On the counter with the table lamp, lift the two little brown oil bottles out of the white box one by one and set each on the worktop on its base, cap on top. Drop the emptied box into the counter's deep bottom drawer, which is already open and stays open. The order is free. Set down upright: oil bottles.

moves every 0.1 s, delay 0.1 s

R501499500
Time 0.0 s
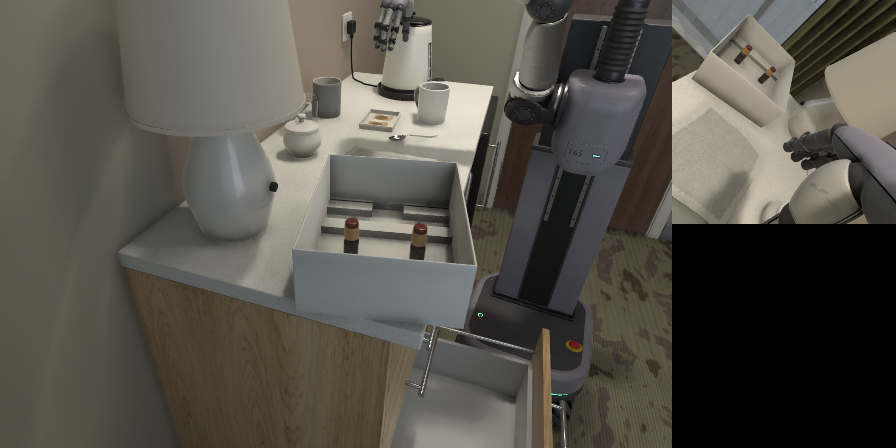C533 R533549499500600500454500411081t513490603i518589604m503590605r489590602e609529503

Re501498503
Re503495508
Rt500501500i500499500m500499500r500499500e506493513
R502501491t500509501i500491501m500491500r500491500
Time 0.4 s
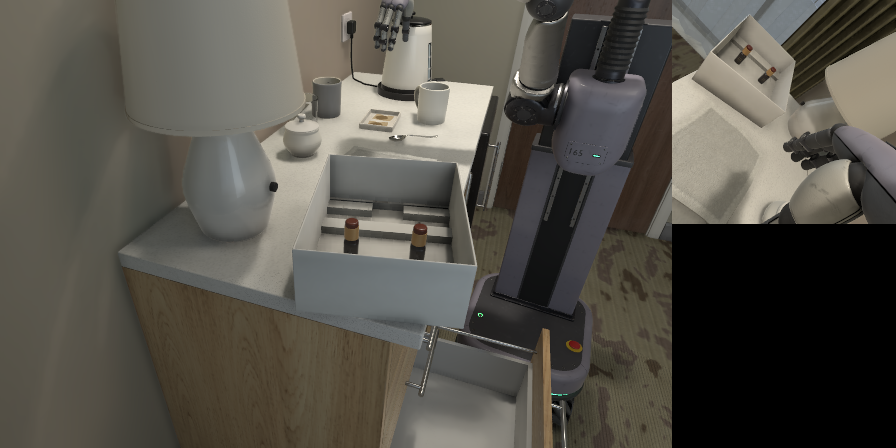C533 R533549499500600500454500411081t513490603i518589604m503590605r489590602e609528504

R503504477499500501500t500511501i500486501m500488500r500488500
R505508459498500502500t500514501i500486501m500488500r500489500
R506511445497500502500t500513500i500488500m500488500r500488500
R507513437496500502500t500512500i500489500m500488500r500488500
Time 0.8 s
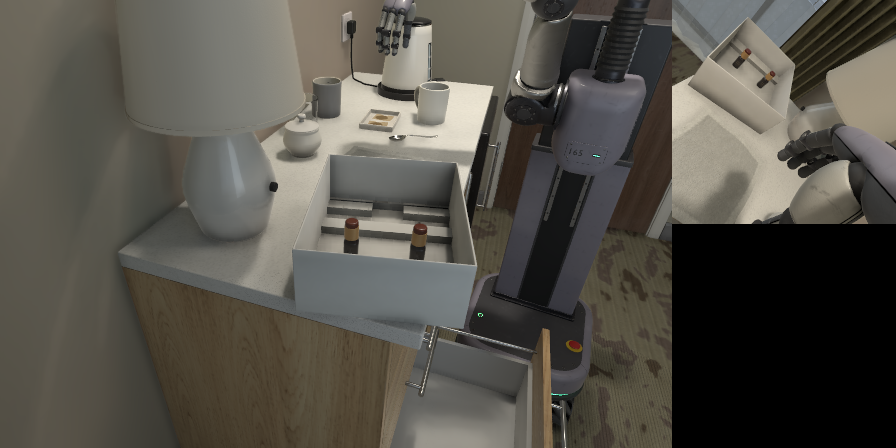C533 R533551492499600498454498411060t513503605i518574606m503577605r490578602e611528504

R507514434495500502500t500506500i500495500m500492500r500492500
R507515433495500503500t500511499i500495499m500497499r500494500
R508515432495500503500t500503500i500497500m500496500
R508515432495501503500t500502500i500497500m500498500r500497500
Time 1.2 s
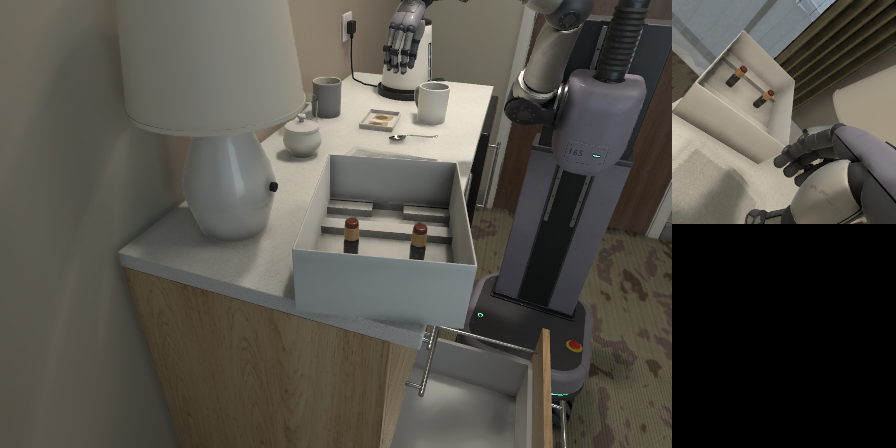C533 R535555471497600494454493412040t513514604i518565605m503568605r490567602e616531497

R508515432496501502500t501514497i500490498m500493499e507512482
R508515432496500502500t500499500i500499500m500499500e504508489
R508514432495500502500t500498500i500502500e500506493
R508514432495500503500m500501501e497504495
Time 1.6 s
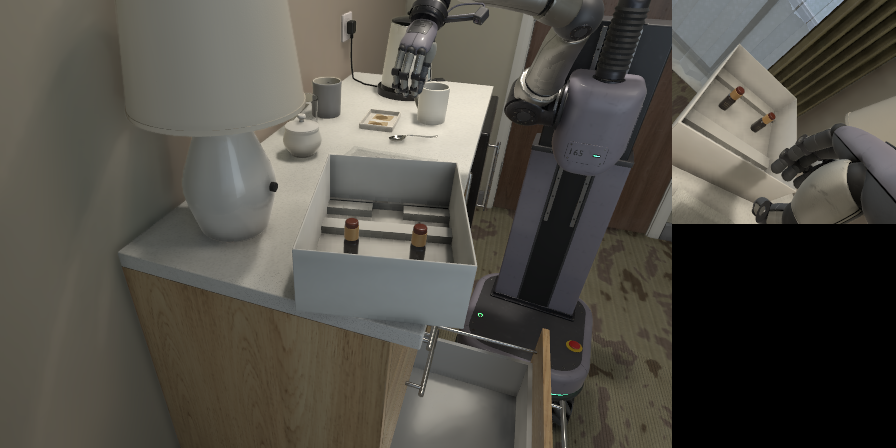C533 R537561449495599490454488412029t513520604i518560605m503563605r490565602e618535491

R508514432495500503500e493505494
R508514432495500503500e489507493
R508514432495500503500e486513488
R507514432495500502500e484520482
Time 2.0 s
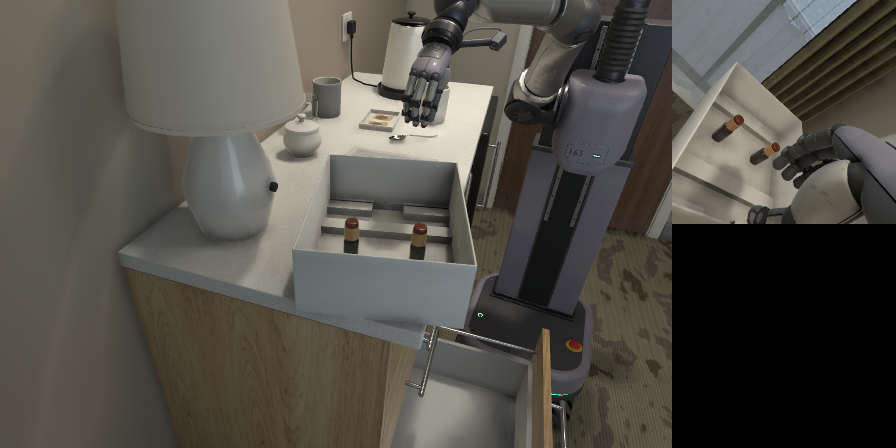C533 R539565426492599485454483413036t513515604i518564605m503564605r490565602e616537489

R505516432495500502500
R501520434495500502500
R497525437495500503500
R492528445495500503500
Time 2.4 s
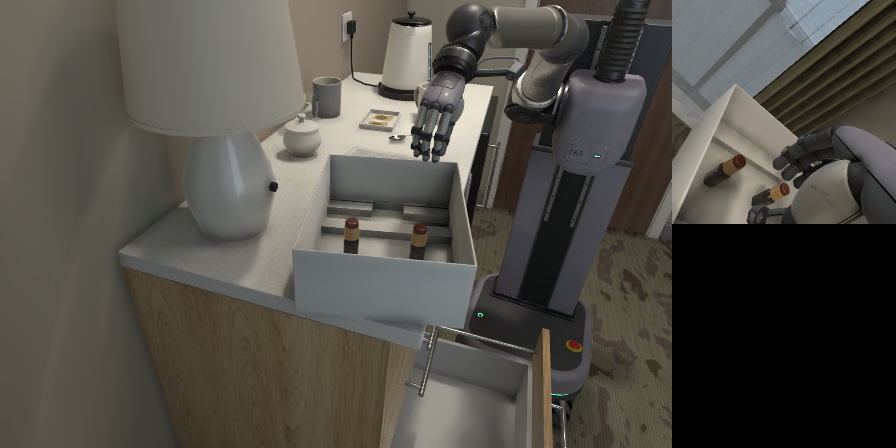C533 R539571405489597480454478414036t513515604i518564605m503564605r490565602e610544482

R488529456495500502500
R489524470
hold
R498506494499500501500
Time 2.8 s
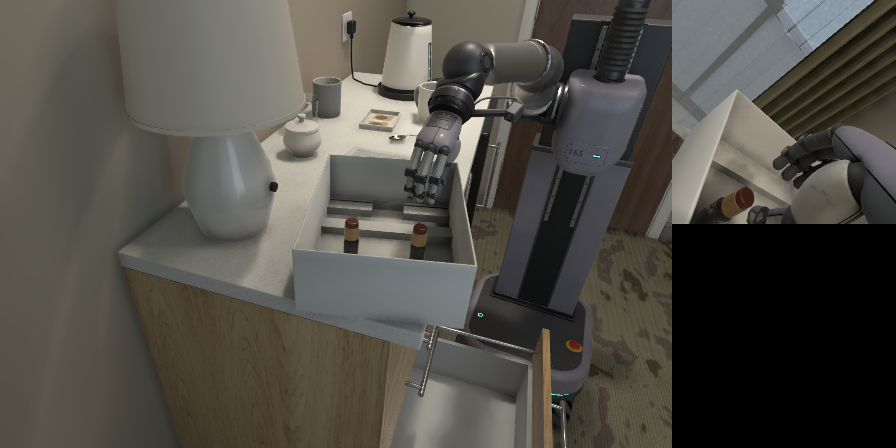C533 R536580391488596476454473415036t513515604i518564605m503564605r490565602e600557477

hold
hold
hold
hold
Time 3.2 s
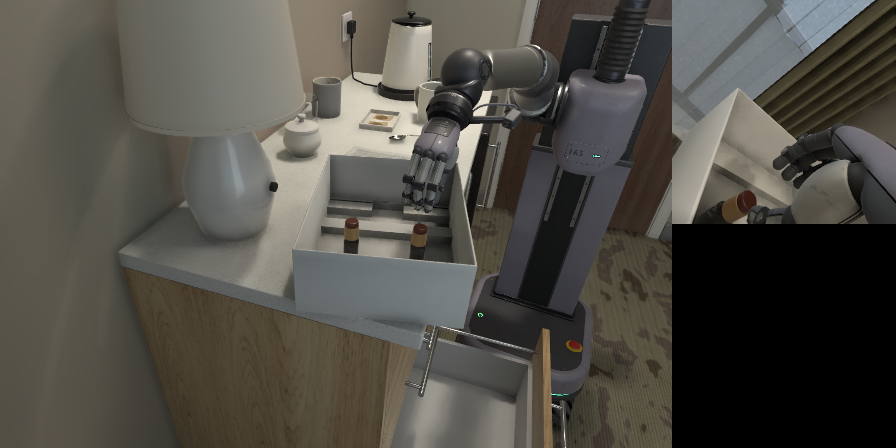C533 R535581390487596476455473415036t513515604i518564605m503564605r490565602e598559476

hold
R502498501
R502496501
hold
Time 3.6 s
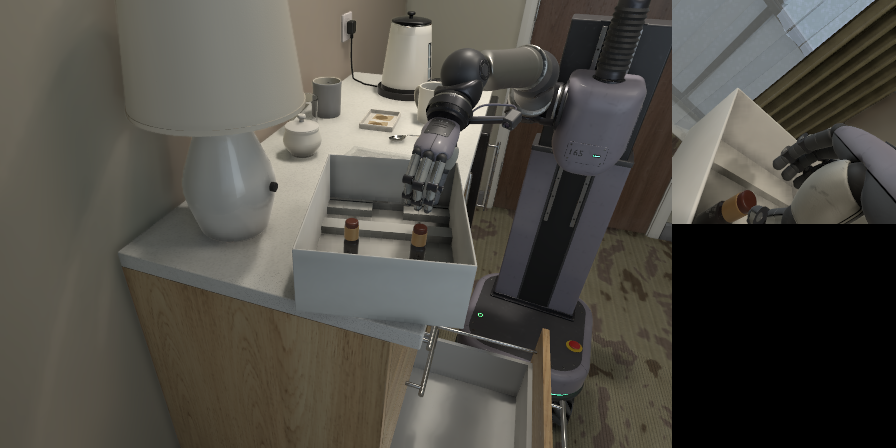C533 R535581390487596476455473415036t513515604i518564605m503564605r490565602e598559476

hold
hold
hold
R499507498
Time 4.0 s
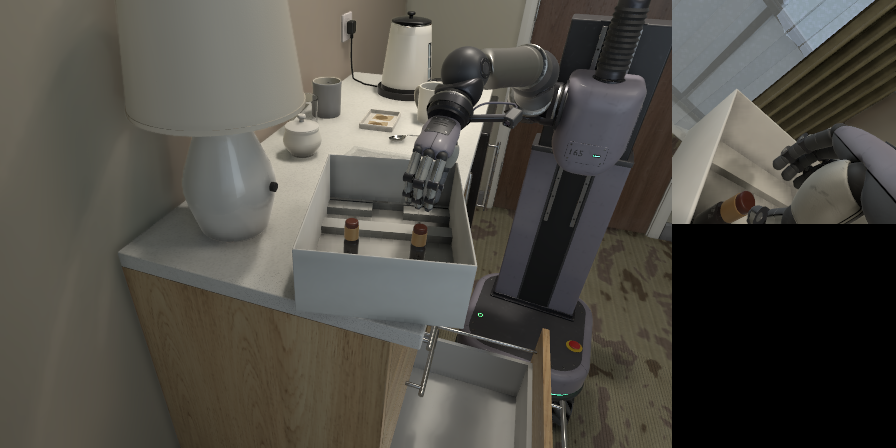C533 R535580390487596476455473415036t513515604i518564605m503564605r490565602e598559476

R497516496
R496526496
R497531497
R499533498
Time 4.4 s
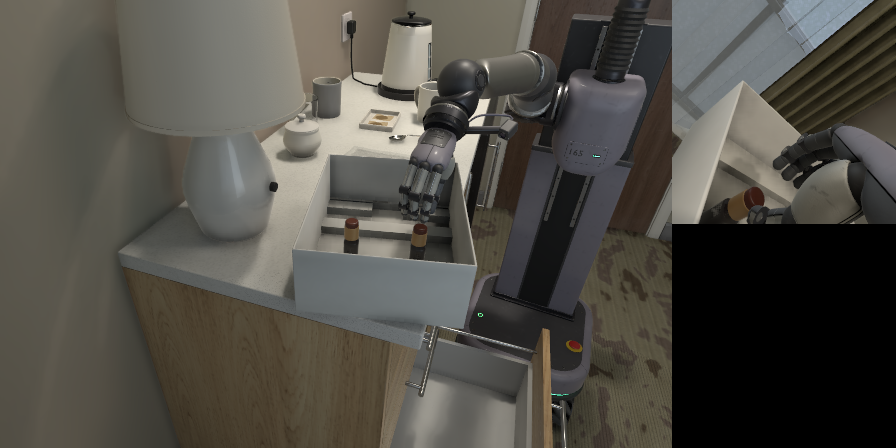C533 R534586389487596476455473415036t513515604i518564605m503564605r490565602e597561476

R501533499
R502528500
R501522501500501500500e507505495
R501513501
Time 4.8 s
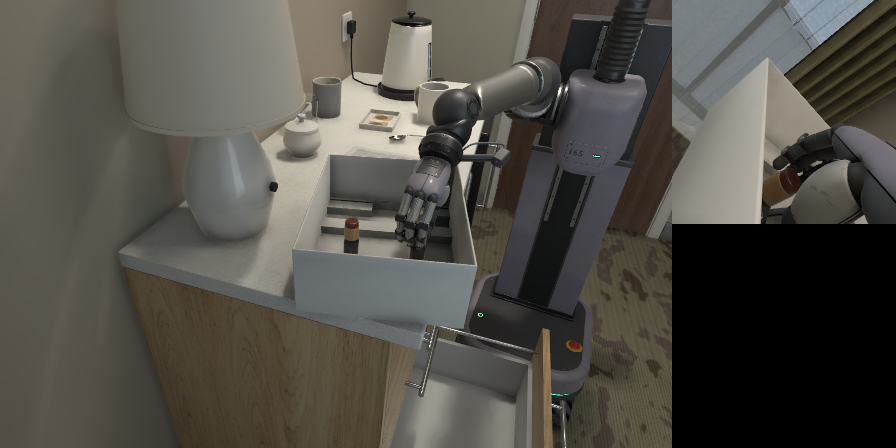C533 R534596388487596476455472415036t513515604i518564605m503564605r490565602e599562474

hold
hold
R501500501t500504500i500496500m500495500r500496500
Rt500505500r500495500
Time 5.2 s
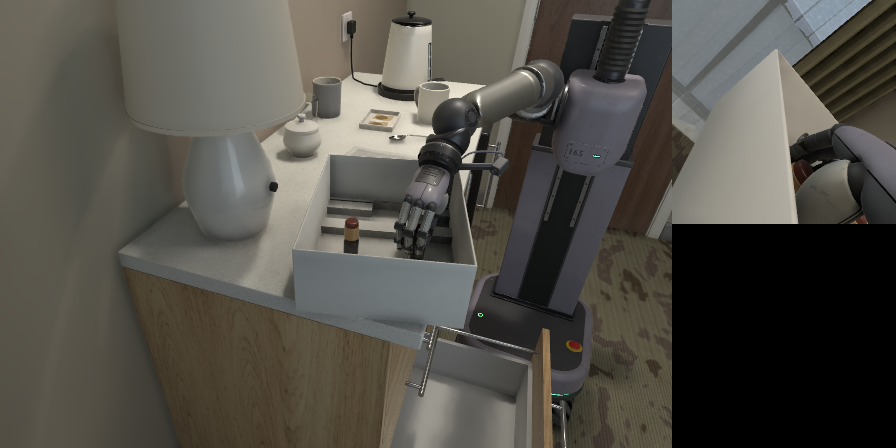C533 R534599388487596476454473416036t513515604i518564605m503564605r490565602e600563473

Ri500496500m500494499r500495500
Rt500504500i500496500m500494499r500495500
Rt500503500i500496500m500495500r500495500
Rt500503500i500496500r500496500
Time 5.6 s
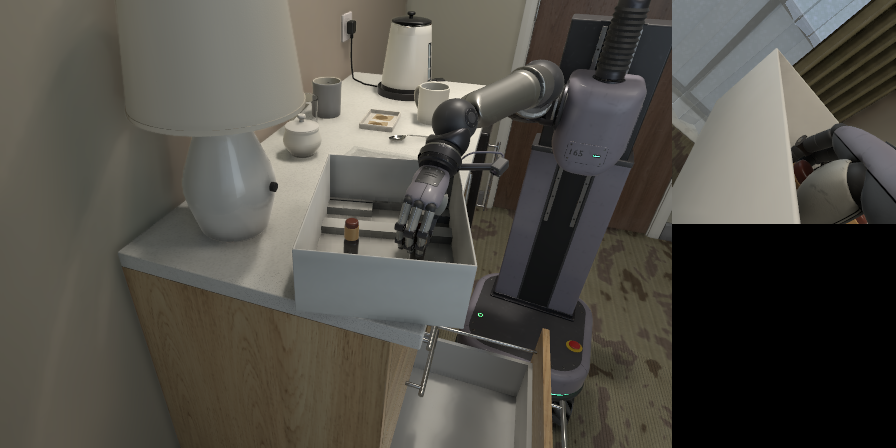C533 R534599388487596476454473416025t513520604i518558605m503557605r490558602e600563473

Rt500505499i500498499m500499499r500496500
Rt501515496i500494498m500497498r500497500
Rt502523492i500489497m500494497
Rt502521493i500490497
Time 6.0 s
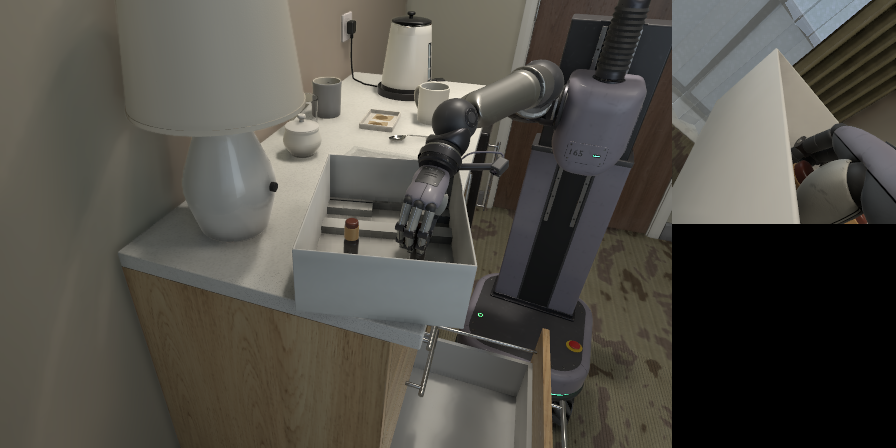C533 R534599388487596476454473416020t513523604i518555604m503557605r490554602e600563473

Ri499488496m501491497r500498500
Rt501518494m501490497r500498500
Rt501517494i499489497m501491497r500498500
Rt501516495i500491498m500492498
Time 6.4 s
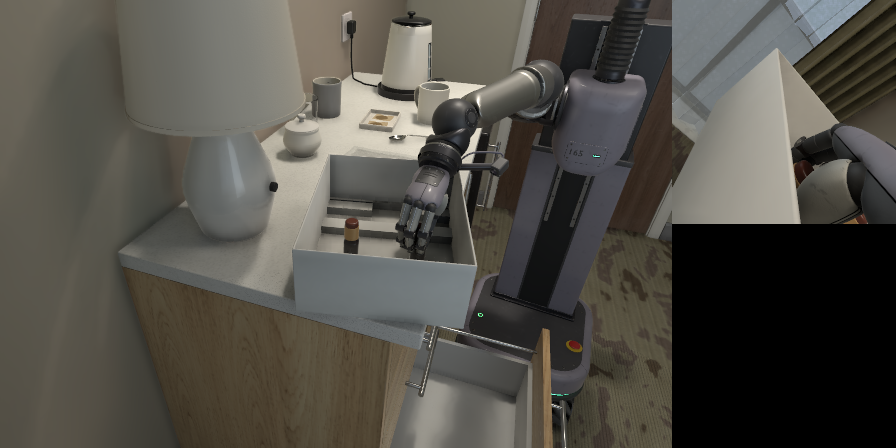C533 R534599388487596476454473416019t513524604i518555604m503556605r490552602e600563473

Rt500515496i500492498m500493498
Rt500513496
Rt500512497i499493498
Rt500510497i499495498m501494498
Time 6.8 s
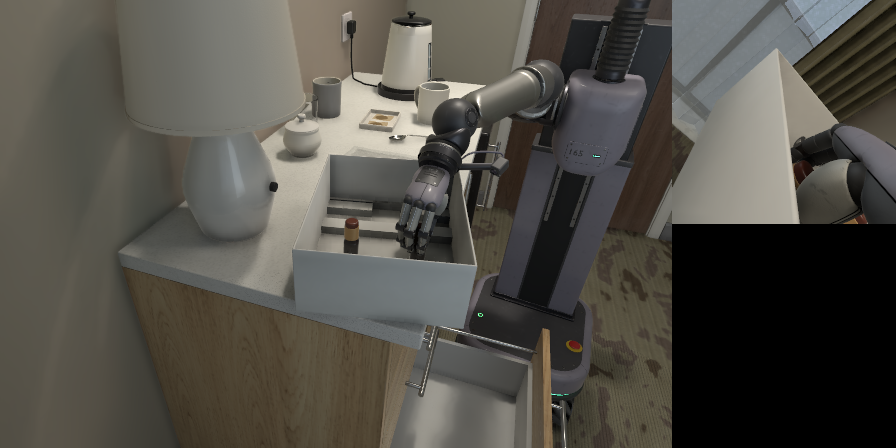C533 R534599388487596476454473416019t513524604i518555605m503556605r490551602e600563473

R501495501t500509498i499495499e500495500
R501488501m500495498e500488500
R502479500m500495498e500479500
R502471500i500496499e500473501
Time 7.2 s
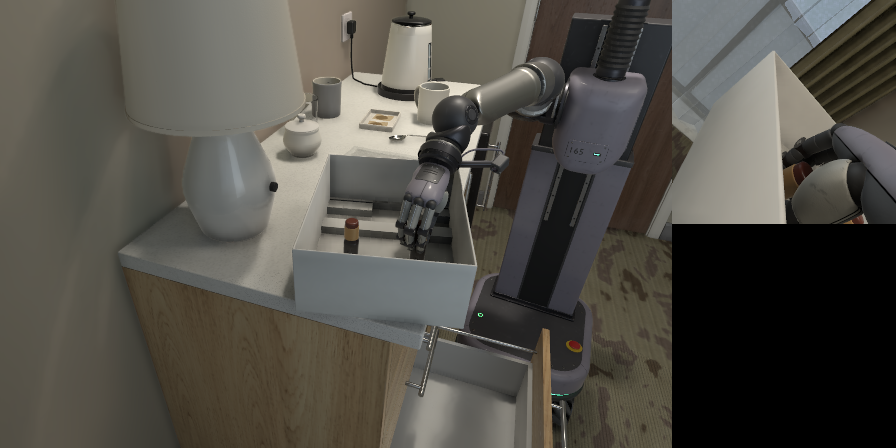C533 R533597389487596476454473416020t513523604i517554605m503556605r490551602e600562473

R502464500e499470501
R501463501t500509498i500497499e499470501
R501466501e499471501
R501470501e500472500
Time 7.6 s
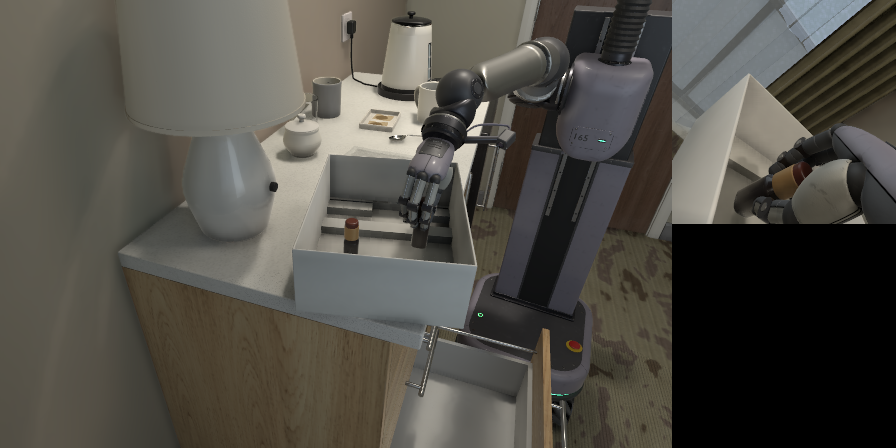C533 R534587388487596476454473416020t513522604i518554605m503556605r490551602e600553473

R501471500e500472500
R501470500e500471500
R502469500e500470500
R502471501e501470500
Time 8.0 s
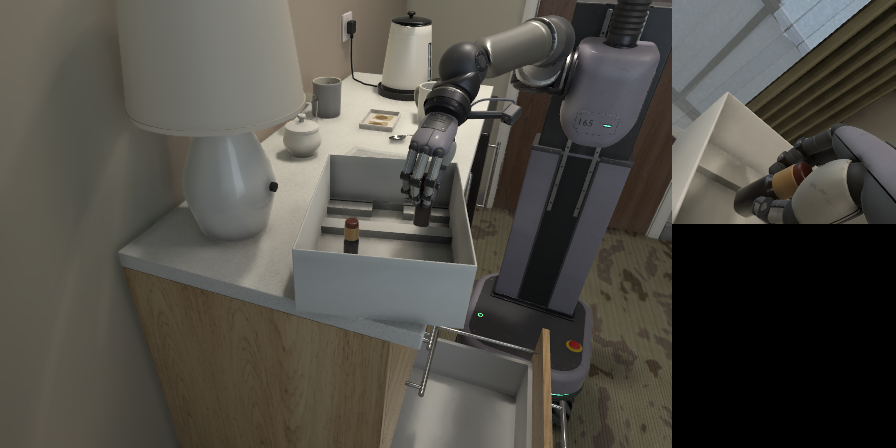C533 R534577388487596476454473416020t513522604i518555605m503556605r490551602e600544473

R502476501e501472499
R502484501e501481499
hold
hold
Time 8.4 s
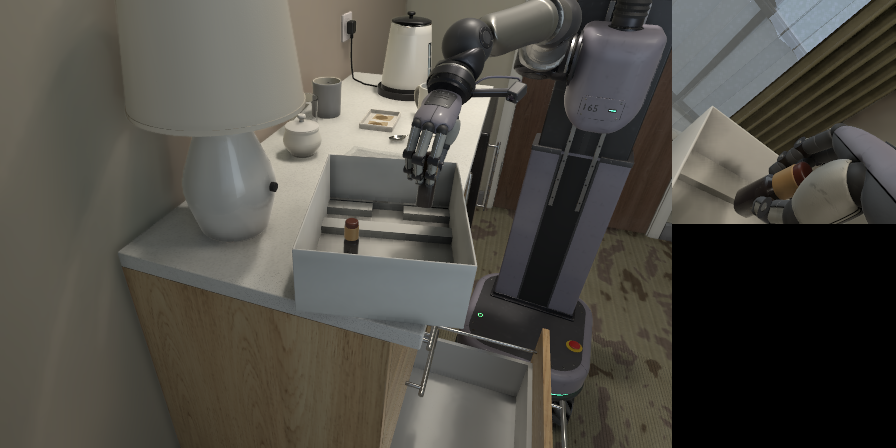C533 R534570388487596476454473416020t513522604i518555605m503556605r490551602e600535473

hold
hold
R505497513
R509496527
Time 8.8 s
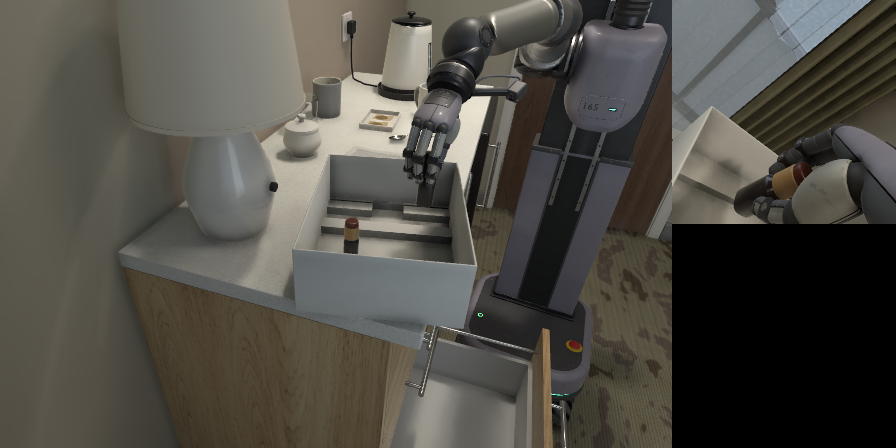C533 R534570389487596476454473416020t513522604i518555605m503556605r490551602e600534473

R514495543501501499500
R518495555e525444531
R521496563502501499500t499510497i500496499e520441542
R523497566t499512497
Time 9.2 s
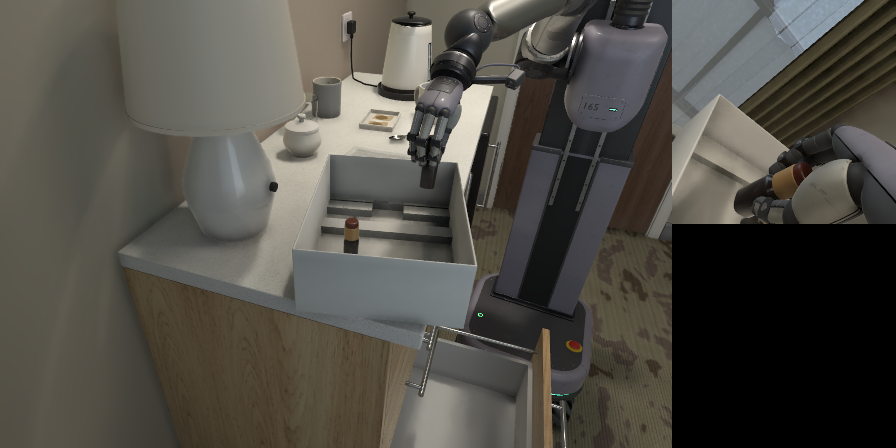C533 R537569402487596476453473416020t513522604i518555605m503556605r490551602e607522478

R525498568503500499500t500513496i500495498m501495498
R525497568503500499500t500514496i500494498m501494498
R524497568503501499500t501515496i499493499m501493498r500499500e519465548
R523499567503501498500t501517495i499492498m500492498e520471545
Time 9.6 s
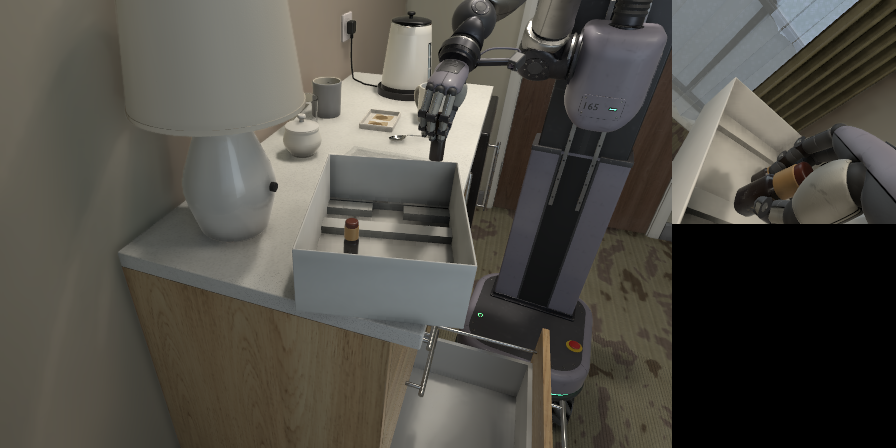C533 R544568423488597478452475416019t512523604i518554604m504556605r490551602e612505494

R521510563e513478541
R517524555t501515495
R513543539t501513496i500494498
R508557524502500499500t501512497m501493498
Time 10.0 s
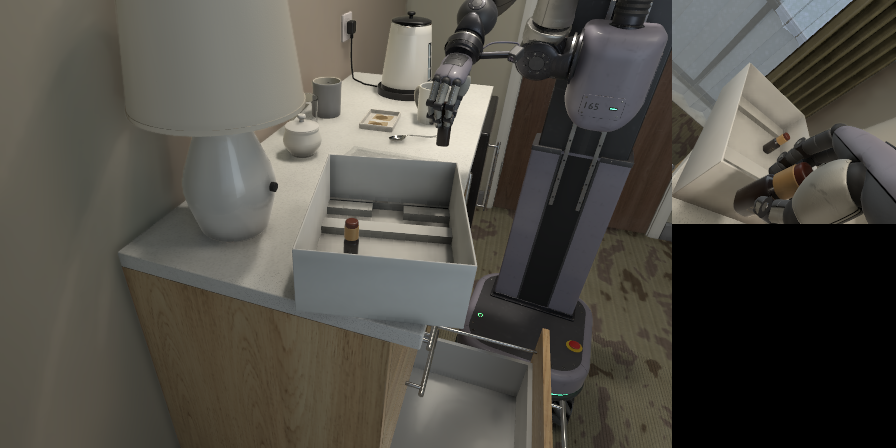C533 R551572442489597479451476416019t512523604i517554605m503556606r490550602e616497508

R504562511t500507498i500497499m501495498
R502558504
R501546501i500498500m500495498
R500534501t500509498
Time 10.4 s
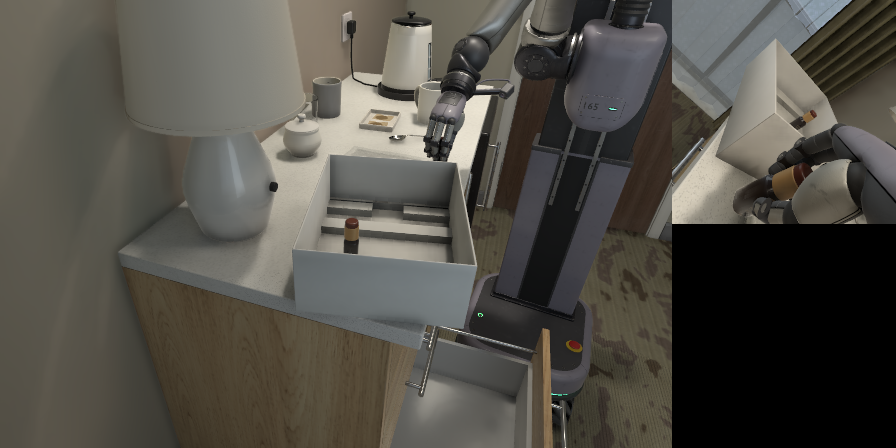C533 R552591446490598481451479415020t513522604i518554605m504555605r490550602e612500503

R500524501
R501517501i500497499
R501510500
hold
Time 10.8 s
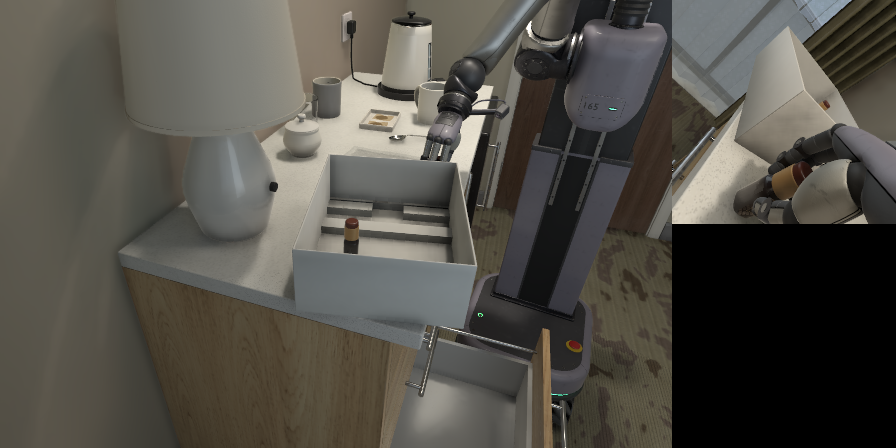C533 R552599447489598481451479416020t513522604i518554605m503555605r490550602e611505494

R501501500
hold
hold
hold
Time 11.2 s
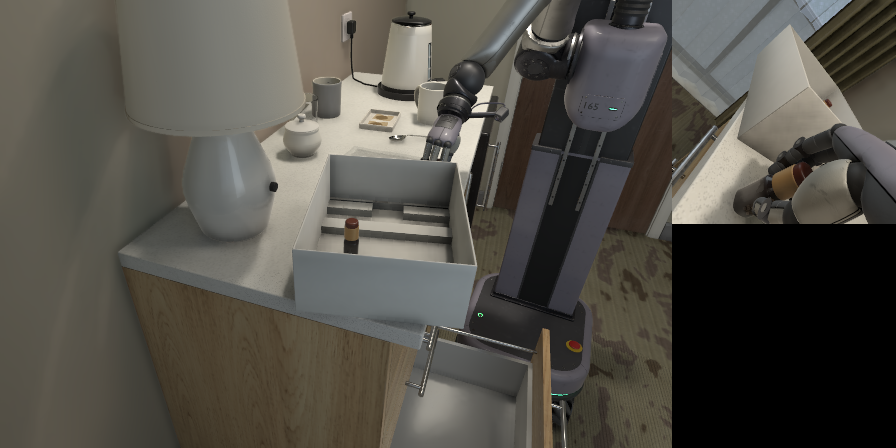C533 R552600447489598481451478416020t513522604i518554605m503555605r490550602e611506492

hold
hold
R501500499
hold
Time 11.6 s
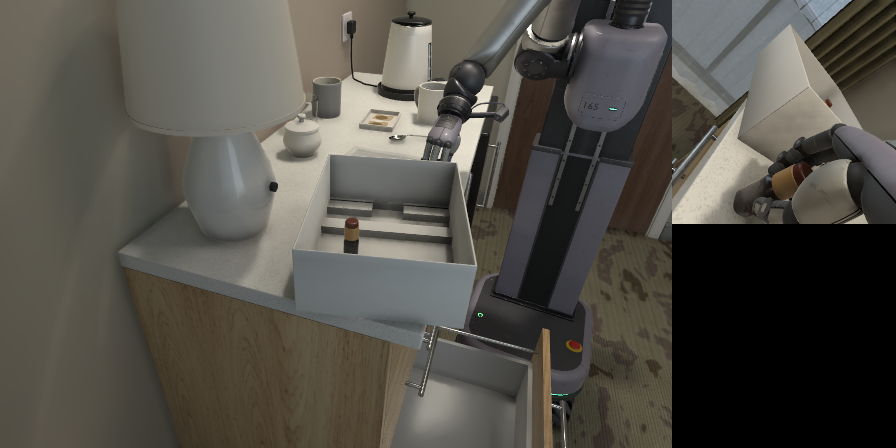C533 R552600447489598481451479416020t513522604i518554605m503555605r490550602e611506492

hold
hold
Rt500507499i499498500m500496499
Rt500502500i500499500m500499500
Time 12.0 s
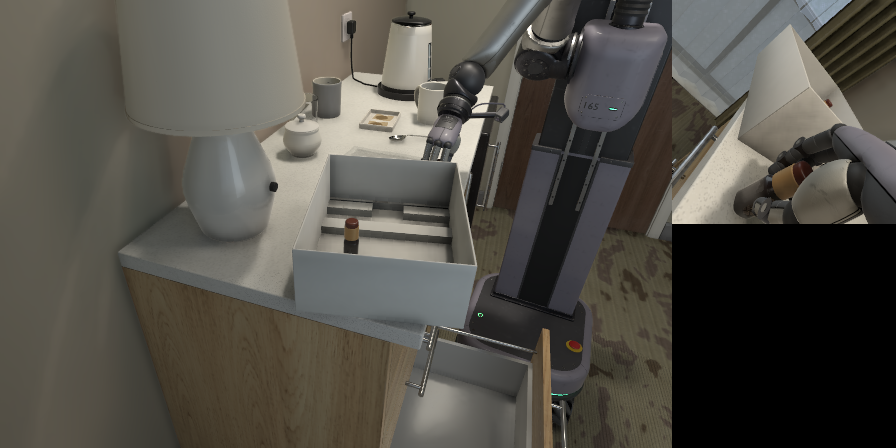C533 R552600446489598481451479416020t513522604i518554605m503555605r490550602e611506492

Rt500499500i500501500m500501500r500501500
Rt500498500i500502500m500502500r500503500
Rt500497500i500503500m500503500r500504500
Rt500496500i500504500m500504500r500505500
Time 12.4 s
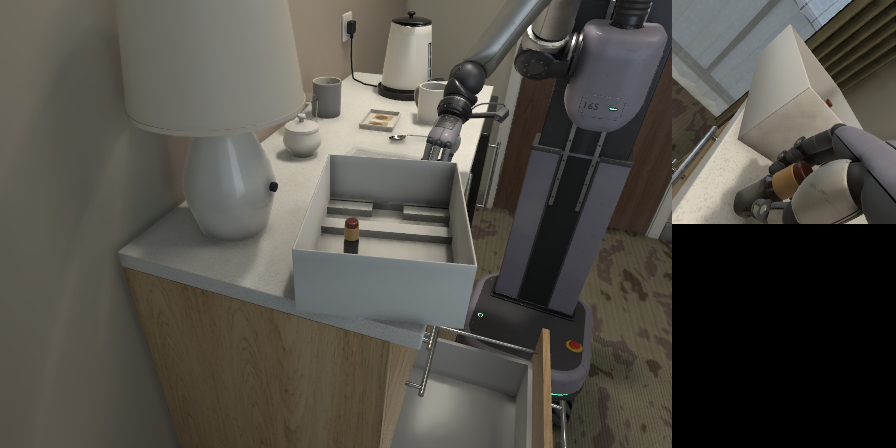C533 R552600446489598481451479416024t513520605i518556605m503557606r490552602e611506492

Rt500494500i500507500m500507500r500512500
Rr500510500
Rt500497500r500508500
hold
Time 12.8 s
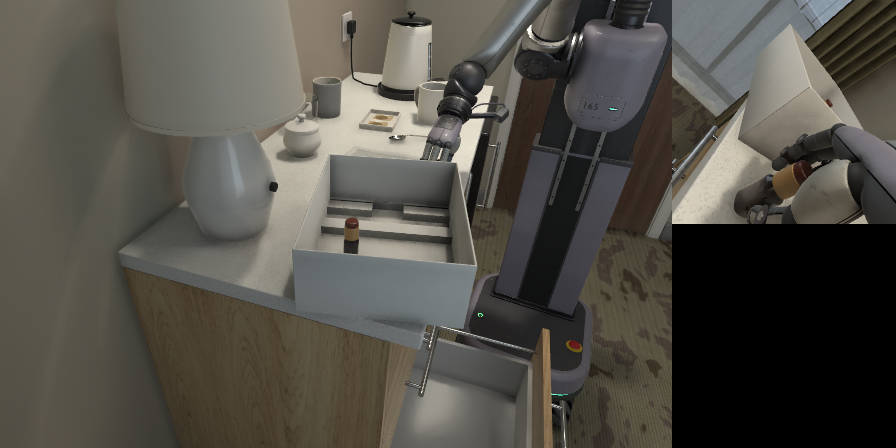C533 R552600446489598481451479416036t512515605i518563605m503564606r490563602e611506492

Ri500501500
hold
R501498500
R501489500
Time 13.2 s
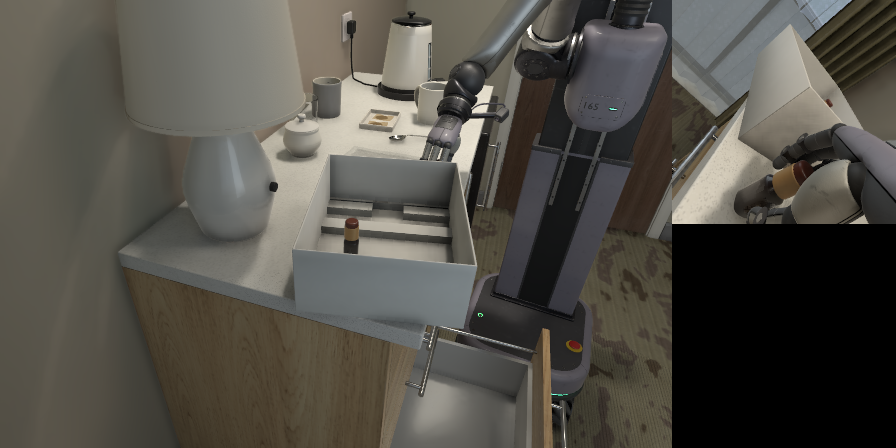C533 R552600446489598481451479416037t512514605i518564605m503565606r490564602e611506492

R501477500e503486519
R501463501e503479533
R501453500e500474546
R498443496e496475553
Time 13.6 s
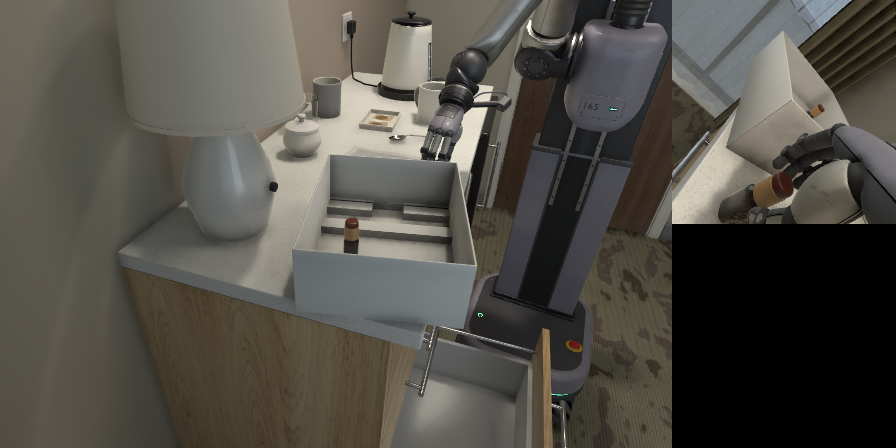C533 R552593446490598481451479416037t512514605i518564605m503565606r490565602e612503497

R492437489499502500500e503482539
R480445476496507500500e506495509
R469460462493512499500e502508482
R462478450491516498500
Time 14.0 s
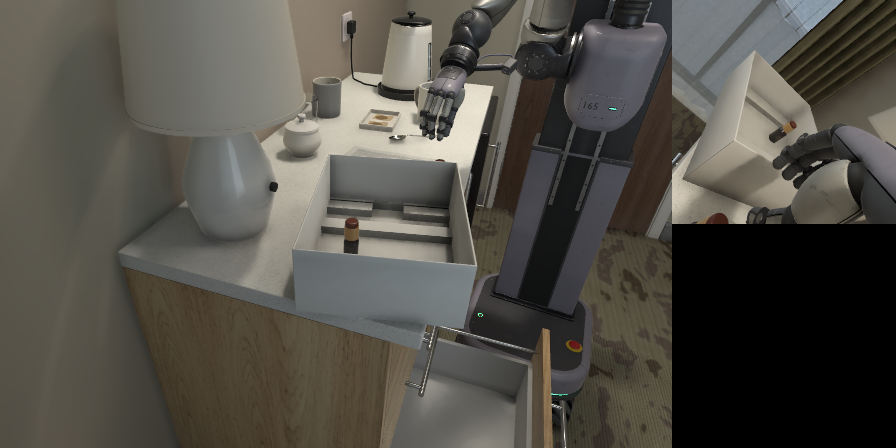C533 R548575442489597479448477418037t512514605i518564605m503565606r490565602e612497509

R458490444490518497500
R455495442489519497500
R455498441489519497500
R455500441489519497500
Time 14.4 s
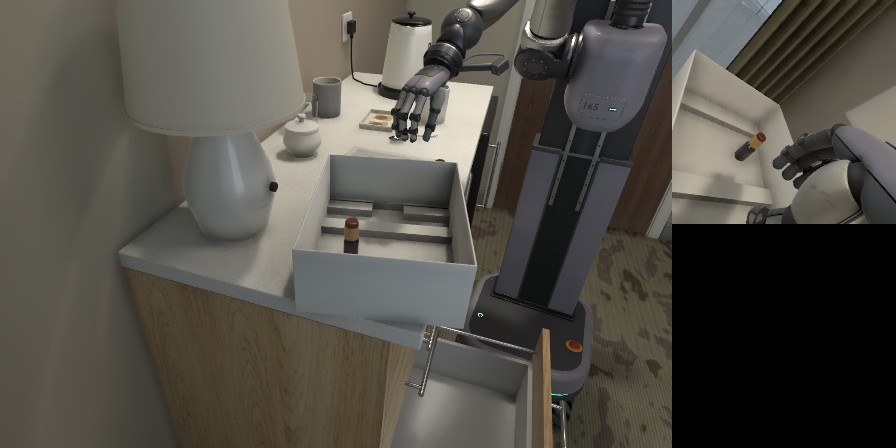C533 R534571425488595472432471432037t512514605i518564605m503565606r490565602e609504496

R456504440489519497500
R457510441488518497500
R460517443489518498500
R467524450490516498500
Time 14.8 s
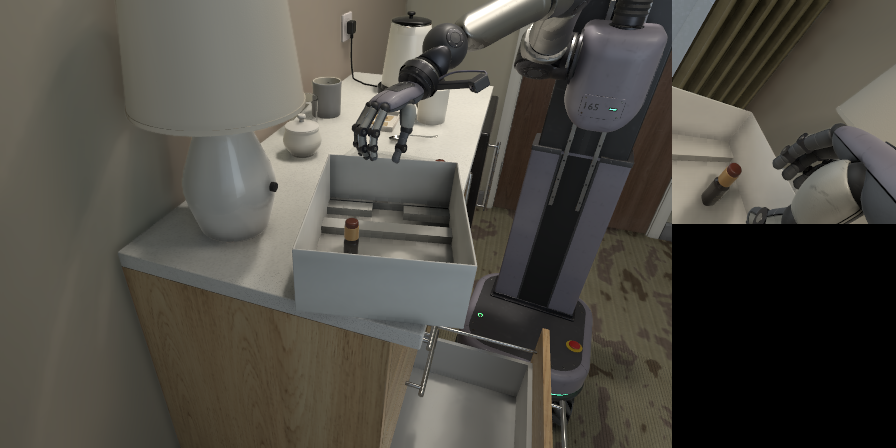C533 R518572406484592464419467452037t512514605i518564605m503565606r490565602e604523478

R475528459492513498500
R487524473494509499500
hold
hold
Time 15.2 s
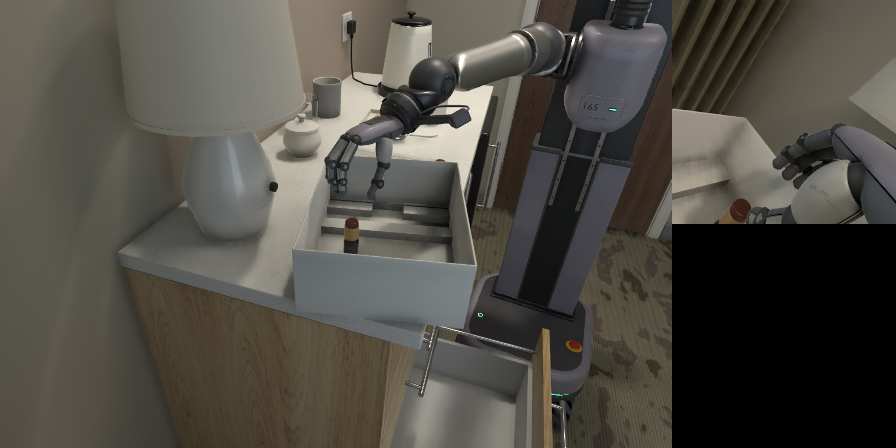C533 R509580394481589459412466466037t512514605i518564605m503565606r490565602e594546472

hold
hold
hold
R500508498500500499500
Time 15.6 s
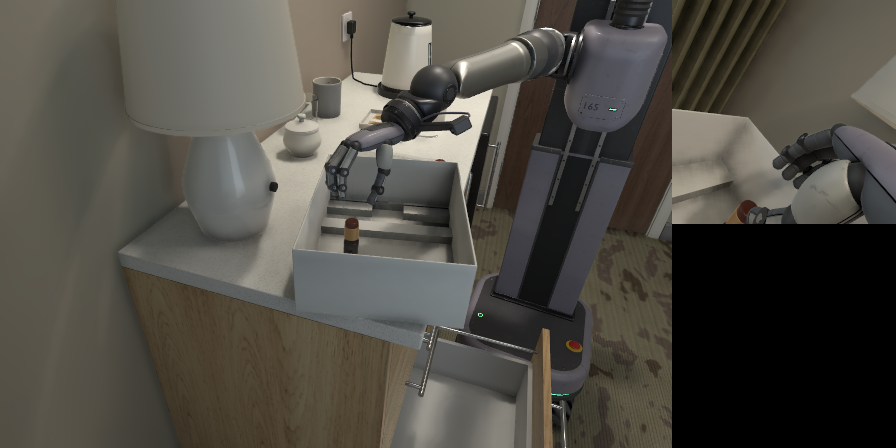C533 R509581393480589458412465468037t512514605i518564605m503565606r490565602e593549471

R499517496
R499526496
R499531497
R500533499
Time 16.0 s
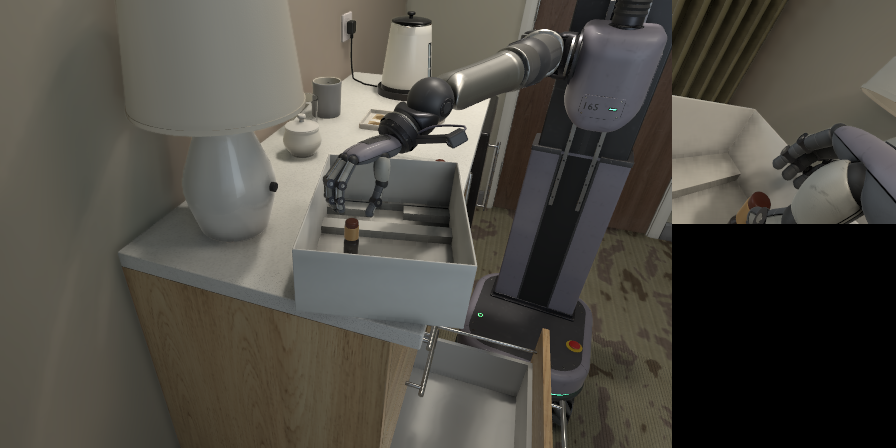C533 R509586392481589458412466468037t512514605i518564605m503565606r490565602e591553472

R501532500
R502527500
R502521500
R502514500
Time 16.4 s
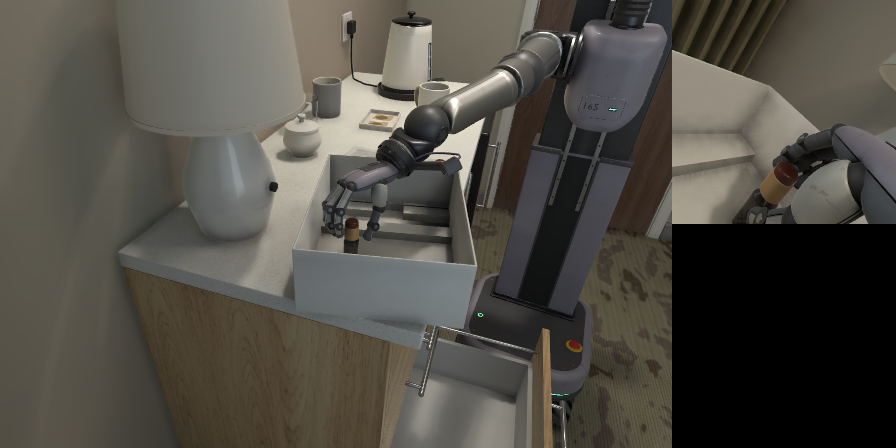C533 R509597392481589458412466468037t512514605i518564605m503565606r490565602e589558472

hold
hold
Rt500505500i500496500m500495500r500495500
Ri500495500m500494500
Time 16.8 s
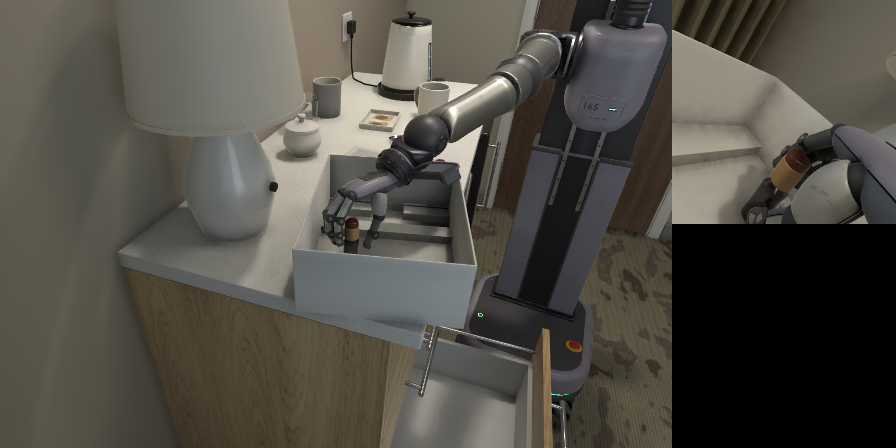C533 R509599392481589458412466468037t512514605i518564605m503565606r490564602e589561472

Rt500505500i500495500m500494500r500495500
Rt500505500i500495500m500494500r500495500
Rt500504500i500495500r500495500
Rt500504500
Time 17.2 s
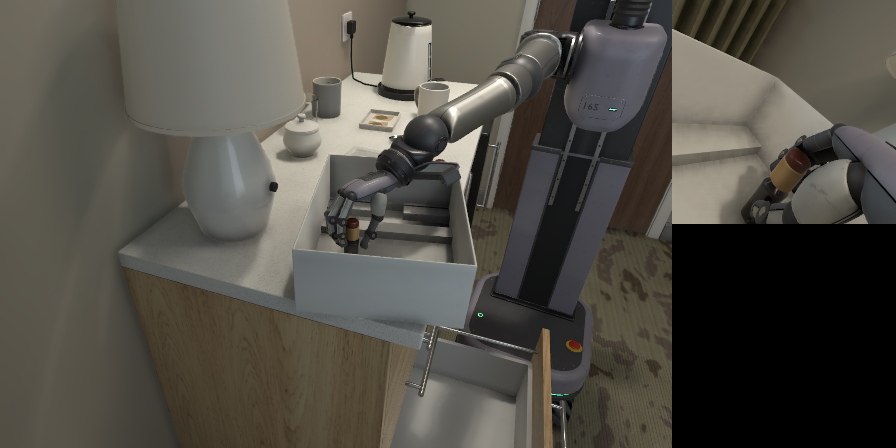C533 R509599392481589458412466468024t512520605i518558605m503557606r490558602e589561472

Rt501508498i500496499m500497499r500495500
Rt501515496i499493498m500496498
Rt501516495i499492497m501495498
Ri499491498m501494498r500498500
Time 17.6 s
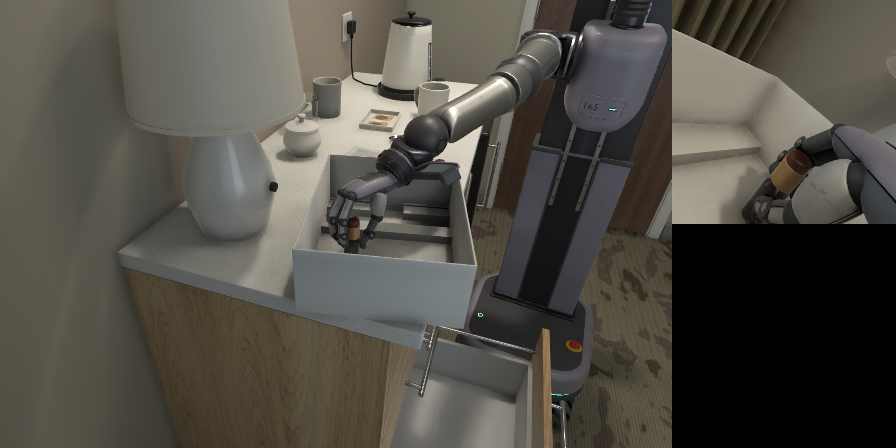C533 R509599392481589458412466468019t513524604i518556605m503555605r490552602e589561472

Rt501513496r500497500
Rt501512497m500494498
Rt501511497i500492498
Rt501510497i500493498m500495498
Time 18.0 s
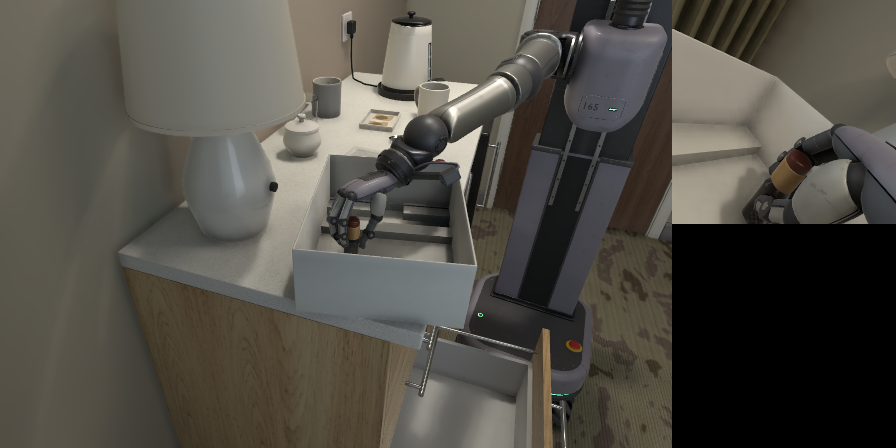C533 R509599392481589458412466468018t512524604i517555605m503555605r490550602e589561472

Rt501509498i500495499m500496499
Rt501507498m500497499
Ri500496499
Rt501506499
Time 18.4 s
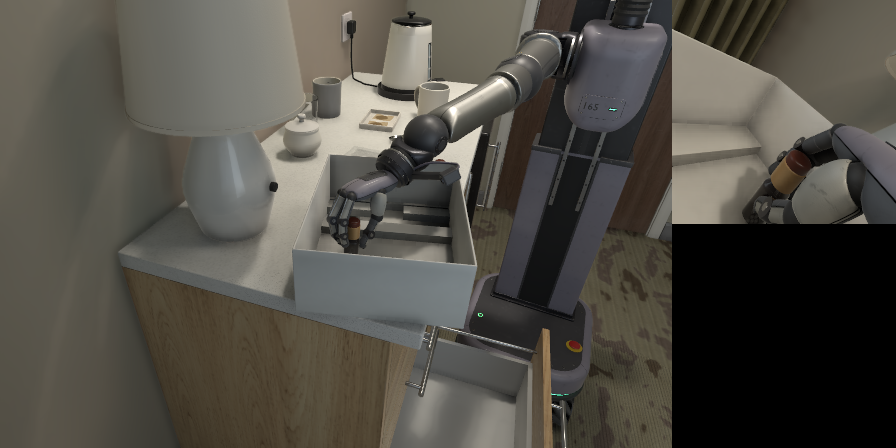C533 R509599392481589458412466468019t512523604i518555605m503555605r490549602e589561472

R501498501i500496499
Rt501506499i499497499m500498499
hold
hold
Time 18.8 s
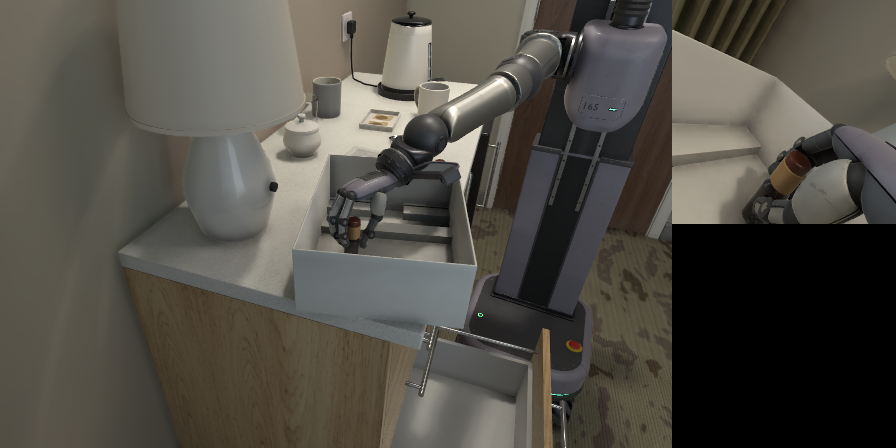C533 R509599392481589458412466468020t513523604i518555605m503554605r490549602e589561472

R502489502t500506499
R503478503500499500500
R504462506500495500500t500507498
R507449510500491500500e509453501
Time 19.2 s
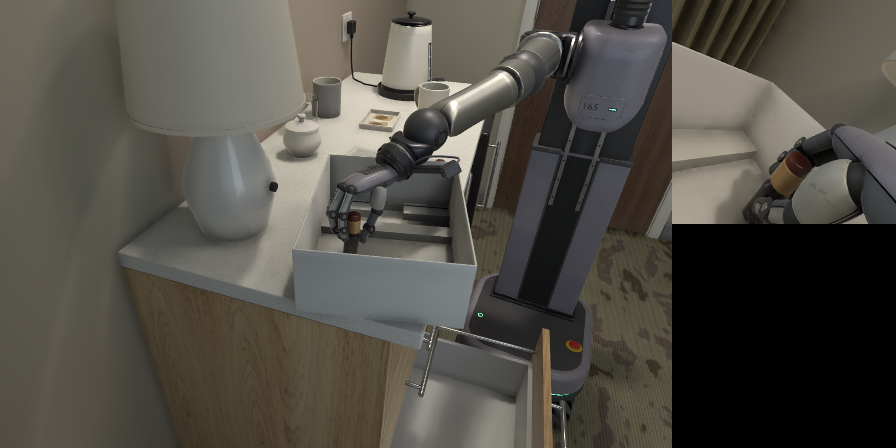C533 R509596392481589458412466467020t512523605i517555605m503555605r490549602e590558472

R510440516501485500500t501506498e508440509
R515437521501481499500t501506498i500496499
R522443531501479499500t501508498i500495499m501497499
R529454540501479500500t501510498
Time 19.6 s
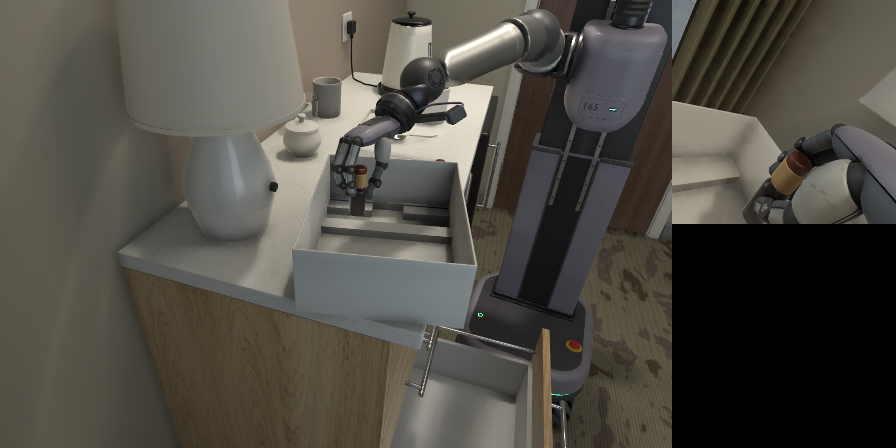C533 R511578397489589456418467454020t512523604i518555605m503555605r490549602e593541474

R537469548501481500500t501513497i500493498m500496499e512426544
R542482554502483500500t501514497i500492498m500495499e512433550
R544492557502484500500t501513497e511443553
R544497559502484500500t502511497i499493498e509452555
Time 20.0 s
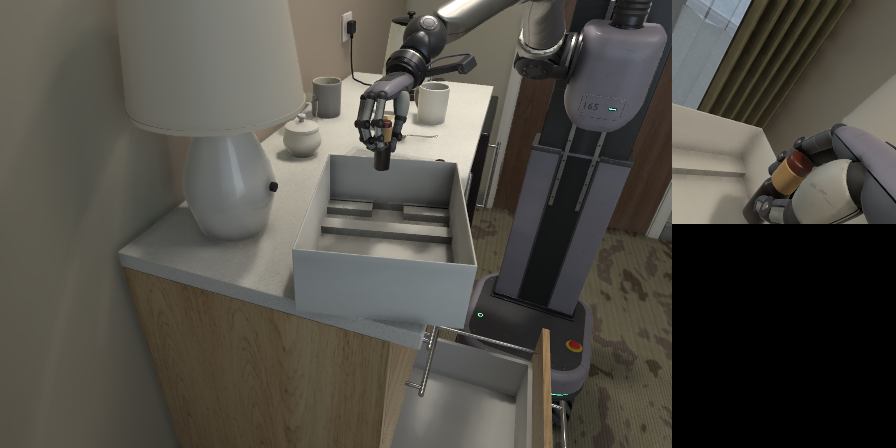C533 R522568412498590456428468439018t512524604i518555605m503555606r490549602e596517487

R544500560502485500500t502508498i499495499m500496499e510460554
R543500560502485499500t501506498i499496499m500497499e511466552
R543500560502485499500t501504499i500497499m500498499e513472550
R542500560502485499500t500503499i500498499e516477546
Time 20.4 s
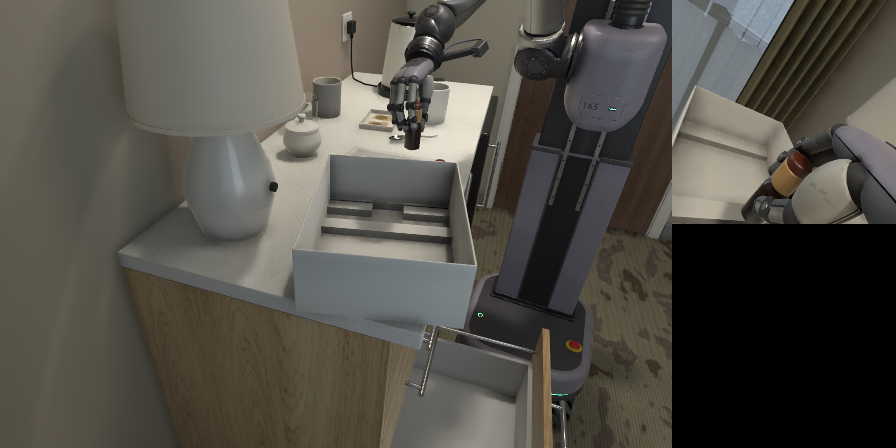C533 R536567431505590457439469427019t513523604i518555605m503554606r490549602e599503504

R542501560502485499500e525481533
R541503560502486499500t500507499i500497500e533486518
R539509558502487499500t501510497i500495499m501497499e535491502
R535519554502488499500t501512497e528497488
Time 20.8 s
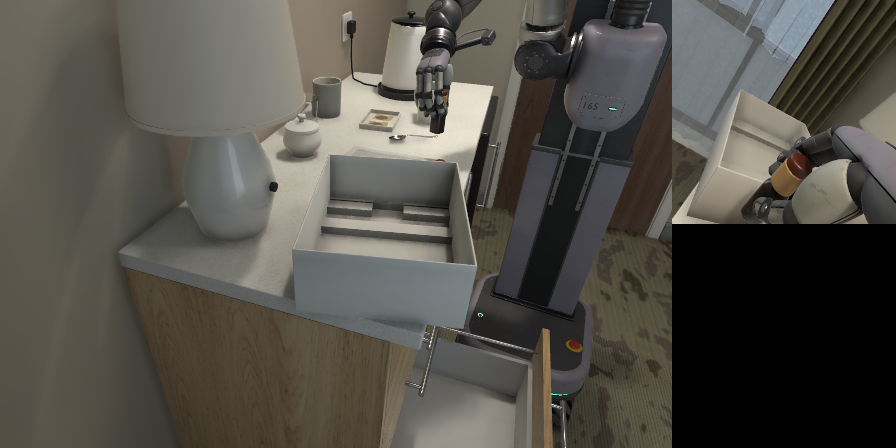C533 R550568450513591460452470418019t512523604i518555605m503554605r490549602e606496517

R526535541501491499500t501510497m500496499r500499500e512506471
R517551527t501509498e495516457
R508561514t501508498e477522457
R503562506e467524465
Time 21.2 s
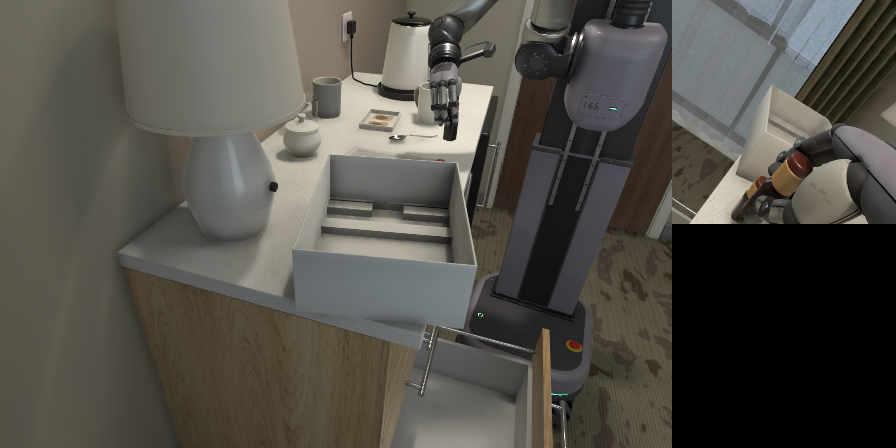C533 R559580462518591462459471413018t513524604i518555605m503554606r490548602e612496510

R501553503
R500541502t500507498i499496499m501497499
R501529501t500507499
R501520501
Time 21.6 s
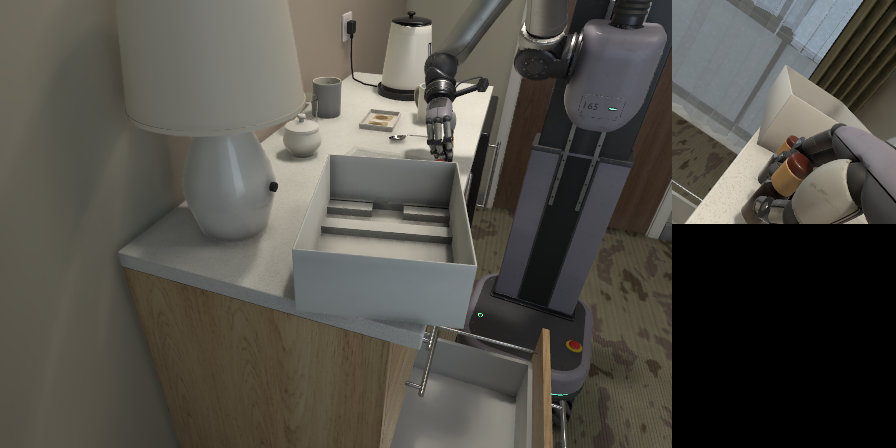C533 R559596463518591462460471413019t513523604i518555605m503554606r490548602e601503501

R501512500
Rt501507498i500497499
Rt501505499i500498500m500498500
Rt501504499
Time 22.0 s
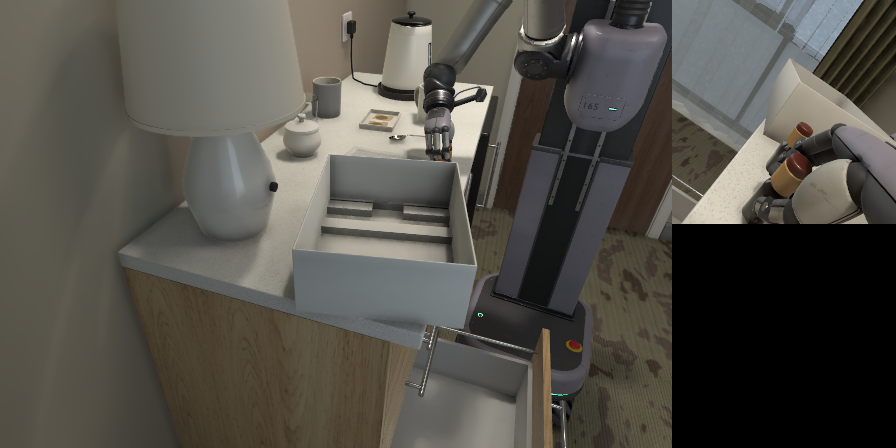C533 R559601463518591462460471413019t512523605i518555605m504554606r490548602e597506499

Ri500498500
Rt500503499m500498499
Rt500502499i500498499
hold
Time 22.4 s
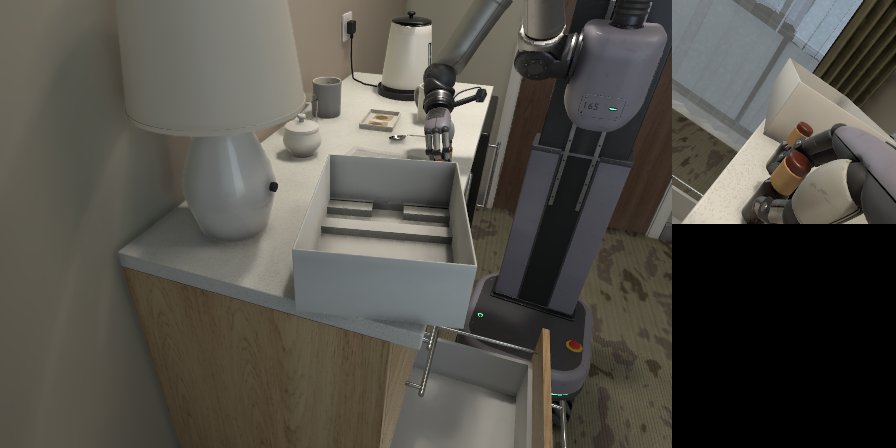C533 R559601463518591462460472413020t513522604i518555606m503554606r490548602e597506499

Rt500503500i500499500
R501500499t500506499i500498499
Rt500508498i500496499m500498499
Rt500507498
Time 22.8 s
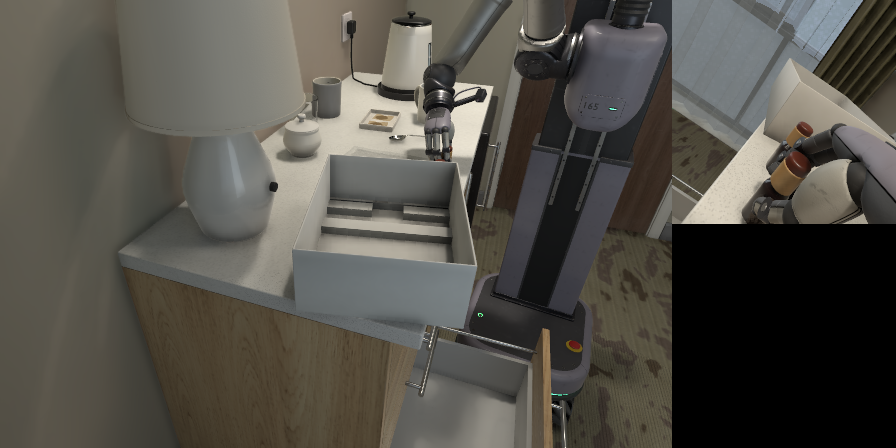C533 R559601463518591462460472413019t513523604i518555605m503554606r490548602e597506499

Rt500506499i499497499m500497499
hold
Rt500506499
Ri500496499
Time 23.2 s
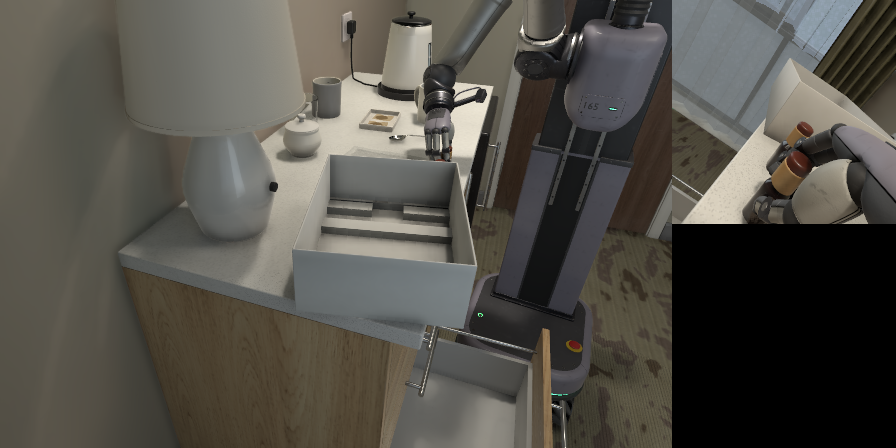C533 R559601463518591462460472413019t513523604i517555605m503554605r490548602e597506499

Rt500503500i500498500m500498500
Rt500499500i501500500m500499500
Rt500498500i500502500m500502500r500502500
Rt500497500i500503500m500503500r500503500
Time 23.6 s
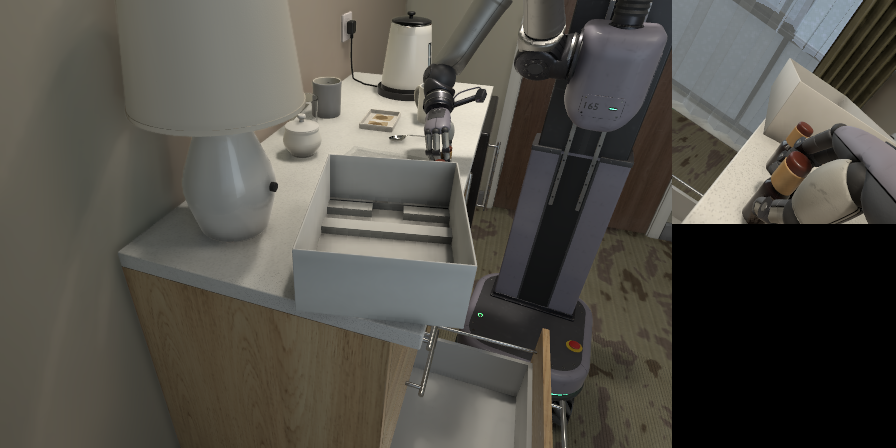C533 R558601463518591462460472413020t513522605i518556605m503555606r490548602e597506499

Rt500496500i499504500m500504500r500505500
Rt500493500i500507500m500508500r500509500
Rr500513500
Rr500511500
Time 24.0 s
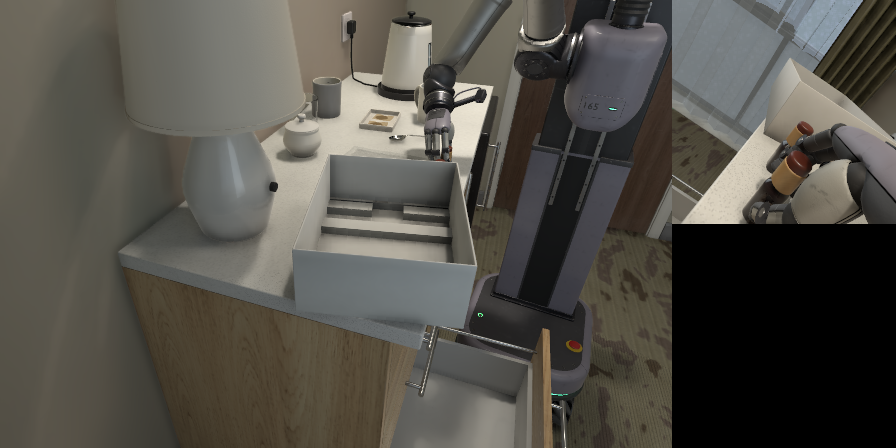C533 R558601463518591462460472413032t513517605i518562605m503561606r490556602e597506499

hold
hold
hold
hold
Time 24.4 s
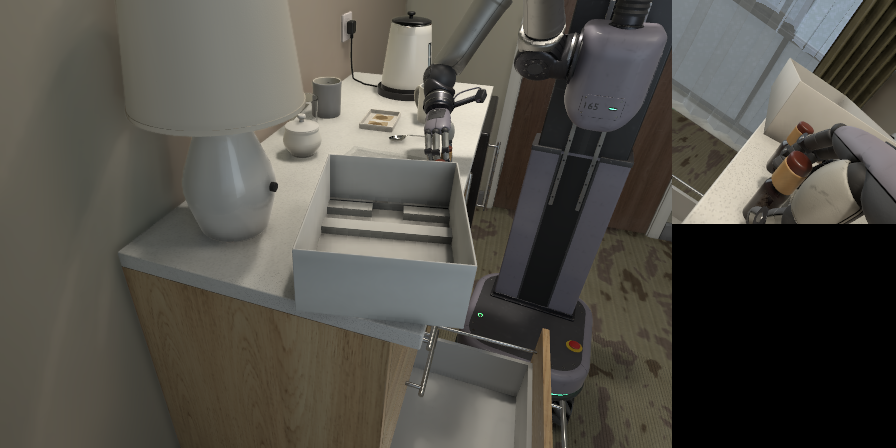C533 R559601463518591462460472413037t512514605i518564605m503564606r490564602e597506499

R501493500
R501483500
R501470500
R502458500
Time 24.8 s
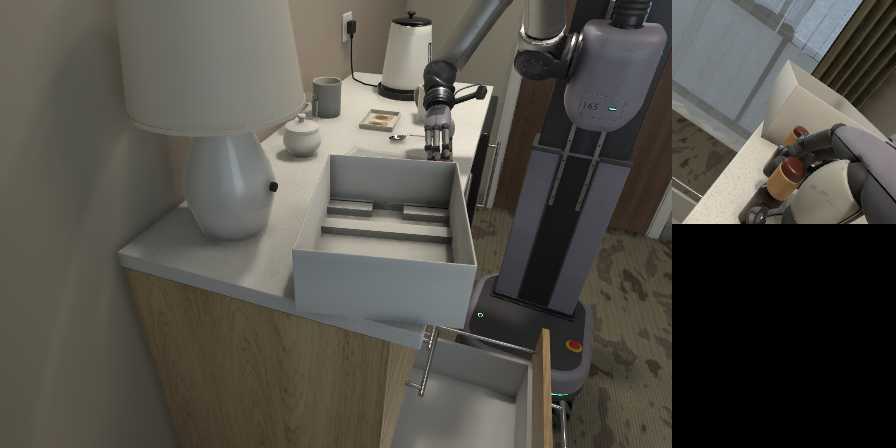C533 R558598463518591462460472413037t512514605i518564605m503564606r490565602e598505500

R499447498e537481515
R495437495e540483515
R486439485501497502500
R473450473501493505500
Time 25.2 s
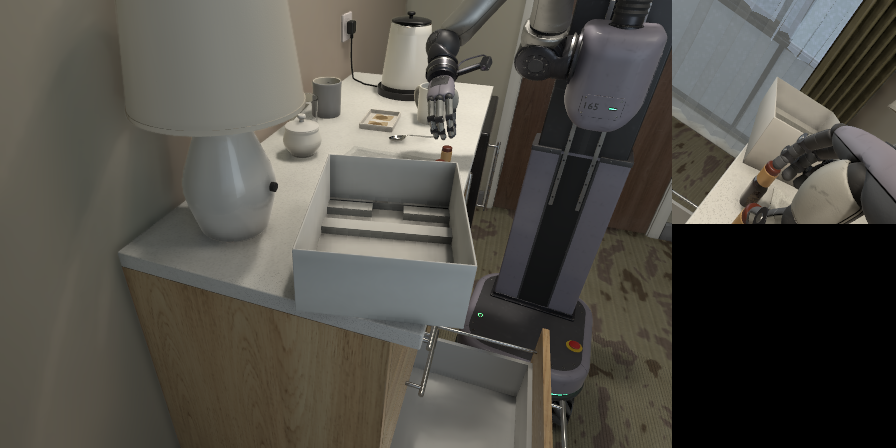C533 R557581462517591462460471413037t512514605i518564605m503564606r490565602e609500504

R461466461502488508500t500506500i500495500m500494499r500495500
R452481453502486509500e464519480
R448492449502484510500t500506500r500495500e454528475
R447500448502484510500t500504499m500499500r500497500e450536473
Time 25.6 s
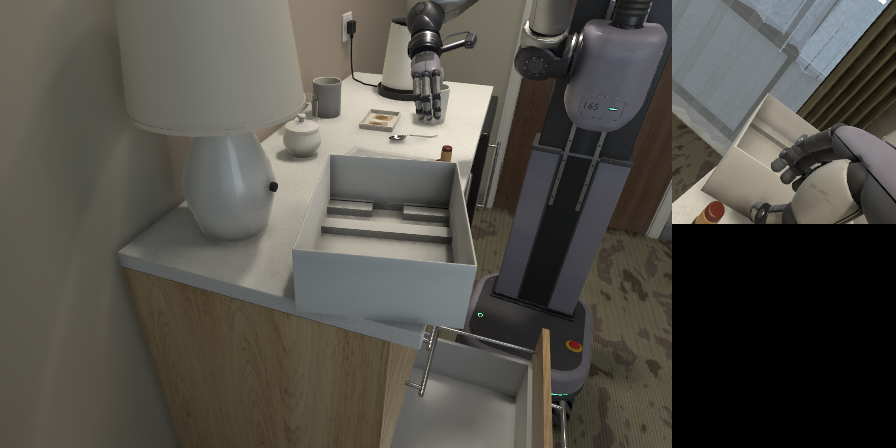C533 R545570450515593466473471408028t513519605i518560605m503559605r490560602e607501503

R453509452502485510500t501512497i500494499m501497499
R461520460501487509500t500503499i500498500m500499500
R473522472501490508500t501509498i500495499m500497499
R484516485500494505500t499494502i500502501m500501501
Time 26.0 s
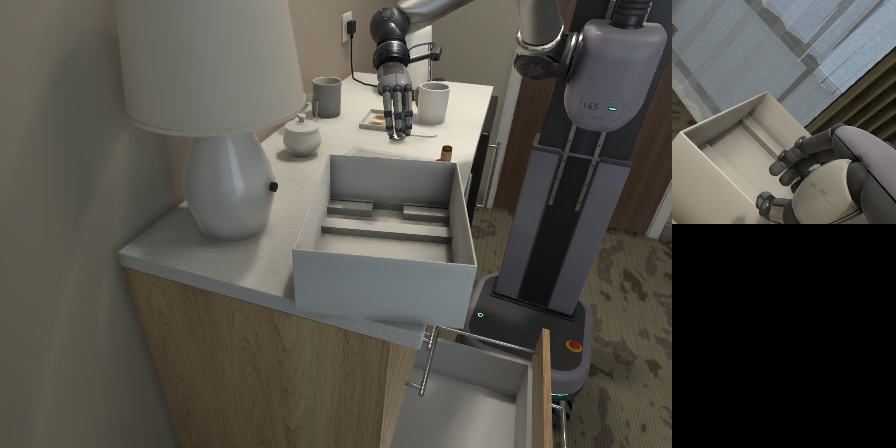C533 R530574436511595471492472404018t513526603i518556605m503557605r490558602e591513495

hold
R499502498
Ri500501500
hold
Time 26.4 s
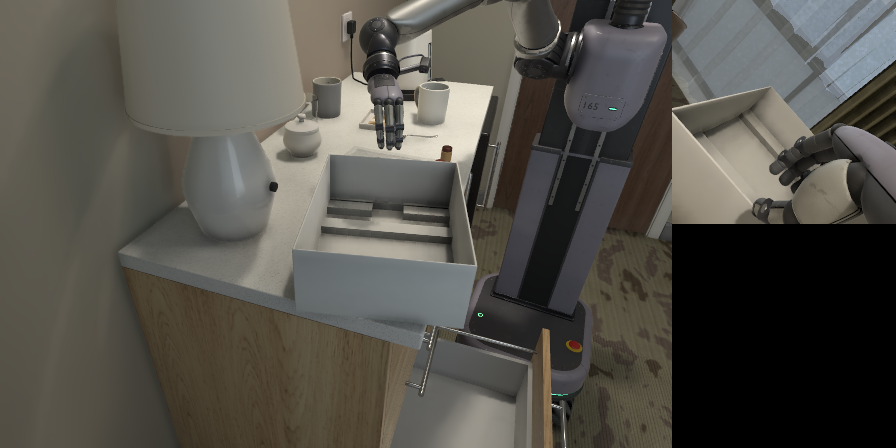C533 R527577433509595471496472404024t512521605i518558606m503558605r490558602e586518493

hold
R501507501
R501515501500499500500
R501524501
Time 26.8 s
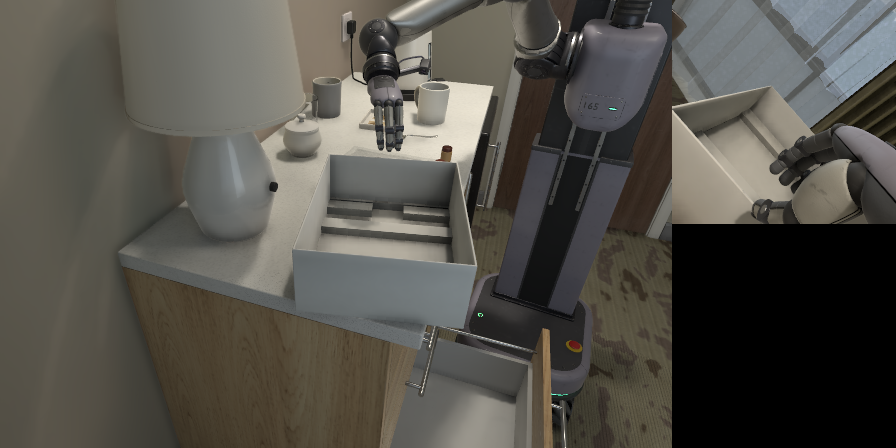C533 R526578433509595471496472404024t512521605i518558605m503558605r490558602e586518493

R501530501
R501532500e493513495
R502532500e493514494
R502528500e494513495
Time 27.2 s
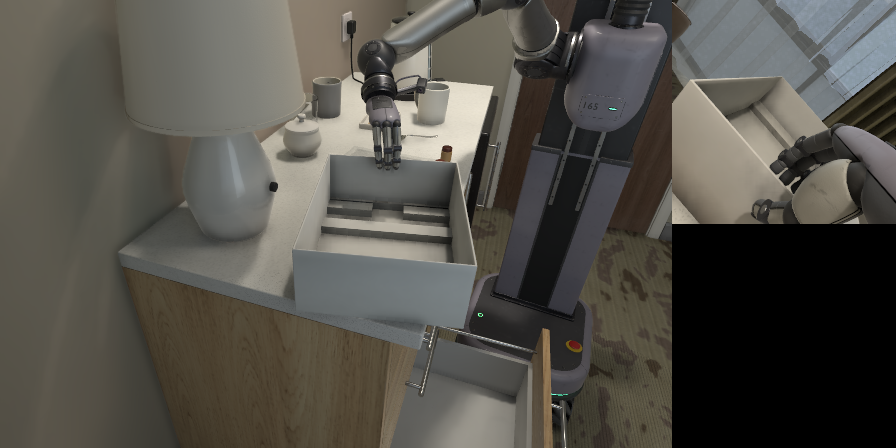C533 R526588433509595472497472404024t512521605i518558605m503558605r490558602e583521492

R502522501e494510496
R501514501
hold
hold
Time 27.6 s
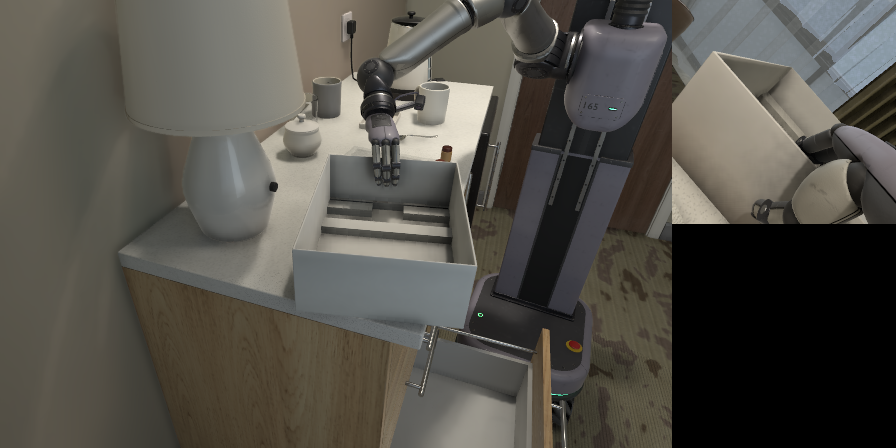C533 R526595433509595471497472404024t512521605i518558605m503558605r490558602e582525491

Rt501506500i500495500m500496500r500495500
Rm500495500
Rt500507500i500494500m500495500r500494500
Rt500506500i500494500m500495500r500494500
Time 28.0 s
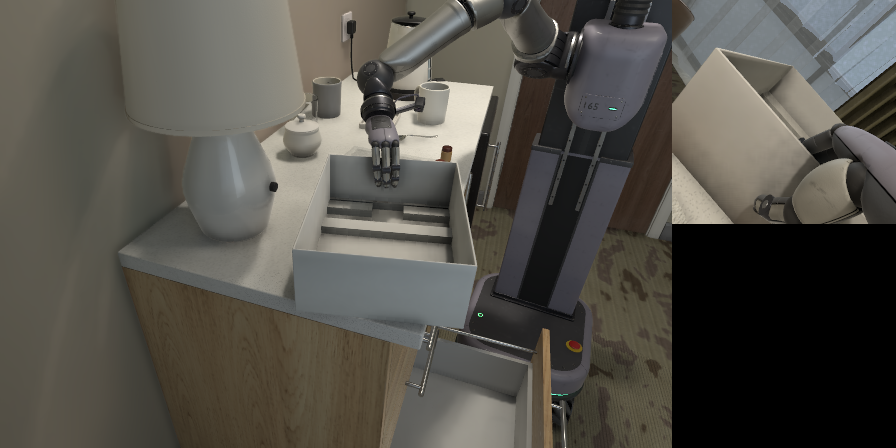C533 R526595433509595471497472404016t513526605i518554606m503554605r490554602e582525490

Rt500506500i500494500m500495500r500494500
Rt500506500i500494500m500495500r500494500
Rt500506500i500494500m500494500r500494500
Rt500505500i500494500m500494500r500494500
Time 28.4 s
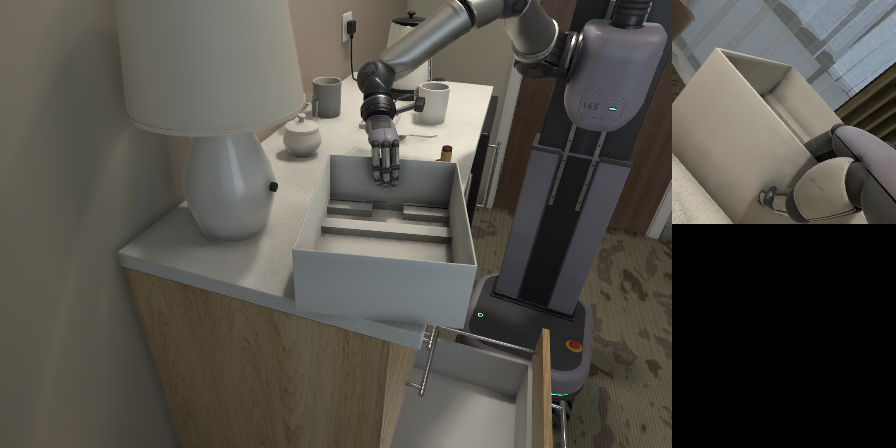C533 R526595433509595471497472404003t513532605i518547606m503548606r490547603e582525490

Rt500501499i500499499m500494499
Rt501511496i499493498m500499499r500495499
Rt502520492i499490496m500498498
Rt503526488i498486494m500496497r501496498
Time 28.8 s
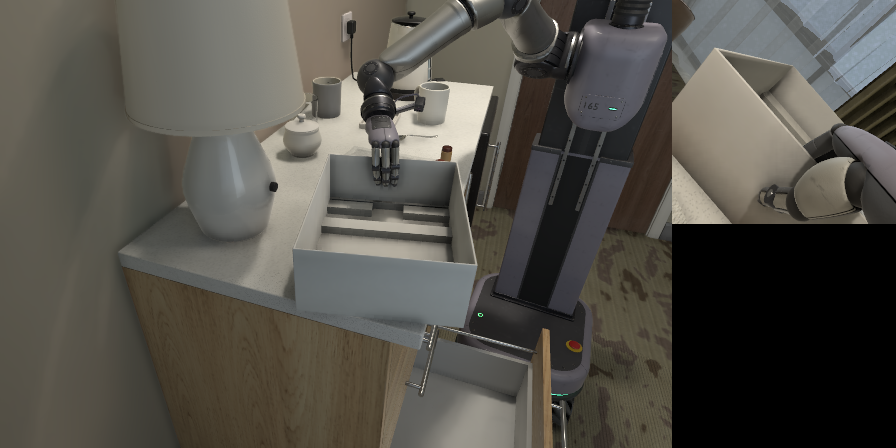C533 R526595433509596472497472404000t513532605i518545606m503544605r489542603e582525490

Rr501496498
hold
hold
Rt503524489
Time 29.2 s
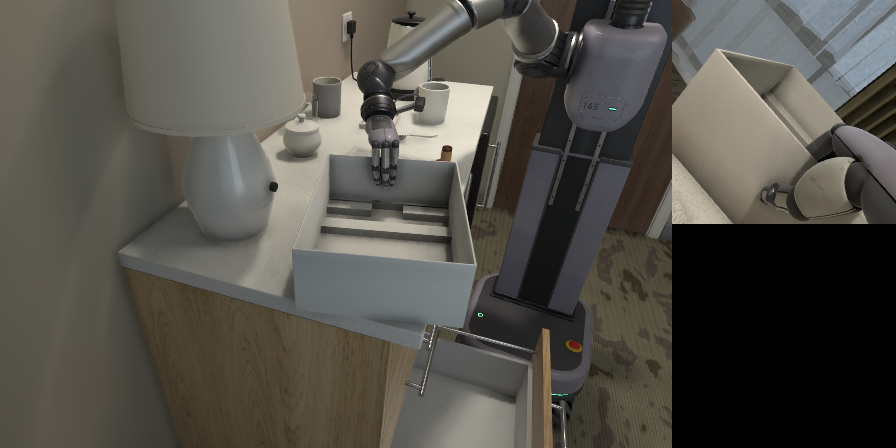C533 R527595433509596472497472404000t512534605i514544605m503544605r489542603e582525490

hold
R501498500
hold
hold
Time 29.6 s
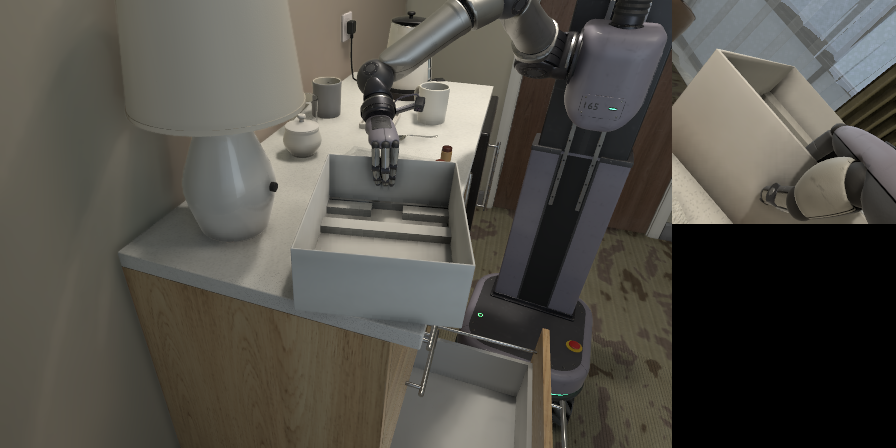C533 R526595433509596472497472404000t512534605i514544605m503544605r489542603e582525490

R505489500
R509481498
R517473497498501500500i503486494
R526470495
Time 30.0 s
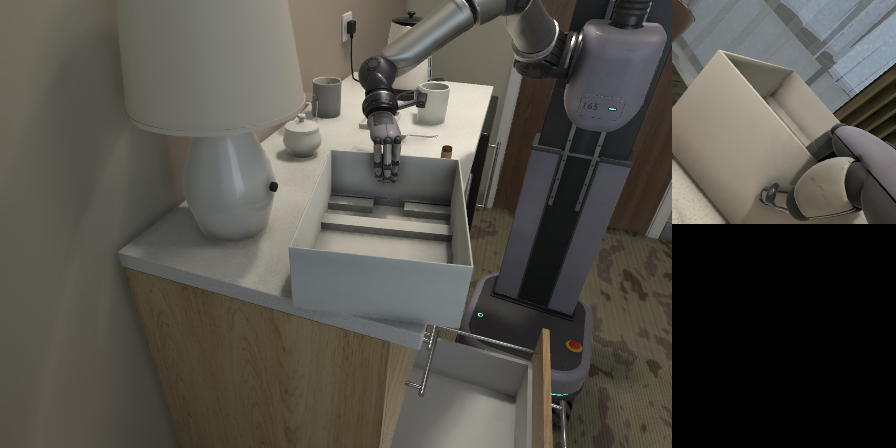C533 R528592433509596472497472404000t512533605i514544605m503543604r489541602e583524490

R538471494497501501500e533472501
R549477493498502501500
R556484493498503501500
R560491493498503500500t501524489m501498499r500499499
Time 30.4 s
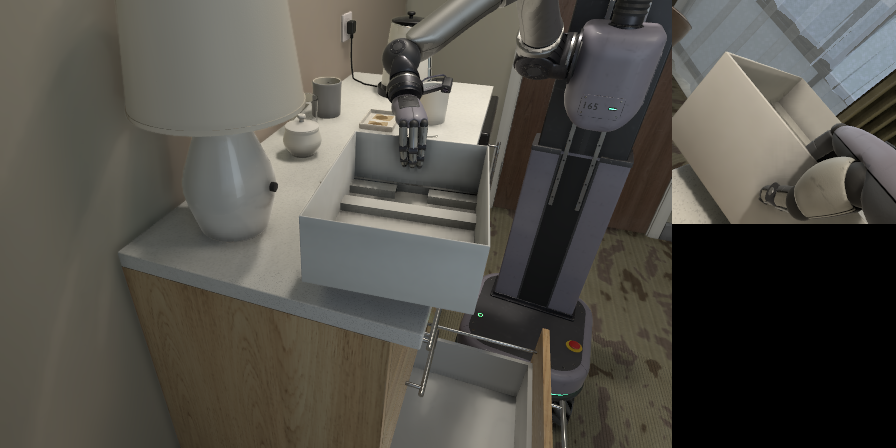C533 R540584430508595471495471404000t513533605i515545605m503543604r490540602e592515491

R561496493498504500500e547479502
R562499493498504500500e547482503
R562500493498504501500e541482510
R562500494498504501500e533480518
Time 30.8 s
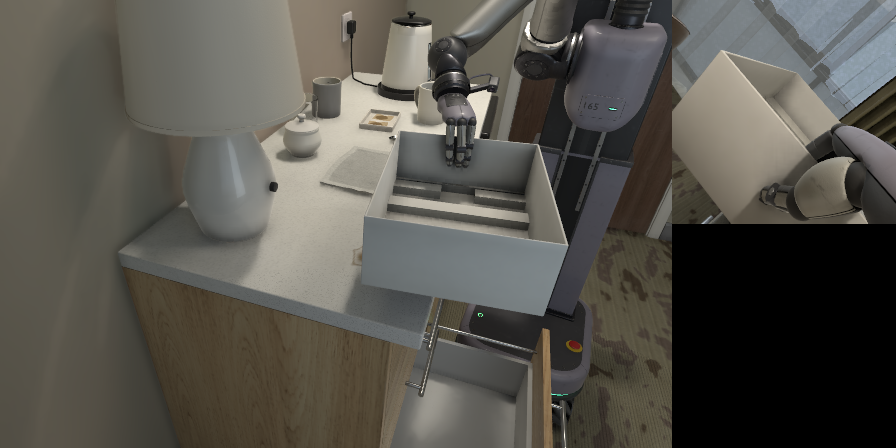C533 R559583428507595469491470405000t512533605i515545605m504543604r489541602e607508491

R562500494e528481522
R562500494499503500500e522482524
R562500493499503500500e518484524
R562502494499504500500e516487522
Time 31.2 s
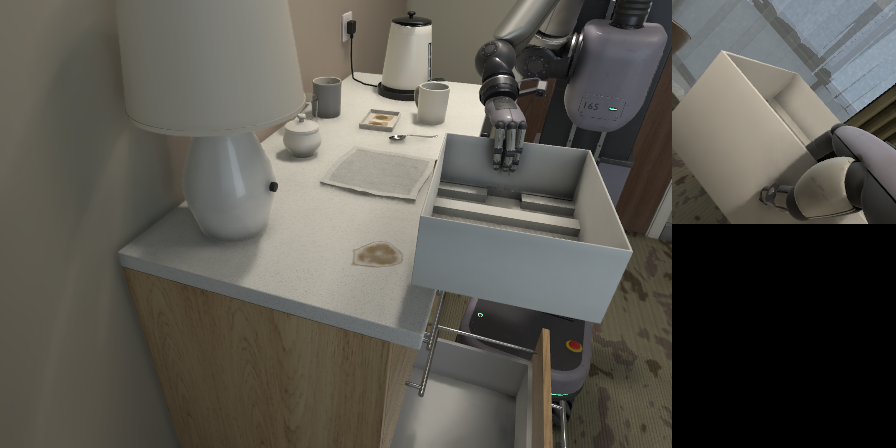C533 R578584425505595468487469406000t512533605i515545605m504543604r489541602e617502497

R560509496498503500500e518493512
R555519500499503500500e522500501
R543530504e521507487
R530537507e515512479
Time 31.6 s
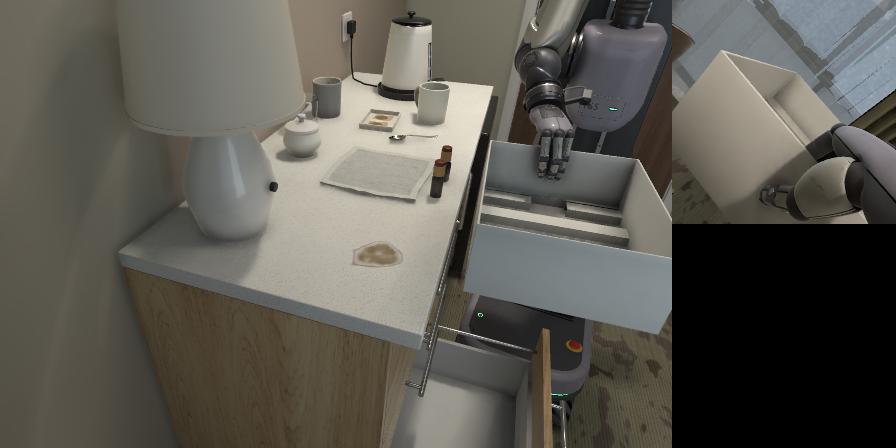C533 R597588424504594467484468406000t512533605i515545605m504543604r489541602e623499502

R518538509e508515475
R509534509498500501500e501515477
R505522506t501525489e498511484
R502511504e498506491
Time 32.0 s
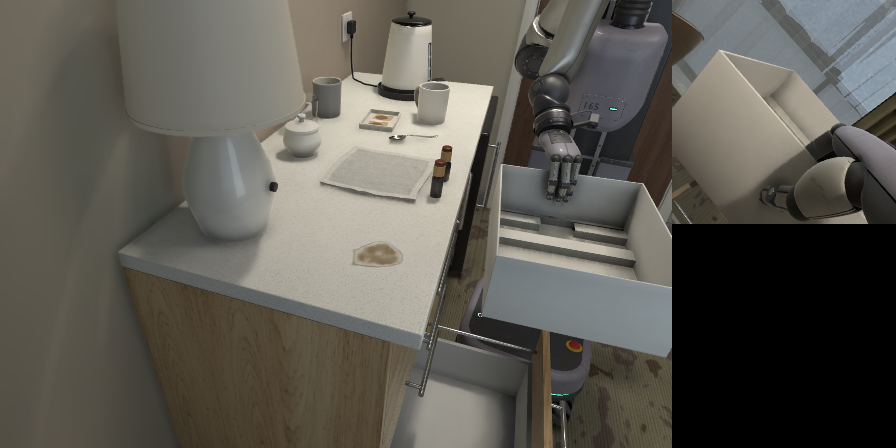C533 R602600426504595468484469406000t512533605i515544605m504544605r489542602e626503495

Re500503497
R501500501
hold
hold
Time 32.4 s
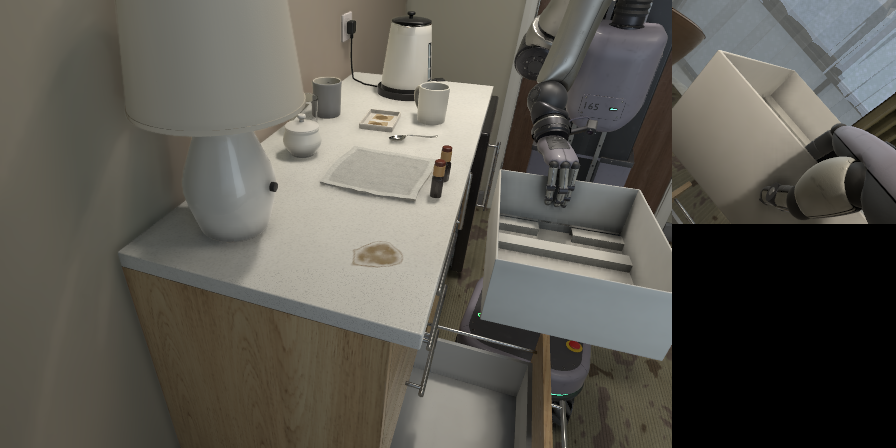C533 R603602427504594467484468407000t512533605i515544605m504544605r489542602e626505493

hold
R501500500
R501503500e501504500
R501507500e501508500
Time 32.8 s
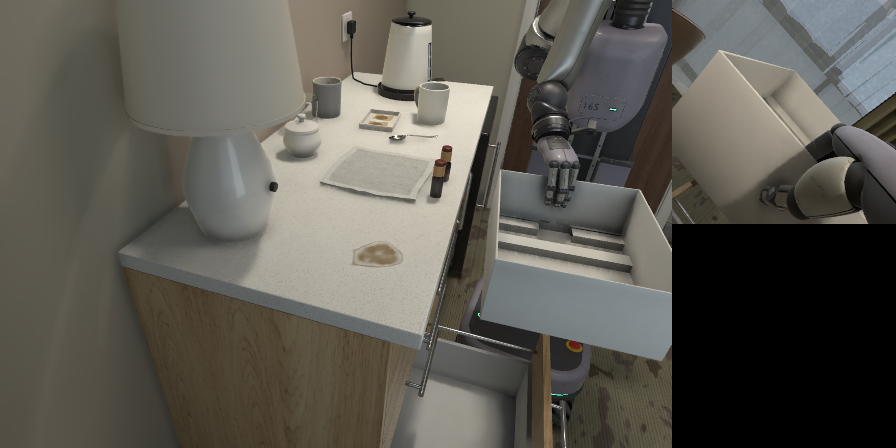C533 R603602427504594467484468407000t512534605i515544605m504544605r489542602e626505493

R500512500e501513501
R500516500e501517501
R500520501e501521501
R501524501e501525500
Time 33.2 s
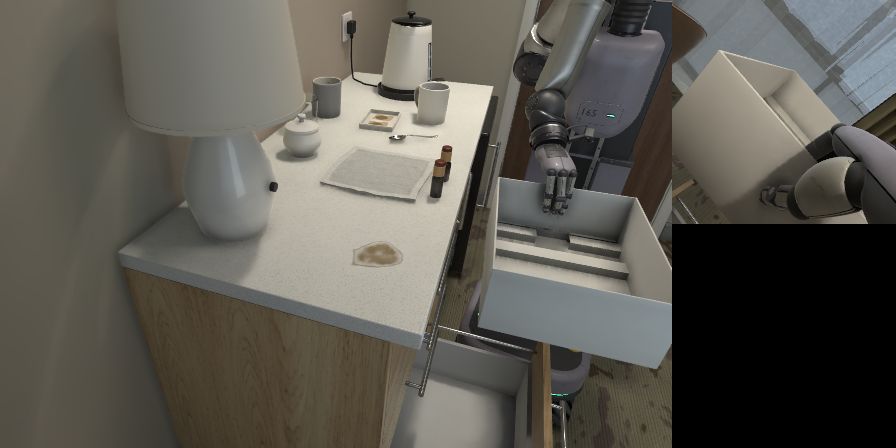C533 R603606427504594467484468407000t512534605i515544605m504544605r489542602e626508493

R501528501e502528498
R501531500t500525488m500498499e502531496
R501532500e502532495
R501530500e502530498
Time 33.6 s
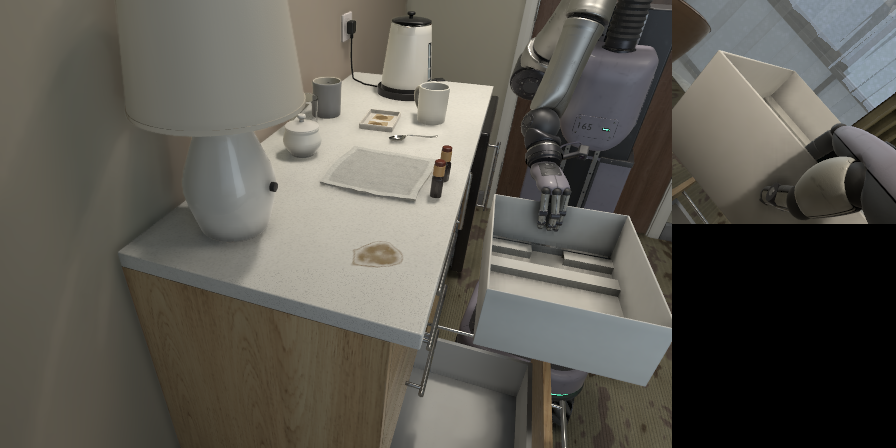C533 R603616427504594467484468407000t512534605i515545605m504544605r489542602e626517492

R501529500e502530499
R500529500e502530499
R500528500e502530499
R500528500e502529499
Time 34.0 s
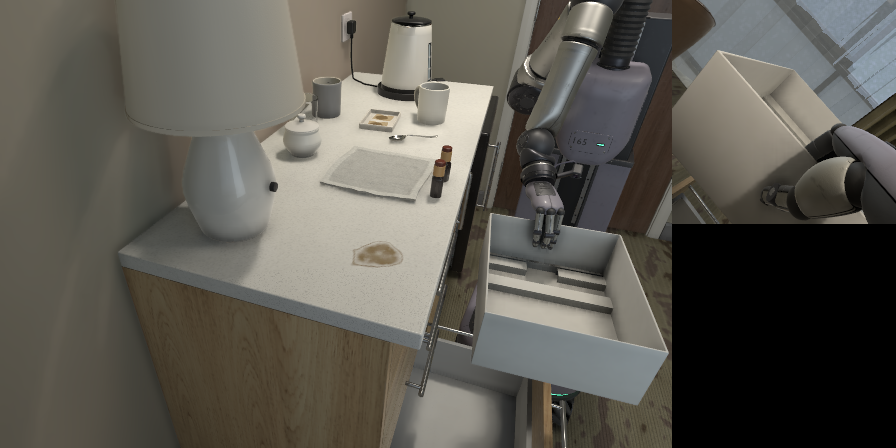C533 R603626427504594467484468407000t512534605i515545605m504544605r489542602e626527491

R501526501e501528501
R501527501e501528501
R501528501e501529500
R501527500e502529500
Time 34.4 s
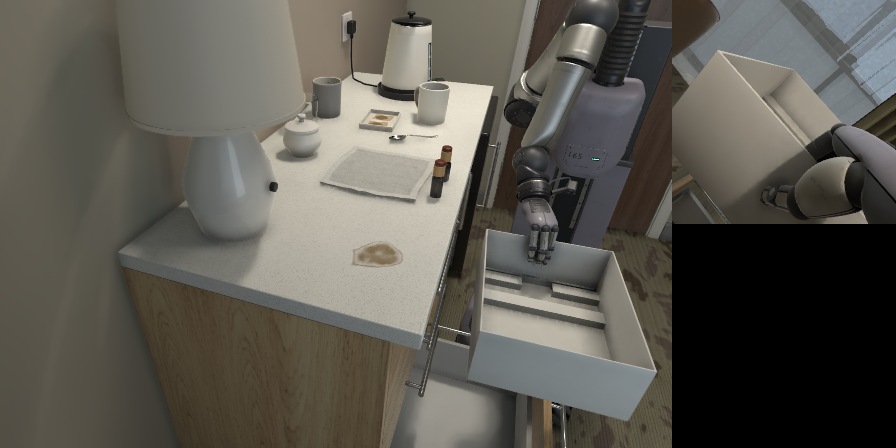C533 R603635427504594467484468407000t512534605i515545605m504544605r489542602e626536491

R501528500e502529499
R501527500e502528500
R500526500e501528501
R500527500e501529500
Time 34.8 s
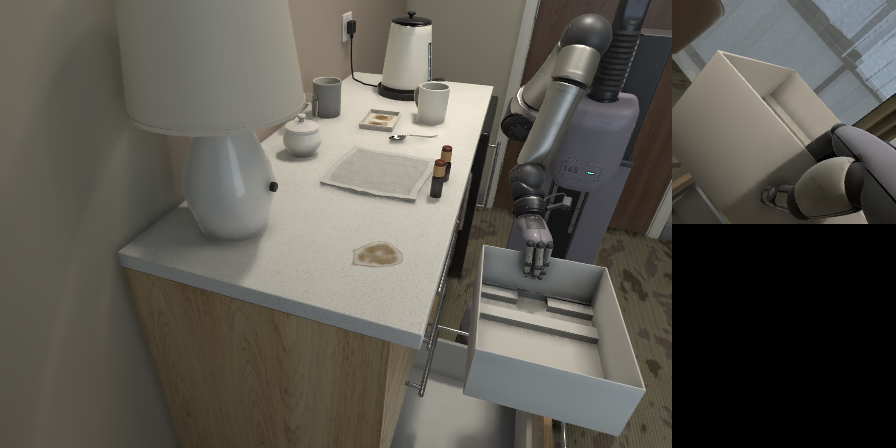C533 R603644427504594467484468407000t512534605i515545605m504544605r489542602e626546491

R500527500e501529500
R501529501e502529499
R501528501e502529500
R501529501e502530499
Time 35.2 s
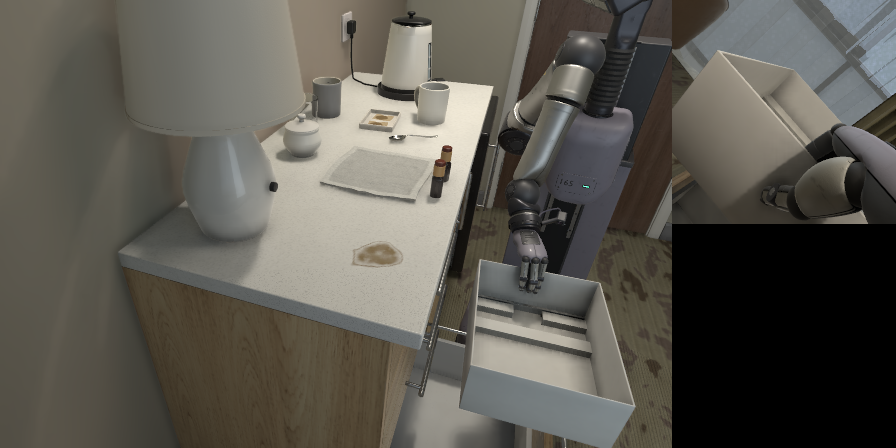C533 R603654427504594467484468407000t512534605i515545605m504544605r489542602e626555491

R500527500e501529500
R500526500e501528501
R500526500e501528501
R501527500e502529500
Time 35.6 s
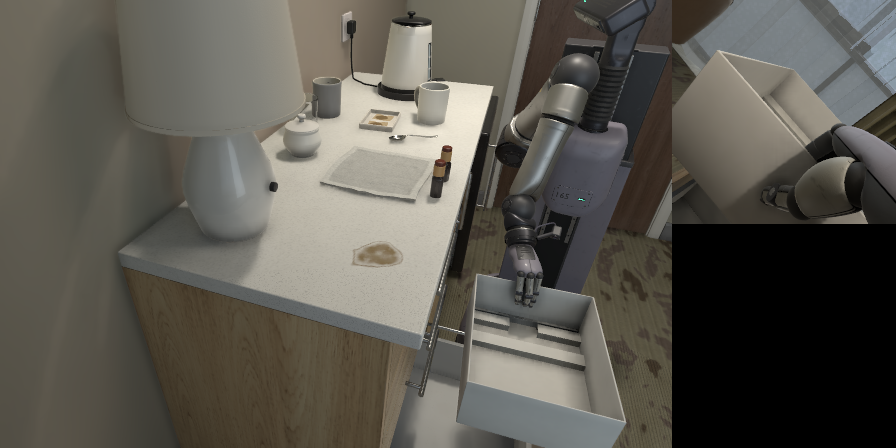C533 R603663427504594467484468407000t512534605i515545605m504544605r489542602e626564491

R501527500e502528501
R501529500e502530499
R500528500e501530500
R500528500e501529500
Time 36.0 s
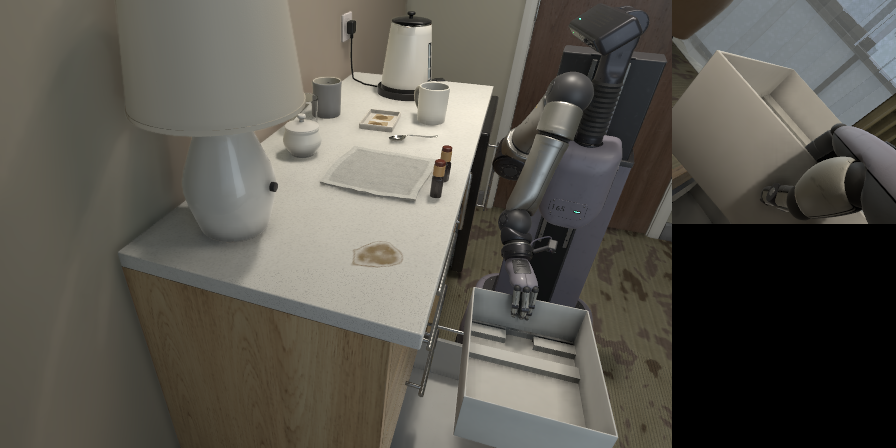C533 R603672427504594467484468407000t512534605i515545605m504544605r489542602e626573492

R500528500e501529500
R501528500e502529500
R501528500e502529500
R501528501e502529500
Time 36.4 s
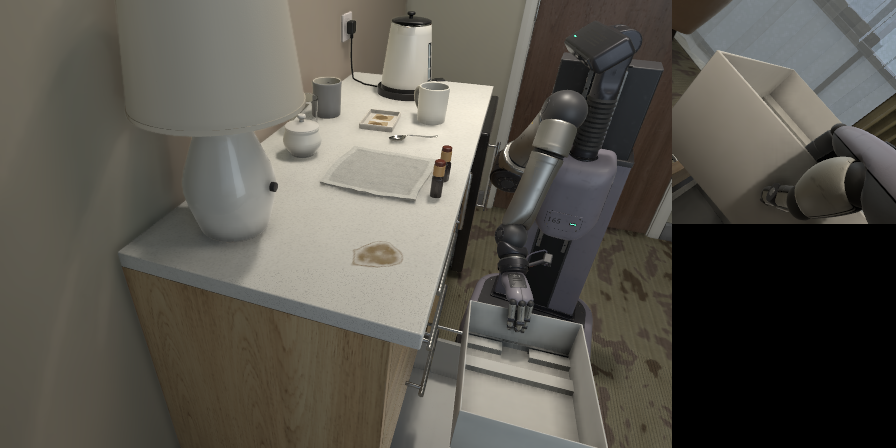C533 R603682427504594467484468407000t512534605i515545605m504544605r489542602e626583491

R500528501t502525488r501498499e501529500
R500528501e501529500
R500528500e501529500
R501526500e501528501
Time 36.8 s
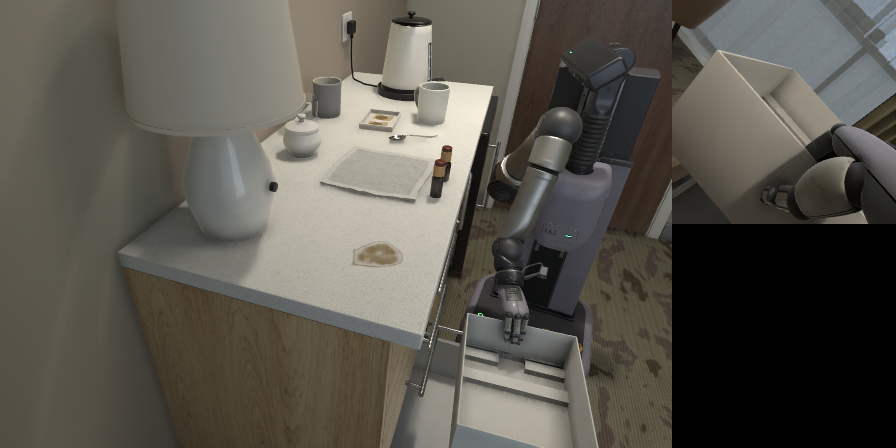C533 R603691427504594467484468407000t512534605i515545605m504544605r489542602e626592491

R501523500e501526503
R500519500e501523506
R500515500e501519504
R500511500e501514502
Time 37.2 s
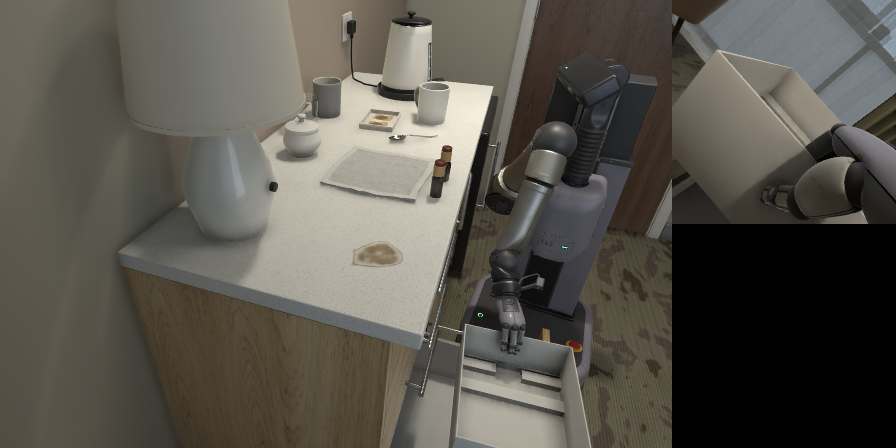C533 R603699427504594467484468407000t512534605i515545605m504544605r489542602e626601492

Re502508500
hold
hold
hold
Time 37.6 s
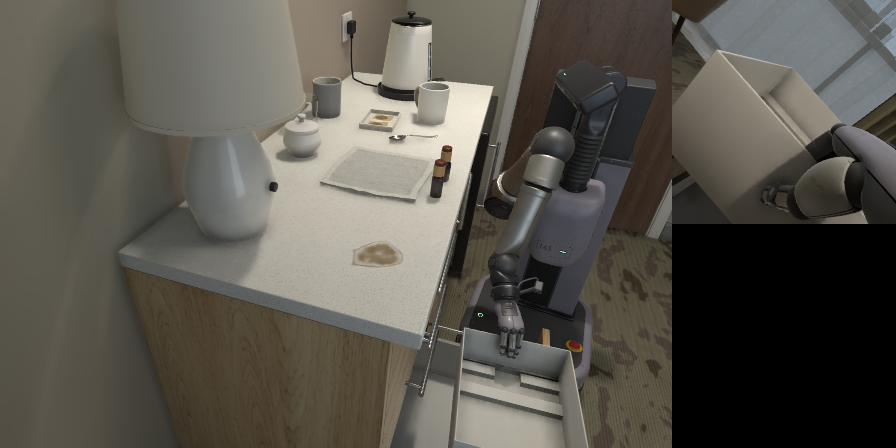C533 R603701427504594467484468407000t512534605i515545605m504544605r489542602e626604493

R495505504499502500500
R489509507499503500500
R483514511500504499500
R481517512501505499500
R484526513502504499500
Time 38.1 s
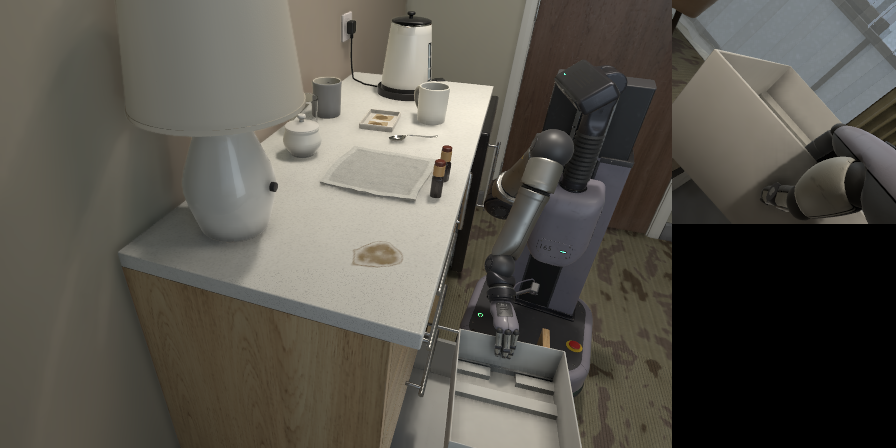C533 R600704428503594467481469407000t512534605i515545605m504544605r489543602e625606491

R489535512502503499500e487521476
R495543510503501499500e487528472
R498546508503500499500e487532470
R498548507503500499500e487535470
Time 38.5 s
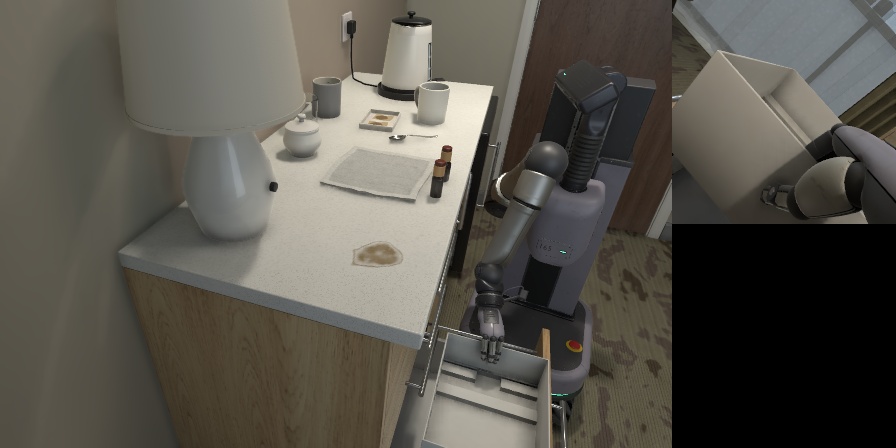C533 R596714432504595471477472407000t512534605i515545605m504544605r489542602e620611485

R496548507503500500500e486537472
R494549506503500499500
R492548505503500499500
R492548503504499499500
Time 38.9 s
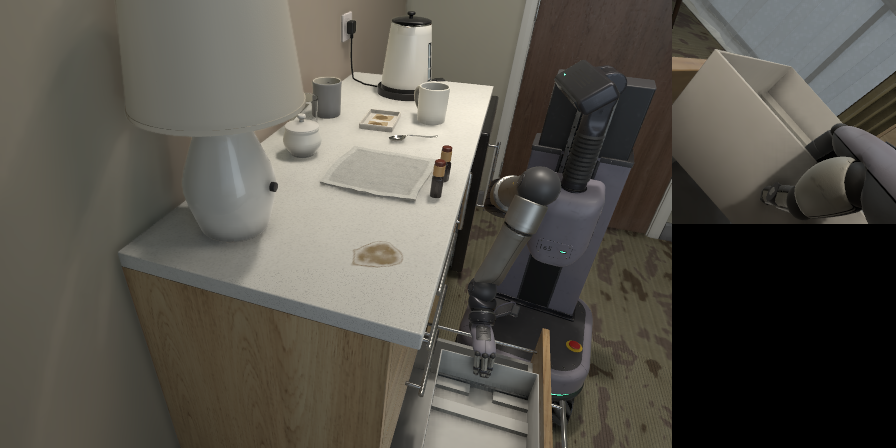C533 R595730435506597475477477405000t512534605i515545605m504544605r489543602e615623476

R494548502504499499500
R497549501503499499500e486542484
R499548501503500499500e487542487
R500543501503500499500
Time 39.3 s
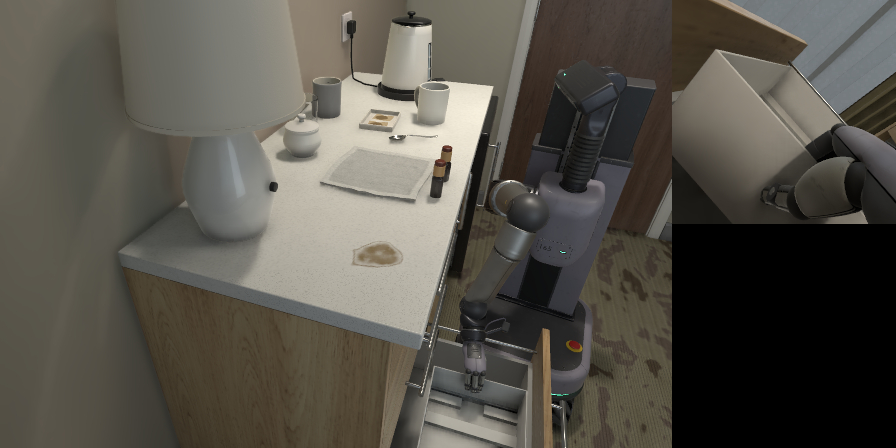C533 R593746435508598480478483404000t512534605i515545605m504544605r489543602e610636469

R500537500
R500529500502500500500
R500524500
R500521500501500500500
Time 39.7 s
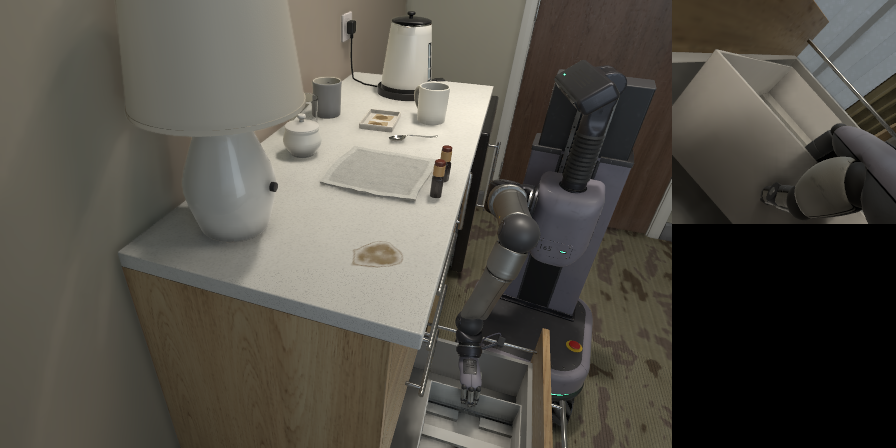C533 R592759436509598484477487403000t512534605i515545605m504544605r489543602e607648467

R500520500
R500519500501500500500
R500519500
R500520500501499500500
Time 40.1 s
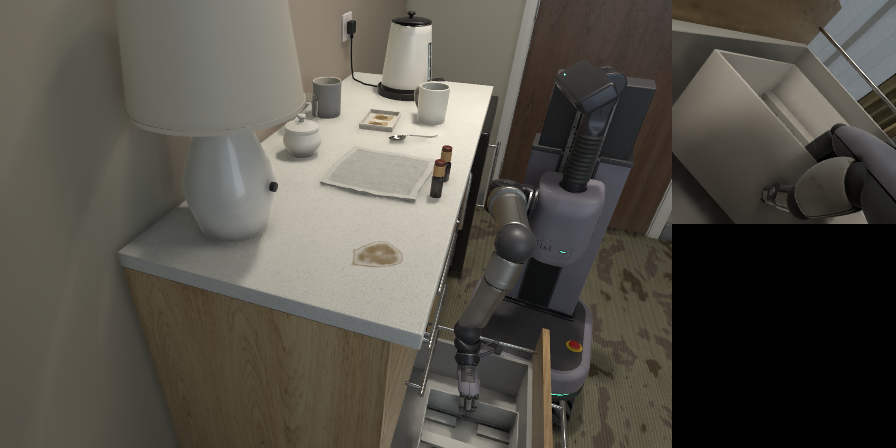C533 R592766436510599486477489403000t512534605i515545606m504545605r489543602e607654466

R500520499501499500500
R500520499502500499500
R501519500
R501513500
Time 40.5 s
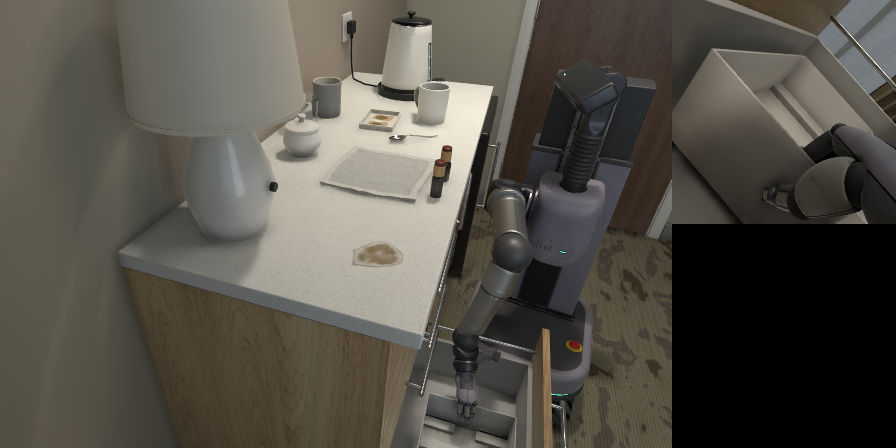C533 R592773435510599488478490403000t512535605i515545606m504545605r489543602e606660466

R500507500501500500500
hold
hold
hold
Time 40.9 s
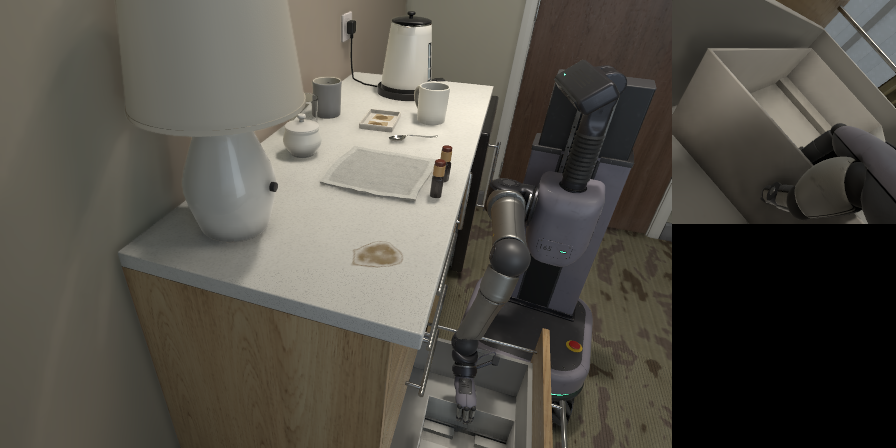C533 R592776435511599489478492403000t512535605i515545606m504545605r489543602e605663466

Rt502519492i502488495
Rt500506498i501496499m500499500r500499500
Rt500499500i499501500m500501500r500501500
Rt499498500i498502500m500502500r500503500
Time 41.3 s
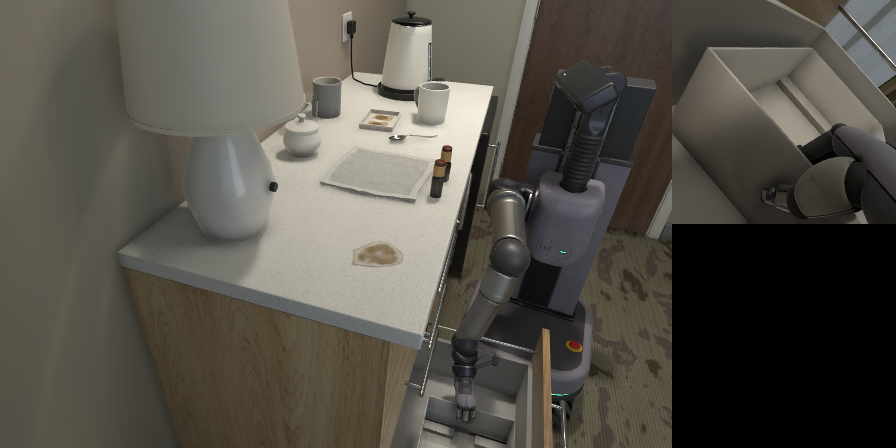C533 R592776435511599489478492403000t512534605i517546606m504545605r489543603e605663466

Rt499497500i499503500m500504500r500504500
Rt500497500i499504500m500505500r500505500
R501500500t500489499i500511499m500512500r500511500
Rt501482499i501517499m500518500r500520500
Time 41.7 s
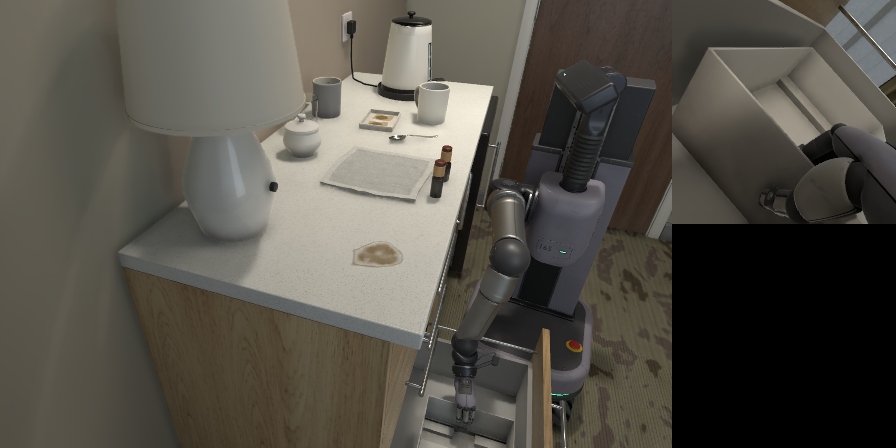C533 R592776436511599489478492403007t512530605i515549606m504549605r489548602e605663466

Rm500514500r500517500
Ri502509500r500510500
Rt500496500m500503500
hold
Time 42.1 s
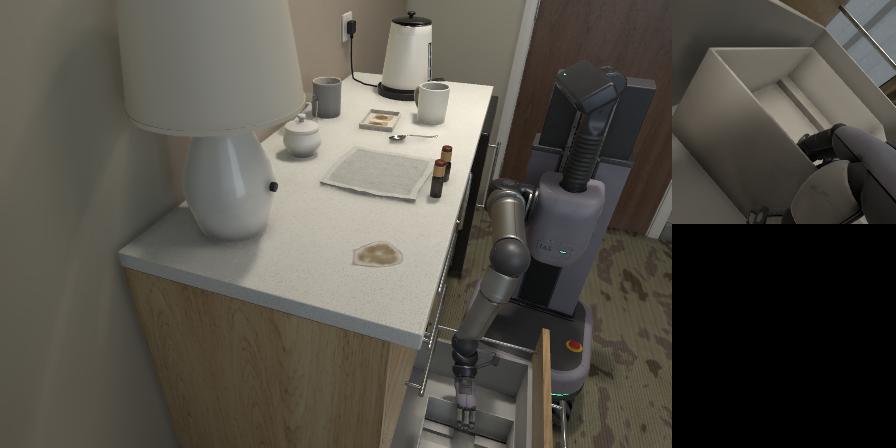C533 R592776436511599489478492403038t513514604i517565605m504565605r489565603e606663466

hold
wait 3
R500498500e496497501
R500490500
R500481500
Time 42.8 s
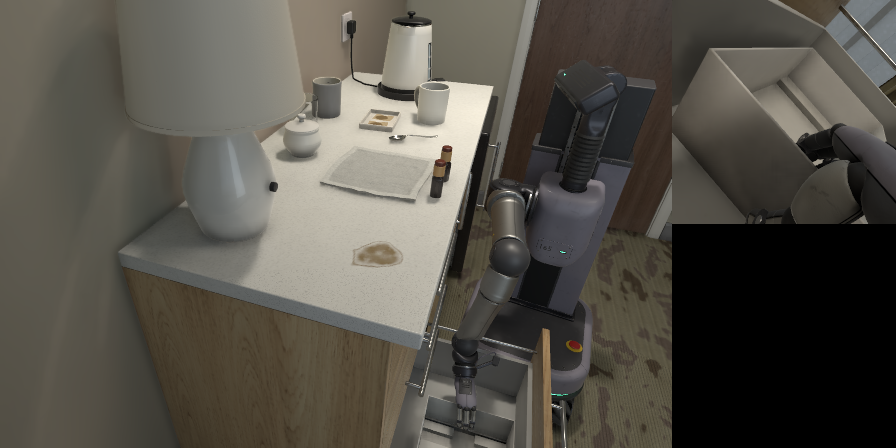C533 R592776436511599489478492403040t512513604i517565605m504566605r489565603e605663466

R500470500
R500461500
R499450499
R499440498e505443510
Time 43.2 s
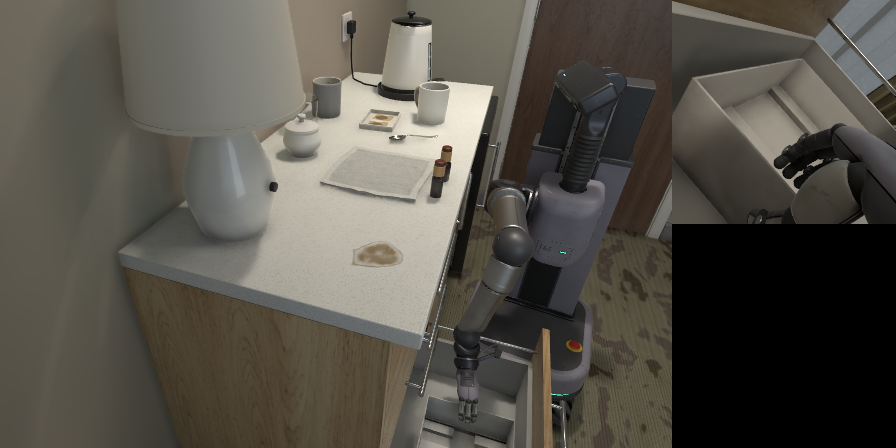C533 R592767435511599489478492403040t512513604i517565605m504566605r489565603e606656466

R499434496
R498430494
R497430492
R497430491e502439532
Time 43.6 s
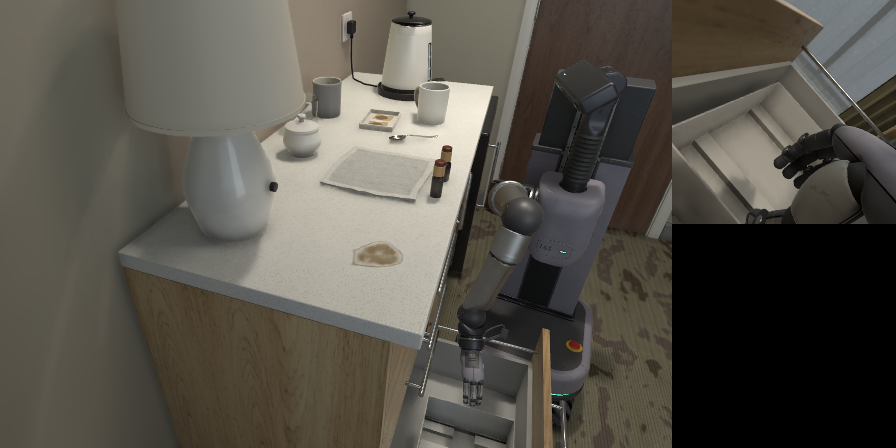C533 R592746434511599489478492403040t512513604i517565605m504566605r489565603e608637470

R497435491
R497443492
R498461494
hold
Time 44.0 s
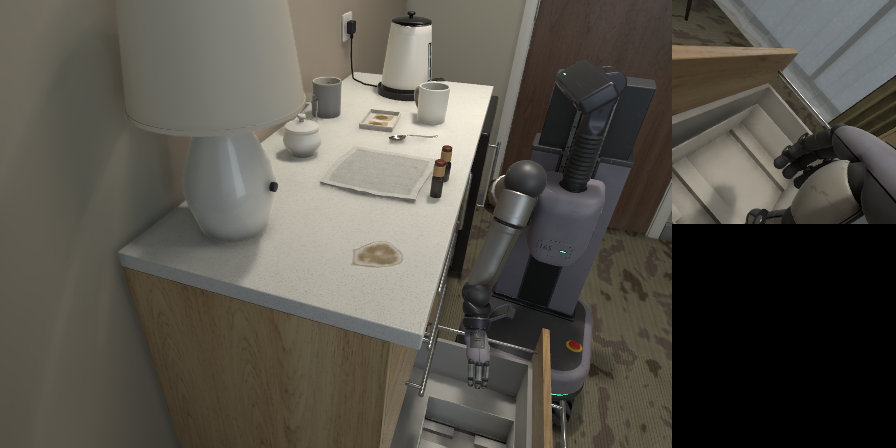C533 R591726431511599489478492403040t512513604i517565605m504566605r489565603e609619480

hold
hold
hold
hold
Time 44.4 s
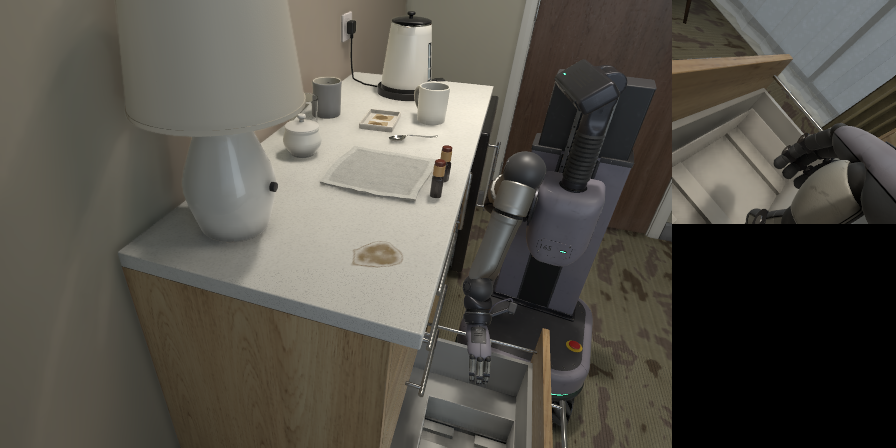C533 R590723431511599489478492403040t512513604i517565605m504566605r489565603e609615483

hold
hold
R500500500
hold
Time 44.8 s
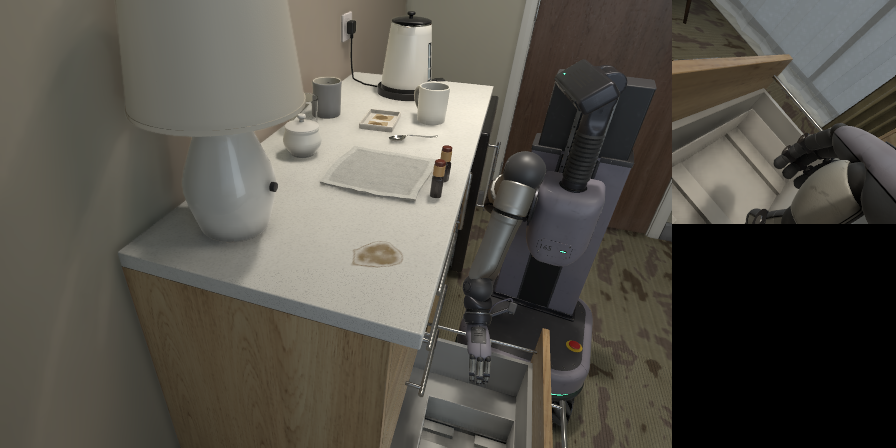C533 R590723430511599489478492403040t512513604i517565605m504566605r489565603e609615483

hold
R500500500
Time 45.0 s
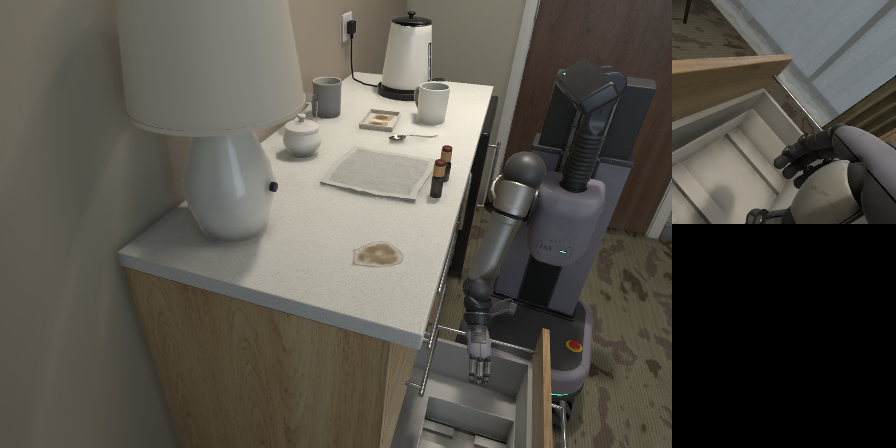C533 R590723430511599489478492403040t512513604i517565605m504566605r489565603e609615483

done
